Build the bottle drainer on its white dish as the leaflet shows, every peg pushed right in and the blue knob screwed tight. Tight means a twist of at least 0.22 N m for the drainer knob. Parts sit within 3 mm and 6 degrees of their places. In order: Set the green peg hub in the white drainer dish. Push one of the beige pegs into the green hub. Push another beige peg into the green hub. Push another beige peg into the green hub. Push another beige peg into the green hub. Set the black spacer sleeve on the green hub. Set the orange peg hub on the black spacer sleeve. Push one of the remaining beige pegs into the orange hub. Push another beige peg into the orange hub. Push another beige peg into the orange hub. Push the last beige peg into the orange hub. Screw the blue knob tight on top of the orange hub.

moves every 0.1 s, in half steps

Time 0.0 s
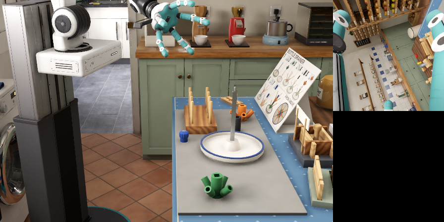C521 R513550558556529422569536563158t500410647i585472647m553573647r447573647l415472647e406463628

R498500499
Ri502499499l498499499
Ri510497495l490497495
Ri519494489l481494489
Ri518494489l482494489
Ri516495489l484495489
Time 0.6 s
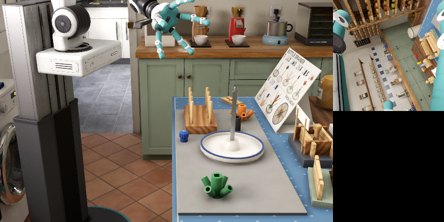C521 R513550558556529422569536563158t500410647i600467639m553573647r447573647l400467639e406463628

Ri513496490l487496490
hold
hold
hold
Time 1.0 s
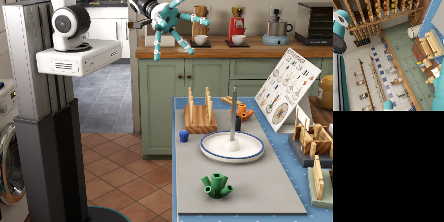C521 R513550558556529422569536563158t500410647i613463629m553573647r447573647l387463629e406463628

R498494499
R498482499e500484500
R497466498e503466499
R498454496e500456500
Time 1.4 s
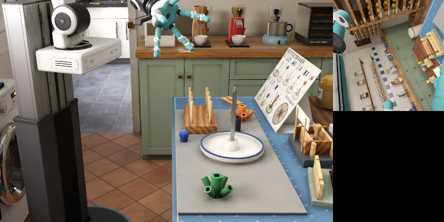C521 R513546558556529422569536563158t500410647i613463629m553573647r447573647l387463629e405459628

R498446499e491458504
R498450499e493460503
R498454499e497460501
R499458497e500460500
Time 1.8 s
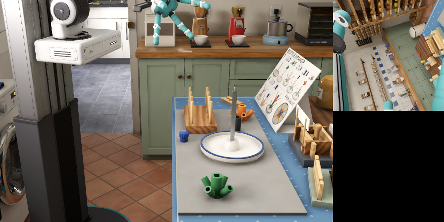C521 R513535558556529422569536563158t500410647i613463629m553573647r447573647l387463629e404450629

R499460497e503460499
R498460499e501458498
R498458499e500458500
R497462498e503458499
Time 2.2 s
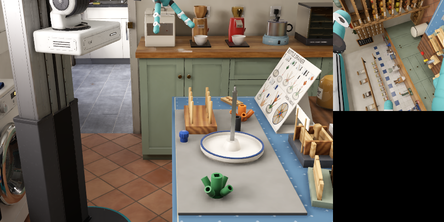C521 R513526558556529422569536563158t500410647i613463629m553573647r447573647l387463629e404442629

R497474498e512460496
hold
hold
hold
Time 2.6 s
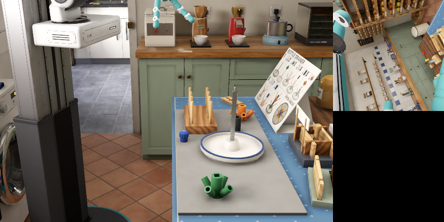C521 R513524558556529422569536563158t500410647i613463629m553573647r447573647l387463629e406436628

hold
hold
R507516485506504502500t500502500m499498500r501498500
R518534468511510505500t500506500m497496500r503496500
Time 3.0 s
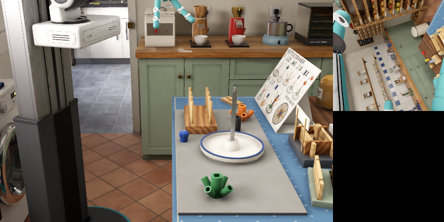C521 R513524558556529422569536563158t500410647i613463629m553573647r447573647l387463629e408436628

R529552454517514506500t500509500m495493500r505493500
R534564446525516506500t500510500m494492500r506492500
R534568443528518504500t500510500m494491500r506491500
R531568444529520502500t500508500m494491500r506491500
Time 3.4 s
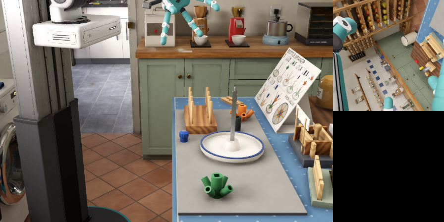C521 R520538546544545423575528559140t500422647i613463629m546563647r454563647l387463629e425438621

R528564449532520499500t500506500m494491500r506491500
R524558454532520494500t500505500m493491500r507491500
R517554459531520491500t500505500m493491500r507491500
R514552464531518489500t500506500m493491500r507491500
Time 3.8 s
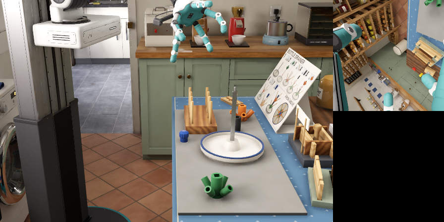C521 R526552536534562429585512552118t500430647i613463629m538553647r462553647l387463629e438443613

R511548467531518489500t500508500m493491500r507491500
R509546468530518486500t500508500m493491500r507491500
R506546471528518485500t500509500m493491500r507491500
R505546473528518485500t500508500m493490500r507490500
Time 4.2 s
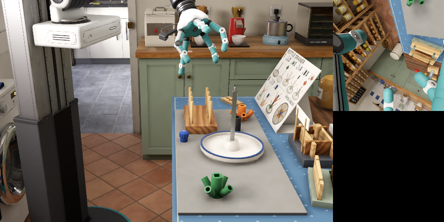C521 R528564530532573440591493540094t500439647i613463629m531542647r469542647l387463629e445447605

R504546474528518482500t500508500m493490500r507490500
R504546474527518479500t500509500m493490500r507490500
R503546476526518481500t500510500m493490500r507490500
R501546477526518481500t500511500m493490500r507490500
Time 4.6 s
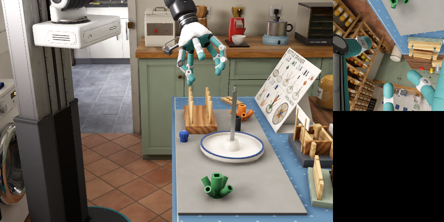C521 R530574524535580451594474524069t500450647i613463629m523531647r477531647l387463629e449452598

R499546478526518478500t500511500m493490500r507490500
R499548478524518477500t500511499m496495499r504495499
R498552477521520478500t500511499m497495499r503495499
R498554477521522478500t500512500
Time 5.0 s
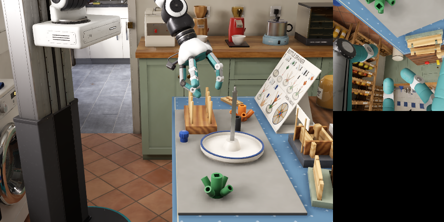C521 R531585520541582460590457504046t500463646i613463629m517523647r483523647l387463629e452458589

R497556479521522478500t500507500m499499500r501499500
R494560480519524477500t500506498i498501502m495494498r505494498l502501502
R489568479517524477500t500501500i499500500m499500500r501500500l501500500
R484576480516526479500t500503500i499500500l501500500
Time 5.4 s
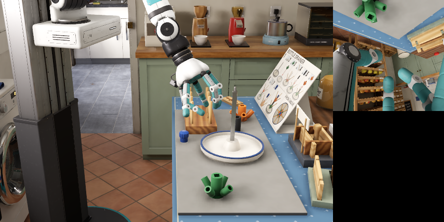C521 R530599515548580464580443481034t500472645i612464630m514519646r486519646l388464630e456467580

R480584483514528481500t500506498i499500501m497496498r503496498l501500501
R475592484513528482500t500500501i502500499m501501501r499501501l498500499
R469596490511526486500t500499500
R467594493508524491500t500499502
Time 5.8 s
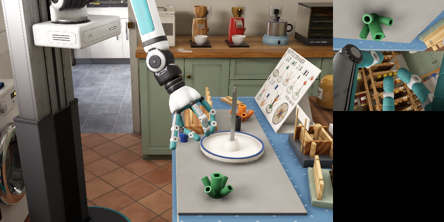C521 R525619512550578462567437460033t500473646i613464629m514519646r486519646l387464629e460481571

R474586493506520494500
R484574492503514495500m501501500r499501500
R499558490502508497500
R509542489499504497500
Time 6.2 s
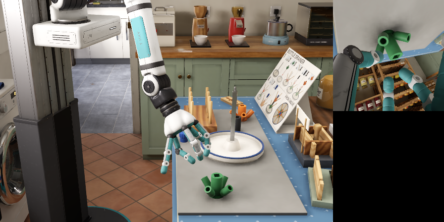C521 R522636509549577459559436451035t500474647i613464629m515521647r485521647l387464629e464494566

R509522494
hold
hold
hold
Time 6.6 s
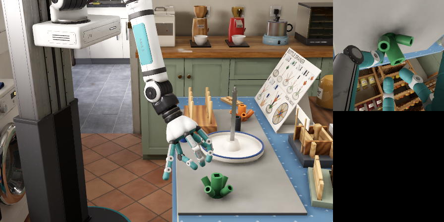C521 R523639508549577458559436451036t500474647i613464629m515521647r485521647l387464629e465497565

hold
hold
hold
R496496502
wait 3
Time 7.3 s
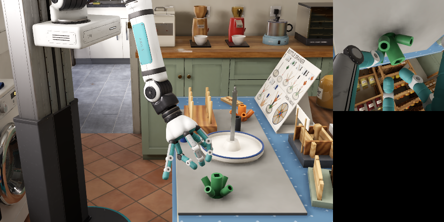C521 R523638509549577458559436451036t500474647i613464629m515521647r485521647l387464629e464497565

R501516503
R504536505501500498500
R509546501
R513542494
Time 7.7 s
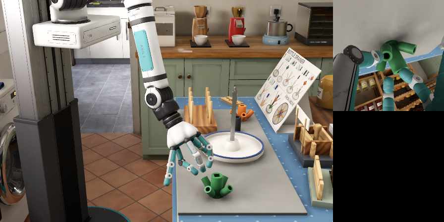C521 R524645509550577459558436450036t500474647i613464629m515521647r485521647l387464629e466503564

R513534491
R513524491
R509512494
hold
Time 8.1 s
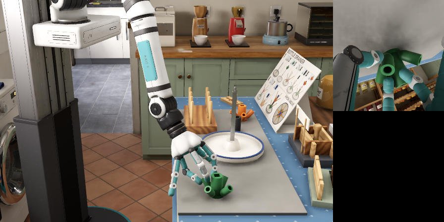C521 R527651507550576459558436450036t500474647i613464629m515521647r485521647l387464629e467510563

hold
Rt500502500m499499500r501499500
Rt500506500m497496500r503496500
Rt500509500m495493500r505493500
Rt500506500m494491500r506491500
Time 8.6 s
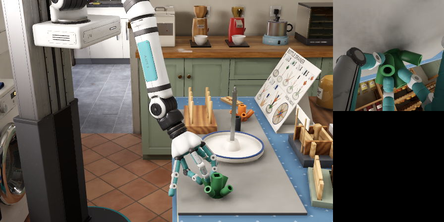C521 R527651507550576459558436450028t500479647i613464629m513518647r487518647l387464629e467510563

Rt500506500m497495500r503495500
Rt500502499m499499499r501499499
Rt500507497i499500501m498497498r502497498l501500501
Rt500512494i496501504m494493495r505493495l504501504
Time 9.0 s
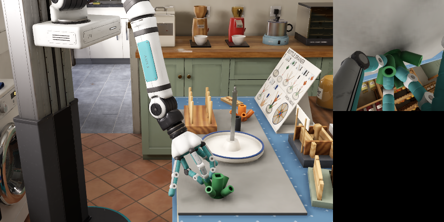C521 R527651507550576459558436450019t500483647i613464629m510515647r490514647l387464629e467510563

R497496501t500515491i493502506m492488492r508489492l507502506
R497492501i493502506l507502506
R497484501t500514492i494502505r508489493l506502505
R499476502t500509496i494502505m495491495r505493497l506502505
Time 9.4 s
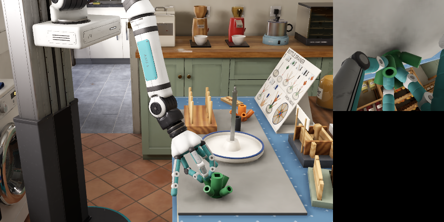C521 R527650507550576459558436450016t500485646i606466635m509514646r491513645l394466635e467509563

R499470502i494502505l506502505
R499466502t500510495i494502504m495490495r505493496l506502504
R499464502t500512493i497501502m494489494r506492494l503501502
R497476501t500514492m493488493r507491493
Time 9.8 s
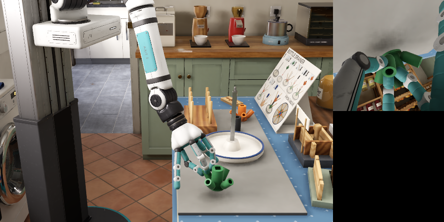C521 R527644507550577459558436450016t500485646i600468640m509514646r491513646l400468640e466503564

Ri497501502l503501502
R499498502t500514492m493488492
R499498502
R499494502
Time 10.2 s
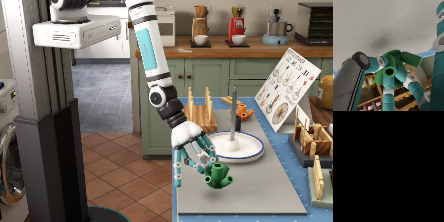C521 R527642507550577459558436450016t500485646i597469642m509514646r491513646l403469642e466502565

R499474502
R498454506498498499500
R506440525497488498500
R515434547498480496500
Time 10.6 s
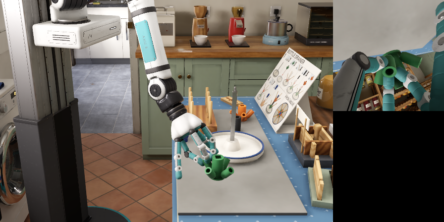C521 R527636508550576459559435452015t500485646i597469642m509514646r491513646l403469642e465495566

R521432561497472493500
R522434566497468493500
R520440562498466492500
R519446557498464492500
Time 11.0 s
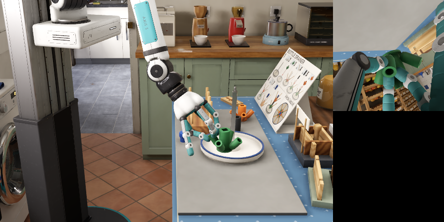C521 R533620522563572471565431469015t500485646i597469642m509514646r491513646l403469642e463483572

R516454550501462491500
R514456545501462491500
R512460541503464492500
R513460539503464492500
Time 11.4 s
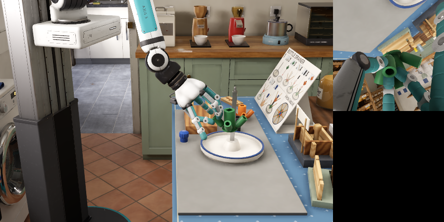C521 R537611533572569489567427486015t500485646i597469642m509514646r491513646l403469642e459477573

R513460539502464494500
R513460539500464496500
R515462540499462497500
R513462539501462498500
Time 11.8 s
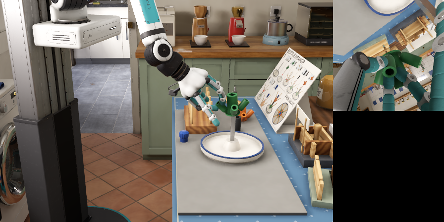C521 R540603542574567509567425504015t500485646i597469642m509514646r491513646l403469642e458474575

R513460539500464500500m493487493r507492495
R515460540497464501500
R516458546496464502500
R520454548495464504500
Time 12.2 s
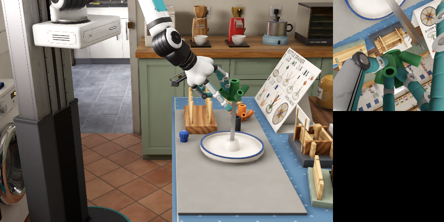C521 R544595551568568527564426523016t500485646i597469642m510514647r491513646l403469642e457471578

R521452553493464503500
R520450555492466502500
R517462551493472503500
R516478543495478504500
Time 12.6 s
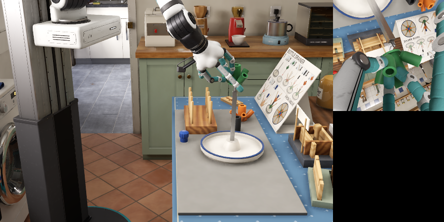C521 R548586563559571538558430542016t500485646i597469642m510514647r492513646l403469642e458466584

R508502524498486503500
R502520508
R497518501
hold
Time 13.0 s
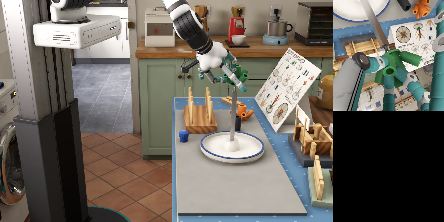C521 R549588566555573541556431546016t500485646i597469642m510514647r492513646l403469642e461468584

hold
R497498501
R497500501
R498506499
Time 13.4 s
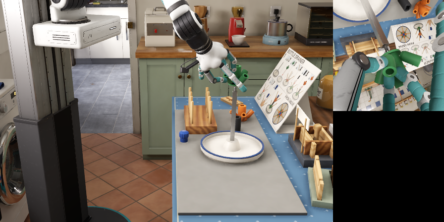C521 R549588566555573541556431546016t500485646i597469642m510514647r492513646l403469642e461468584

R497512498503502499500
R497516498m493487491r506492495
R497518501
R497516501
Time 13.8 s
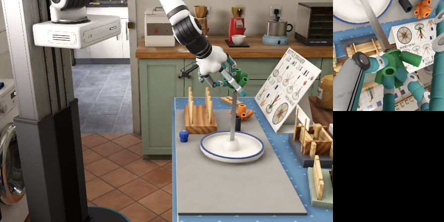C521 R549592566555572542557431545016t500485646i597469642m510514646r491513646l403469642e462471583

R497514501
R497512501
R497510501
R497510501
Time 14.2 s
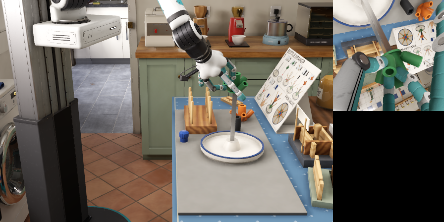C521 R549595566555572542557431545016t500485646i597469642m510514646r491513646l403469642e463472582

R497510501
R497506501
hold
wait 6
R497496501t500507496m496493496r503496498
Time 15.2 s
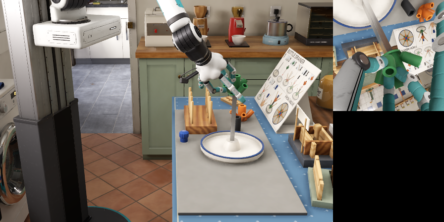C521 R549597566555572542557431545016t500485646i597469642m510514646r491513646l403469642e463473581

R497494501499500497500t500499500m500499500r500499500
R496494502504500493500m500501500r500501500
R497496501507500488500m500501500r500501500
R498496499510500485500t500500499m501501499r500501499
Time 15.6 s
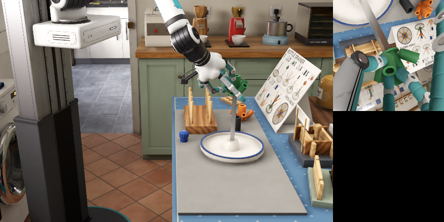C521 R549596566559569543553427543019t500483647i597469642m510516647r491514647l403469642e463474580

R498498499512500484500t500499499r499501499
R497512501t500495499i501500499m503503499r497504499l499500499
R497532501503500495500t500494500i508497494m503504500r496504500l492497494
R499552502i510497493l490497493
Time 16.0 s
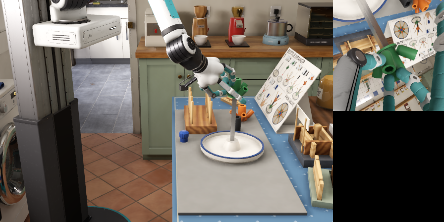C521 R549599566563561547548421539026t500478646i598469641m512518646r489517646l402469641e464479577

R499566502i511496492m501501501l489496492
R499574502i510497492r499501501l490497492
R496580502
R497584501i505498496l495498496
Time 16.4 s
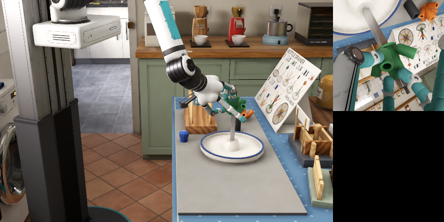C521 R549615566563561547547421539032t500475647i610465632m513519647r486519647l390465632e469491573

R497582501
R497576501t500502500
R499568502
R499558502
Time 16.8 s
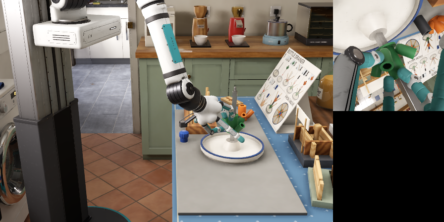C521 R549630566563561547547421539032t500475647i611464631m513519647r486519647l389464631e472505570

R497548501t500502499
R497536501
R499524502
R499512502
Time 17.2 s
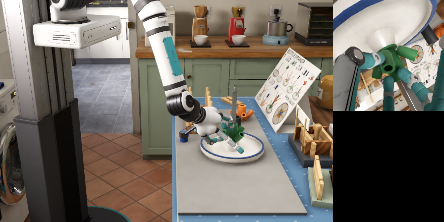C521 R549640566564561547547421539030t500477647i611464631m513519647r486519647l389464631e473513569

hold
Rt500499500
hold
R496496500
R483484489
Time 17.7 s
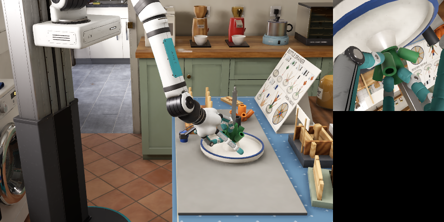C521 R549641566564561547547421539031t500476646i611464631m513519647r486519647l389464631e473513569

R468470482
R452460493496500495500
R441458515493496489500t500501500m499498500r501498500
R445466539489492484500t500502500m500499500r500499500
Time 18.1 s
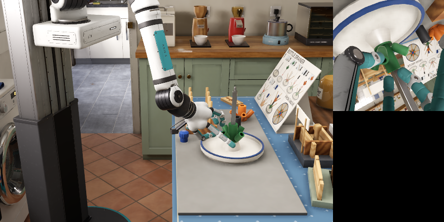C521 R540634565566560546544420541031t500476646i611464631m513519647r487519647l389464631e469504566

R453476553484488480500t500504498m498496498r502496498
R461484558478486479500t500501501m499498500r501498500
R467488552476488478500t500500501m499499499
R471490546476488478500t500504498i500500499m497496498r503496498l501500500
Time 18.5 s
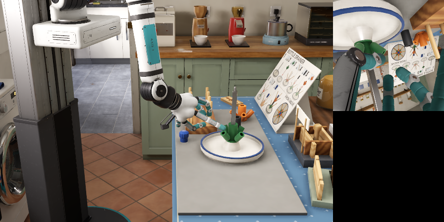C521 R532630576571556543528422556026t500478647i611464631m512516646r488516647l389464631e468497568

R473490540473488478500t500501500i501500498m499500500r501500500l499500499
R477490537470488481500t500504499i501500499m499498500r502498499
R478492536470488484500t500506498i500500499m497496498r503496498l499500499
R479492534469488485500t500500501i504499496m501501501r499501501l496499496
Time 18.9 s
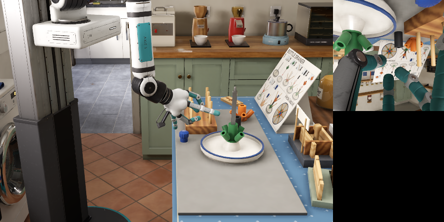C521 R527628584575555538512433574019t500482645i609465633m510514646r490514645l390465632e469494571

R480492532469488485500i504499496
R479492534468488487500t500496502i507498494l496499496
R480494535468486487500l498499498
R480492535469486490500i504498496l498499498
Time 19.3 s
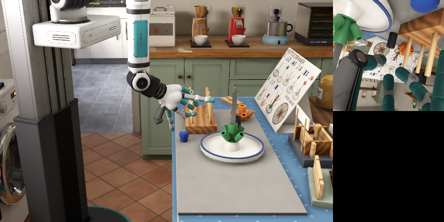C521 R523627590577555532500450586022t500481647i610465632m511515646r489516647l391465632e470491574

R479492534468486491500
R477492537468484491500l496499496
R476492542469484492500
R475492543470482495500
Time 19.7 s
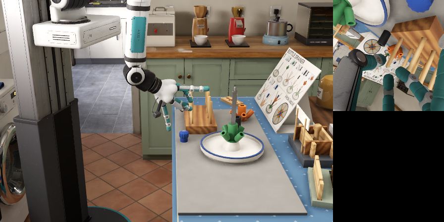C521 R519626599577557527485475596023t500480647i611464631m512516647r488516647l391465632e473488580

R475492548469480497500
R476496553472478496500
R483502553476478497500
R501516536483486497500
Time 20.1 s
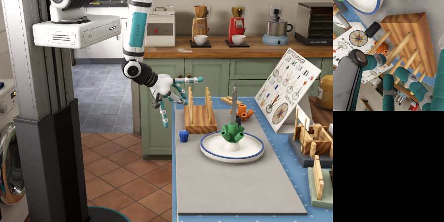C521 R514626610575561526470496595023t500480647i611464631m512516647r488516647l391465632e477486587

R516524520492494497500
R515518507
R504504500500498500500
R497498498
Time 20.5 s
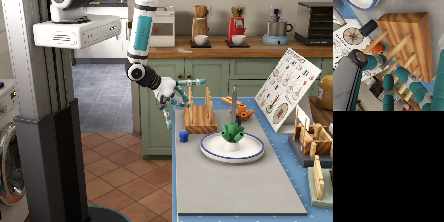C521 R517629612574562526467500594023t500480647i611464631m512516647r488516647l391465632e480490590

hold
hold
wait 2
R498500499
hold
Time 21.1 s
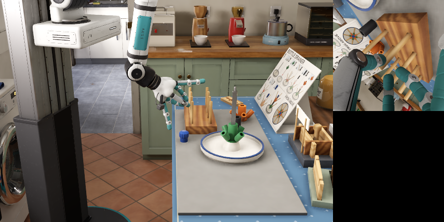C521 R517629612574562527467500594023t500480647i611464631m512516647r488516647l391465632e480490590

R498498499
hold
hold
R507508504
R514518509498500499500
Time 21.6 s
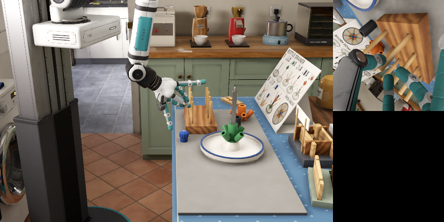C521 R518631613574561527467500594023t500480647i611464631m512516647r488516647l391465632e481490591

R520524510
R521524508
R515522507
R511514505
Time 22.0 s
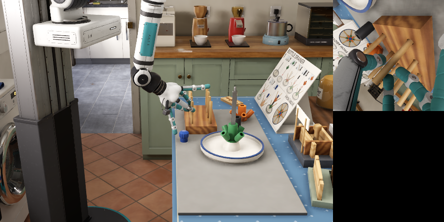C521 R522636615574561526467500594023t500480647i611464631m512516647r488516647l391465632e485496594

R505506503
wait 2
Rt500502500m499499500r501498500
Rt500505500m497496500r503496500
hold
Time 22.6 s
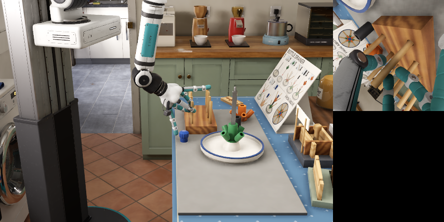C521 R523636615574561526467500594020t500482647i611464631m511515647r489515647l391465632e485497594

Rt500505500m497496500r503496500
Rt500501499m499499499r501499499
Rt500504498i501500499m497497498r503496498l498499498
Rt500509496i498501502m495493496r505493496l501500500
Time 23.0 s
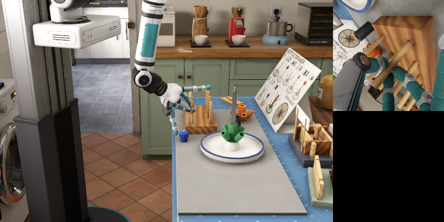C521 R523636615574561526467500594012t500486646i611464631m508512646r492511646l391465632e485497594

Rt500512494i495502504m493491495r507491495l504501503
R498496499499500502500i493502506m494492495r506492495l505502504
R498480499496500510500i493502506l504501503
R500464500496500514500i494502505m495492495l502501502
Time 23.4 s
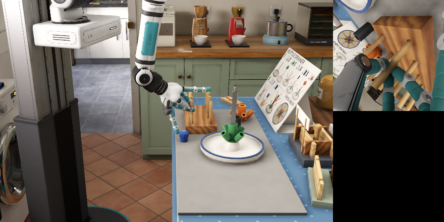C521 R523635615573564525467500594008t500488646i605466636m507510646r493510646l399467639e485493596

R500458500496500510500
R497460501l500499500
R497460498
R497464498
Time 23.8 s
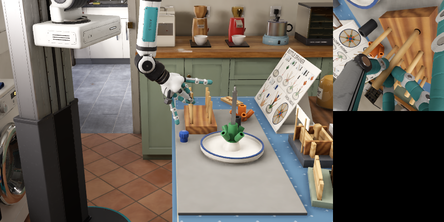C521 R523627615570567524467501594008t500488646i601467640m507510646r493510646l400467640e480482599

R498478499
hold
R498498499
hold
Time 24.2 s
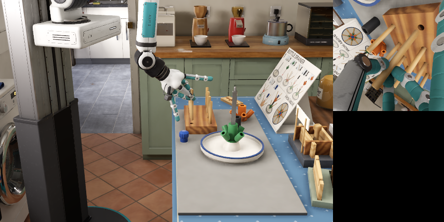C521 R523624615570568524467501594008t500488646i600467640m507510646r493510646l400467640e479480599

R497494498
R498476499
R505458496499500502500
R535460486497502505500
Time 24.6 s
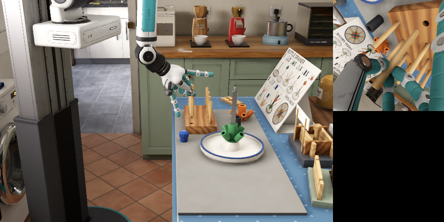C521 R524619614569568524467501594008t500488646i600467640m507510646r493510646l400467640e476475601

R567474476492502509500
R586484469488504516500
R590490467485506524500
R580492470483510527500
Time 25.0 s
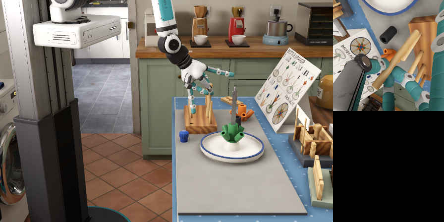C521 R543616607560579515470505595008t500488646i600467640m507510646r493510646l400467640e474470606

R570492475483514527500
R559492481480516525500
R554494482478518524500
R551496483477520521500
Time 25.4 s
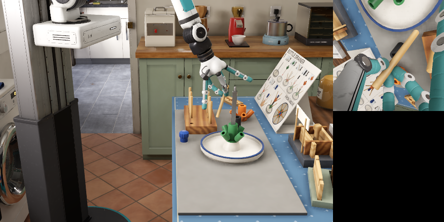C521 R554616603547589498478513597008t500488646i600467640m507510646r493510646l400467640e477471614

R549496482477522518500
R551496480474524515500
R553496479474524512500
R554496482474524507500
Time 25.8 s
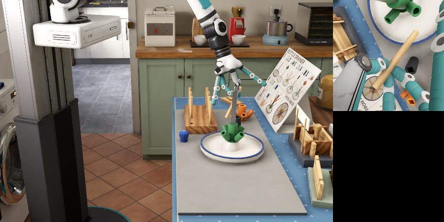C521 R565616599533591476492528596008t500488646i600467640m507510646r493510646l400467640e482477620

R557498481473526505500
R563500476475528498500
R565502472477526495500
R555508473480522494500
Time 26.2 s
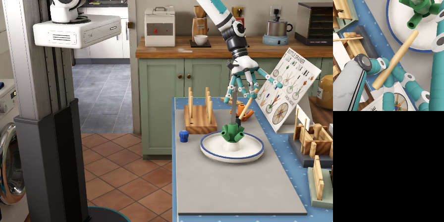C521 R580616593525584452512546588008t500488646i600467640m507510646r493510646l400467640e490490624

R538514474484518495500
R511520479490512496500
R491520485
R486512491
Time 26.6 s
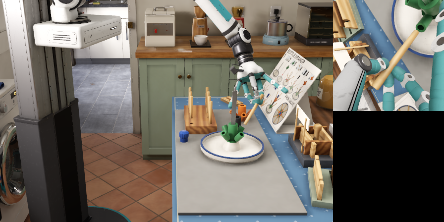C521 R583620589522581445520551584008t500488646i600467640m507510646r493510646l400467640e493500625

hold
hold
hold
R494502498
R492504497501500503500
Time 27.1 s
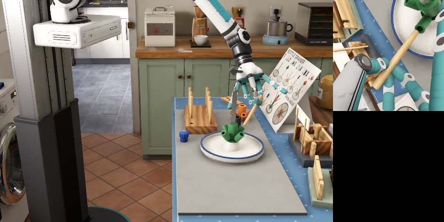C521 R582620589523581445520551584008t500488646i600467640m507510646r493510646l400467640e493500625

R490506496
R490506496
R490506496
R492506495
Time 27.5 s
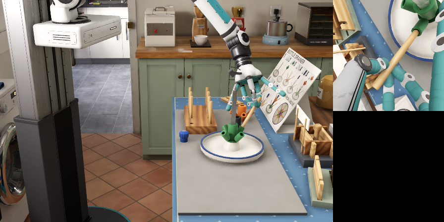C521 R581622588522581446519551584008t500488646i600467640m507510646r493510646l400467640e493500624

hold
hold
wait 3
R496496500
hold
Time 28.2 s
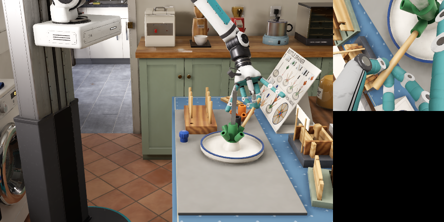C521 R580623588522581446519551584008t500488646i600467640m507510646r493510646l400467640e493501624

hold
R497498498
Ri499500500m496491495r504492495l500501500
hold
R492504497
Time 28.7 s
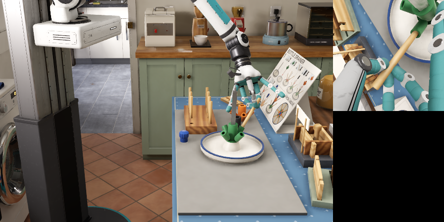C521 R580623588522581446519551584008t500488646i597468642m507510646r493510646l401468640e493500624

R487510494498500499500t500511494m496492495l501501501
R485512493l503501502
R487512494
R485512493500498500500l500499500
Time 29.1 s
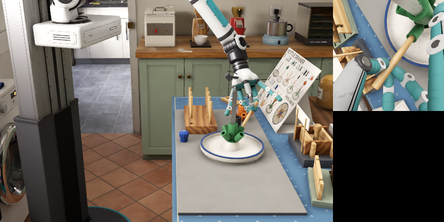C521 R578626587522580445519552583008t500488646i595469643m507510646r493510646l403469642e493501624

R485512493l500500499
R489508495
R490506496
Rl504501502
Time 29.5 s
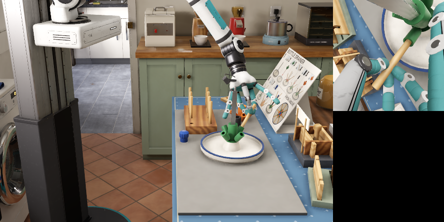C521 R576628586522580445518552583008t500488646i595469643m507510646r493510646l403469641e493502623

Rl507502503
hold
Rl505502503
Rt500508495i504499498m497494496r503494496l501501501
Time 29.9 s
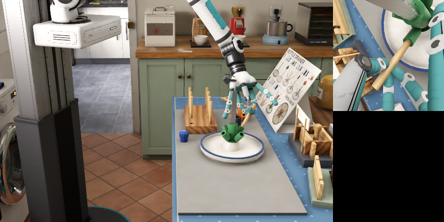C521 R576628586522580445518552583008t500488646i595469643m507510646r493509646l410471644e493501623

Rt500503499i501500499m499498499r501498499l499500500
Rt500499500i499500500m500501500r500501500l498499499
Ri499500501
Ri497501502m501501500r500501500
Rt500499500r499501500
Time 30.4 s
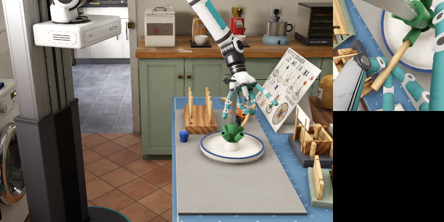C521 R576628586522581445518552583011t500486646i595469643m507511646r492511646l408470644e493502623

Rt500497500i502499499m503503500r498503500l496499497
Rt500492500i509497494m505506500r496505500l490497494
Rt500493500i510497493m504505501l487496492
Rt500496500i512496491l486495490
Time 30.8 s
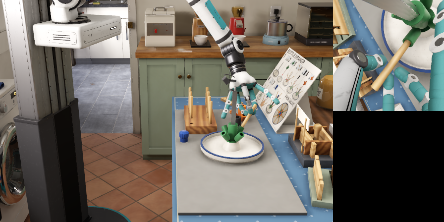C521 R576628586522581445518552583022t500480646i599467640m511516646r489515646l400468639e493502623

Ri508498494l489497492
Rr499501500l492497493
Ri508498493l495498496
Rl497499497
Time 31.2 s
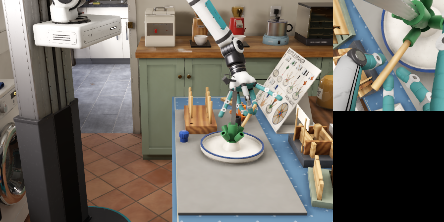C521 R576628586522581445518552583025t500479646i607465634m512517647r488516646l389464631e493502623

Ri504499496
R497494501i504499496
R496478510
R492460524501498498500i502499498
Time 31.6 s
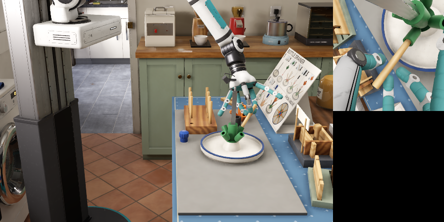C521 R576627587522581445518552583025t500479646i609465633m512517647r488517646l388464629e493500624

R480454532507492500500i502499498
R468456536515484502500
R456472529521478504500i504499496
R447488521524476503500
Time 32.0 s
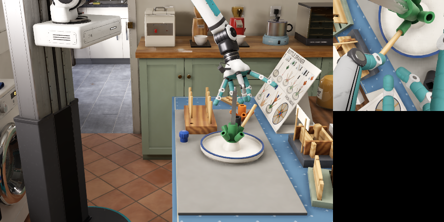C521 R570618594527585455509544589025t500479646i609465633m512517647r488517646l388464629e488486624

R447500516528476501500
R451502514530476498500t500501500r501499500
R455502512529476492500t500503499i503499497m498498499r501499499l500500501
R458502511528478489500t500501500m500499500r500500501
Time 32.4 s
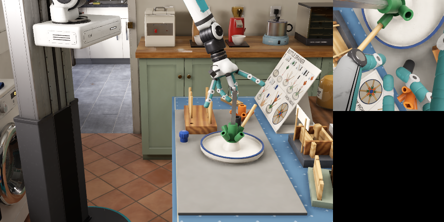C521 R561619598535591479492525596024t500480646i609465632m512517647r488516646l387463629e482477618

R458504511527478487500i502499498
R458506511527480484500r500500501
R453508511526482478500
R455508512523482474500i504499496
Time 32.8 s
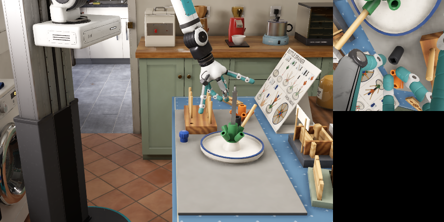C521 R553620602547588502480508598024t500481646i609465633m512516647r488516647l388464630e478474611

R452508512520484472500l499500499
R450510516520486472500
R442510518518490468500i502499498
R434514522516492467500
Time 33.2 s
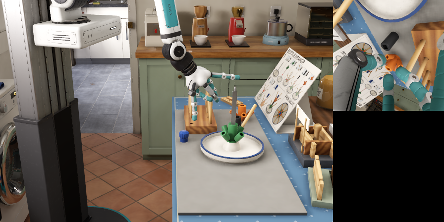C521 R543622606564575519471501596023t500481646i610465632m512516647r488516647l387464629e478476602

R436518526513494472500
R448524526508496479500i504499496
R480530520504498486500
R509530513502498494500
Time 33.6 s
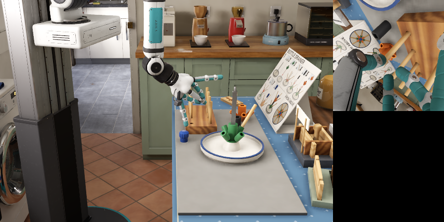C521 R533627611574562525468500595023t500481646i610465632m512516647r488516647l387464629e482486597

R513518506i502499497
R503506502
hold
Ri502499498
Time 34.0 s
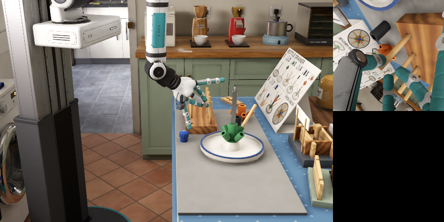C521 R535629612574562526467500594023t500481646i608465633m512516647r488516647l387464629e483489598

R498498499i502499498
R505508503
R515518507501500498500
R519524507
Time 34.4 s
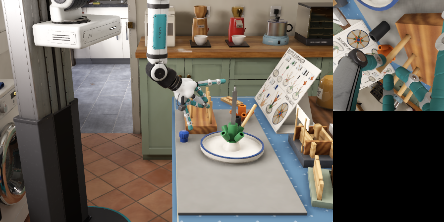C521 R537631613574562526467500594023t500481646i608465634m512516647r488516647l387464629e485491598

R519524507
R515520507
R511514505
R506506502
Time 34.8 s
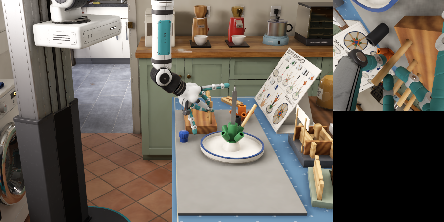C521 R541636614574561526467500594023t500481646i608465634m512516647r488516647l387464629e487496600

hold
hold
Rt500501500i505498495m499499500r501498500
Rt500504500m497496500r503496500
Rr503496500
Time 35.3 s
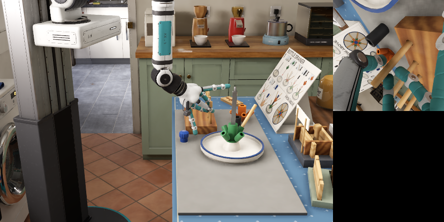C521 R541636614574562526467500594019t500483646i609464633m511514647r490514647l387464629e487496600

Rt500504500m497496500r504495500
Rt500504501i504499496m497496500
Rt500502499m498498499r502498498l501500501
Rt500506497i502500498m496495497r504495497l504501503
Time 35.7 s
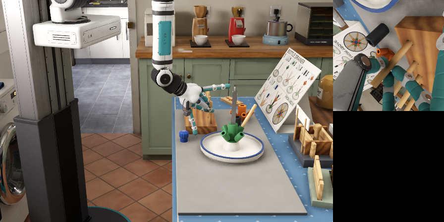C521 R541636614574561526467500594011t500486647i609464633m508510647r492511647l387464629e487496600

Rt500510494i499501501m494493495r506492494l506502505
R498496499499500502500t500511494i496502504m494492495r506491495l506502505
R498480499497500508500i495502504l506502505
R498462499494500513500i495501504l506502505
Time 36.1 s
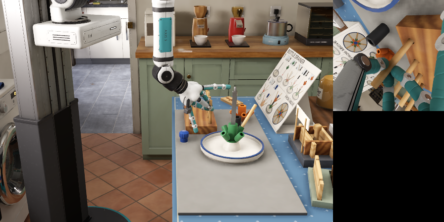C521 R542634614572565525467500594008t500487646i604467637m507509646r493510646l394466635e487494601

R497456501495500511500i496501503l506502505
R497460501i496501503l506502504
R498462499i498501502l506502504
R499464497l507502504
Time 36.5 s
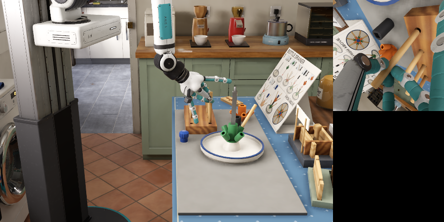C521 R541626614570568524467500594008t500487646i600468640m507509646r493510646l401468640e483483604

R497476498l507502504
Rl507502504
Rl506502503
hold
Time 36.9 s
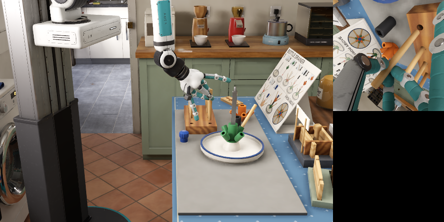C521 R541624614569568524467500594008t500487646i598468641m507509646r493510646l409470644e481481604

R498494499
R498476499
R500456496498502499500
R518446478491506499500
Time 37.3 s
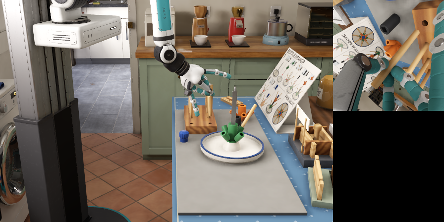C521 R542618614570568523468501595008t500487646i598468641m507509646r493510646l410471645e479477605

R540446459484510499500
R556448445477512502500
R563450441477516507500
R566452437479522511500
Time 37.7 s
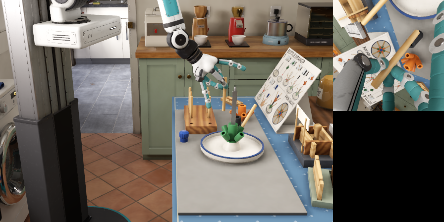C521 R555607601569572505478515596008t500487646i598468641m507509646r493510646l410471645e474469608

R564456436481524514500
R557462436487526520500
R551468442496526521500
R535478460500518514500
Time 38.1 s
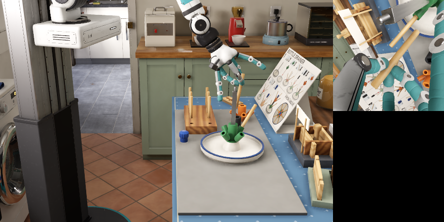C521 R567600589558580488493520598008t500487646i598468641m507509646r493510646l410471645e473467611

R515490476502510508500
R507494481501508506500i501499499m496493495r505491494l501500501
R507492478501508506500
R507492481501508506500
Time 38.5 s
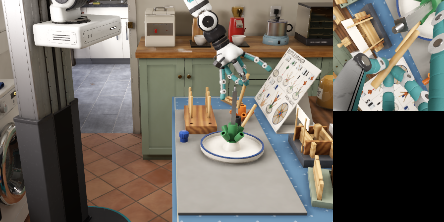C521 R569599585553583486498518598008t500487646i597468642m507509645r493509646l410471645e473468610

R507494485504506505500
R507494488505504503500
R509494486505504503500
R510494476508508505500
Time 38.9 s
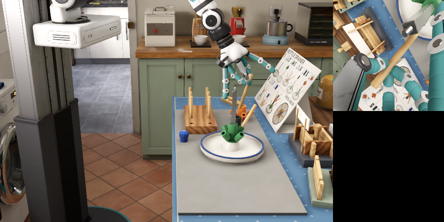C521 R571599582550586486501515599008t500487646i596468642m507509645r493509646l411471645e474469609

R519492458515514510500
R526494443523516512500
R530496438529516511500
R526502436532514509500
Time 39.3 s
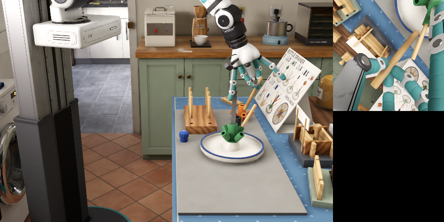C521 R577598571541591497512498599007t500487646i596468642m507509645r493509646l411471646e477475602

R520508435533512507500
R512518429534512502500t500511494m496494496r504492495
R504530427533510500500
R494542427534510498500
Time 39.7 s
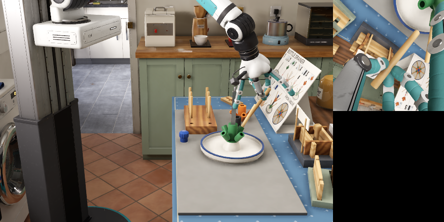C521 R580604556539590517521474594008t500487646i596468642m507509645r493509646l411471646e480489589

R485552434533508497500
R478556446528506497500
R476552466523504498500
R478544486515502498500
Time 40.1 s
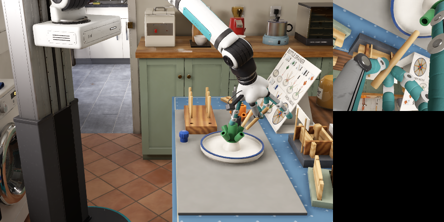C521 R576615547541585533524455586008t500487646i596468642m507509645r493509646l411471646e479506578

R482534505508502498500
R487522513
R492510509
hold
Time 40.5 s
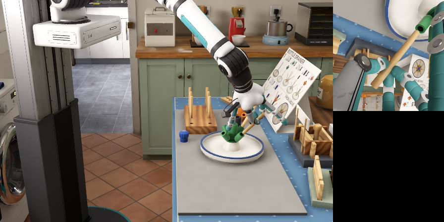C521 R574620549542584534524453585008t500487646i596468642m507509645r493509646l411471646e479509576

hold
hold
R495498504
R493500507499498502500
R493504507
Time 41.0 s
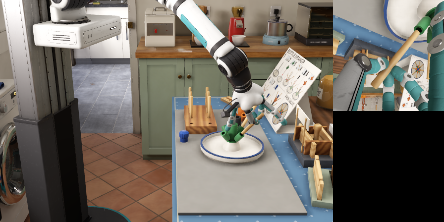C521 R573620549541584534524454585008t500487646i596468642m507509645r493509646l411471646e479509577

R494506506
R494508506
R494506506
R494502506
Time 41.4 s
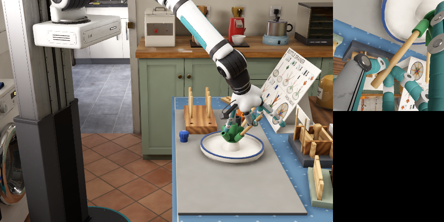C521 R573622550541584534524454585008t500487646i596468642m507509645r493509646l411471646e479509577

R496498502
hold
hold
R495504504
R492510509
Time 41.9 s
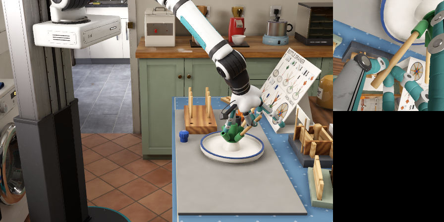C521 R572623551541584534524454585008t500487646i597468642m507509645r493509646l411471646e479509577

R490512512
R491512511499498502500
R491512511
R491512511
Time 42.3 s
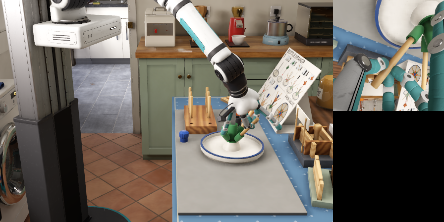C521 R571626553540585534524454586008t500487646i597468642m507509645r493509646l411471646e479509577

R492508509
R494506506
Rt500511493m497494497
hold
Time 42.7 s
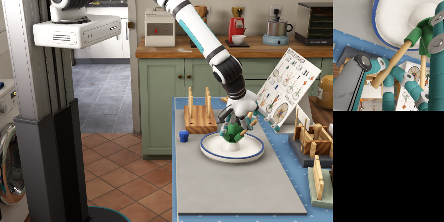C521 R570627554540585534524454586008t500488646i597468642m507509646r493509646l411471646e480509578

hold
Rt500506497i501500499m499497498r502495498
Rt500500501i501500500m500500499r500499500
Rt500499500r500501500
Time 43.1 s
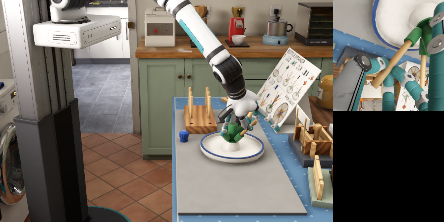C521 R570627554540585534524454586009t500487646i595469643m507509646r493510647l411471646e480509578

Rm500501500
Rt500499499m501501500r499501499
Rm501502500r499501499l498500499
Rt500495499i501499499m504505500r496505499l497499498
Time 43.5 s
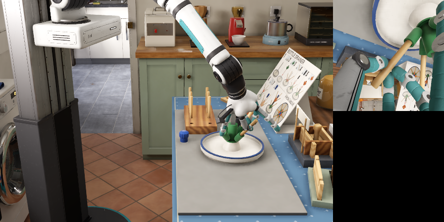C521 R570627554540585534524454586012t500485646i597468642m508511645r492511646l410471645e480509578

Rt500494500i508497494m504506501r496506500l487496493
Ri510497492l484495490
Ri510497492m502503501r498503501l484495489
Rt500499501i509497492l490497492
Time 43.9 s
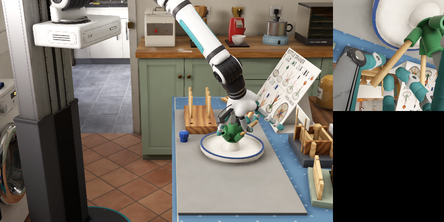C521 R570627554540585534524454586025t500479646i606465634m512516646r488517646l396466637e480509578

Ri507498494l492497493
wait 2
Rl497499497
Ri501500499
R498498503
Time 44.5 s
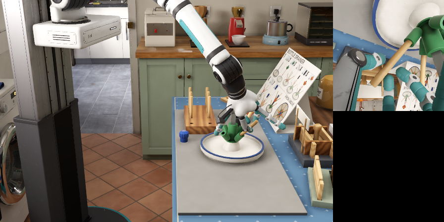C521 R570627554540585534524454586025t500479647i612464630m512516646r488517646l389464631e480509578

Rl497499497
R499498502
hold
hold
R491478492
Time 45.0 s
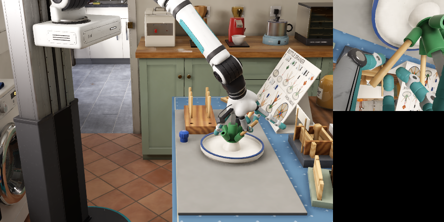C521 R570627554540585534524454586025t500479647i613464629m512516646r488517646l388464630e480509578

R486456481
R489434476494500498500
R497422479487502499500
R517410487477500495500
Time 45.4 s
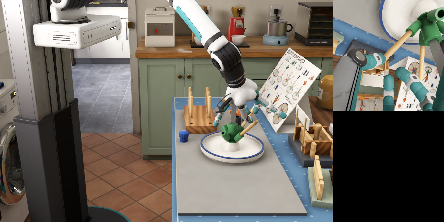C521 R569615550541586530524458588025t500479647i613464629m512516646r488517646l388464630e477498578

R531406500471498494500
R526410526468496494500
R510420549469494497500t500501500r500499500l499500499
R483440572469490500500l498500498
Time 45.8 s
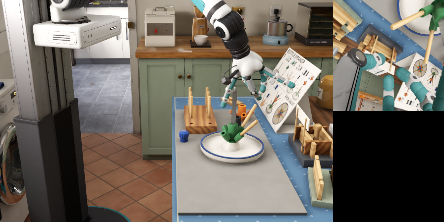C521 R574597554544589511520478595025t500479647i613464629m512516646r488517646l388464630e474481588

R461460584468490501500
R450476587468488499500
R449486581469486497500l497499497
R448494576470484495500
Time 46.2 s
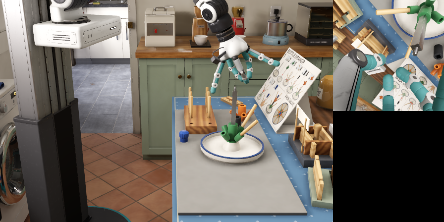C521 R565591571545589494511501599024t500480647i613464629m512516646r488516646l389464631e468464603

R450496568472484492500
R465496549482488491500
R478498527492492495500l498499498
R484502511495494497500
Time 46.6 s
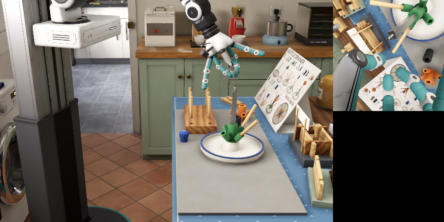C521 R558590582551585485502516599024t500480647i613464629m512516646r488516646l388464630e464458610

R483502508494496498500
R484500511495496497500l500500499
R487496518496494495500
R487498518496494495500
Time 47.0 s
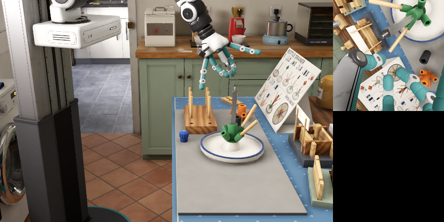C521 R555591584553583484500519598024t500480647i613464629m512516646r488516646l388464630e462457612

R486500515496494495500l497499497
R480500520495492492500l496499496
R464502541491484487500l496499496
R447504561490478482500l497499497
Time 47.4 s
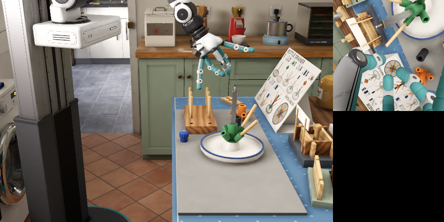C521 R551591591559579484493525597024t500480647i613464629m512516646r488516646l389464631e461455614

R436510571492474479500
R434514574498474477500
R433522573506474480500
R431532568512476484500
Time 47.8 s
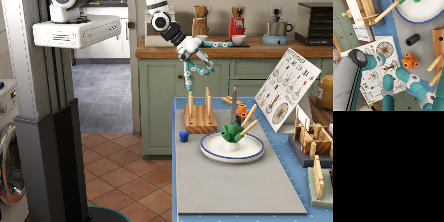C521 R538594607573568495480529593024t500480647i613464629m512516646r488516646l389464631e460454617

R430542562517480487500
R431554553521484492500
R436566542523488498500
R440574531523492501500
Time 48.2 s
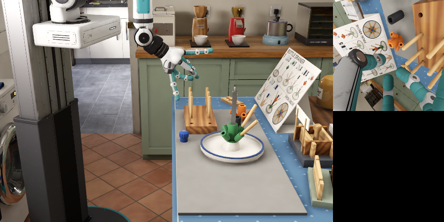C521 R525603619576564511471519594024t500480647i613464629m512516646r488516646l389464631e470464613

R445580524521496504500
R454578521518498505500
R468570517517498503500
R484560514513498501500
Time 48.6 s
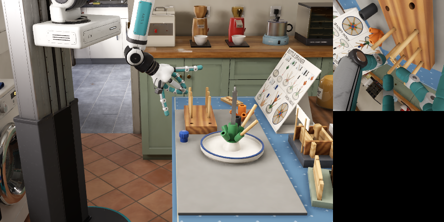C521 R515622625574563523467503595024t500480647i613464629m512516646r488516646l389464631e482482606

R504546512507498500500
R515530510
R511514505501500498500
hold
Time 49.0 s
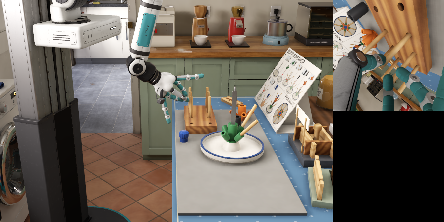C521 R517629627574562526467500594024t500480647i613464629m512516646r488516646l389464631e487490606

hold
hold
hold
hold
R498498496
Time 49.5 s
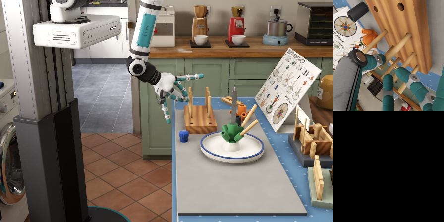C521 R517629627574561526467500594024t500480647i613464629m512516646r488516646l389464631e487491606

hold
hold
hold
R507510504
R515520510
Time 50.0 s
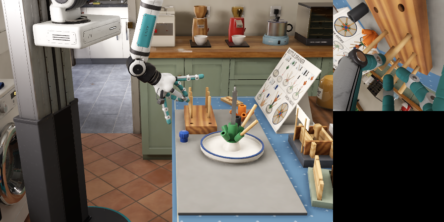C521 R517630627574561526467500594024t500480647i613464629m512516646r488516646l389464631e487491606

R520524510
R519524507
R516520505
R511514505
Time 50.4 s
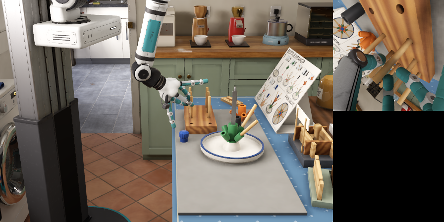C521 R522635629574561526467500594024t500480647i613464629m512516646r488516646l389464631e490496609

R506506502
hold
hold
R497498498t500502500m499499500r501499500l498499498
Rt500505500m497496500r503497500
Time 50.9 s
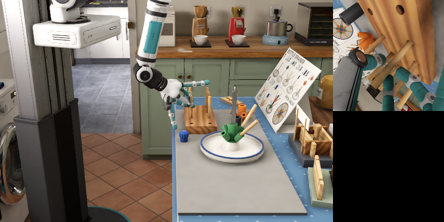C521 R523636630574561526467500594024t500480647i613464629m512516646r488516646l389464631e490497610

Rt500505500
Rt500506500m497496500r503496500
Rt500505500m497496500r503496500
Rt500503500r503496500
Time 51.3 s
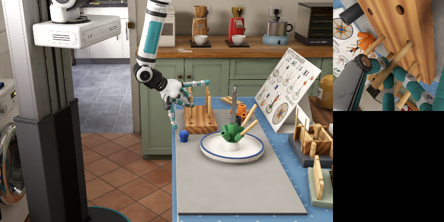C521 R523637630574561526467500594012t500487647i613464629m508512647r491512647l388463630e490497610

Rt500504497i499500501m498497498r502497498l501500500
Rt500508495i497501503m496494496r504494496l503501502
R498496499499500502500t500510494i494502505m495494495r504494495l506502505
R498480499496500510500t500510494i494502505m495493495r504494495l506502505
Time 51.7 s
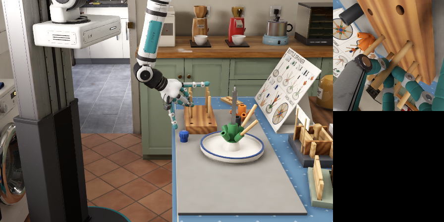C521 R523636630573563526467500594009t500488646i609465632m507511646r492511646l395466636e490497610

R500462500496500514500t500511494i494502505r505493495l505502504
R497456501496500510500i494502505m496493495l503501502
R496460500i494502504
R498462499i494502504m495492495
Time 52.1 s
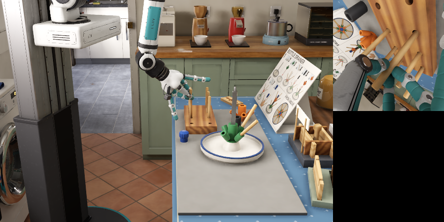C521 R523629630570567524467500594009t500489646i603467637m507511645r493511645l402468641e486485613

R499464497i494502504l498499499
R498476499i493502504
hold
Ri493502504r504492496l499500499
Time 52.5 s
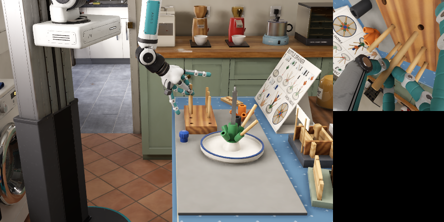C521 R523624630570567524467500594009t500489646i595469642m507511645r493511645l401467640e483480614

hold
R497494498i495502503l501501501
R497476498m496492495l503501502
R499460494497498498500
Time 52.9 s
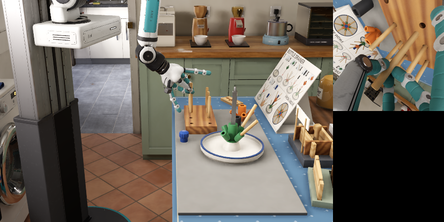C521 R523621630570567524467500594008t500489646i590471645m507511645r493510646l402468641e482478614

R510462473489498491500l501500500
R522476450482498484500
R527490442476496482500l501500500
R527496446471492482500m496492496l503501502
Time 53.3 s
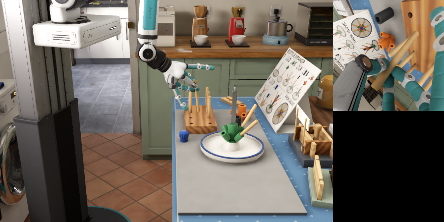C521 R528617620576563517465518592008t500489646i590471645m507510645r493510646l403469642e479475610

R523498453470490484500l505502503
R518500457470492484500
R518498460469492485500i499500500l502501501
R518498460469492485500
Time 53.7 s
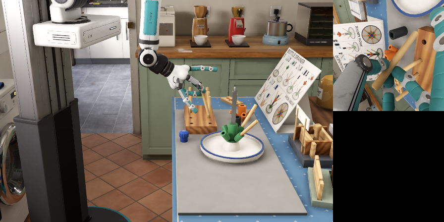C521 R533617610582557509462542582008t500489646i589471645m507510646r493510646l407470644e480479605

R523496453469494485500
R524498447469496485500m496492495l501500500
R522506450474498488500
R521514456481500493500
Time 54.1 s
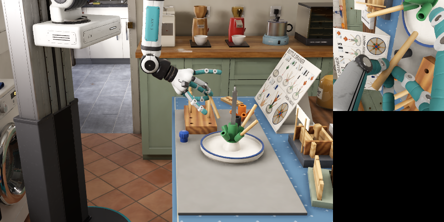C521 R539617600587550501464561570008t500489646i589471645m507510646r493510646l409470644e482484601

R516520467489502495500l503501501
R511520479
R505512489498500499500
hold
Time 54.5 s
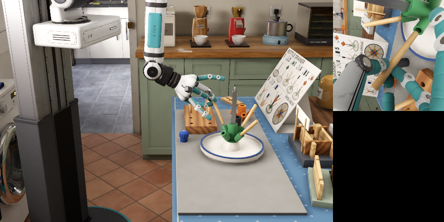C521 R542621596587549498465565568008t500489646i589471645m507510646r493510646l411471645e483489598

hold
hold
R498500499500502500500
R499502497499502502500
R500504496
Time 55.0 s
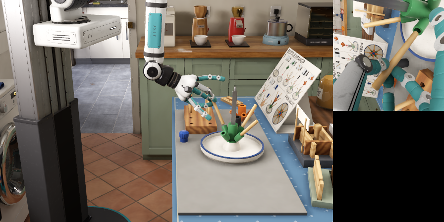C521 R542621596587549497466565568008t500489646i589471645m507510646r493510646l411471645e484489598

R503506492
R503508492
R502506494
hold
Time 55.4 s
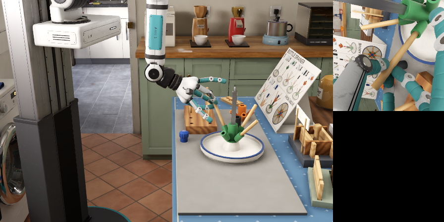C521 R543623594587549497465565568008t500489646i589471645m507510646r493510646l411471645e484491597

hold
hold
R499504494
R502512489
R506514487
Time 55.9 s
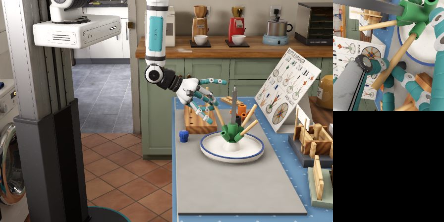C521 R543624594587549497465565568008t500489646i589471645m507510646r493510646l411471645e484492596

R505512489m497491495r503492495
R502512489
R503512488
R504510490
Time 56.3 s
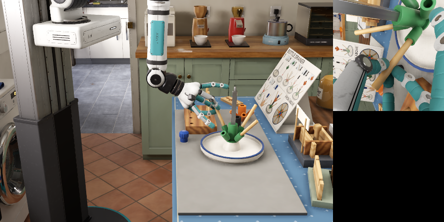C521 R545628591587549497466565568008t500489646i589471645m507510646r493510645l411471645e485495594

R502506494
R499502497
hold
hold
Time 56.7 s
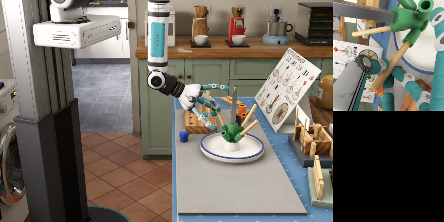C521 R545629590587549497465565568008t500488646i589471645m507510646r492510645l411471645e485496594

hold
Rt500505497m499496498r502496498
Rt500499500m500500501r501500500
Rm500501500r500501500
Rm501501500r499501500
Rt500500499
Rt500499500i502499499m501501500r499501500l498499499
Rt500494500i503499499m504504500r497504500l497499499
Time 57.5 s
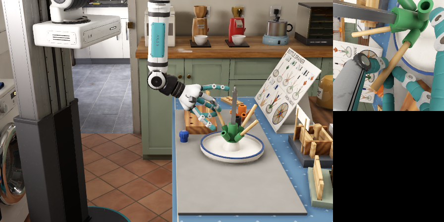C521 R545629590587549497465565568012t500486646i589471645m508512646r491512646l411471645e485496594

Rt500492500i513496493m505506500r496505500l488496493
Rt500494500i516495491l487496492
Ri515495490m502503501r498503501l487496492
Ri512496491l489496492
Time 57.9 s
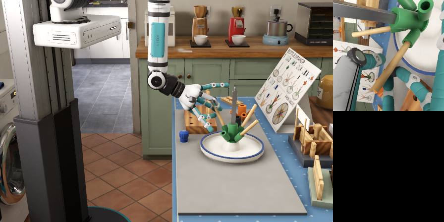C521 R545629590587549497465565568025t500479646i604466637m512517646r488516646l399467638e485496594

Ri508497493l491497493
Ri506498495l492497493
hold
hold
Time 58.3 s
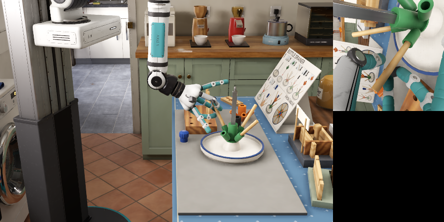C521 R545629590587549497465565568026t500479646i612463630m513517647r487517647l389464630e485496594

R487482509
R476462520
R464448534504502500500
R457444546508506503500
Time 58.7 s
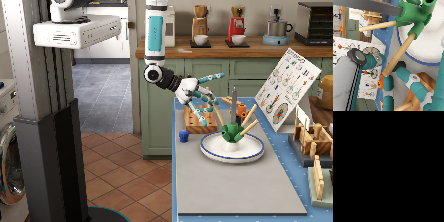C521 R541622594587550497466564569026t500479646i612463630m512517647r487517647l388463629e483489597

R455460568515510507500
R457482584521512511500
R462496587524516510500
R465500582525522509500t500501500m499499500r501499500
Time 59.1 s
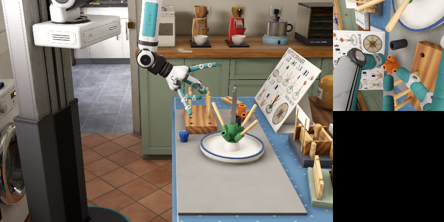C521 R532617611583556497469551580026t500479646i612463630m512517647r487517647l388463629e483481612

R469502572525524509500t500503499m498498499r502498499l500500501
R471504565524526508500t500501500m499499500r501499500l499500500
R473506561523528505500
R473506561522528502500
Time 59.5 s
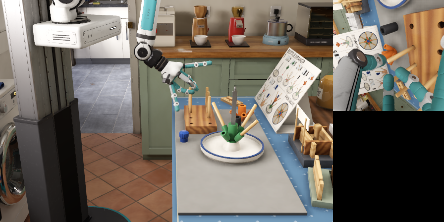C521 R526619626579561491484534593023t500481646i612463630m511516646r489516646l387463629e484479631

R475506562522528499500
R475506562522528499500
R472508570523526498500
R470510578524524496500
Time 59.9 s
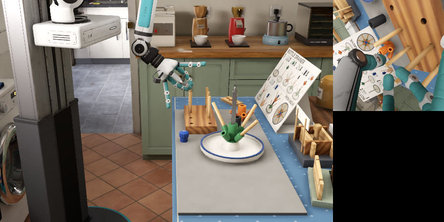C521 R521621640577562486504518598023t500480646i612463630m511516647r488516647l388464630e481480651

R467512583522520495500
R468514584519516496500
R476516575514510497500
R487520558511506497500
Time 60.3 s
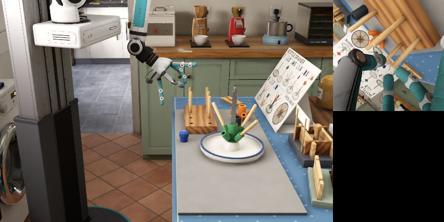C521 R515624658577562485516503599023t500480646i612463630m511516647r488516647l388464630e473484671

R503526528507504497500
R518528505
R517518496
R505506496502500501500
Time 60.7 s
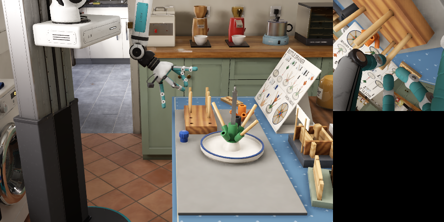C521 R517629661577561485518500598023t500480646i612463630m511516647r488516647l388464630e474489674

R498498499
hold
hold
hold
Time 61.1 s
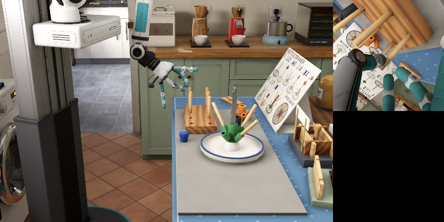C521 R517629661577562486519500598023t500480646i612463630m511516647r488516647l388464630e474489674

R507508497
R515518498
R521524497
R521524497
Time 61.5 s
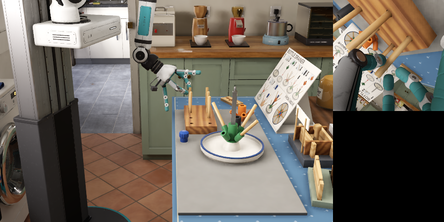C521 R521633661577562485519500598023t500480646i612463630m511516647r488516647l388464630e477492673

R517520496
R512514496
R507506497
hold
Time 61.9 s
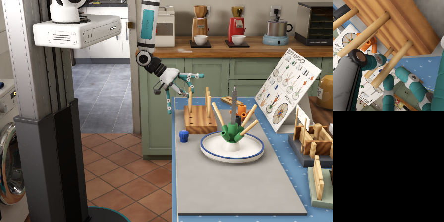C521 R523636660577562485519500598023t500480646i612463630m511516647r488516647l388464630e479496672

hold
Rt500501500m499499500r501499500
Rt500504500m497496500r503496500
hold
Rt500504500m497496500r503496500
Rt500504500m497496500r503496500
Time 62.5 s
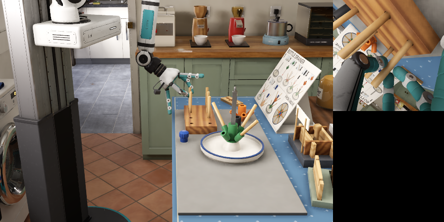C521 R523636661577562486518500598014t500485646i612463630m509512647r491512647l388464630e479496672

Rt500501499m499498499r501498499
Rt500505497i499500501m497495497r503495497l501500500
Rt500509495i496501504m495493495r505493495l503501503
R497496498t500512494i493502506m494492495r506492495l506502505
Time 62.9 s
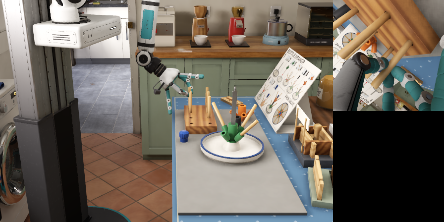C521 R523636661577562486518500598009t500487645i612464630m507510646r493510646l391464633e479496672

R498480499502500508500i493503506l506502505
R499464497502500515500t500510495i494502505l506502505
R499456497503500511500t500509495i494502505l506502505
R497460498i494502504
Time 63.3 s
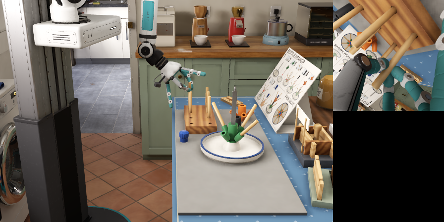C521 R523630660572568487518500598008t500488645i603466638m507510646r493510646l398467639e477486668

R498462499i495502504
R498464499
R498476499i496501502
Ri499500500
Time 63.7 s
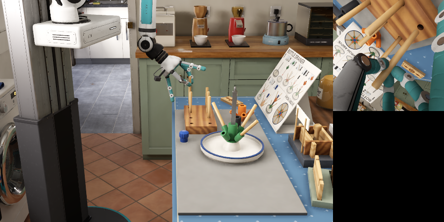C521 R523624660572568487518500598008t500488645i598468641m507510646r493510646l400467640e474480666

hold
R498498499i497501501
R498494499i495502503
R497474498
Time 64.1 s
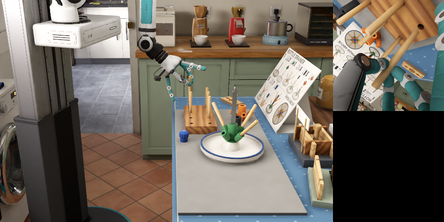C521 R523623660572568486518500598008t500488645i595469643m507510646r493510646l400467640e474479666

R494456491500502500500i495502503
R480458464502506501500
R463474432502510504500
R454488412503514507500
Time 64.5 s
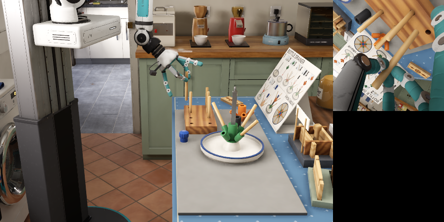C521 R518616651570569484524499597008t500488645i591471645m507510646r493510646l400467640e471471660

R455496406506518506500
R461498400510522504500
R468498397512524500500
R478498396515528498500
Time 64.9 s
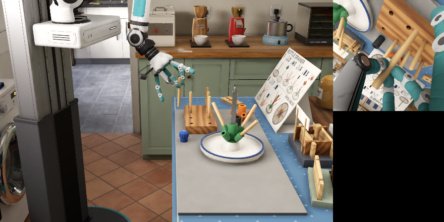C521 R511616629565572478539492592008t500488645i591471645m507510646r493510646l400467640e474469646

R487498397518530495500
R495498400520530491500
R499498405519528488500
R503498409519528486500
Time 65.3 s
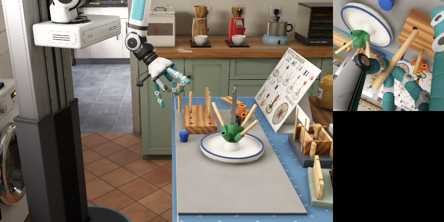C521 R510616608565571474557477579008t500488645i591471645m507510646r493510646l400467640e477469626

R509498411520528484500
R514498410521526482500
R518498407519524481500
R523498403517522477500
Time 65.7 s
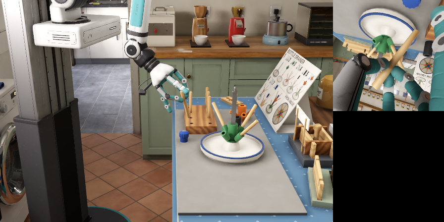C521 R514616588569566472566458562008t500488645i591471645m507510646r493510646l400467640e476472606

R531498402515520476500
R539498401512518477500
R542496403509516478500
R542498411504512479500
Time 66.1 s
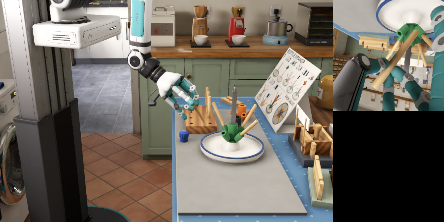C521 R524615567576557468564442550008t500488645i591471645m507510646r493510646l400467640e473477590

R543500421502508482500
R538506439501504487500
R533514459500502488500
R526520485
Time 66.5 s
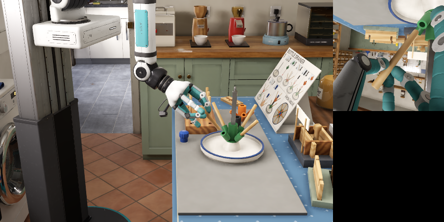C521 R532618555580549466560435547008t500488645i591471645m507510646r493510646l400467640e473484583

R518520505
R509512508
R501504503500500500500
R497498501
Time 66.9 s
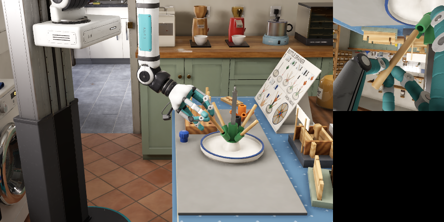C521 R534620556580549466560435548008t500488645i591471645m507510646r493510646l400467640e475488583

hold
hold
hold
R501502503502498501500
R501506506503496502500
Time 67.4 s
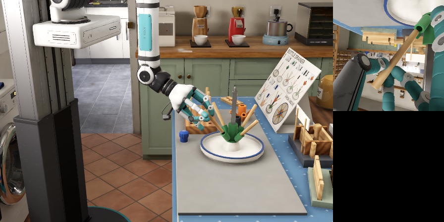C521 R534620557580550467560435548008t500488645i591471645m507510646r493510646l400467640e475488583

R502506504
R502506504
R504506505
R504506505
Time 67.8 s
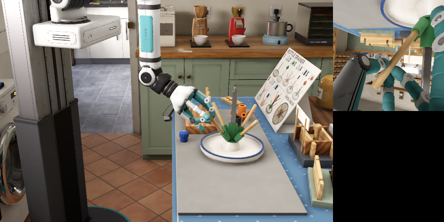C521 R536622558580550468559435548008t500488645i591471645m507510646r493510646l400467640e476489583

hold
hold
hold
R501504503
R506512506
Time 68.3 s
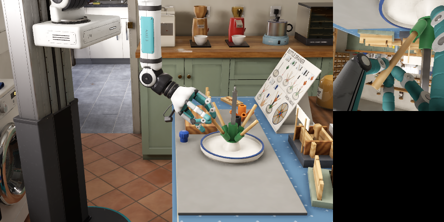C521 R536624558580550468559435548008t500488645i591471645m507510646r493510646l400467640e477490584

R509514508
R507512507
R507512507
R506512509
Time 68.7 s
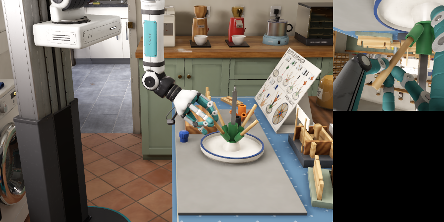C521 R539627560580550468559435548008t500488645i591471645m507510646r493510646l400467640e479493585

R506510506
R502506504
hold
hold
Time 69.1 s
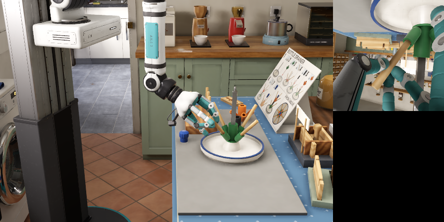C521 R539628561580550468559435548008t500488645i591471645m507510646r493510646l400467640e480495586

R498498499
hold
Rt500507496m496494497r504494497
Rt500503499m499498499r501498499
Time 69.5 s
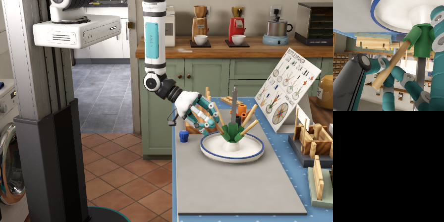C521 R539628561580550468559435548008t500488646i591471645m507510646r493510646l400467640e480495586

Rt500499500m500501500r500501500
hold
Rt500499499m501501499r500501499
Rr499501499
Rt500497500m502502500r498502500
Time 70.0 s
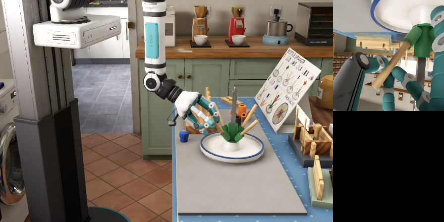C521 R539628561580550468560435548012t500486645i591471645m508511646r492511646l400467640e480495586

Rt500493500i507498496m505506500r496505500l496499497
Rt500494501i513496492m504505501l493498495
Ri513496492
Ri512496491r498502501l493498494
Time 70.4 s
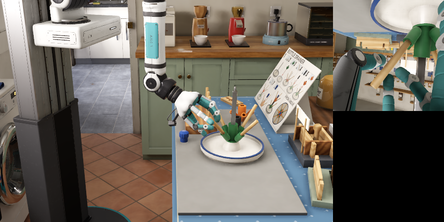C521 R539628561580550468559435548023t500480646i601468639m511516646r489516646l395466636e480495586

Ri511496491l494498495
Rl494498494
Ri506498495
Rl498499498
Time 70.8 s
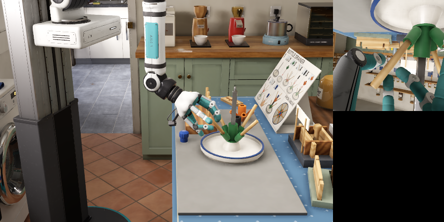C521 R539628561580550468560435548025t500479646i611464631m512516646r488517647l390464632e480495586

R494496501
R481486504l497499498
R464472508l497499497
R448456515505502503500
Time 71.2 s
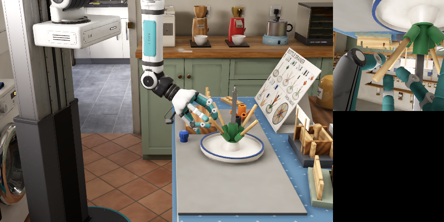C521 R536625562580550468560435548025t500479646i612464630m512516646r488517647l389464630e479492585

R439446518511504509500
R436434526516506512500
R444428536519504514500i501500499
R470434555520500517500
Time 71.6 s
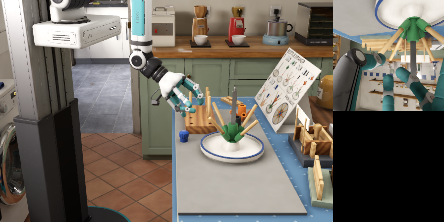C521 R523613568575560472566436539025t500479646i612464630m512516646r488517647l387463629e469473590

R499448573522494518500t500498500m502502500r499502500
R527466585521490523500t500495500m504505500r497504500
R543478586521490527500t500492500m505507500r495507500
R552486582520492529500t500490500m506509500r494509500
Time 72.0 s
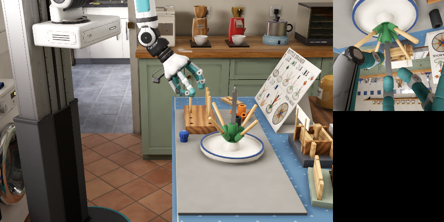C521 R527605585564575485575442533033t500475646i613464629m515520646r485520647l387463629e463460604

R554492576516496531500t500491500m505508500r495508500
R553496574512498534500
R552498571506500535500
R553502566500502533500r499501500
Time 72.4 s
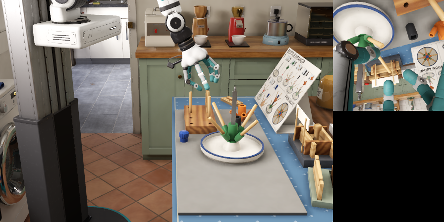C521 R537605599547588493585456530050t500466646i613464629m519527646r481527647l387463629e465458615

R554508565497506531500
R558518565492508531500
R567526563488510530500
R570542551486514526500
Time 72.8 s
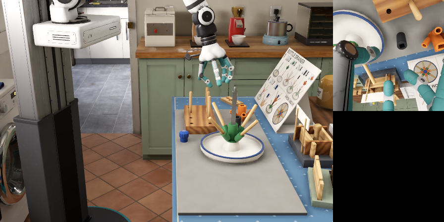C521 R551609615522597486595482526052t500466646i613464629m520528646r480527647l387463629e475467625

R570556535484516521500
R566566516486516515500
R560570502487514509500
R545566496490514505500
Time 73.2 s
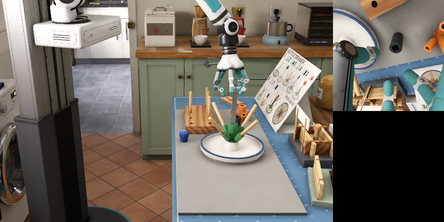C521 R566623619507596474599497515052t500466646i613464629m520528646r480527647l387463629e489489631

R531560496492512505500
R518552495494506501500
R506544494497502501500
R499526494
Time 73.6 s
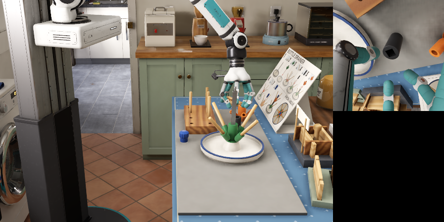C521 R570634618503595469600500510052t500466646i613464629m520528646r480527647l387463629e494505633

hold
hold
hold
R497514498
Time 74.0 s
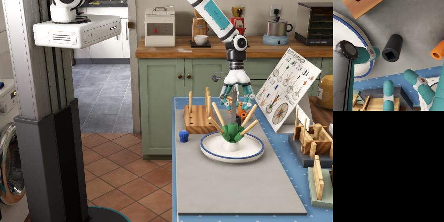C521 R570636618503595469600500510052t500466646i613464629m520528646r480527647l387463629e494506632

R498530496
R496536495
R497534493
R497530493
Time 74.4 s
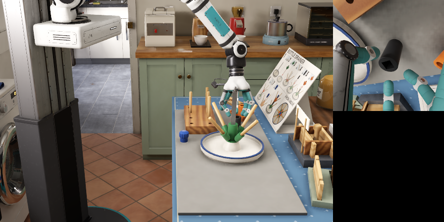C521 R570643617503595469600500510052t500466646i613464629m520528646r480527647l387463629e496512632

R498524496
R499512497
hold
hold
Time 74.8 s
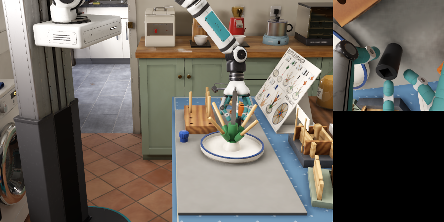C521 R570647617503595469600500510052t500466646i613464629m520528646r480527647l387463629e496515632

Rt500501500m500499500r501498500
Rt500505500m498496500r503496500
Rt500508500m496493500r505493500
Rt500511500m494491500r506491500
Rt500502499i499500501m499498499r502498499l501500501
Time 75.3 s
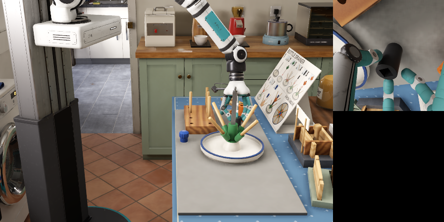C521 R570647617503595469600500510038t500473647i613464629m517522647r484522647l387463629e496515632

Rt500506498i496501503m496496498r504495498l504501503
Rt500510495i494502505m494493496r506492495l506502505
Rt500513495i494502505m493491496r507490495l506502505
R496496500t500510496i494502505r506491496l506502505
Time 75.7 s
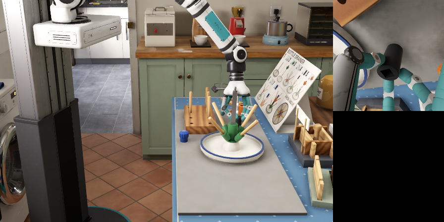C521 R570647617503595469600500510029t500478645i608465633m513519645r487519645l392465633e496515632

R496490500i494502505l506502505
R498484499i494502504l506502505
R498476499i494502504l506502504
R497470498i493502504l506502504
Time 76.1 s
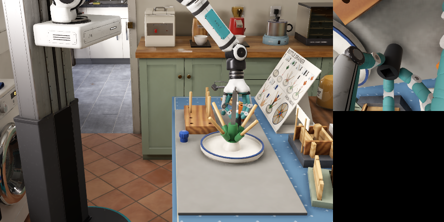C521 R570644617503595469600500510029t500477645i601467638m514519645r487518646l398467638e496513632

R498464499i493502504l506502504
R498466499i493502504l507502504
R498476499
Ri495501503r505492496
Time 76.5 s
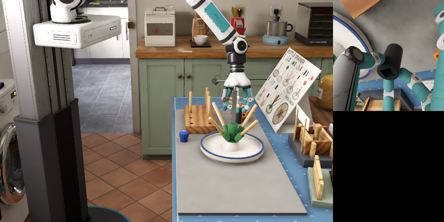C521 R570638617503595470600500510029t500477645i594470642m514519645r487518646l406469643e495508632

Ri495501503l503501502
Ri496501502l503502502
R496494500
R496474500t500510495l501501500
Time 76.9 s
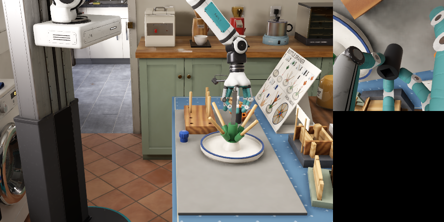C521 R570638617503595469600500510029t500477646i589471645m513519645r487518646l409471645e495507632

R497450498
R496426491
R493412481501502498500l501500500
R492400476
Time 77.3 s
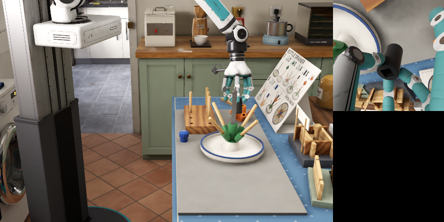C521 R570627616503595470600500510029t500478645i589471645m513519645r487518646l410471645e492496631

R491396473499502497500
R491394473
R489394472501500498500
R489396469
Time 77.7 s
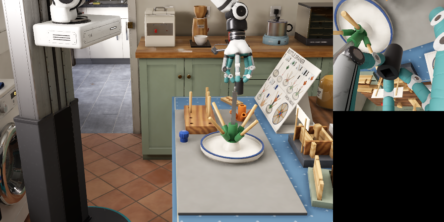C521 R568602609505595470600497509029t500478645i589471645m513519645r487518646l411471645e484479628

R487398461501502498500
R485404453501504498500
R481414441500506500500
R476442421501510503500
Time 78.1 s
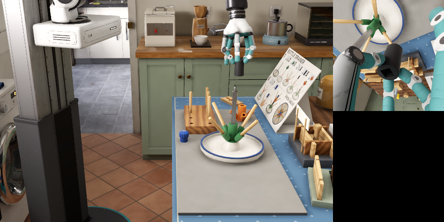C521 R566582600506595471600496506029t500478645i589471645m513519645r487518646l411471645e475468623

R474470406502512504500
R474488403502514504500
R475494409501514503500
R478504427501512503500
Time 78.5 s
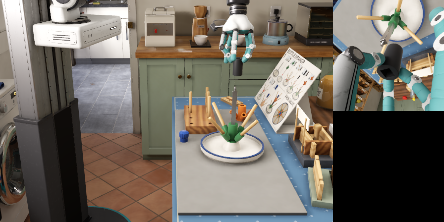C521 R561578580500596472600499497029t500478645i589471645m513519645r487518646l411471645e473466614

R484514447500508504500
R490524470
R496528491499502502500
R497520498
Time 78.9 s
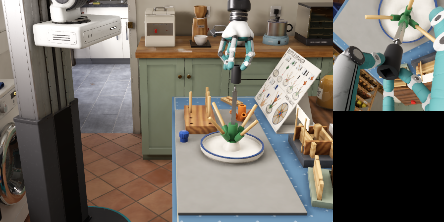C521 R559583573497596472600501493029t500478645i589471645m513519645r487518646l411471645e475470611

hold
hold
hold
R496504500501500498500
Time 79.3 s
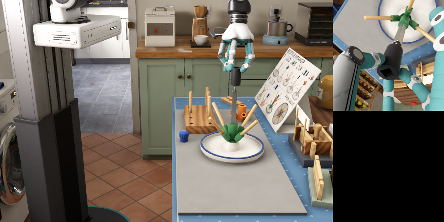C521 R559584572497596472600501492029t500478645i589471645m513519645r487518646l411471645e476470611

R494510501
R496516500
R498518499
R498516499
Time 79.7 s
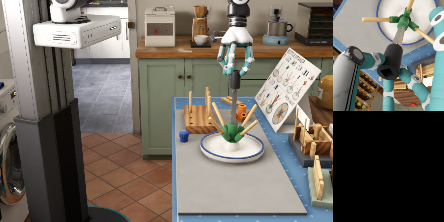C521 R558587573497596472600501492029t500478645i589471645m513519645r487518646l411471645e477472610

R497514501
R496512500
R497510498
R497510498
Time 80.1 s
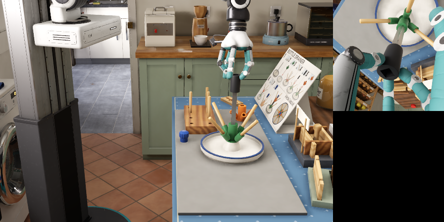C521 R558591573497596472600501493029t500478645i589471645m513519645r487518646l411471645e478473610

R497510498
R496506500
hold
hold
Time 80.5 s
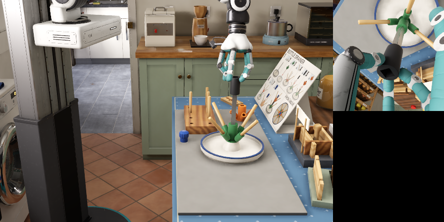C521 R558592573497596472600501493029t500478645i589471645m513519645r487518646l411471645e478474610

hold
R498516499
R498538499
R498558499
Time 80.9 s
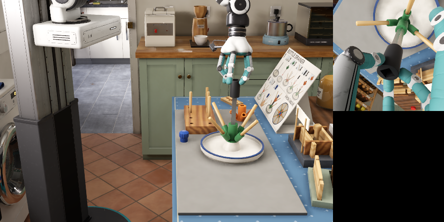C521 R559596573497596472600501493029t500478645i589471645m513519645r487518646l411471645e480476610

R498568499
R497572498
R496568500
R496560500
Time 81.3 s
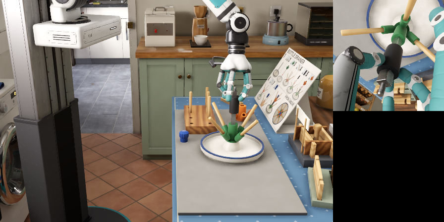C521 R559612573497596472600501492029t500478645i589471645m513519645r487518646l411471645e485485609

R497550501
R498536499
R498524499500502500500
R498510499500510500500
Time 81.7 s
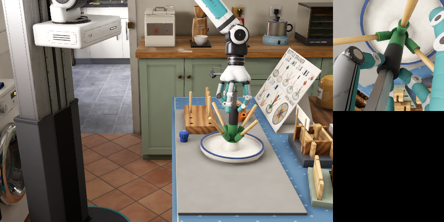C521 R559620573497596472600501492029t500478645i589471645m513519645r487518646l411471645e487491608

R498502499501516498500
R498498499501512498500
hold
hold
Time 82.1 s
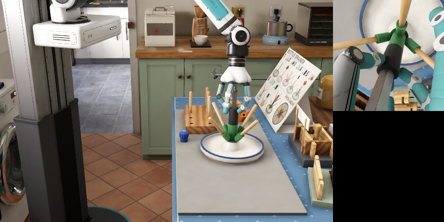C521 R559621573495596473599501484030t500476646i589471645m514518645r487518646l411471645e488492608

Rt500505497m498497498r502496498
Rt500501500m499500500r500500501
Rt500499500m500501500r500501500
Rm501501500r500501500
R496500500t500500499m501501500r499501499
Rt500499500m501501500
Rt500495500i502500499m503504500r497505500l498499499
Rt500490500i512496494m505507500r494508500l489496494
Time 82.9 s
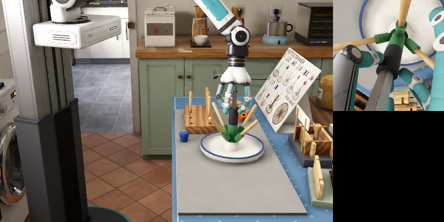C521 R559621573495596473599501484035t500474646i589471645m515520645r485520646l411471645e488492608

Rt500492501i516495491m505507501l484495491
Ri513496492l484495490
Ri511496492r498502501l487496490
Ri510497492l491497492
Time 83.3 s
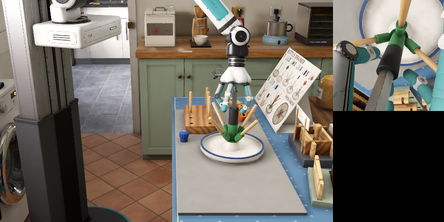C521 R559621573495596473599501484051t500466647i604466636m520527646r480527646l394466635e488492608

hold
Ri504499496l496499497
Ri502499498
hold
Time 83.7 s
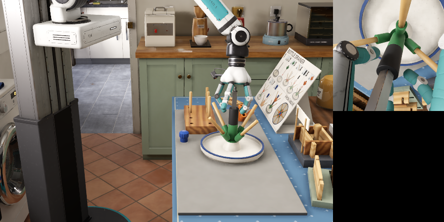C521 R559621573495596473599501484052t500466647i611464631m520527646r480528647l387463629e488492608

Ri503499497
R498486499i502500498
R498464499i501500499
R497440498i502499498
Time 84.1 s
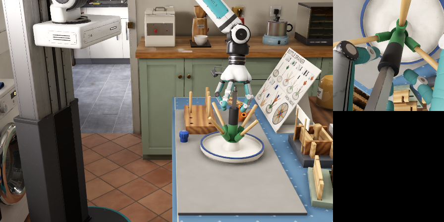C521 R559618573495596473599501484052t500466647i611464631m520527646r480528647l387464629e487490608

R497422498
R497412505t500502499i502499498r501499499
R502410515498498499500t500505498i499500500m498497499r503496498l501500501
R508434540497492498500t500502500i500501500m499500500r501499500l500500499
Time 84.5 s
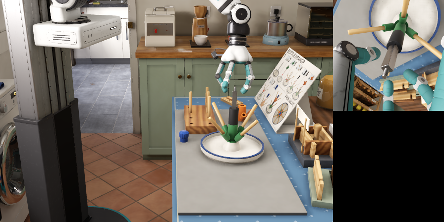C521 R559600574496596472599500485050t500468646i613463629m520527646r480527646l387464630e482479610

R517476570497486501500t500502500m499499500r501499500
R522512589498482503500t500505499i497501503m497496499r503496499l502500502
R523528595496480502500t500499500i501499499m500500501r500500501l496499496
R522534592496480502500l496499496
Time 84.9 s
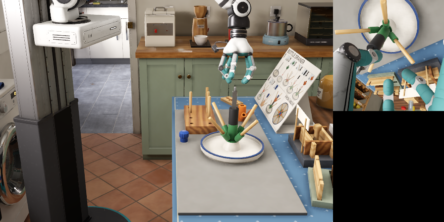C521 R564600592499595469600500497042t500472645i611464631m517524646r483524646l390464632e483479619

R521536591496480502500t500496501i502499498r499502501l497499497
R522540589494480501500m501501500
R522542589494480501500
R522542589496480500500
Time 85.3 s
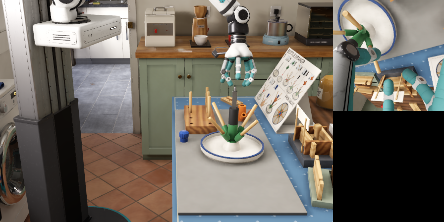C521 R569609612502594465599503512048t500468646i613463629m519526647r482526647l387463629e488487630

R522542589494480498500
R520544588495480497500
R520544588495482497500
R519544586498484496500
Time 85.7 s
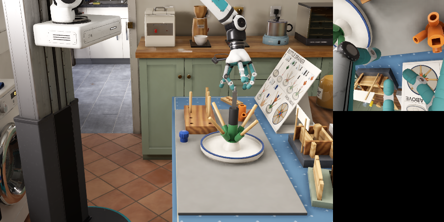C521 R575619631508592462597503526048t500468646i613463629m519526647r482526647l387463629e491497641

R519544583499484494500
R516542572499486494500
R514542556500490496500
R509542534499494497500
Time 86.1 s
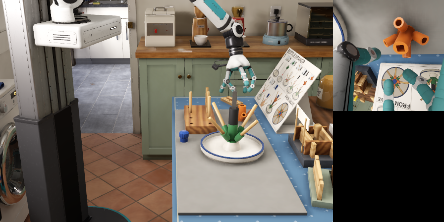C521 R578627645513591462594501534048t500468646i613463629m519526647r482526647l387463629e492508650

R505540510
R500530496501498498500
hold
hold
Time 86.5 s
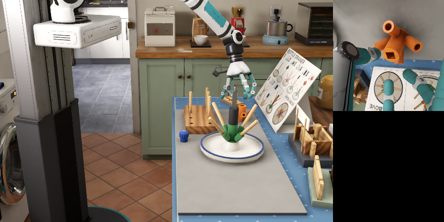C521 R580635648515591462593500536048t500468646i613463629m519526647r482526647l387463629e493514650

hold
hold
R498514496
R499530494
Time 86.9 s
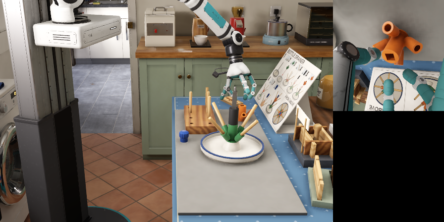C521 R580638648515591462593500537048t500468646i613463629m519526647r482526647l387463629e493515650

R500538493
R500534493
R498528492
R500522493
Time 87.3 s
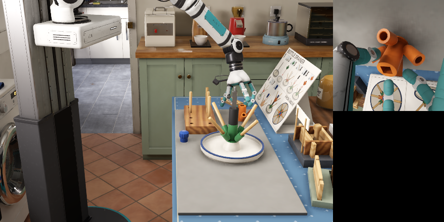C521 R581645646515591462593500536048t500468646i613463629m519526647r482526647l387463629e494522650

R499512494
hold
hold
R497496501t500501500m499499500r501498500
Rt500505500m497496500r503495500
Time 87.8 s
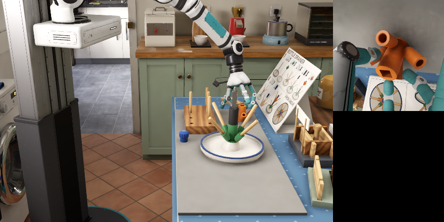C521 R581646646515591462593500537048t500468646i613463629m519526646r482526647l387463629e494524650

Rt500508500m495493500r503496500
Rm497496500r503496500
Rm497496500r503496500
Rt500504500m497496500r503496500
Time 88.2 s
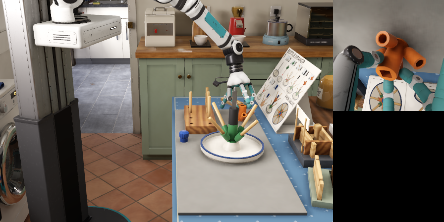C521 R581646646515591462593500537035t500475646i613463629m515521647r485521647l387463629e494524650

Rt500503499i499500501m498497499r502497499l501500501
Rt500509496i495502504m495493496r505494496l505502504
Rt500514492i494502505m493490493r507490493l506502505
Ri494502505m493490494l506502505
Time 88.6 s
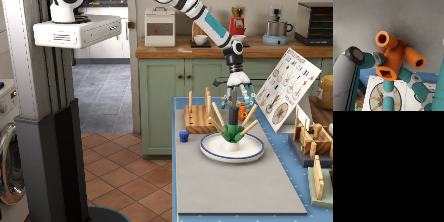C521 R581646646515591462593500537030t500477646i609465632m513518646r487519646l391465632e494524650

Rt500514493i494502505m492490495r507490495l506502505
R497490498i494502505r507490495l506502505
R497482498i494502505l506502505
R498474499i494502504m493490494l506502504
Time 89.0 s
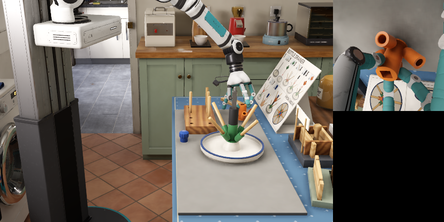C521 R581645646515591462593500537029t500478646i603467638m513518646r487519646l397467637e494523649

R496470500i494502504l506502504
R496466500i494502504l506502504
R498464499i494502504l507502504
R498476499
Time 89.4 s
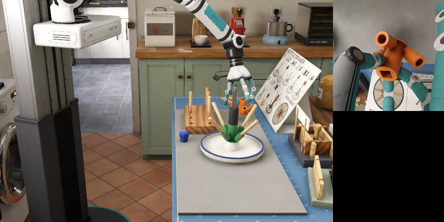C521 R580639646515591462593499537029t500478646i597468642m513518646r487519646l403469641e494517649

R497488498
Ri499500500l503501501
hold
R498494499r506489494l503501501
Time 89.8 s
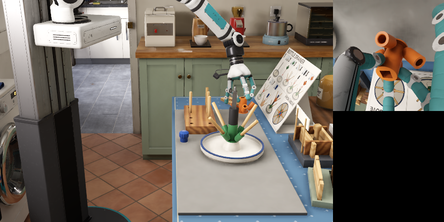C521 R581637646515591462593500537029t500478646i593470644m513518646r487519646l409470644e494516649

R497476498i498501501
R494454494502502501500
R489440472501504503500
R482438446501506503500
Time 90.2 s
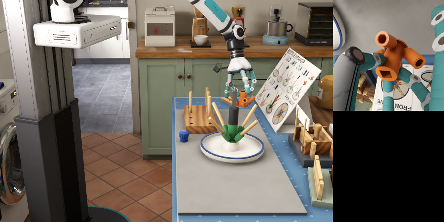C521 R579628642514592462594501535029t500478646i591470644m513518646r486518646l410471645e493509648

R477436428500506504500
R475434420500506504500
R474434417501506506500
R472434416502506504500
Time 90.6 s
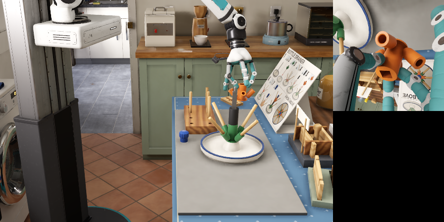C521 R575616627510592462595503531029t500478646i591470645m513518646r486518646l410471645e490494639

R472436416502506504500
R471436418501506503500
R472438416501504503500
R472438416502504501500
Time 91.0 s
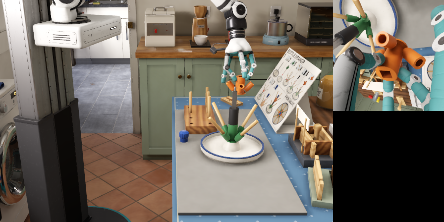C521 R569602607507593464596504528029t500478646i591470645m513518646r486518646l410471645e485481630

R472438416503506499500
R472438416503506499500
R471438415501506498500
R472440416499508497500
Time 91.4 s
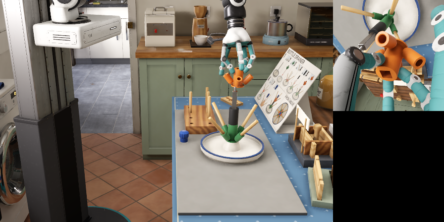C521 R563589589506593465597502524029t500478646i591470645m513518646r486518646l410471645e478471621

R474444422500508496500
R475450427500510496500
R480462438499508497500t500514493i499500500m493490494r506490495
R483482452498506499500
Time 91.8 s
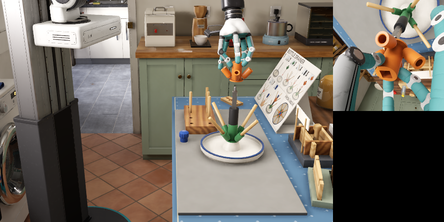C521 R559580576507593465598500518029t500478646i591470645m513518646r486518646l410471645e472465615

R489506472
R495522490500502500500i499500500
R497518498
hold
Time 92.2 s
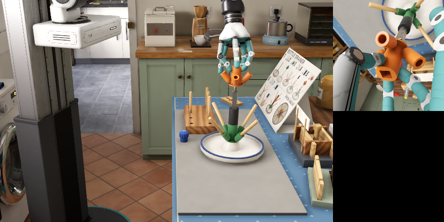C521 R559583573506593465599500517029t500478646i589471645m513518646r486518646l410471645e473466613

R496498500
hold
hold
R497504501499498502500
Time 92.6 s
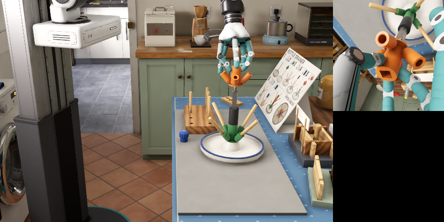C521 R558583573506593464599500517029t500478646i589471645m513518646r486518646l410471645e473466613

R496510502
R497516501499498502500
R496518500
R497516498
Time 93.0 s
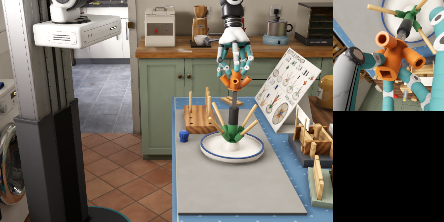C521 R558587573505593464598501518029t500478646i589471645m513518646r486518646l410471645e474468613

R497512498
R497512498
R496512500
R497510501
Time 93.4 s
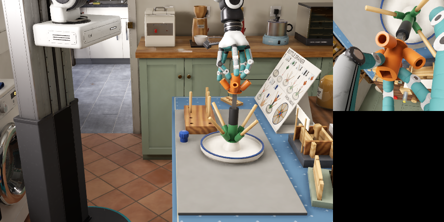C521 R558590573505593464598501518029t500478646i589471645m513518646r486518646l410471645e475469613

R498508499
R497504498
R497500498
hold
hold
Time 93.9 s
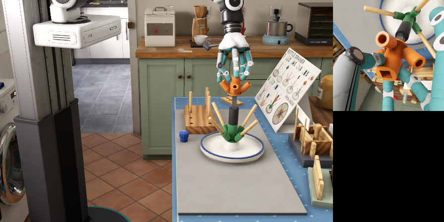C521 R558592573505593464598501518029t500478646i589471645m513518646r486518646l410471645e476470613

R496518500
R498538499
R498550499
R498548499
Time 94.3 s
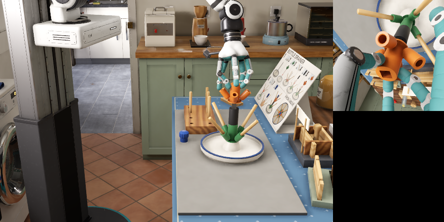C521 R558600573505593464598502518029t500478646i589471645m513518646r486518646l410471645e479474612

R496538500
R496526500
R497512498
hold
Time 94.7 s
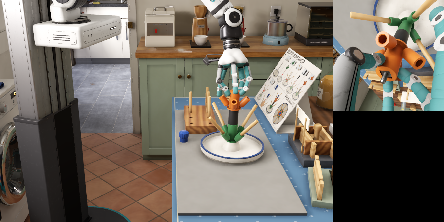C521 R558605573506593464598501518029t500478646i589471645m512518646r486518646l410471645e481477612

Rm494489494r507491495
hold
Rt500511495m495492496r505493497
Rt500504499m498497499r502498499
R496500500t500499500m500501500r499500500
Rr499500500
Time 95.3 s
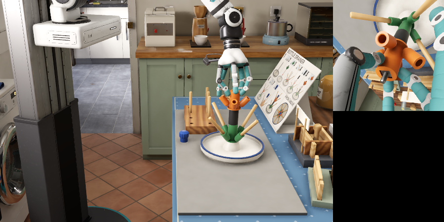C521 R558605573506593464598501518030t500477646i589471645m513518646r486519646l410471645e481477612

Rm500501500r499501500
Rt500499500m501501500
Rt500497500m502502500r499502500
Rt500492500i508498496m506507500r496506500l492498496
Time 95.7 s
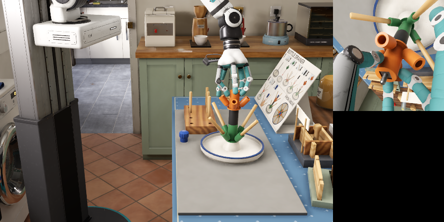C521 R558605573505593464598501518035t500474646i589471645m514521646r484521647l410471645e481478612

R498498499i513496492m505506500l487496492
Ri513496492r497504500l487496492
Ri513496491r499502500l487496491
Ri509497494l491497494
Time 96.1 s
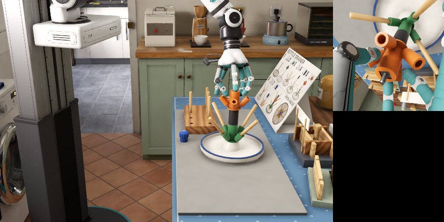C521 R558605573505593464598501518048t500468646i604466636m518526646r481526647l396466636e481478612

Ri507498495l493497495
Ri506498496l494498495
Ri505498496l496498496
hold
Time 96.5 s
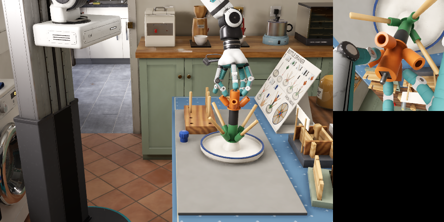C521 R558605573505593464598501518048t500468646i612463630m519526646r481526647l389464630e481478612

hold
R497474498l499500499
R496450502
R491442525498498499500
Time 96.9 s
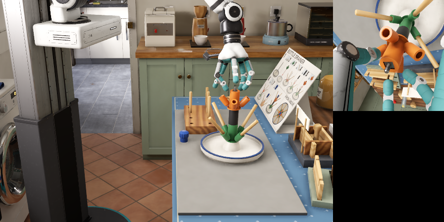C521 R558599574506593464598501518048t500468646i613463629m519526646r481526647l388463629e479475612

R486450553496494502500t500501500m500499500r501499500
R479472582495492504500t500504500m497496500r503496500
R476494598494492506500t500508500m495493500r505493500
R475504607491490506500t500510500m494491500r507491500
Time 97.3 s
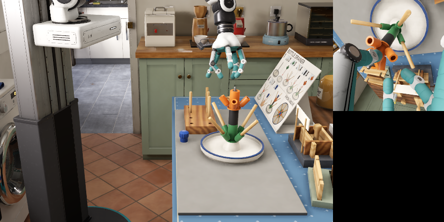C521 R554594592505591460597505524038t500473646i613463629m516522647r484522647l388463629e476468621

R477504608488490504500t500502499m499498499r502498499l500500501
R475502607485492502500t500507497i498501502m496494497r504494497l502501502
R472502608484494499500t500501500i500501500m499498500r501498500l500500501
R472502608482492495500t500502501m498498501r502498501
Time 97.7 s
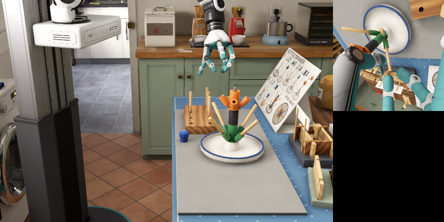C521 R549595616508586450595508529026t500479645i611464631m513517645r488517646l388464630e475467635

R473504606481492493500t500501502i501500499m499499501
R473512606480492490500t500502499m499498499r502498499
R474522604479490489500t500509496i496501504m495493496r505493496l504501504
R474534602480488487500t500501500i500499500m500500501r500499500l500500499
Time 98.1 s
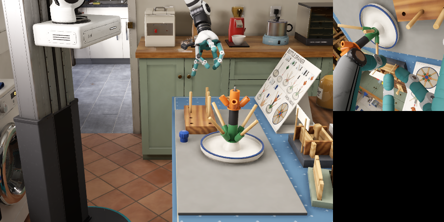C521 R545598636516578439594507534021t500481645i612464630m511515645r489515646l388464630e474470651

R474544597482488487500t500504499i498500502m498497499r502497499l502501502
R476556591484486488500t500506497i497501502m497496497r504495497l503501503
R477566585488486490500t500497502i502500498m501502501r498503501l498499498
R477570578489486491500r497504502
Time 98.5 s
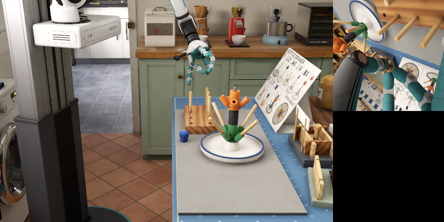C521 R541610656529568432591503542011t500487643i609465633m508512643r492511644l390464632e474482668

R480570570492486490500l497499497
R486568555495488492500
R493562538496492495500
R502548508498496496500
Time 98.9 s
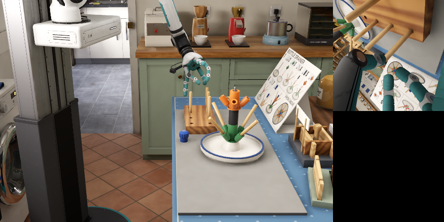C521 R539626669538562431587501549023t500480647i613464629m511516646r488516646l387463629e474497679

R508534484499500497500
R507518481
hold
hold
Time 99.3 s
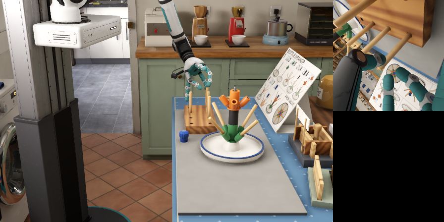C521 R540629666539561431587500549024t500480647i613464629m511516646r488516646l387463629e476502679

hold
hold
R501508491
R506518483502500501500
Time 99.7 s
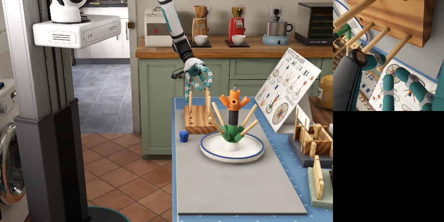C521 R540631665539561431587500549024t500480647i613464629m511516646r488516646l387463629e476502679

R508524479
R508524479
R507520481
R504512486
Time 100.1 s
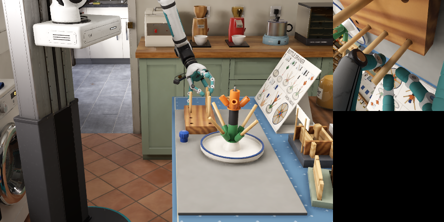C521 R543636662538562431587500549024t500480647i613464629m511516646r488516646l387463629e479506677

R501506491
hold
hold
Rt500502500m499499500r501499500
Rt500506500m498496500r503496500
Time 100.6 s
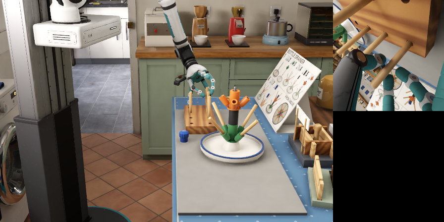C521 R543636661538562431587500549023t500481647i613464629m511516646r489516647l387463629e480507677

hold
Rt500506500m497496500r503496500
Rm497496500r503496500
Rt500503498i499500501m498498499r502498499l501500501
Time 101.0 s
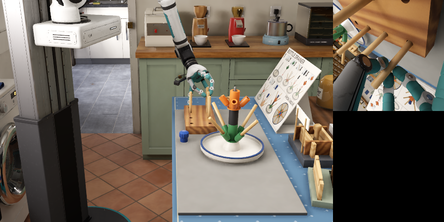C521 R543636661538562431587500549012t500487647i613464629m508512647r492512647l387463629e480507677

Rt500507496i496501504m496495497r504495497l504501504
Rt500511493i494502505m495493494r505492494l506502505
R497494498t500511494i494502505m495492495l506502505
R497480498508500503500i494502505l506502505
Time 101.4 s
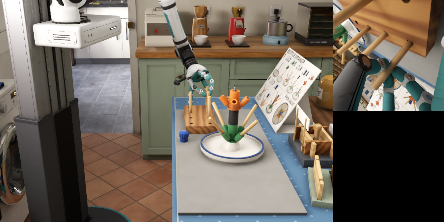C521 R543636661538562432587500549009t500488646i607465634m507511646r493510646l393465634e480507676

R498464499515500507500i494502505l506502505
R498456496i494502505l506502505
R498458496503500502500i494502504r504492495l506502504
R498462499i494502504m496492495l506502504
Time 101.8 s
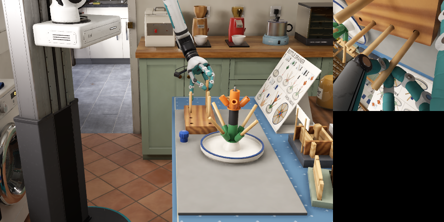C521 R543629661536568436587500549009t500489646i602467639m507511646r493510646l399467639e478497673

R497464501
R497476498i494502503l505502503
R497490498500502500500
hold
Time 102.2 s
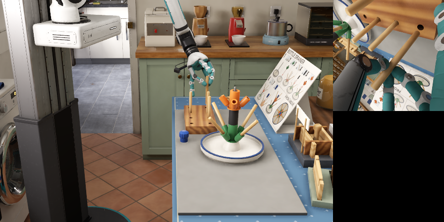C521 R543624661536568436587500549009t500488646i594470643m507511646r493510646l404469642e477493672

R498498499i495501502l503501502
R498494499
R498474499
R499450494499500502500
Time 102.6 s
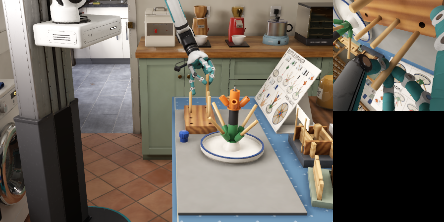C521 R543621661536568436587500549008t500488646i590470644m507511646r493510646l407470644e477492672

R509434475501502506500
R520426453502504508500
R530422438501504513500i499501501r504493496l499500499
R531422432502504515500
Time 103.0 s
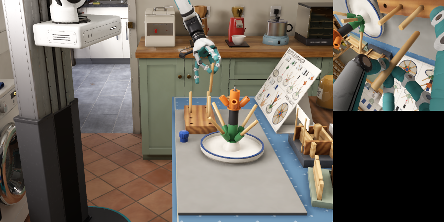C521 R548605651529571436588506547009t500488646i590471645m507511646r493510646l407470644e475480664

R533422429502502520500
R534426427502498523500m497491495l502500500
R534436427506496525500
R535448425509494527500l503501501
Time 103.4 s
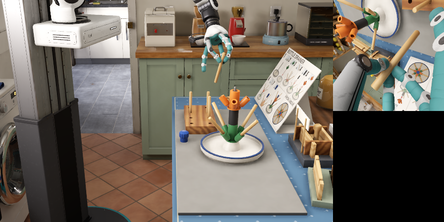C521 R556591635517577439585520549009t500488646i589471645m508510646r493510646l409470644e475472651

R534460427511490528500
R534468427511486528500
R533476429513484527500
R531484428516484524500
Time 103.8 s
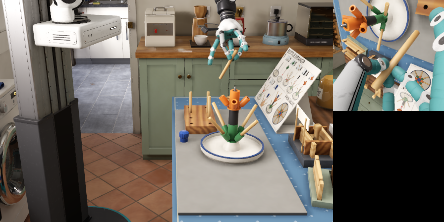C521 R563585620505585448574531559008t500488646i589471645m508510646r493510646l410471644e478472640

R531490428517482522500
R533492426519478522500
R534496424520476517500
R536496421520476513500
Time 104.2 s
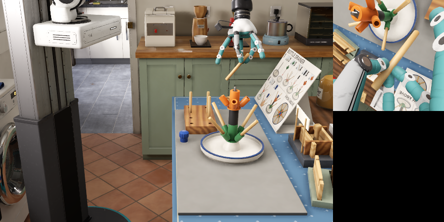C521 R571585605500592461559532574008t500488646i589471645m508510646r493510646l410471644e482476629

R537496415522474509500
R541494408522474507500
R545496403519476500500
R545496403515478495500
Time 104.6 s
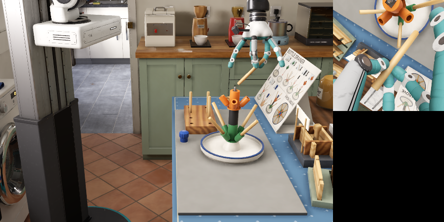C521 R581585585502597476543521588008t500488646i589471645m508510646r493510646l410471644e486484617

R541496408510482492500
R536496416506486490500
R525504431505490492500
R510512447503492495500
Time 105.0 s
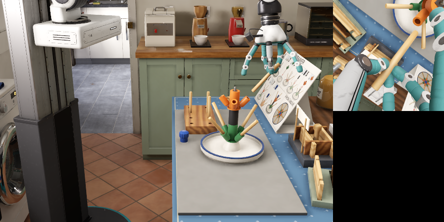C521 R588585569509598481535514592008t500488646i589471645m508510646r493510646l410471644e488493607

R493520474503496499500
R483520494
R483514501
Rr503492495l501500501
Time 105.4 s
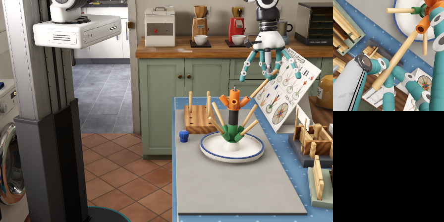C521 R586589567509598482534514593008t500488646i589471645m508510645r493510646l410471644e488494605

hold
R498498499500498500500
hold
R496496500500500500500
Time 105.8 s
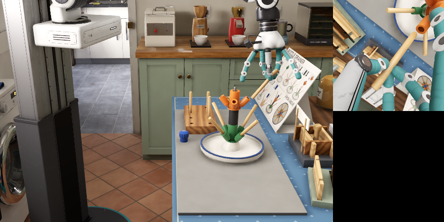C521 R587589567509598482533514593008t500488646i589471645m508510645r492510645l411471645e488494605

R496496500
R498496499502500508500
R497496501503500514500
R497498501503500511500
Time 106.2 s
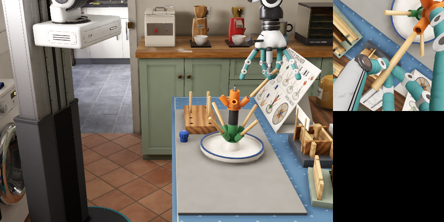C521 R587589568503599484533515593008t500488646i589471645m508510645r492510645l411471645e489498604

hold
hold
hold
hold
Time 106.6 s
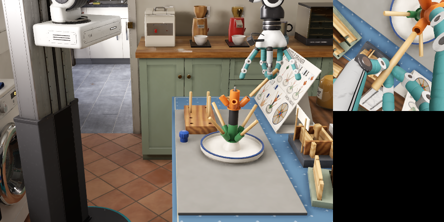C521 R586589568502599484533515593008t500488646i589471645m508510645r492510645l411471645e490500604

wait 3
R496498500
hold
hold
R491502499
R488504500
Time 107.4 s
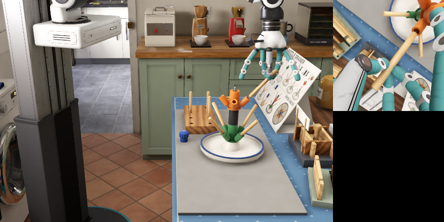C521 R586589568501599484533515593008t500488646i589471645m508510645r492510645l411471645e490500604

R488504500
R490504501
R490506501
R491506499
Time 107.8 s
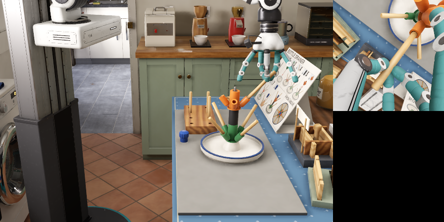C521 R584591568502599484533515593008t500488646i589471645m508510645r492510645l411471645e489498604

hold
R494500498
hold
hold
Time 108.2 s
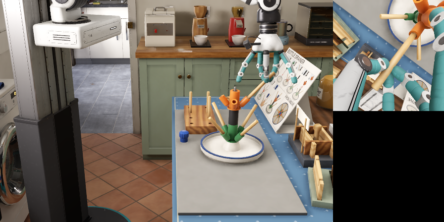C521 R584591568502599484533515593008t500488646i589471645m508510645r492510645l411471645e489497604

R493504500
R487510501
R483512504t500511493m497493496r504493496
R483510504
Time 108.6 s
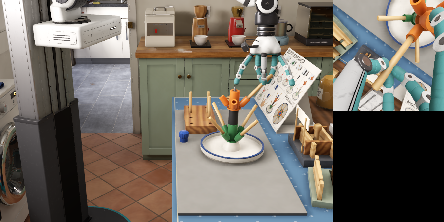C521 R582594569502599484533515593008t500488646i589471645m508510645r492510646l411471645e489496605

R483512504
R485514502
R487510501
R491506499
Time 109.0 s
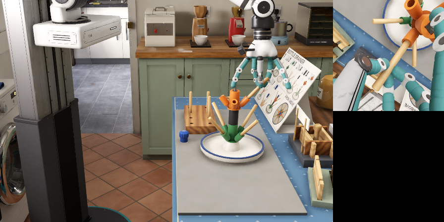C521 R580597569502599484533515593008t500489645i589471645m507510645r492510646l411471645e488494605

R494500498
hold
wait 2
Rt500505498m499496498r502496498
Rt500499500m500499500r501500500
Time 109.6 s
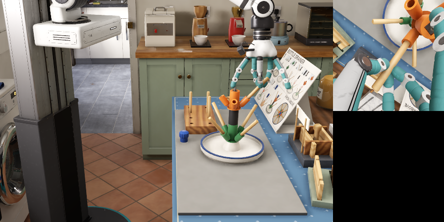C521 R580597569502599484533515593008t500489645i589471645m507510645r492510646l411471645e488494605

Rm500501500r500501500
Rm501501500r500501500
Rt500500499m501501500r499501499
Rt500499500m501501500
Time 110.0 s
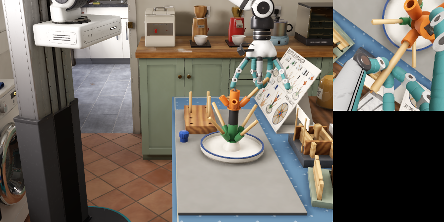C521 R579597569502599484533515593011t500487646i589471645m508511645r492512646l411471645e488494605

Rt500495500i502499499m504504500r496504500l498500499
Rt500492500i512496493m504505500r496505500l488496493
Rt500494501i513496492m504505501r497504501l487496492
Ri513496492m502503501l487496492
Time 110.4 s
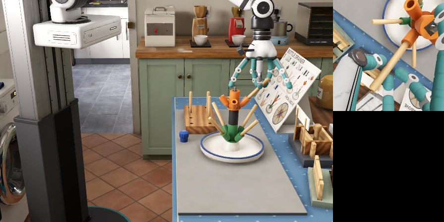C521 R579597569502599484533515593021t500481646i594470643m511515645r489515646l405469643e488494605

Ri512496491l488496491
Ri509497493r500501500l490497492
Ri508497494l492497493
Ri505498496l495498495
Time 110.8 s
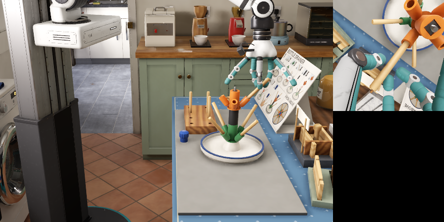C521 R579597569502599484533515593025t500479647i609465632m512516646r488517646l391465632e488494605

Ri504499497l497499497
R497486501
R499464502i502499498
R491450511i501499499
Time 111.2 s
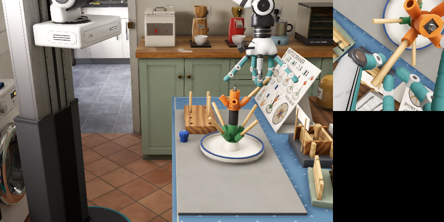C521 R579595570502599484533515593025t500479647i612464630m512516646r488517646l388464629e487492605

R473450523505500496500
R452466538510502495500
R429494550515506495500
R415518555519510493500
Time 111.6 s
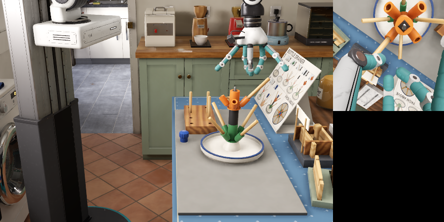C521 R571588578505599490535508593025t500479647i613463629m512516646r488517646l388464629e480477608

R413528556519514488500
R414528554519520486500r501499501
R419528553516524482500
R426526553514526478500r500499500
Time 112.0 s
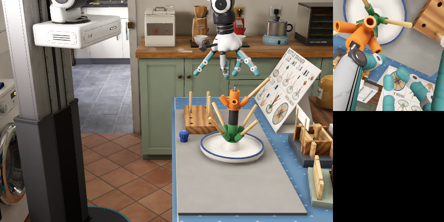C521 R553594590515599501547492588025t500479647i613463629m512517646r488517647l388464629e470464610

R432526552509526478500
R436526552505526477500
R437528555498526477500
R440526554494524480500
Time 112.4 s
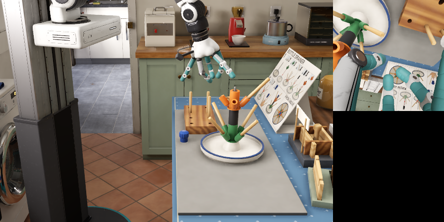C521 R540600602532595499561479576025t500479647i613463629m512517646r488516646l388464629e463457615

R447524554490520482500
R451524552487518483500
R448528560480514483500
R442532570475508484500
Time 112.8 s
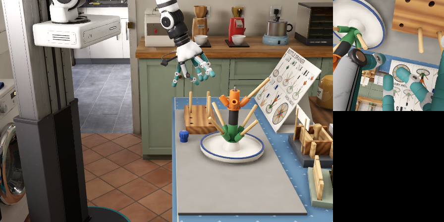C521 R530606614544589485568478570025t500479647i613463629m512517646r488516646l388464629e463456625

R440534576469500485500
R445536576468494487500
R452536576468488487500
R460538579470484488500
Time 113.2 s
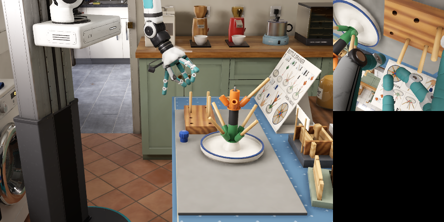C521 R520613628552580469565487575025t500479647i613463629m512517646r488516646l388464629e470464646

R469538582472482487500
R478540583477480488500
R488542571481482488500
R499544551486488489500
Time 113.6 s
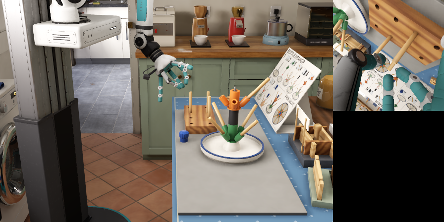C521 R514622647565566462552498585025t500479647i613463629m512517646r488516646l388464629e471479669

R511540521491496492500
R518532497496500495500
R516518489
R506506494
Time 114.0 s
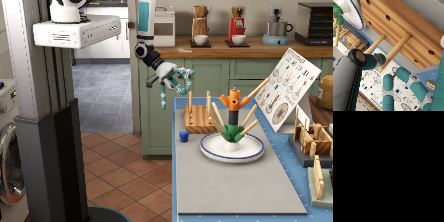C521 R518629649568561460551500586025t500479647i613463629m512517646r488516646l388464629e475489673

hold
hold
hold
hold
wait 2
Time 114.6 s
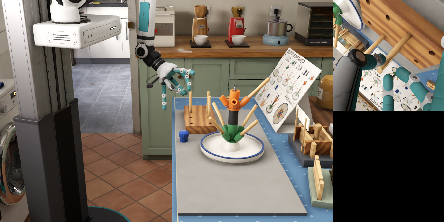C521 R518629649568562460551500586025t500479647i613463629m512517646r488516646l388464629e475489673

R506508494
R515520491
R519524488
R517524487
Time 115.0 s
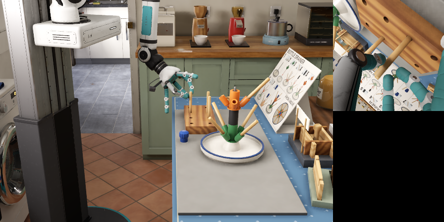C521 R521633647568562460551500586025t500479647i613463629m512517646r488516646l388464629e477492672

R515520488
R511514490
R505506496
hold
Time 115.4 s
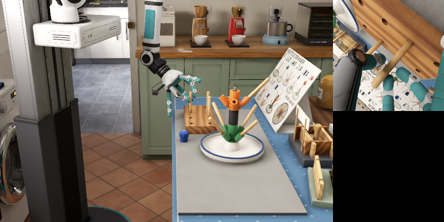C521 R524636646568562460551500586025t500479647i613463629m512517646r488516646l388464629e480496670

hold
Rt500502500m500499500r501499500
Rt500505500m498497500r503496500
Rt500505500
Rt500505500m497497500r503496500
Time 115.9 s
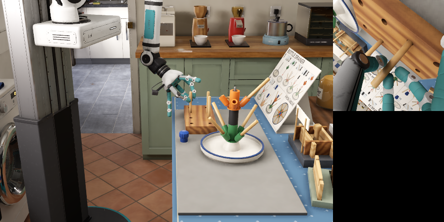C521 R524636646568562460551500586017t500484647i613463629m511514646r490513647l388464629e480496670

Rt500505500m497497500r503496500
Rm497497500
Rm497496500
Rt500504497m499498498r503497497l500500501
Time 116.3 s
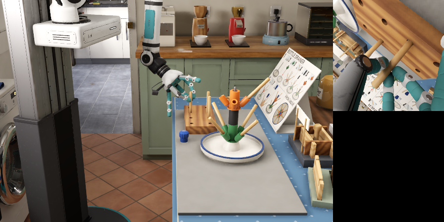C521 R524636646568562460551500586011t500487647i613463629m508511647r492511648l388463629e480496670

Rt500508494i496501503m497495496r505493495l502501502
Rt500509494i493503506r505493495l506502505
R497496498502502501500t500509494m496495496r504493495l506502505
R499480497505502508500t500510495i494502505m496494496r505492495l506502505
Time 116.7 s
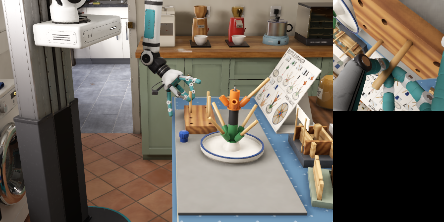C521 R523636646567563460552500586009t500488645i607465634m507511645r493510646l392465633e480495670

R499462497508500514500i494502505l506502505
R498456499i494502504l506502505
R497460498i494502504l506502504
R498462499i494502504l506502504
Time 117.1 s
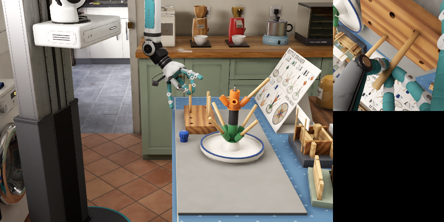C521 R523628646563568462551500586009t500489646i600468639m507511645r493510646l399467639e477485666

R498464499i493502504r504491495l507502504
R498476499i493502504l507502504
Rl507502504
Ri496501502l507502504
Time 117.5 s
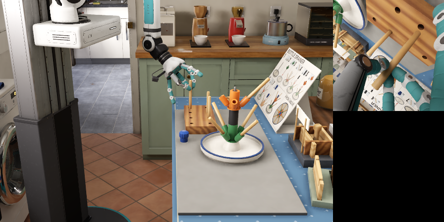C521 R524624646563568462551500586009t500489646i593470643m507511645r493510646l406469643e475480664

hold
R498494499i497501501
R497476498
R494454494499498502500
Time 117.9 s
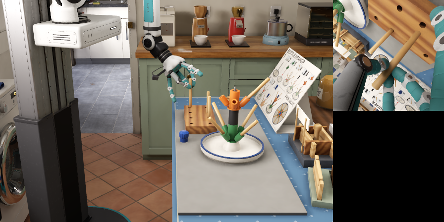C521 R524621646563567462551500586009t500489646i590471645m507511645r493510646l411471645e474478664

R485440472495496504500
R479438447489496507500
R490438430483494508500
R509440423479492508500
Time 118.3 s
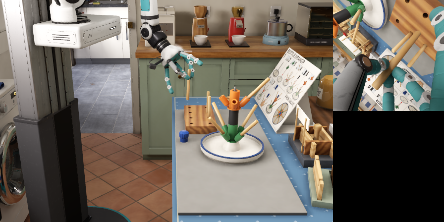C521 R521609636562568459548509587009t500489646i589471645m507511645r493510646l411471645e468466655

R531444425475490510500
R546450434472486511500
R553456446470482510500
R555462454472480511500
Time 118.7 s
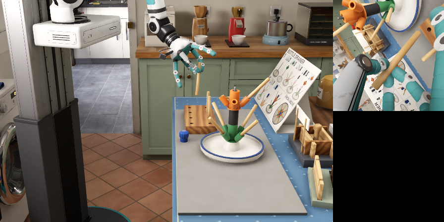C521 R530598622561564453537530588009t500489646i589471645m507511645r493510646l411471645e466460644

R556466460471480512500
R560466462472480511500
R568466463470480510500
R577466464471482508500
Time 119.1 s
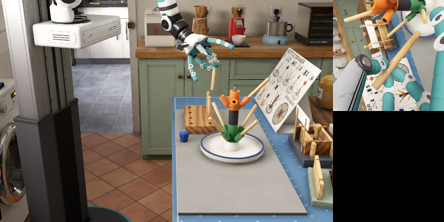C521 R547590612564558449518553583009t500489646i589471645m507511645r493510646l411471645e467460638

R577470464476486504500
R573474463482490503500
R559484466486496500500t500510494m498494497
R540496466490498501500
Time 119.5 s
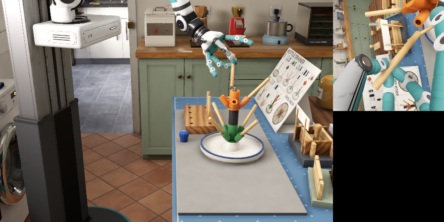C521 R562587605565553446512564576009t500489646i589471645m507511645r493510646l411471645e471463634

R518512471
R501518477497500501500
R494512487
hold
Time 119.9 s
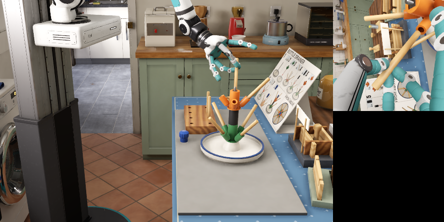C521 R563589601565552445511565575009t500489646i589471645m507511645r493510646l411471645e474466632

hold
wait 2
R495502497
R496504495
R495506492
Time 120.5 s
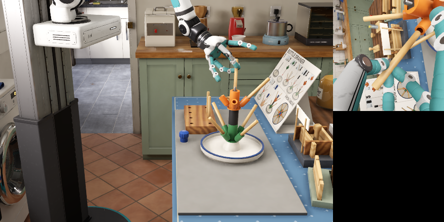C521 R563590601565552445511565575009t500489646i589471645m507511645r493510646l411471645e475467632

R495506492
R495506492
R495504492
hold
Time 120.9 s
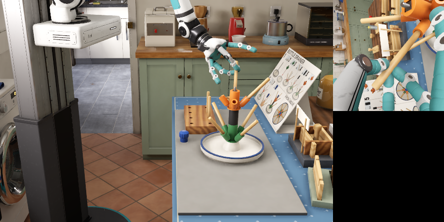C521 R563592599565552445511565575009t500489646i589471645m507511645r493510646l411471645e476468631

R497500498
hold
hold
R497504493
R496510488
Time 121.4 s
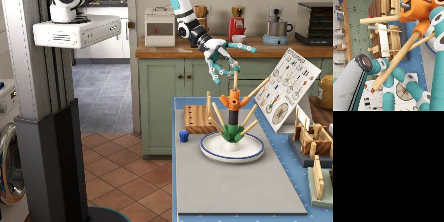C521 R563592599565552445511565575009t500489646i589471645m507511645r493510646l411471645e476468631

R495512485
R494512487
R494512487
R494512487
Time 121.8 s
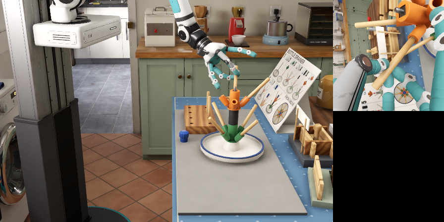C521 R562596596565552445511565575009t500489646i589471645m507511645r493510646l411471645e478470629

R497510489
R497506493
R496502495
Rr505491494
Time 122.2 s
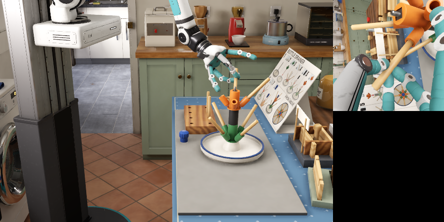C521 R562597595565552445511565575008t500489646i589471645m507511645r493510646l411471645e479472628

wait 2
Rt500507496m499495498r504493496
Rt500502499m500498500r501498499
Rt500499500m500501500r500501500
Rr500501500
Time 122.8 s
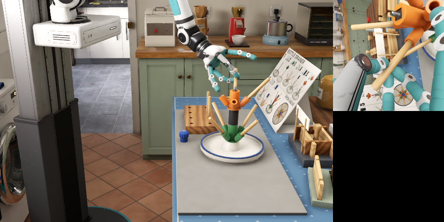C521 R562597595565552445511565575011t500487646i589471645m507512646r492511646l411471645e479472628

Rm501501500r499501500
Rt500499500m501501500r499501500
Rt500497500m503502500r498503500
Rt500492500i508498496m505505500r497505500l492498496
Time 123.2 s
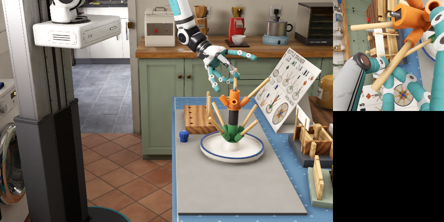C521 R562598594565552445511565575015t500485646i589471645m509513645r491512646l411471645e479472628

Ri513496492r497505500l487496492
Ri513496492m503503501l482494489
Ri513496491m501501501l485495489
Rr499501501l489496491
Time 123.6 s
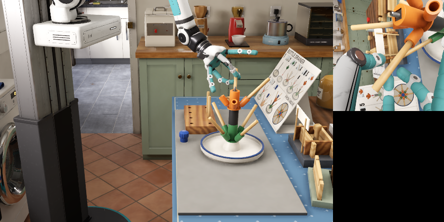C521 R562597595565552445511565575025t500479646i604466636m513517646r488516646l393465634e479472628

Ri507498495l493498494
Ri505498496
Ri505498496
R497494501
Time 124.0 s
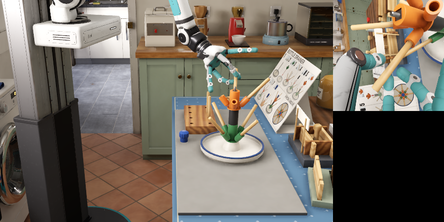C521 R562597595565552445511565575026t500479646i611464631m512517646r488517647l388464630e479472628

R496480514
R495464530i501500499
R489452547504496498500
R481452557507490497500
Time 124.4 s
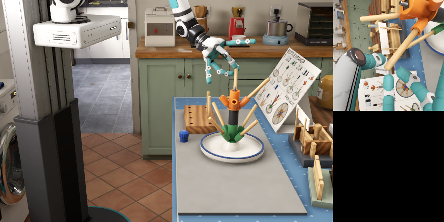C521 R561590603567552447511564576026t500479646i612464629m512517646r488517647l388464630e475467632

R463488559512484496500
R445528553520478498500
R444546543526478500500
R451546533532482499500t500501501m499499501r500499500
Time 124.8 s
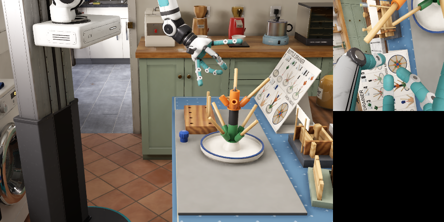C521 R551595614574558465500552586026t500479646i613464629m512517646r488517647l388464630e471463633

R455544526535484501500t500501499i499500501m499499499r502497498
R459542524536486504500t500506497i496501504m497496497r504494497l503501503
R460540522536490504500t500501500i500499500m500499500r501500500l500500499
R462540523536492506500t500499501i501500499r499502501l499500499
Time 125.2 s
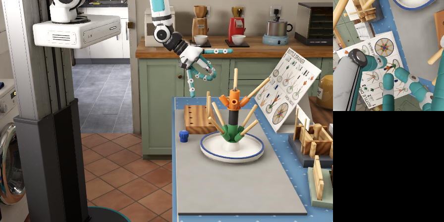C521 R543605620575565488491528596020t500482645i612463630m511515645r490514645l389464631e472464628

R458544525536492511500
R457550527534492514500i501500499
R464554527528494515500i503499497
R475554524520494513500i503499497
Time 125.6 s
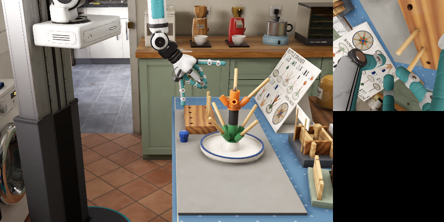C521 R535615626569572505486507599024t500480646i611464631m512516647r489516646l387464629e476469624

R495546516512496507500
R512536507508498503500
R512520500
hold
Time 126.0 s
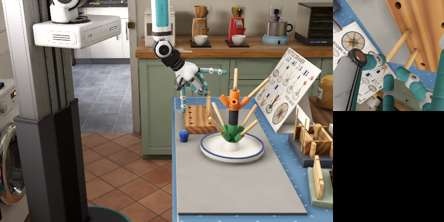C521 R537623629566574511484500599024t500480646i612464630m512516647r488516647l387464629e481476622

hold
hold
R506510502
R514522504
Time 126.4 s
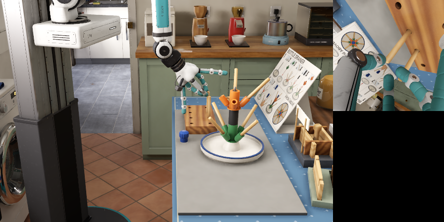C521 R537625629566574511484500599024t500480646i612464630m512516647r488516647l387464629e482476622

R517528503
R517526503
R513522501500502500500
R509516501
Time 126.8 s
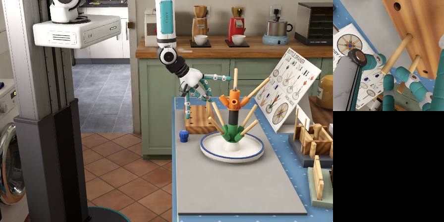C521 R541630630566574511484500599024t500480646i612464630m512516647r488516647l387464629e486482623

R503508499
R498502499
hold
Rt500501500i501499499m498499500r501499500
Rt500504500m497496500r503496500
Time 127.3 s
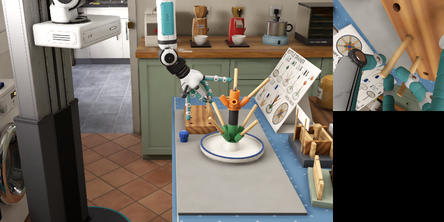C521 R542631630566574511485500599023t500480646i612464630m511516647r489516647l387464629e486484624

Rm497496500
Rt500504501i501500499m497495500r503496500
Rt500504501m497496500r503495500
Rt500505500
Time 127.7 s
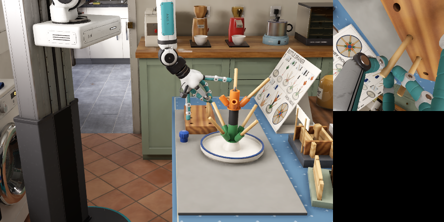C521 R542631630566574511485500599012t500485647i612464630m508511647r492511647l387464629e486484624

Rt500504498m497497498r502497498l501500501
Rt500508496i499500501m495493496r504494496l505501504
R498494499499500502500t500509494i495502504m494492494r506492494l506502505
R498480499497500508500i493502506l506502505
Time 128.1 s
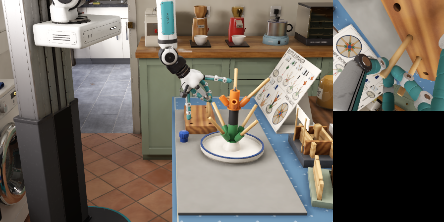C521 R542631630565575510485500599008t500488646i608465633m507509646r493510646l391465632e486483624

R500464500498500515500i493502506l506502505
R498458499t500510494i494502505m494492495l506502505
R497458498500500504500i495502504r506492495l506502505
R497460498l506502504
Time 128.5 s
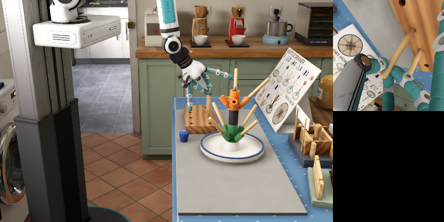C521 R542623630560579509485500599008t500488646i602467638m506509646r493510646l397467637e481474624

R498464499i498501502l506502504
R498478499m494492494l507502504
Rl507502504
R498498499i499500500l507502504
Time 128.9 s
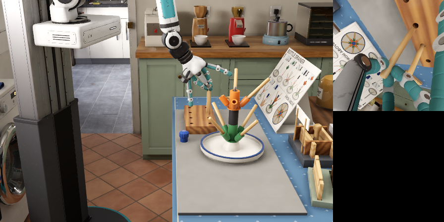C521 R542619630560579509485500599007t500488646i600468640m506509646r493509646l405469642e478470625

hold
R497494498i498501501l504501502
R497474498i495501503r507493494l503501501
R495452497501500498500
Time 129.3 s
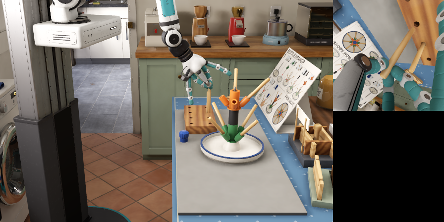C521 R542615630560579509485500599007t500488646i596469642m506509646r493509646l410471645e476469625

R486434481505504496500
R472428461509510494500
R465422447514514490500
R462420440516514489500
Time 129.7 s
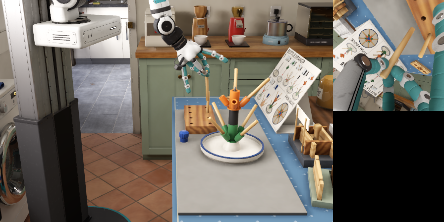C521 R537600621565575510492493599007t500488646i594469643m506509646r493509646l411471645e465458620

R463422434519516488500
R467428429522518488500
R473440424525520487500
R478452418528520489500
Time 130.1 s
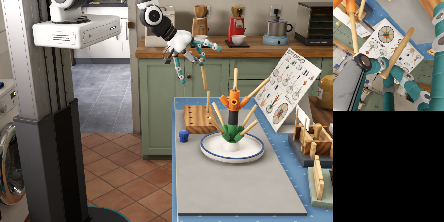C521 R531586608572568512503479598007t500488646i594469643m506509646r493509646l411471645e451449612

R486466413531518491500
R495478410533516492500
R502488407534512495500
R509494404534508498500
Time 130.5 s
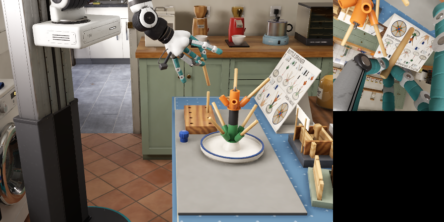C521 R530581587578560521513453587007t500488646i594469643m507509646r493509646l411471645e447450600

R516498399533502500500
R522498398531498500500
R527498397525496502500
R533498398517492503500
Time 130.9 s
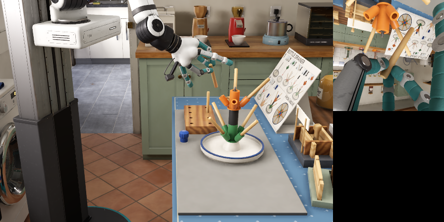C521 R536581565576555534512436576007t500488646i594469643m507509646r493509646l411471645e450459585

R540496402510490504500
R544496407505492503500
R546496416501494503500
R545498424496494502500
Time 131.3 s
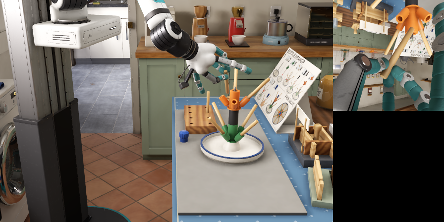C521 R546581545572556541509434575007t500488646i594469643m507509646r493509646l411471645e454471574

R538504444494494501500
R529514466496496502500
R516518493499498502500
R509520513500498500500
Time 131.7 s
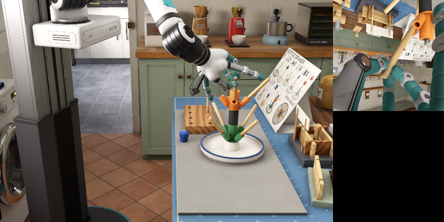C521 R552584540570558542507435576007t500488646i594469643m507509646r493509646l411471645e457479570

R503512514
hold
R496498502
hold
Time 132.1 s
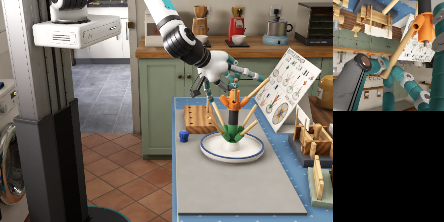C521 R552585541570557543507435576007t500488646i594469643m507509646r493509646l411471645e458480570

hold
hold
R498498503
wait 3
R498500506501498503500
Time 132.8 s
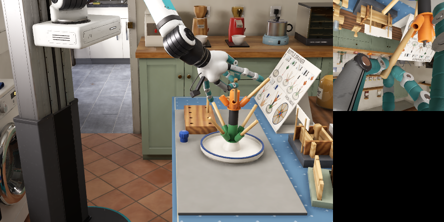C521 R552585541570557543507435576007t500488646i594469643m507509646r493509646l411471645e458480570

R497502508502496504500
R499506509
R499508509
R499506509
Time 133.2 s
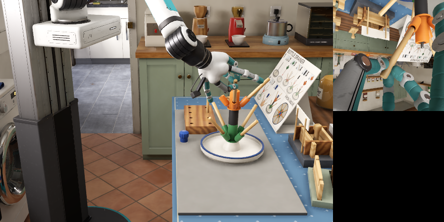C521 R552587542568558544506435576007t500488646i594469643m507509646r493509646l411471645e459481570

R498504506
R498502506
R498500503
hold
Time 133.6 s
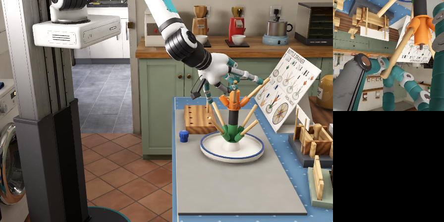C521 R552588543568558544506435576007t500488646i594469643m507509646r493509646l411471645e459481570

hold
R498504506
R501510510
R503512514
R503512514501498503500
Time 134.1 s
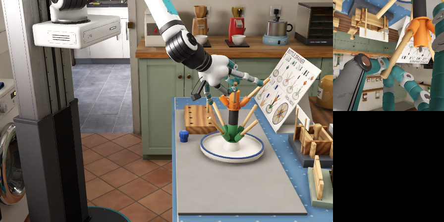C521 R553590545568558544506435575007t500488646i594469643m507509646r493509646l411471645e460482570

R500514514
R501512513
R500510512
R499506509
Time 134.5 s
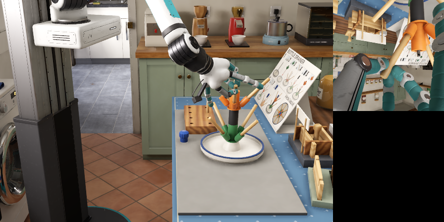C521 R553593548567559545507435575007t500488646i594469643m507509646r493509646l411471645e462483571

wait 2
R499500502t500507496m496493495r505494496
Rt500502499m498498499r502498499
Rt500499500m500501500r500501500
Rr500501500
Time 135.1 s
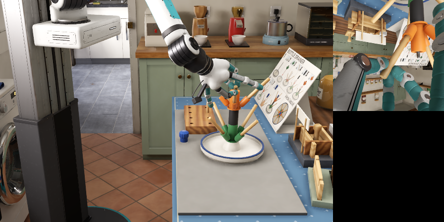C521 R553593548567559545507435575009t500486646i594469643m507509646r493510646l411471645e462483571

Rt500499500m501501500r500501500
Rr500501500
Rt500497500m502502500r498502500
Rt500493500i506498496m505507500r496505500l492497496
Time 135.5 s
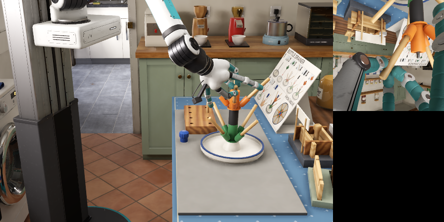C521 R553594548567559545507435575012t500485646i594469643m508511646r492511646l411471645e462483571

Ri511497493r496505500l487496492
Rt500496500i515496489l487496492
Ri513496490l487496491
Rl491497493
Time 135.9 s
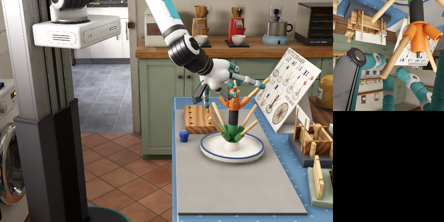C521 R553593548567559545507435575025t500479646i605466636m512517646r488516646l399467638e462483571

Ri506498495r499501500l493498495
Rl495498496
hold
Rl496499497
hold
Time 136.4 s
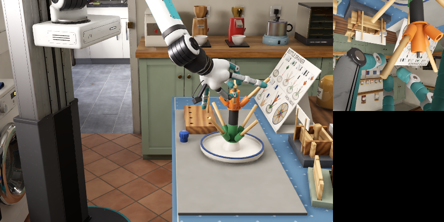C521 R553593548567559545507435575026t500479646i613463629m513517646r487517646l388464630e462483571

R496496500
R483482489
R468470482
R460472503501500498500
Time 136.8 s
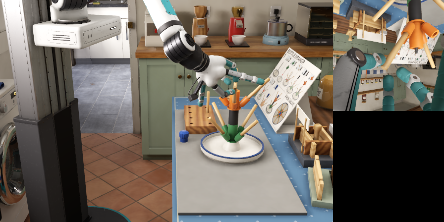C521 R549590546567559545507435575026t500479646i613463629m513517646r487517646l387463629e460481570

R460482534502500497500
R466502569502498497500
R476520594500496496500
R482530607495496492500
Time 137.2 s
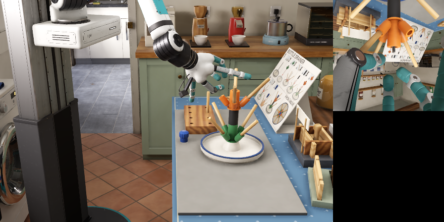C521 R543591561569556546503434575026t500479646i613463629m513517646r487517646l387463629e458474575

R484530608491494492500t500501500m499499500r501499500
R482530607485494490500t500503499m499498499r501498499l501500500
R483532605479494489500t500501500m499499500r501500500
R484530604471492489500t500503499m499498499r501498499l501500500
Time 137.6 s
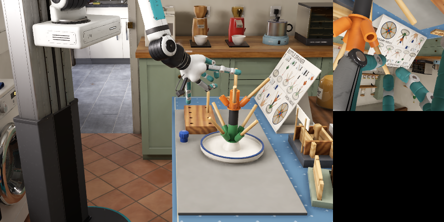C521 R540598584571557542495445583023t500481646i613463629m512516646r488516646l388464630e462470583

R485528599468490491500t500506498i497501502m497496498r503496498l503501503
R486526593467486493500t500499501i500500499m500500501r500500501l499500500
R487526589465484495500
R489526585466482498500
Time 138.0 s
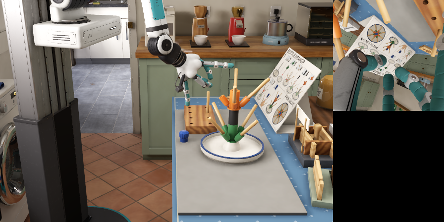C521 R538605604570563534484468593022t500481646i609465633m511515647r489515646l387464629e467468594

R489526585468480499500i504499496
R489526588469476500500
R489528592472474499500
R488530594476474501500
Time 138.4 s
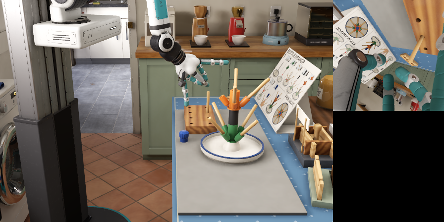C521 R536611623564570531467489594023t500480647i609465633m511516647r488516647l387464629e473468608

R489532592478474501500
R493532583483476501500
R497532569488480500500
R508534543493486500500
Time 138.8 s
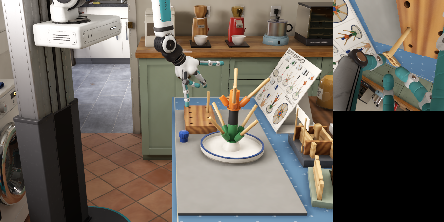C521 R535619640559574533452499588023t500480647i609465633m511516647r488516647l387464630e478472620

R515534521
R510520506
R502504501
hold
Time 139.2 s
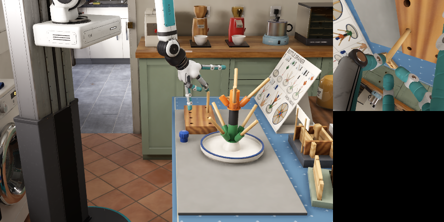C521 R537623642558575533451500587023t500480647i609465633m511516647r488516647l387464630e482476622

hold
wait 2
R498498496
hold
hold
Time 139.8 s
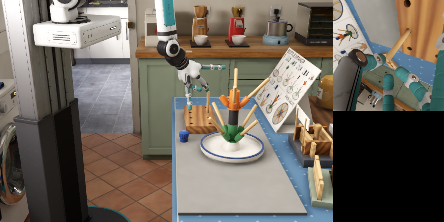C521 R537623642558575533451500587023t500480647i609465633m511516647r488516647l387464630e482476622

hold
R503510502
R510522506
R515528510
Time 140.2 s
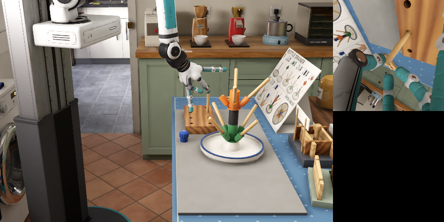C521 R539626643558574533451499587023t500480647i609465633m512516647r488516647l387464630e483479622

R515528510498500499500
R512524507
R508516505
hold
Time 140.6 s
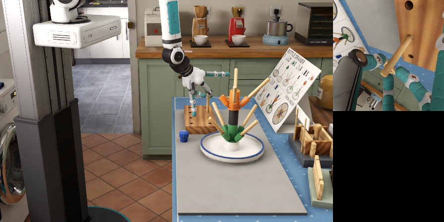C521 R542631644558575532451500587023t500480647i609465633m511516647r488516647l387464630e487484624

R498500499
Rt500502500m498498500r501498500
Rt500506500m497496500r503496500
R497498501m496495500
Rt500506500m496495500r503495500
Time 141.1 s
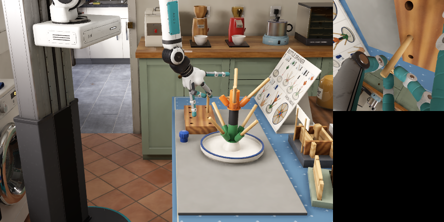C521 R542631644558575532451500587018t500483647i609465633m510514647r490514647l387464630e487484624

Rt500502499m498498499r502498499
Rt500506497i503499498m497495497r504495497l501500501
Rt500510494i499500500m495492495r506493495l504501504
Rt500512493i496501503m494491494r506492494l507502506
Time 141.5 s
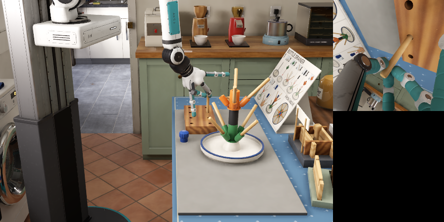C521 R542631644558575532451500587009t500487646i609465632m507510646r493510646l388464630e487484624

R498494499i494502505l507502506
R498480499496500507500i494502505r505492495l506502505
R498464499494500513500i494502505l506502505
R498456499495500511500i494502504l506502505
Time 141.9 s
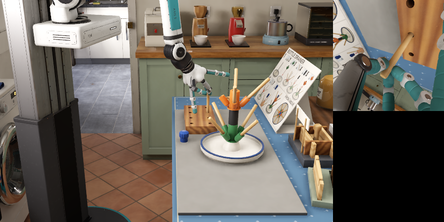C521 R542628644555578531451500587008t500488646i603467638m507509646r493510646l396466637e484479625

R498458499i494502504
R498460499
R498464499i496501503
R498478499
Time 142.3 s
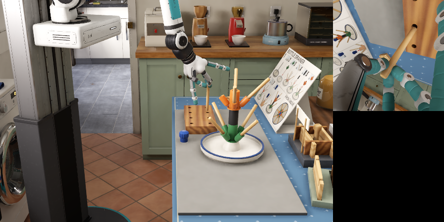C521 R542619644553580530451500587008t500488646i597468641m507509646r493510646l400468640e479472626

R498492499
Ri502499498
hold
R497494498
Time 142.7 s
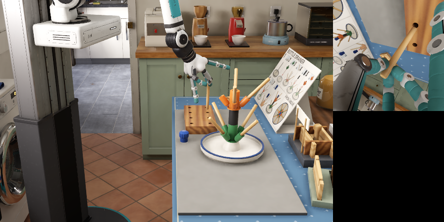C521 R542619644553580530451500587008t500488646i595469643m507509646r493510646l400468640e479471626

R497476498
R494456494499500497500
R486448470500500493500
R480450442500500488500
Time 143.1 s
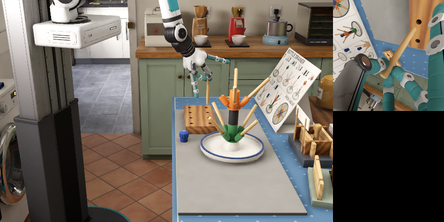C521 R541611642555578530451501587008t500488646i594469644m507509646r493510646l400468640e474466624

R474454422501500487500
R471456415501498484500
R468458411499494476500
R468458411498492473500
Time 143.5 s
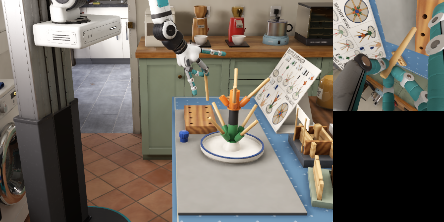C521 R536602624564570531450508586008t500488646i594469644m507509646r493510646l400468640e467460612

R469462414498490470500
R471462418497490467500
R470464420495492466500
R471464418494494465500
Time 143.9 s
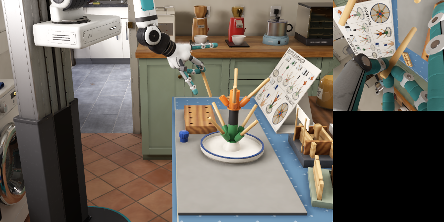C521 R530593607576555534448522582008t500488646i594469644m507509646r493510646l400468640e460460598

R471464415492498467500
R472464414491500469500
R473466419491502473500
R478472427492506479500
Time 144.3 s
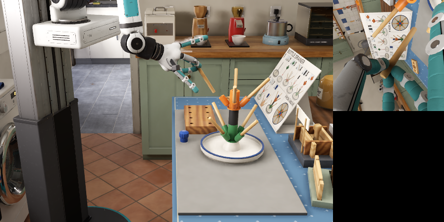C521 R525585588587539532454539580008t500488646i594469644m507509646r493510646l400468640e453462585

R488484440493506484500
R498496454496502488500r504492495
R509508475
R514516490
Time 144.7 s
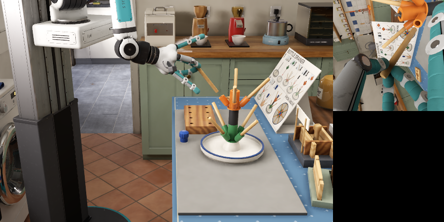C521 R524583578590532529459545579008t500488646i594469644m507509646r493510646l400468640e451465578

R510512499
hold
R497498501
hold
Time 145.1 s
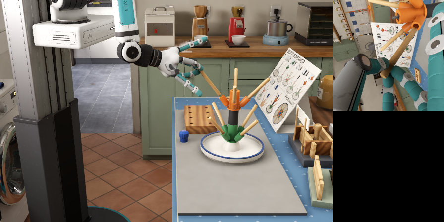C521 R526586578591532529459545579008t500488646i594469644m507509646r493510646l400468640e453467578

R498500499498500499500
R500502500
R503504499498502496500
R503506499
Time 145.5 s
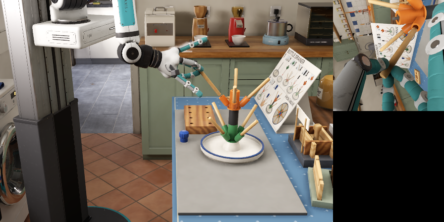C521 R526586578591531528460546579008t500488646i594469644m507509646r493510646l400468640e454468577

R504508500
R504506500
R504506500
hold
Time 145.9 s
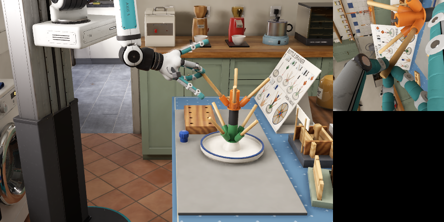C521 R528588577591530527461547579008t500488646i594469644m507509646r492510646l400468640e455470577

hold
hold
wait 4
R502504501
R507510500t500511494m496493496r504492496
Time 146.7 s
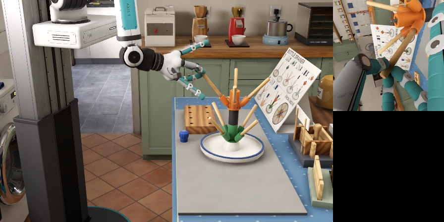C521 R528589578591530527461547579008t500488646i594469644m507509646r492510646l400468640e456470576

R511514497
R510514495502498501500
R509512496
R508512498
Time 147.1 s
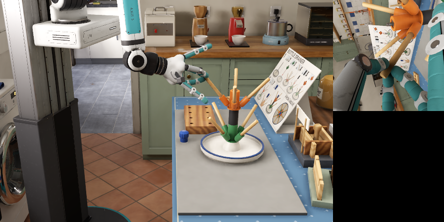C521 R531592577591531528460546579008t500488646i594469644m507509646r492510646l400468640e458474575

R506510499
R504506498
hold
R499500502
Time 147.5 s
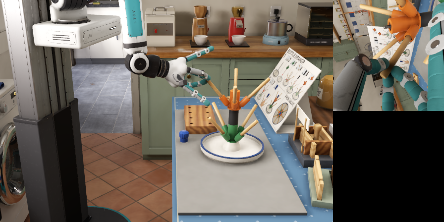C521 R532594576591531528460546579008t500488646i594469644m507509646r492510646l400468640e459475575

hold
hold
Rt500508495i504499497m497494496r503494496
Rt500503499i502500499m499498499r501498499
Rt500499500i501500500m500501500r500501500
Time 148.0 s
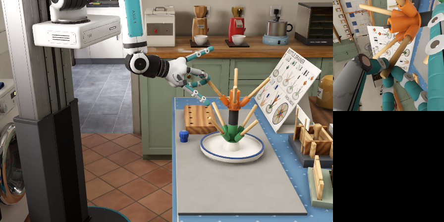C521 R532594577591531528460546579008t500488646i594469644m507510646r492510646l400468640e459475575

hold
Rm501501500r499501500
Rt500499500m501501500
Rt500497500i504498497m503503500r498502500l497499498
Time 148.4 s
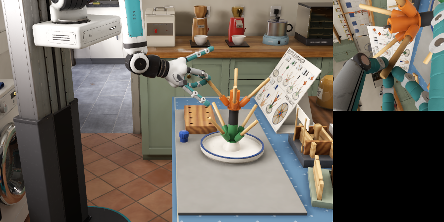C521 R532594577591531528460546579012t500486646i595469643m508511646r491512647l400468640e459476575

Rt500492500i509497494m505506500r496505500l494498495
Rt500493500i510497493l491497493
Rt500496500i509497493l492498494
Ri506498495r499502500l492497494
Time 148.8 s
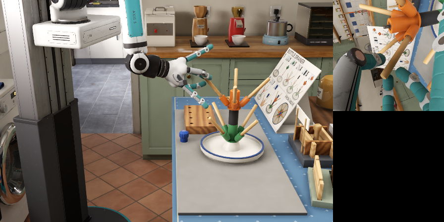C521 R532594577591531528460546579025t500479646i603466637m512517646r488516646l393466635e459476575

Rl496499497
Ri505499496l496498496
Ri510497491l496499496
Ri509497492
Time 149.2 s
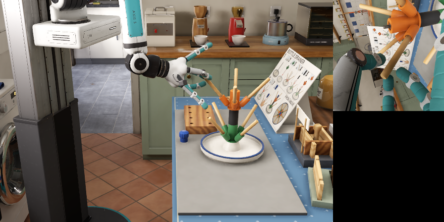C521 R532594577591531528460546579026t500479646i608465634m512517646r488517646l389464630e459476575

hold
hold
R482490495i501500499
R465482492
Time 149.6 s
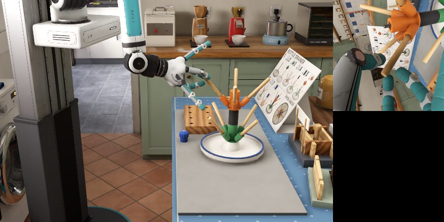C521 R530593576591531528460546579026t500479646i613463629m512517646r488517646l387464629e458475575

R451476491
R451476491501500498500
R468484494
hold
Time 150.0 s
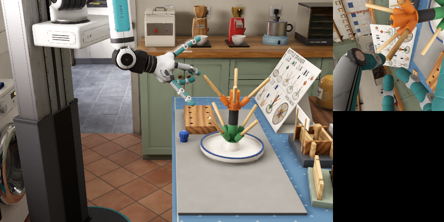C521 R522589574591530528460546579026t500479646i612464630m512517646r488517646l387464629e452471573

hold
hold
Rt500499500r500501500
Rt500490504i497501503m506508504r494508504l504501504
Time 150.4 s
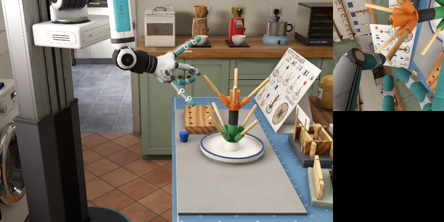C521 R523589574591530528460546579026t500479646i612464630m512517646r488517646l387464629e452471573

Rt500469507i488504509m519526507r481526507l512504510
Rt500450505i479507515m532544504r468544504l521507515
Rt500443497i477507514m535548497r465548497l524507514
Ri483505509r475535493
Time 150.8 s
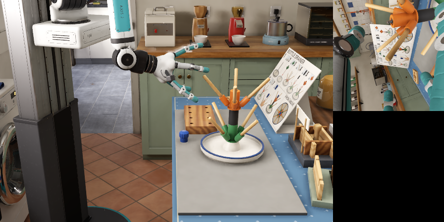C521 R523589574591530528460546579135t500424651i592470644m544561652r456561652l408470644e452471573

Rt500476494
Rl503501502
Rl501501501
R497500501499500502500t500506500i498501501m500500499r501499500l503501501
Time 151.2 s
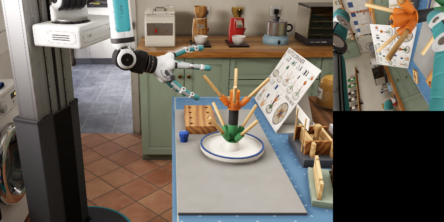C521 R523589574591530528460546579158t500409647i586472646m552572647r448572647l414472646e452471573

R495518508494504510500t500512500i494502500m498497499r503496500l507502500
R493538519488506519500t500512499i491503500m496494499r505493500l509503500
R491546525482506524500t500510499i490503500m494492500r506492500l510504500
R491546522479506529500t500507500i490503500m494491500r506491500l510504500
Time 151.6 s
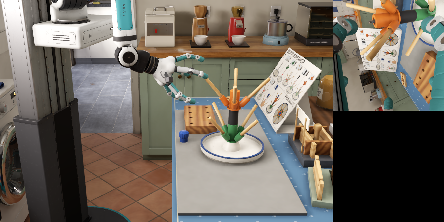C521 R521598578587545521456548576141t500423647i576475647m547565647r454564647l425476647e454470576

R492540521476504530500t500506500i490503500m493491500r506491500l510504500
R493534519476502530500t500504500i489504500m493491500r506491500l511503500
R493530515476502530500t500504500i489504500m493491500r507491500l511503500
R493530515476500530500t500505500i489504500m493491500r507491500l511503500
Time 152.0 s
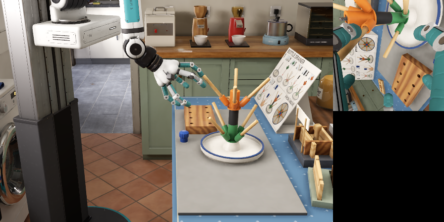C521 R520607581574566510447549569120t500429647i563479647m539554647r461554647l437479647e458465585

R495528516476498530500t500507500i489504500m493490500r507491500l511504500
R496528514477498533500t500508500i489504500m493490500r507491500l511504500
R496528514479498534500t500508500i489504500m493490500r507491500l511504500
R496528514481498533500t500509500i489503500m493490500r507490500l511503500
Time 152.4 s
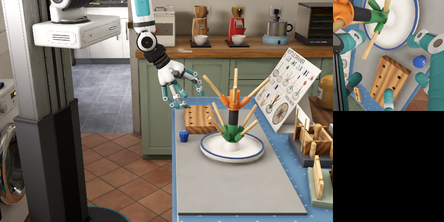C521 R519614584557582499434546560096t500438647i551484647m531543647r469543647l450484647e462463595

R496530514483500534500t500509500i489503500m493490500r507490500l511503500
R496532514486500536500t500509500i488504500m493490500r507490500l512504500
R495534516493500538500t500509500i488504500m493490500r507490500l512504500
R495536516496502536500t500510500i493502500m497496500r503495500l505502500
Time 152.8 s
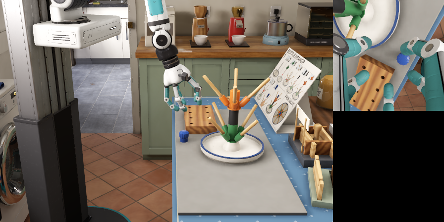C521 R518621587533594492424531557070t500449647i538488647m523532647r477532647l463488647e468465602

R494536513500502531500t500511500i495502500m497496500r503495500l505502500
R495532511503502525500t500511500i496501500m498497500r502497500l503501500
R494530510504504524500t500508500i499500500m499499500r501499500l501500500
R494542513507504526500t500503499i493502498m496494498r505494498l507502498
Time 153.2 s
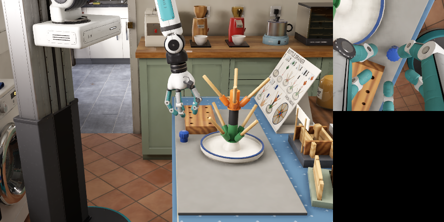C521 R516629590513599494420515559058t500461647i534489647m521529647r479529647l466489647e474470605

R495556516512506526500t500501500i499500500m499499500r501499500l501500500
R495560511511504521500t500503500
R495550504507502511500t500505499i496502499m498497499r502496499l504501499
R496530500t500501500i501500500m501501500r499501500l499500500
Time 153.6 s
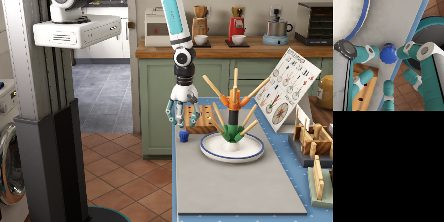C521 R515641592500600500421500561051t500465646i531490646m519527646r481526646l469490646e482482603

Rt500501500
hold
hold
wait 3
R499498497
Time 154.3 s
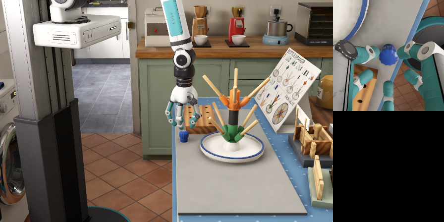C521 R515642592500600500421500561054t500465646i533489646m521528646r480528646l467489646e482483603

hold
hold
hold
R497514498
R497530498500502500500
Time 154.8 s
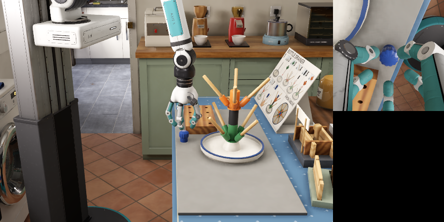C521 R516643592500600500421500561054t500465646i533489646m521528646r480528646l467489646e483484602

R497538501
R500536500
R497532501
R497524498
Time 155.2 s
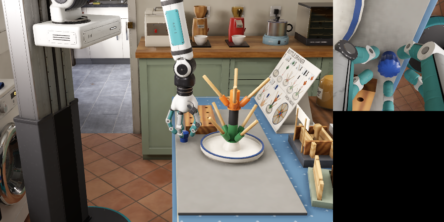C521 R516651592500600500422500562054t500465646i533489646m521528646r480528646l467489646e486491602

R497512498
hold
hold
R497498501t500501500i499500500m499499500r501499500l501500500
Rt500505500i496501500m497496500r503496500l505501500
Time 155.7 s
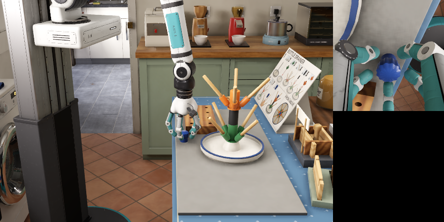C521 R515653592500600500422500562053t500465646i532490646m520528646r480528646l467489646e486493601

Rt500508500i492502500m495494500r505493500l508502500
Rt500511500i490503500m494492500r506492500l510503500
Rt500502499i496501499m498497499r502497499l503501499
Rt500506497i491503496m494492496r506492496l509503496
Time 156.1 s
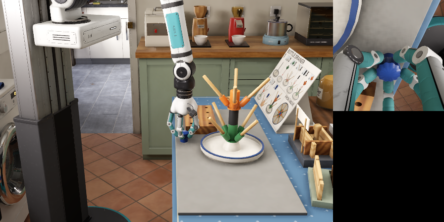C521 R515653592500600500422500562036t500474646i524492646m515521646r485521646l475492646e486493601

Rt500501500i499501500m499499500r501499500l501501500
Rt500499501i501500501m501501501l499500501
Rt500502499i495502498m497496498r503496498l505502498
Rt500507496i488504494m493490494r507490494l512504494
R498498499t500510495i485505492m491488492r509488492l514505492
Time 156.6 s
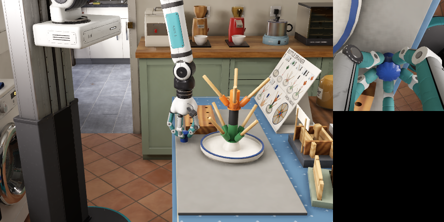C521 R515653592500600500422500562031t500476645i522493645m514519645r486518645l478493645e486493601

R498492499i487504493m492489494l513504493
R498484499t500508497r508490494
R498476499m493490495l512504494
R498472499
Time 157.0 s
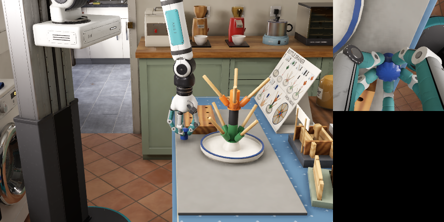C521 R516649592500600500422501562030t500476645i522493645m514519645r487518645l478493645e485490602

R498466499i488505494
R496466500
R496476500
R498490499
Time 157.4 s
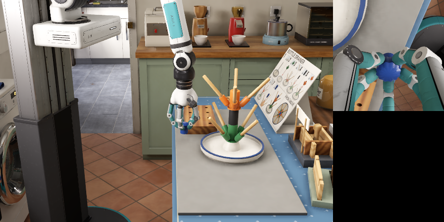C521 R515644592500600500422501562030t500476645i522493645m514519645r487518645l478493645e483485602

hold
hold
R498476499
R497448498
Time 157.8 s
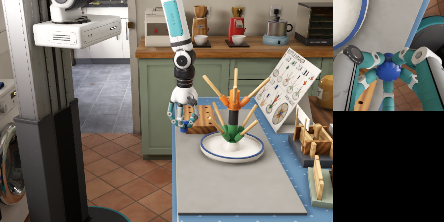C521 R516642592500600500422500562030t500476645i522493645m514519645r487518645l478493645e482484603

R496422500498500499500
R493408500499500497500
R493398500499500497500
R491392499499500497500
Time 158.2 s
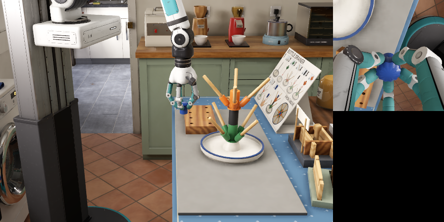C521 R515621592502600499422503562030t500476645i522493645m514519645r487518645l478493645e473468606

R492390497499498497500
R492390497
R494390498500500500500
R498390496500500500500
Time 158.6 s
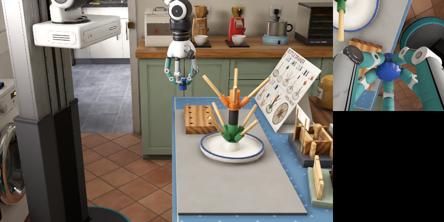C521 R514600592504600498421504562030t500476645i522493645m514519645r487518645l478493645e457453611

R504392493m492490494l512503494
R515396488500500500500
R540416478
R565442468501500503500
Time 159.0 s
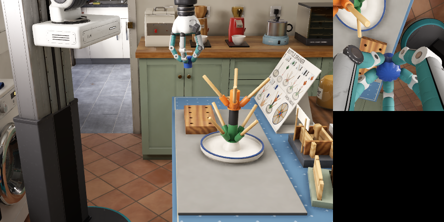C521 R520577589504600498421505561030t500476645i522493645m513519645r487518645l478493645e445446614

R585476459503500507500
R596502456503500507500
R599516456
R595520458502500501500
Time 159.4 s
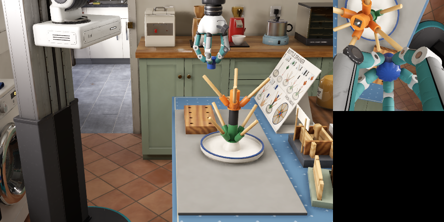C521 R541578580500600500421500561030t500476645i522493645m513519645r487518645l478493645e459455609

R588522461
R581524466499500497500
R564528474
R544534483
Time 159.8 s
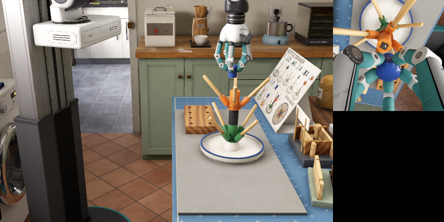C521 R557584573500600500421500561030t500476645i522493645m513519645r487518645l478493645e472469604

R523536491500500500500
R505534496
R497520498
hold
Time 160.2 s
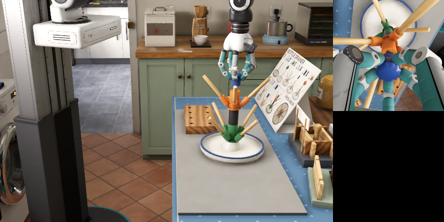C521 R559590572499600500421499561030t500476645i522493645m513519645r487518645l478493645e477475602

hold
hold
R497502501
R496506502498502499500
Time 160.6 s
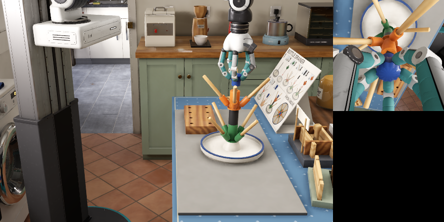C521 R559591572500600500421500562030t500476645i522493645m513519645r487518645l478493645e477475602

R494508501
R496508500
R497508498
R498510499
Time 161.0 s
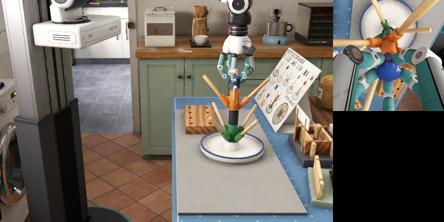C521 R559593573500600499422500562030t500476645i522493645m513519645r487518645l478493645e477475602

R498510499
R497508501
hold
R498500499
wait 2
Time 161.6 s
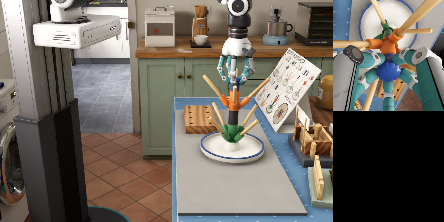C521 R558594573500600499422500562030t500477645i522493645m513519645r487518645l478493645e478476602

R498500499500542500500
R498500499500584500500
R498500499501602498500
R498500499501606498500
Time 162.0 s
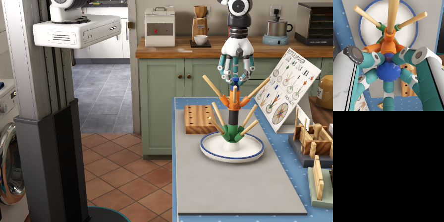C521 R558594573500600499460500591030t500477645i522493645m514519645r487519645l478493645e478476602

R498500499500606500500
R498500499500606500500
R498500499500606500500t500508496i487505493m492489493r506490495l512502495
R498500499501606498500
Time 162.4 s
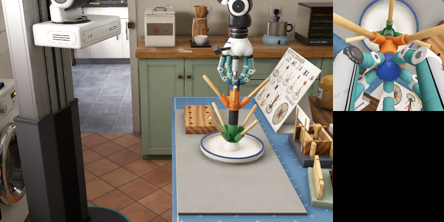C521 R559594573500600499536501593030t500477645i522493645m514519645r487518645l478493645e478477602

R498500499499604497500
R498500499500604500500
R498500499500606500500
R498500499500606500500
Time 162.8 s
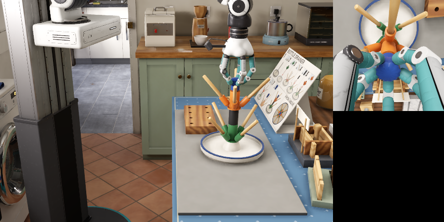C521 R559594573500600500586501551030t500476645i522493645m514518644r487518645l478493645e478477602

R496500500501604498500
R496500500501604498500
R497500501500604500500
R497500501500604500500
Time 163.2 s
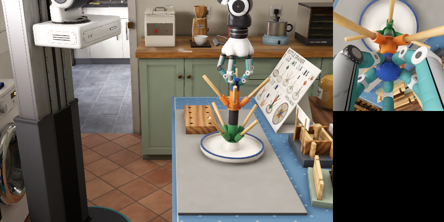C521 R559594573500600500594500466030t500476645i522493645m513519644r486518645l478493645e478477602

R497500501499604497500
R497500501499604497500i488506494m493490494r508491494l513503494
R497500501500604500500
R498500499500604500500
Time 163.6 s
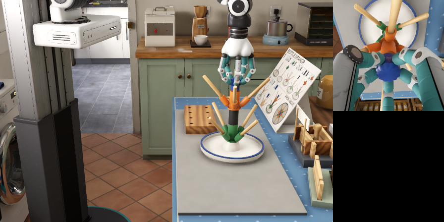C521 R559594573500600499552499415030t500476645i522493645m513519644r486518645l478493645e478477602

R497500501501604498500
R497500501499604497500
R497500501498604499500
R497500501500604500500
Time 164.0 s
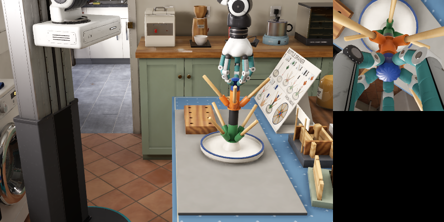C521 R558595573500600499478499402030t500477645i522493645m513519645r486518645l478493645e478476602

R498500499501604498500
R498500499499604497500
R497500501498604499500
R498500499500604500500
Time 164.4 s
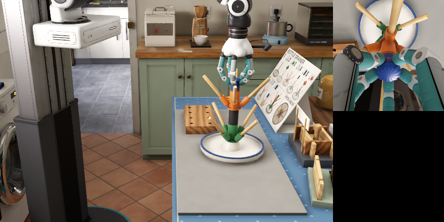C521 R558595573500600499411500454030t500477645i522493645m514519645r487519645l478493645e478476602

R498500499500604500500i488505494l512502494
R498500499500578500500t500503499i494502498m496495498r503495498l506501498
R498500499498536499500t500499500i500500501m500499500r500499500l501500500
Ri501500500m500501500r500501500l499500500
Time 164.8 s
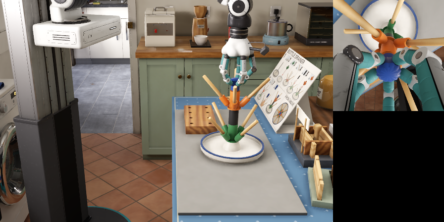C521 R559594573500600499400500507032t500476645i522493645m514520645r486519645l477493645e478477602

Rt500499500l499499500
Ri501500499m500501499r499501499
Rt500498500m501501500l499499500
Ri501499500m501500500
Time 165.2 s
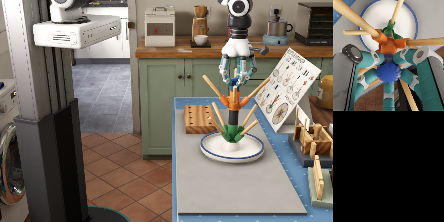C521 R559595573500600499400500507035t500474645i524493645m515522645r485521645l476493645e478477602

Rt500499500m501500500
R497498501500472500500
R497498501500432500500
R497498498502404501500
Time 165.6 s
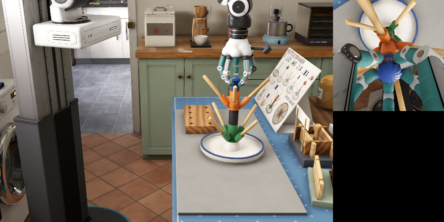C521 R559595573500600499403499474036t500474645i525492645m516521645r485521645l476492645e478477602

R497498498502396501500m499500500
R497498498500396500500
R497498501500396500500
R497498501500396500500m500499500
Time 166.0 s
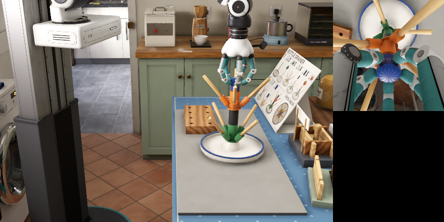C521 R559595573500600499449499414036t500474645i525492645m515522645r485521645l475492645e478476602

R497498498502396501500
R497498498502396501500
R498498499500396500500
R497498501500394500500
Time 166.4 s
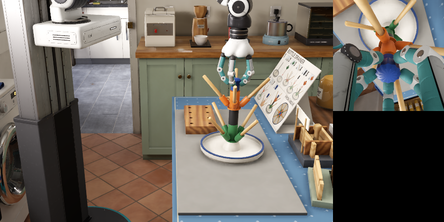C521 R559595573500600499524499403036t500474645i525492645m515521645r485521645l475492645e478477602

R498498499500394500500t500499500i501500500m501501500r499501501l498500500
R497498498500396500500
R497498498500396500500
R498498499502396501500t500499501i502499501m501501501r499502501l499499501
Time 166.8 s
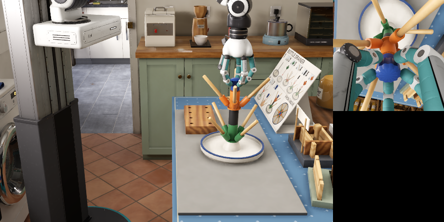C521 R559595573500600499586500448038t500473645i525492645m516522645r484522646l474492646e478476602

R498498499502396501500t500498501i502499501m501502501l499499501
R496498500500396500500i503499501r499502501l498499501
R496498500500396500500t500498501m501502501
R497498501500396500500
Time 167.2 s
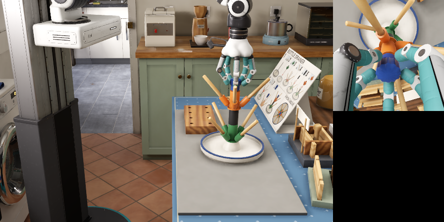C521 R558595573500600500599500513041t500471646i528491646m517523646r483523647l472491646e478476602

R498498499500396500500r499501500
R498498499500394500500
R497498498500394500500
R496498500500396500500
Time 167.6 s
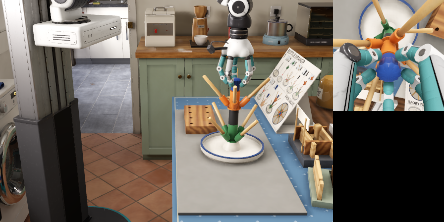C521 R559595573500600500553500585043t500470647i528491646m517524646r482524647l472491647e478477602

R496498500500396500500
R497498501500396500500
R498498499500396500500
R498498499500396500500
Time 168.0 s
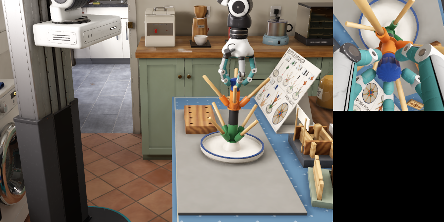C521 R559595573500600500478500598043t500470647i528491646m517524646r482524647l472491647e478477602

R497498498500396500500
R496498500500396500500
R496498500500408500500
R497498501500446500500
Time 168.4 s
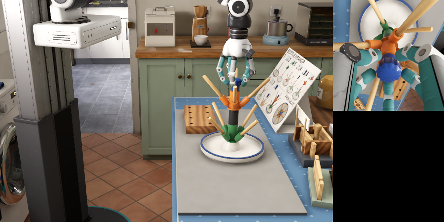C521 R559595573500600500424500565043t500470647i528491646m517524646r482524647l472491647e478477602

hold
hold
R497498498t500501500l501500500
Rt500504500i497501500m498497500r502497500l504501500
Rt500505500i496501500m497496500r503496500l505501500
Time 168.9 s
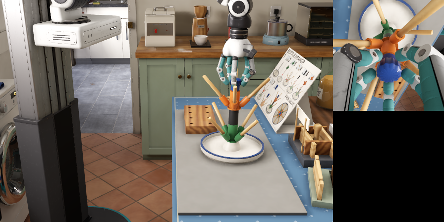C521 R559595573500600500419500559041t500472647i527491646m517523647r483523647l473492647e478477602

Rt500505500
Ri496501500m497496500r503496500l504501500
Rt500502499i497501499m498497499r502497499l504501499
Rt500506497i492503496m495493496r505493496l509503496
Rt500508496i490504495m493490494r507491494l511504494
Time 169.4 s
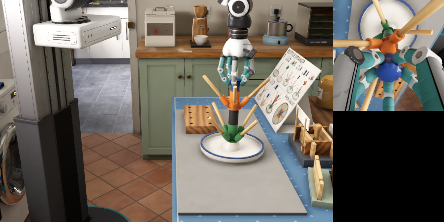C521 R559595573500600500419500559032t500476646i523492646m514520647r486519646l477492647e478477602

Ri490503495
R498496499500530500500
R498496499498574499500t500508497l511503495
R497496498498598499500i490504495m492490494r505491495
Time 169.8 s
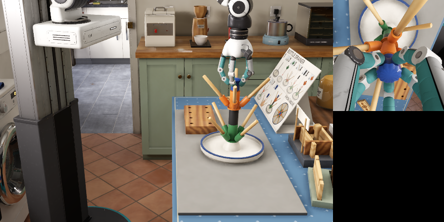C521 R559595573500600499437500577031t500477646i523492645m514519646r487519645l478493646e478477602

R497496498501604498500t500509496i488505494m491489493r506490495l513503494
R497496498501604498500t500510495i487505493m490487492r507488493l515503492
R497496501500604500500
R497496501500606500500
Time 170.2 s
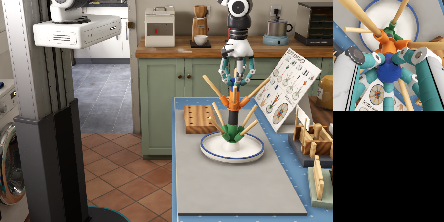C521 R559595573500600500509501600030t500477646i522492645m514519646r487518645l478493646e478477602

R497496501500606500500r507489494
R497496501498604499500
R497496501499604497500
R497496501501606498500
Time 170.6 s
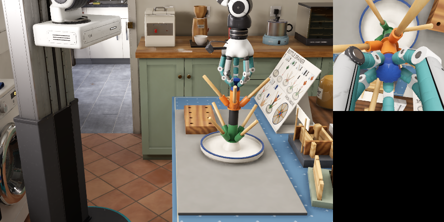C521 R559595573500600499569501572030t500477646i522492645m514519646r487518645l478493646e478476602

R498496499501606498500
R498496499500604500500
R497496501500604500500
R497496501500606500500
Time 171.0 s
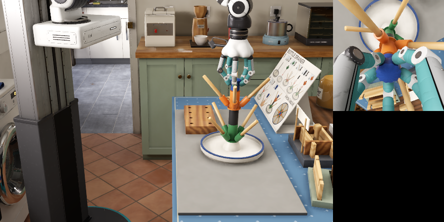C521 R558595572499600499600500492030t500477646i522492645m513519646r486518645l478493646e478477602

R497496501499606497500
R497496501499604497500
R497496501500604500500
R498496499500604500500
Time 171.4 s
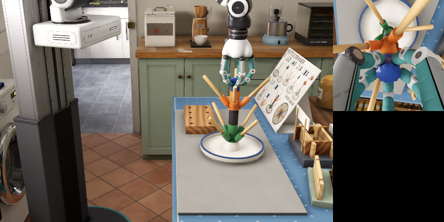C521 R558595573500600499573500431030t500477646i522492645m513519646r486518645l478493646e478477602

R498496499501606498500i488505494m492487492
R498496499499606497500
R498496499498604499500
R500496500500604500500
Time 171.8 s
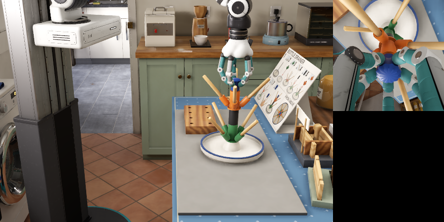C521 R558595573500600499493499400030t500477646i522492645m514519646r486518645l478493646e478477602

R498496499501606498500
R498496499499606497500
R498496499498604499500
R498496499500604500500
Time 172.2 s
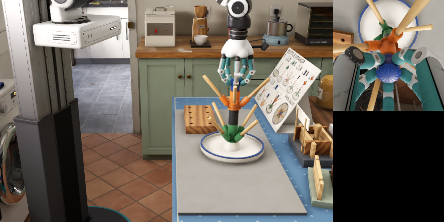C521 R558595573500600499432500427030t500477646i522492645m514519646r486518645l478493646e478477602

R498496499500604500500
R498496499500606500500
R498496499498590499500t500506497i493503497m495492496r505494497l509502496
R498496499498548499500t500501499i499501499m499498499r501499499l502500499
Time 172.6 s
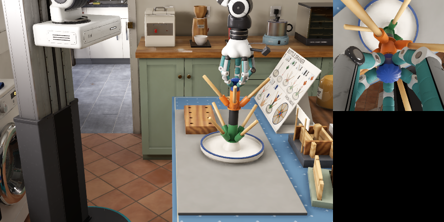C521 R559596573500600499400500501030t500477646i522493645m514519646r487519646l478493646e478477602

R498496499500514500500t500499500i501500500m500501500r499500500l499500500
Rr499500500
Rt500499500m500500499r499500500l499499500
Rt500498500i501499500
Rt500496500i503499500m502502499r498502499l497498500
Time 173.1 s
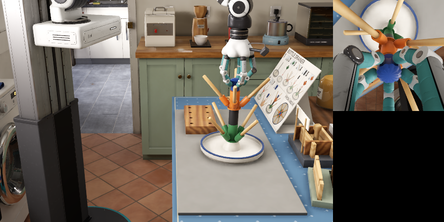C521 R559595573499600499400500508034t500476646i524492646m515521646r485521646l476493646e478477602

R496498500t500497500r498502499
Rm502502500r498502499
Rt500499500r499501500
R496498500500484500500t500498501i501500501m501501501r499501501l498500500
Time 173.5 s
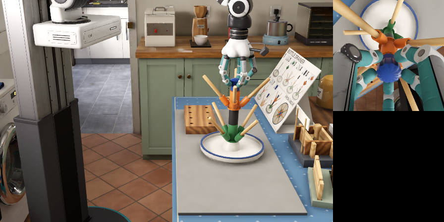C521 R559595573499600499400500508040t500472646i526491646m517523646r484523645l473491646e478477602

R497498498500444500500i502500501r499501501
R498498499500410500500r499501501
R498498499500398500500t500499500
R496498500500396500500
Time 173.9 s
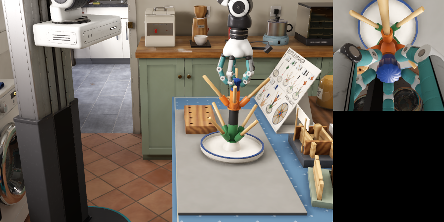C521 R559595573500600499412499453043t500471647i528491646m517524646r483524646l472491646e478477602

R496498500500396500500
R497498498502396501500l500499500
R498498499502396501500
R498498499500396500500
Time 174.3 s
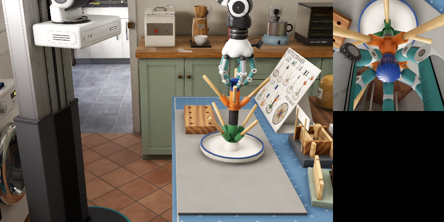C521 R559595573500600499470499405043t500470647i528491646m517524646r483524646l472491646e478477602

R497498501500396500500
R496496500500396500500
R497498498502396501500
R497498498502394501500
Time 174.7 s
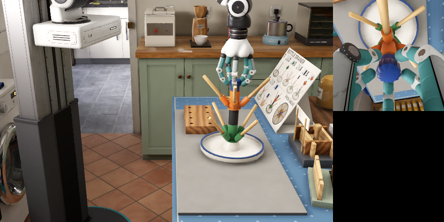C521 R558595573500600499545500411043t500470647i528491646m517524646r483524646l472490646e478477602

R498498499500394500500
R498498499500396500500
R497498501500396500500
R497498498500396500500
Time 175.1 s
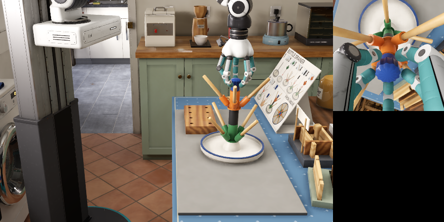C521 R559595573500600499595500468043t500470647i528491646m517524646r483524646l472490646e478477602

R497498498500396500500
R498498499500396500500
R497498501500396500500
R497498501500396500500
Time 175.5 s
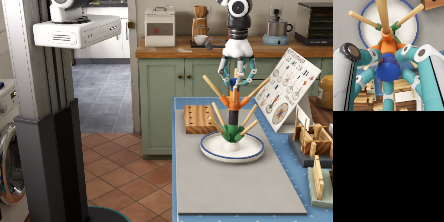C521 R559595573500600500590500544043t500470647i528491646m517524646r483524646l472490646e478477602

R497498498500396500500
R497498498499396502500
R498498499499396502500
R497498501500394500500
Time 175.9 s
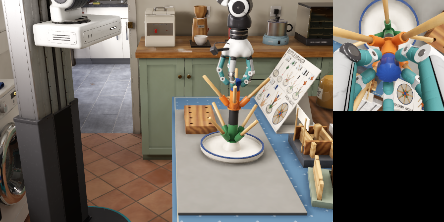C521 R559595573500600499542501591043t500470647i528491646m517524646r483524646l472490646e478477602

R496498500500394500500
R496496500500396500500
R498496499500396500500
R498498499500396500500
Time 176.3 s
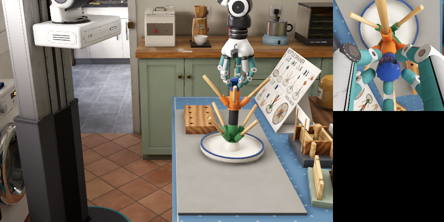C521 R559595573500600499457501590043t500470647i528491646m517524646r483524646l472490646e478477602

R497500498500400500500
R496498500500434500500
hold
R498498499500496500500
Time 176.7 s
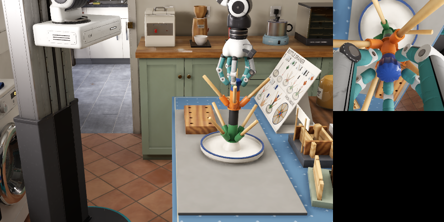C521 R559595573500600499420500560043t500470647i528491646m517524646r483524646l472490646e478476602

hold
hold
Rt500501500i499500500m500499500r501499500l500501500
Rt500505500i496501500m497496500r503497500l504502500
Rr503496500
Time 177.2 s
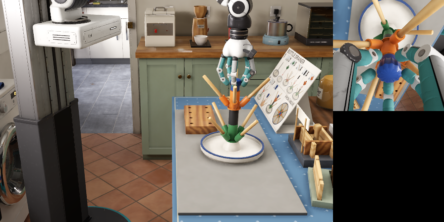C521 R559595573500600499420500560041t500471647i527491646m517523647r483523646l472491646e478477602

Rt500505500i495501500m497496500r503496500
Rt500501500i499500500m499499500r501499500
Rt500503498i495501498m497496498r503496498l504501498
Rt500506497i491503495m494492495r506492495l509503496
Rt500508496i489504494m493490494r507491494l510503495
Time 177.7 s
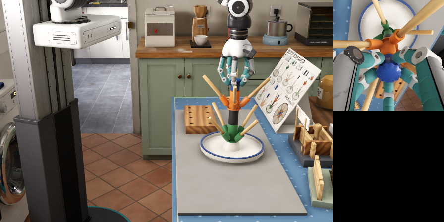C521 R559595573500600499420500560032t500476646i523492646m514520646r486519646l477493645e478477602

R498496499500506500500t500507497i490504495r506492495
R497496498500540500500
R496496500501578498500
R496496500501598498500i490504495m493491495r506491495l509503496
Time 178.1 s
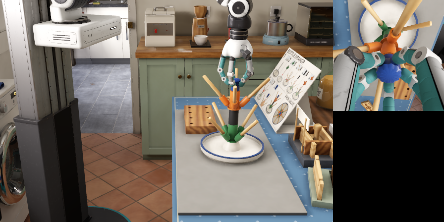C521 R559596573500600499433500575031t500477645i522492645m514519646r487519645l478493645e478477602

R497496501500604500500t500508496i488505494m492490494r507490494l511503495
R497496501500606500500t500509496i486506493m491488493r508488493l513504494
R497496501500606500500
R497496501500604500500
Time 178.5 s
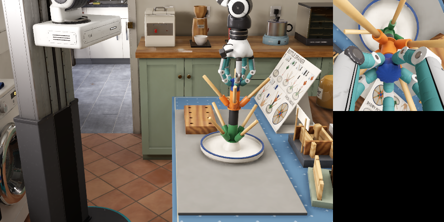C521 R559596573500600500514500599030t500477645i522492645m514519645r487519645l478493645e478477602

R497496501500604500500t500510495
R497496501498604499500
R498496499498604499500
R498496499501604498500
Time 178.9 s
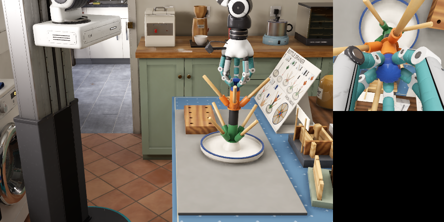C521 R558596573500600499579501561030t500477645i522492645m514519645r487518645l478493645e478477602

R498496499501606498500
R497496501501606498500
R497496501500604500500
R498496499500604500500
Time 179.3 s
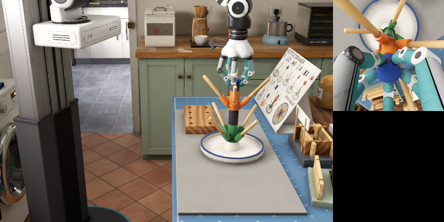C521 R558596573500600500600500497030t500477645i522492645m513519645r486518645l478493645e478477602

R498496499498604499500
R497496501499604497500
R498496499501606498500
R498496499501606498500
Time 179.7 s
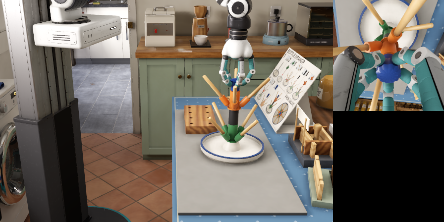C521 R558596573500600500562500422030t500477645i522492645m513519645r486519645l478493645e478477602

R498496499498604499500
R498496499498604499500
R498496499500604500500i487506493m492488493l514505492
R498496499501604498500
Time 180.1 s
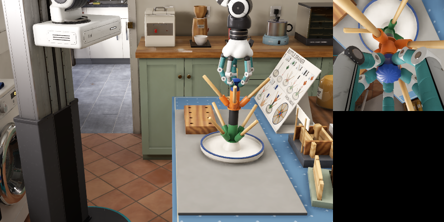C521 R558596573499600500490499401030t500477645i522492645m513519645r486519645l478493645e478477602

R498496499499606497500
R498496499498606499500
R498496499500604500500
R498496499500604500500
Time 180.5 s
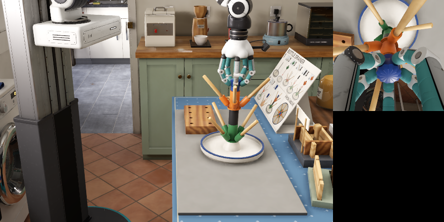C521 R559596573500600500423499437030t500478645i522493645m513519646r487519645l478493645e478477602

R498496499498604499500
R498496499498604499500
R497496498501582498500t500505498i493503497m496494497r504494497l507502497
R497496498501540498500t500499500i499500500m499500500r500499500l500500501
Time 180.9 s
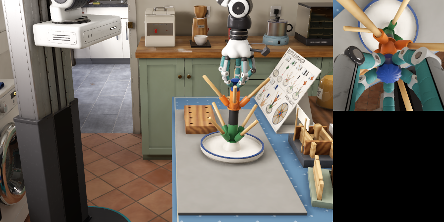C521 R559596573500600500400500503030t500478645i522493645m514519646r487519645l478493645e478477602

R497496498500510500500i501500500m500501500r499500500l499500500
Rt500499500r499500500
R497498501500500500500i501500499m501500499r500500499l500500499
Rt500499499m501500499r500501499l499499499
Rt500497500i503499500m502502500r499502500l498499500
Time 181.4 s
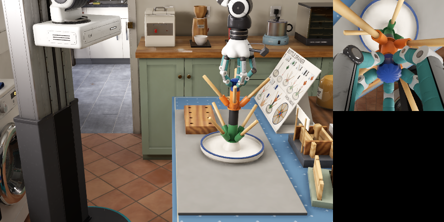C521 R559596573500600500400500508035t500476645i524492645m515521646r485521646l476493645e478477602

Rr498502500l498499500
Ri502499500m501501500r499501500
Rt500498500i502500500m501501500r499501500l498499500
R497498498500476500500t500498501i502500501r499501501l498499501
R497498498500436500500t500498501m501501501r499502501l498499501
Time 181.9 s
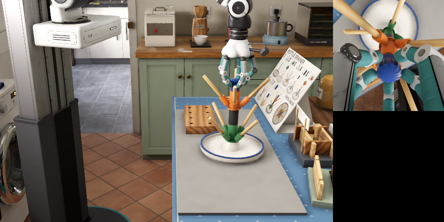C521 R559596573500600500400500501040t500472646i527491646m516523646r484523646l474492645e478477602

R497498498500406500500t500498501m501501501
R496498500500396500500r499501500
R497498501500396500500
R498498499500396500500
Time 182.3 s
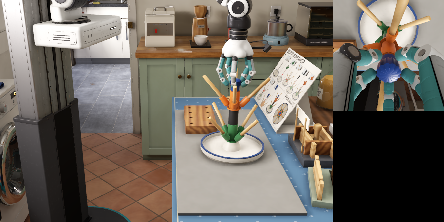C521 R558596573500600499419500441043t500471646i528491647m517524647r483524647l472491646e478477602

R498498499500396500500l499500500
R497498498500396500500
R497496498502396501500
R497496498502396501500
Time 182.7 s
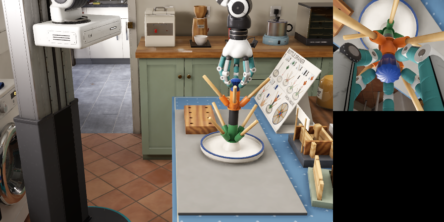C521 R559595573500600500493500400043t500470646i528491647m517524647r483524646l472491646e478477602

R497498501500396500500
R497500501500396500500
R497498501500394500500
R497498498500394500500
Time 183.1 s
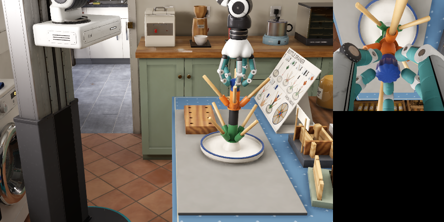C521 R559596573500600500557500418043t500470646i528491647m517524647r483524646l472491646e478477602

R497498498500396500500
R497498498500396500500
R498498499500396500500
R498498499500396500500
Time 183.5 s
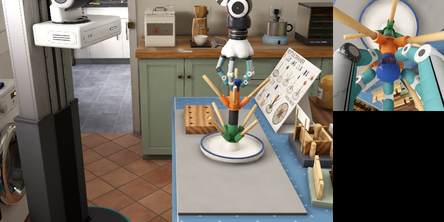C521 R559596573500600500598500482043t500470646i528491647m517524647r483524646l472491646e478477602

R497498501499396502500
R496498500499396502500
R496498500500396500500
R497498498500396500500
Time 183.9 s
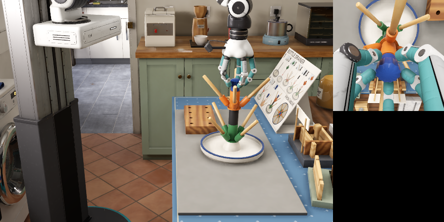C521 R559596573500600499583501556043t500470646i528491647m517524647r483524646l472491646e478477602

R498496499500396500500
R498498499500396500500
R497498501500396500500
R496498500500394500500
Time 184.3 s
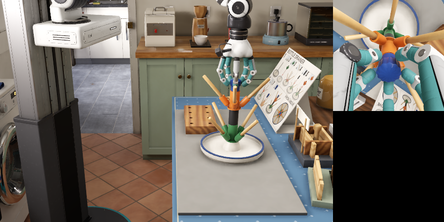C521 R559596573500600499510501599043t500470646i528491647m517524647r483524646l472491646e478477602

R497498498500394500500
R497498498500396500500
R498498499500396500500
R497498501500406500500
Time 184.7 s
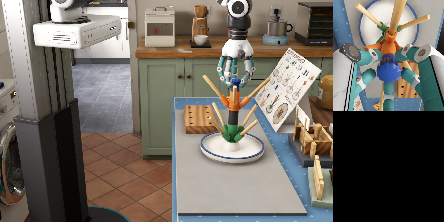C521 R559596573500600500437500578043t500470646i528491647m517524647r483524646l472491646e478477602

R497498501500444500500
R496498500500480500500
hold
hold
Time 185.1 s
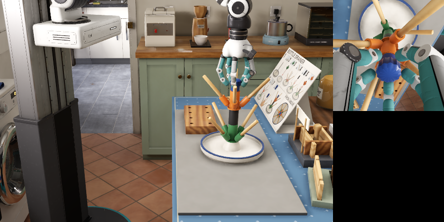C521 R558596573500600500419500559043t500470646i528491647m517524647r483524646l472491646e478477602

hold
Rm500499500
R498498499t500504500i496501500m498497500r502497500l503501500
Rt500505500i495501500m497496500r503496500l504501500
Rm497496500
Rt500504500i496501500m497497500r503496500l504501500
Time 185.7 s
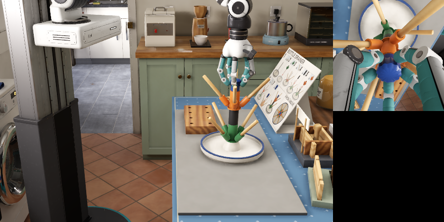C521 R559596573500600500420500559035t500475646i525492647m515521647r485521647l475492646e478477602

Rt500501500i498501499m498498499r501499499l501500500
Rt500504498i493503496m495494496r504495497l506502497
Rt500507496i489504494m493490494r506491495l509503495
hold
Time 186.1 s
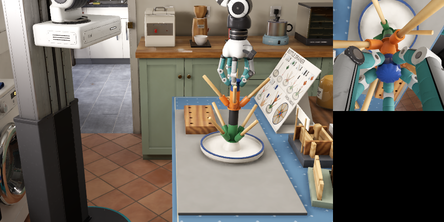C521 R559596573500600500420500559031t500477646i523492646m514519646r486519646l477493645e478477602

R498496499500528500500
R498496499500570500500r505493496
R498496499500596500500
R497496501498602499500t500506497i490504495r506492495l508502496
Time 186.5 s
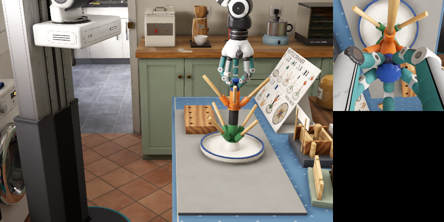C521 R559596573499600500460500592030t500477646i522492646m514519646r487519646l478493645e478477602

R497496501498604499500t500508496i487505494m492489493r507490494l511503495
R498496499501606498500t500510495i486506492m491488492r508488493l512504494
R498496499501606498500
R498496499500604500500i486506493r507489494
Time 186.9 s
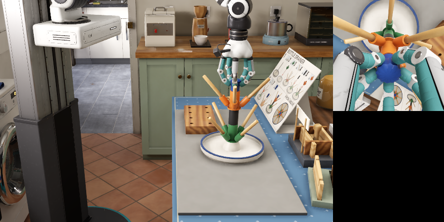C521 R559596573500600500536500593030t500477645i522492645m513518646r487519645l478493645e478477602

R498494499500604500500m492488493
R497494501498604499500
R497496501498604499500
R498496499501606498500
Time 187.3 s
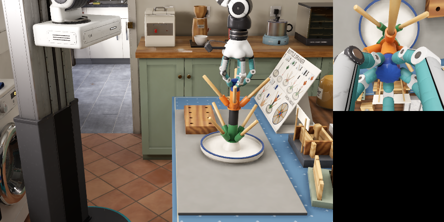C521 R559596573500600499591501541030t500477645i522492646m513518646r486518645l478493645e478477602

R498496499501606498500
R498496499500604500500
R497496501500604500500
R497496501498604499500
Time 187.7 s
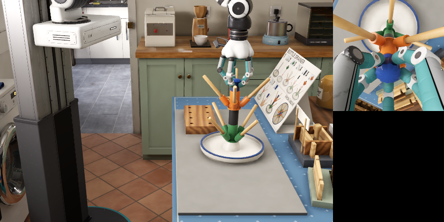C521 R558596573500600500594500465030t500477645i522492646m513518646r486519645l478493645e478477602

R497496501498606499500
R498496499501606498500
R498496499501604498500
R498496499500604500500
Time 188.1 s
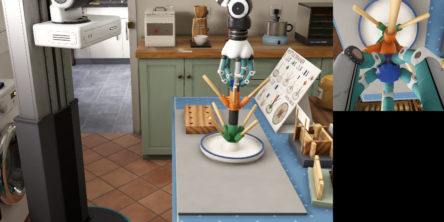C521 R559596573500600500542500409030t500477645i522492646m513519646r486519645l478493645e478477602

R498496499498604499500
R497496501498604499500
R497496501501606498500
R498496499501606498500
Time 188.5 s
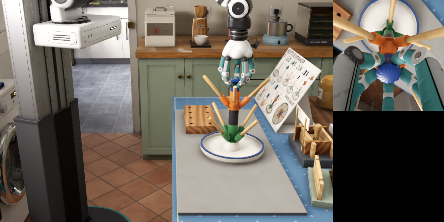C521 R559596573500600500466500406030t500477645i522492645m513519646r486519645l478493645e478477602

R498496499500604500500
R498496499498604499500
R498496499498604499500
R497496501500606500500
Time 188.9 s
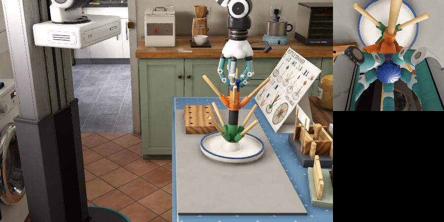C521 R559596573500600499415499448030t500477645i522492646m513519646r486519645l478493645e478477602

R498496499501606498500
R498496499499592497500t500506498i491504496m495492496r505492496l508502497
R497494501498552499500t500501499i498501499m499498499r501498499l502500499
R497496501500516500500t500499500i501500500m500501500r499500500l499500500
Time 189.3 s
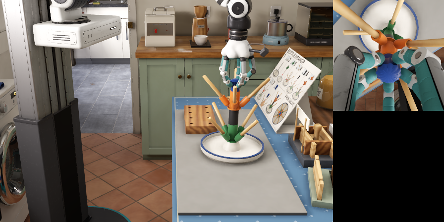C521 R559596573500600499400500508032t500477646i523492646m514520646r486520646l477493645e478477602

R498496499r499501500
R497496498500500500500t500499500m500500499l499500500
Rt500499500i501500500m500500499r499500500l499499500
Rt500497500i503499500m502502500r498501500l497499500
Rm502502500
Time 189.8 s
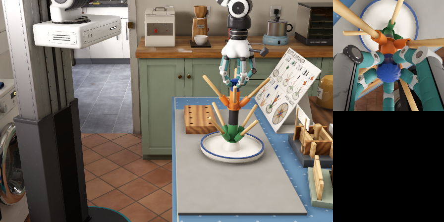C521 R559596573500600499400500508035t500475646i524492646m515521646r485521646l475492645e478477602

Rl499500500
Rt500498500i502499500m501502500r499502500l499500500
R497498501500488500500t500498501m501501500l499499501
R497498501500450500500t500498501i502500500r499502500l498499501
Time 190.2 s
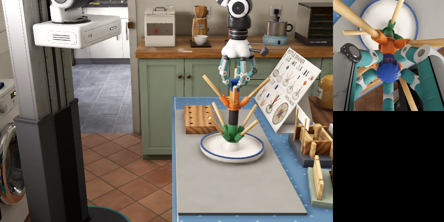C521 R559596573500600499400500504040t500472646i527491646m516523646r483523646l474492645e478477602

R497498501500414500500m501501500
R497498498500398500500t500499500
R497498498500396500500
R497498498502396501500
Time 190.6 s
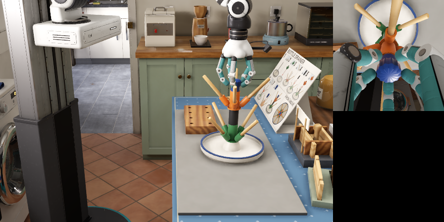C521 R559596573500600499421500439043t500471646i528491646m517524646r482524646l472491646e478477602

R498498499502396501500
R498498499500396500500
R496498500500396500500
R496498500500396500500
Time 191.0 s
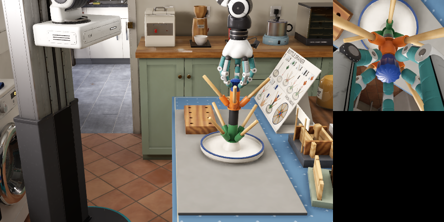C521 R559596573500600499486499401043t500470646i528491646m517524646r482524646l472491646e478477602

R497498498500396500500
R498498499500396500500
R498498499500396500500
R497498501500396500500
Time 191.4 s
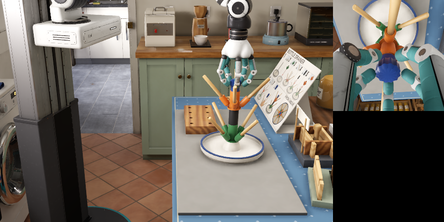C521 R559596573500600499559499419043t500470646i528491646m517524646r482524646l472491646e478477602

R496498500500398500500
R497498498499398502500
R497498498499396502500
R498498499502396501500
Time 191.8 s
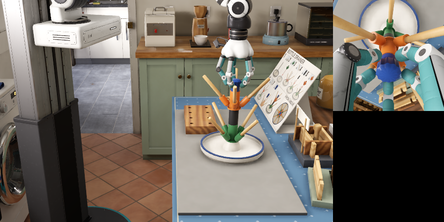C521 R559596573500600499599500483043t500470646i528491646m517524646r482524646l472491646e478477602

R498498499502396501500
R498498499500396500500
R496498500500396500500
R496498500500396500500
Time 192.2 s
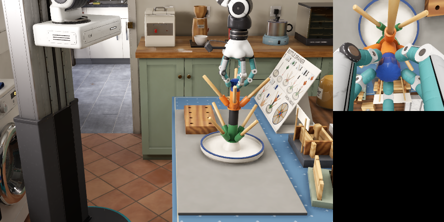C521 R559596573500600500587500549043t500470646i528491646m517524646r482524646l472491646e478477602

R496498500500396500500
R497498501500396500500
R498498499500396500500
R498498499500396500500
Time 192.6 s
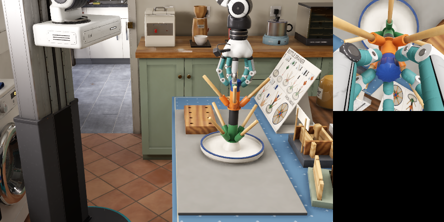C521 R559596573500600500519500598043t500470646i528491646m517524646r482524646l472491646e478477602

R497498498500398500500
R496498500500398500500
R496498500500408500500
R498498499500446500500
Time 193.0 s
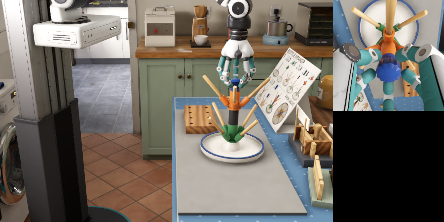C521 R558596573500600500448500585043t500470646i528491646m517524646r482524646l472491646e478477602

hold
hold
R496498500
hold
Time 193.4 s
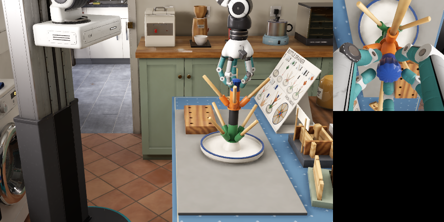C521 R559596573500600500442500581043t500470646i528491646m517524646r482524646l472491646e478477602

R496496500
hold
Rt500504500i497501500m498497500r502497500l503501500
Rl504501500
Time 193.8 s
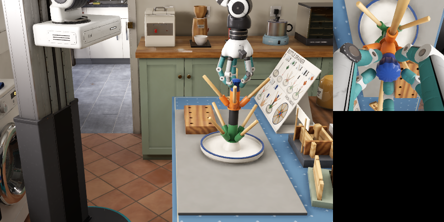C521 R558596573500600500442500581041t500472646i527491646m517523646r483523646l473491646e478477602

Rt500504500i496501500r503497500
Rt500504500i496501500m498497500r503497500l504501500
Rt500504500i496501500m498497500r503497500l504502500
Rt500502500i496501500r502496500l504502500
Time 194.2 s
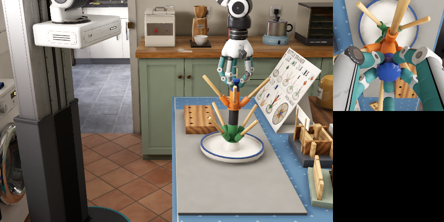C521 R559596573500600500442500581033t500476647i523492647m515520647r486520647l477493647e478477602

Rt500499500i499500500m499499500r502497500l499500500
Rt500508496i490503495m494491495r506491495l511503495
Rt500518490i477508486m486480486r514481485l524507485
R498498499t500527484i467511476m480472477r520472476l534511476
R498496499500530500500t500527483i467511475m480472476r520472475l534511474
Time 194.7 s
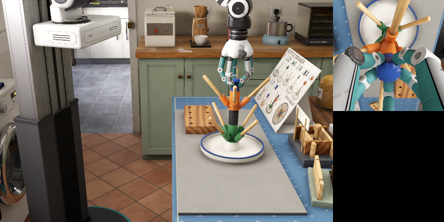C521 R559596573500600500444500583029t500477646i521493645m513519645r488518645l479494645e478477602

R498496499500572500500i467511475r520472475
R498496499500596500500m480472476l534509475
R496496500498602499500
R496496500499604497500l534508475
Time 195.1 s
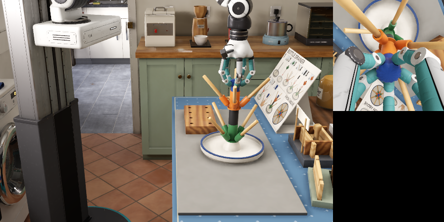C521 R559596573500600499501501600028t500478645i521493645m513518645r488518645l479494645e478477602

R497496501501604498500
R497494501500604500500
R497494501500604500500
R497496501500602500500
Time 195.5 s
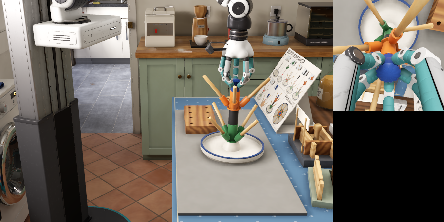C521 R559596573500600500577501564028t500478646i521493645m513518645r488518645l479494645e478477602

R497496501501602498500
R497496501498604499500
R497496501498604499500
R497496501500604500500
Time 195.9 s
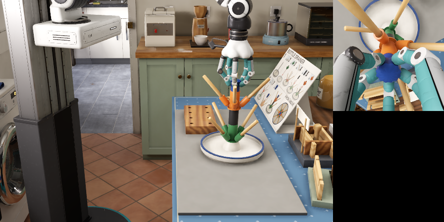C521 R558596573500600499600500493028t500478645i521493645m513518645r488518645l479494645e478477602

R497496501501604498500i467512476r519471475l535507475
R497496501501604498500
R497496501498604499500
R497494501498604499500
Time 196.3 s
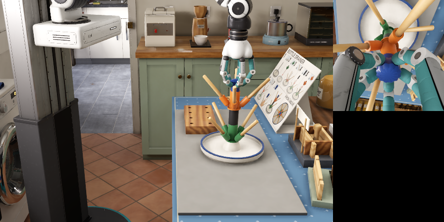C521 R558596573500600499566500425028t500478645i521493645m513519645r488518645l479494645e478477602

R497494501500602500500
R497496501501604498500
R497496501498604499500
R497496501498604499500
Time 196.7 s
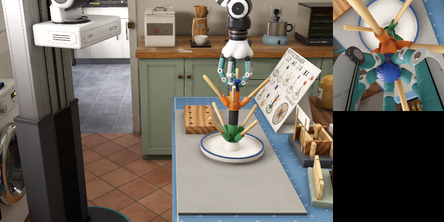C521 R558596573500600499497499400028t500478645i521492645m514518645r488518645l479494645e478477602

R498496499500604500500
R498496499500604500500i467514475r518470475l535504475
R500496500500578500500
R500494500498538499500i468517475m477474476r515469475l535502475
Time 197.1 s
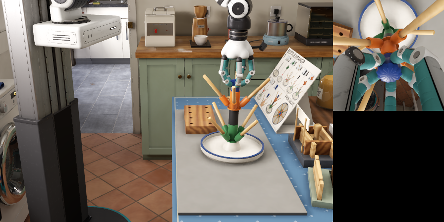C521 R558596573499600500439500421028t500478645i521489645m517516645r491520645l479497645e478477602

Rm475475476l535500476
Ri469519475r512467476l536498476
Rt500524485i469518476m476475477r513469476l535499476
Rt500512494i484509491m487488491r507484491l518501491
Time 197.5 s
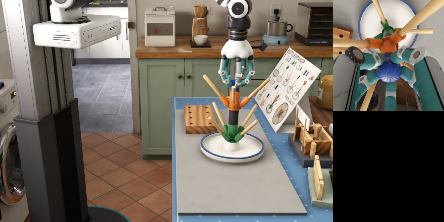C521 R558596573500600499438499421028t500478645i521489645m517516645r491520645l479496645e478477602

Rt500500499i499500500m500499500r501500500l500501500
Rt500499500i501500500m501500500r500501500l499500500
R499496497
Rt500499500m500500499r500499499l501499499
Ri501500500m500501499r499500499l500499499
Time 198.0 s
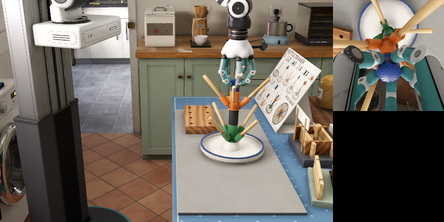C521 R558596573500600499438499422034t500475646i522489646m518518646r490522646l476497646e478477602

Rt500495500i505499500m502504500r496503499l496496499
Rt500493500i508500500m502508500r493505500l494494500
Ri507501500m501507501r492504500l493493500
Rt500498501i503502501m499503501r495501501l497496501
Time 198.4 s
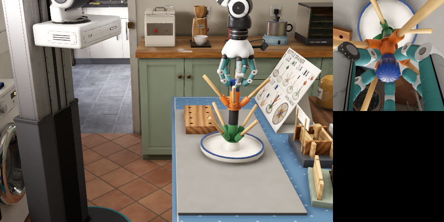C521 R559596573500600499437499422045t500469646i528489646m519524646r484526646l471492646e478477602

R496488500t500497501i504501501m501503501r496502501l497498501
R496470500t500494501i506499501m503505501r496504501l495498501
R496450500t500490500i509498500m505508500r494507500l492497500
R496436500t500490500i509497500m505509500r494508500l491497500
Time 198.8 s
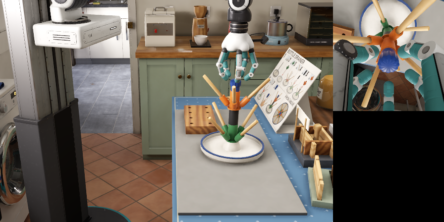C521 R558589573500600499438499422059t500462647i535488647m522530647r478530646l464488646e476474603

R486428503i507498500
R470424510
R452432517
R437448522
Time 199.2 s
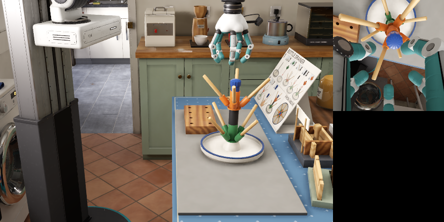C521 R553575575500600499438499422070t500457647i541487647m525535647r475535646l460487646e468464606

R434466522
R441476519
R450482516502500501500
R459484512
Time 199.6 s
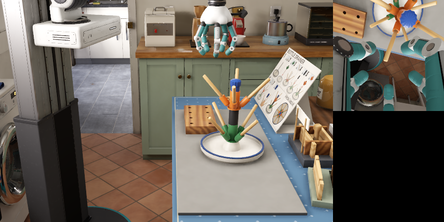C521 R541570579500600499438499422070t500457647i541487647m525535647r475535646l459487646e458454609

R471488508
hold
R496498500
hold
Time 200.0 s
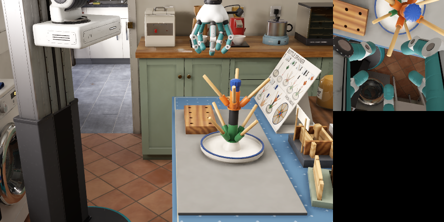C521 R537568580500600500438499422070t500457647i541487647m525535647r475535646l459487646e455452610

hold
hold
hold
hold
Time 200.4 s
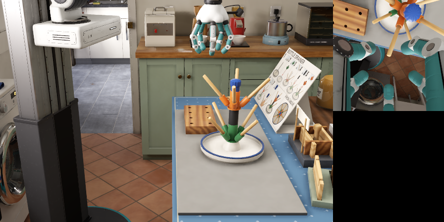C521 R537568580500600500438499422070t500457647i541487647m525535647r475535646l459487646e455452610

hold
hold
hold
hold
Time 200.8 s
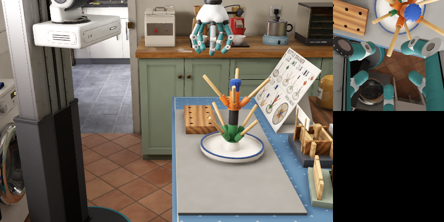C521 R537568580500600500438499422070t500457647i541487647m525535647r475535646l459487646e455452610

done
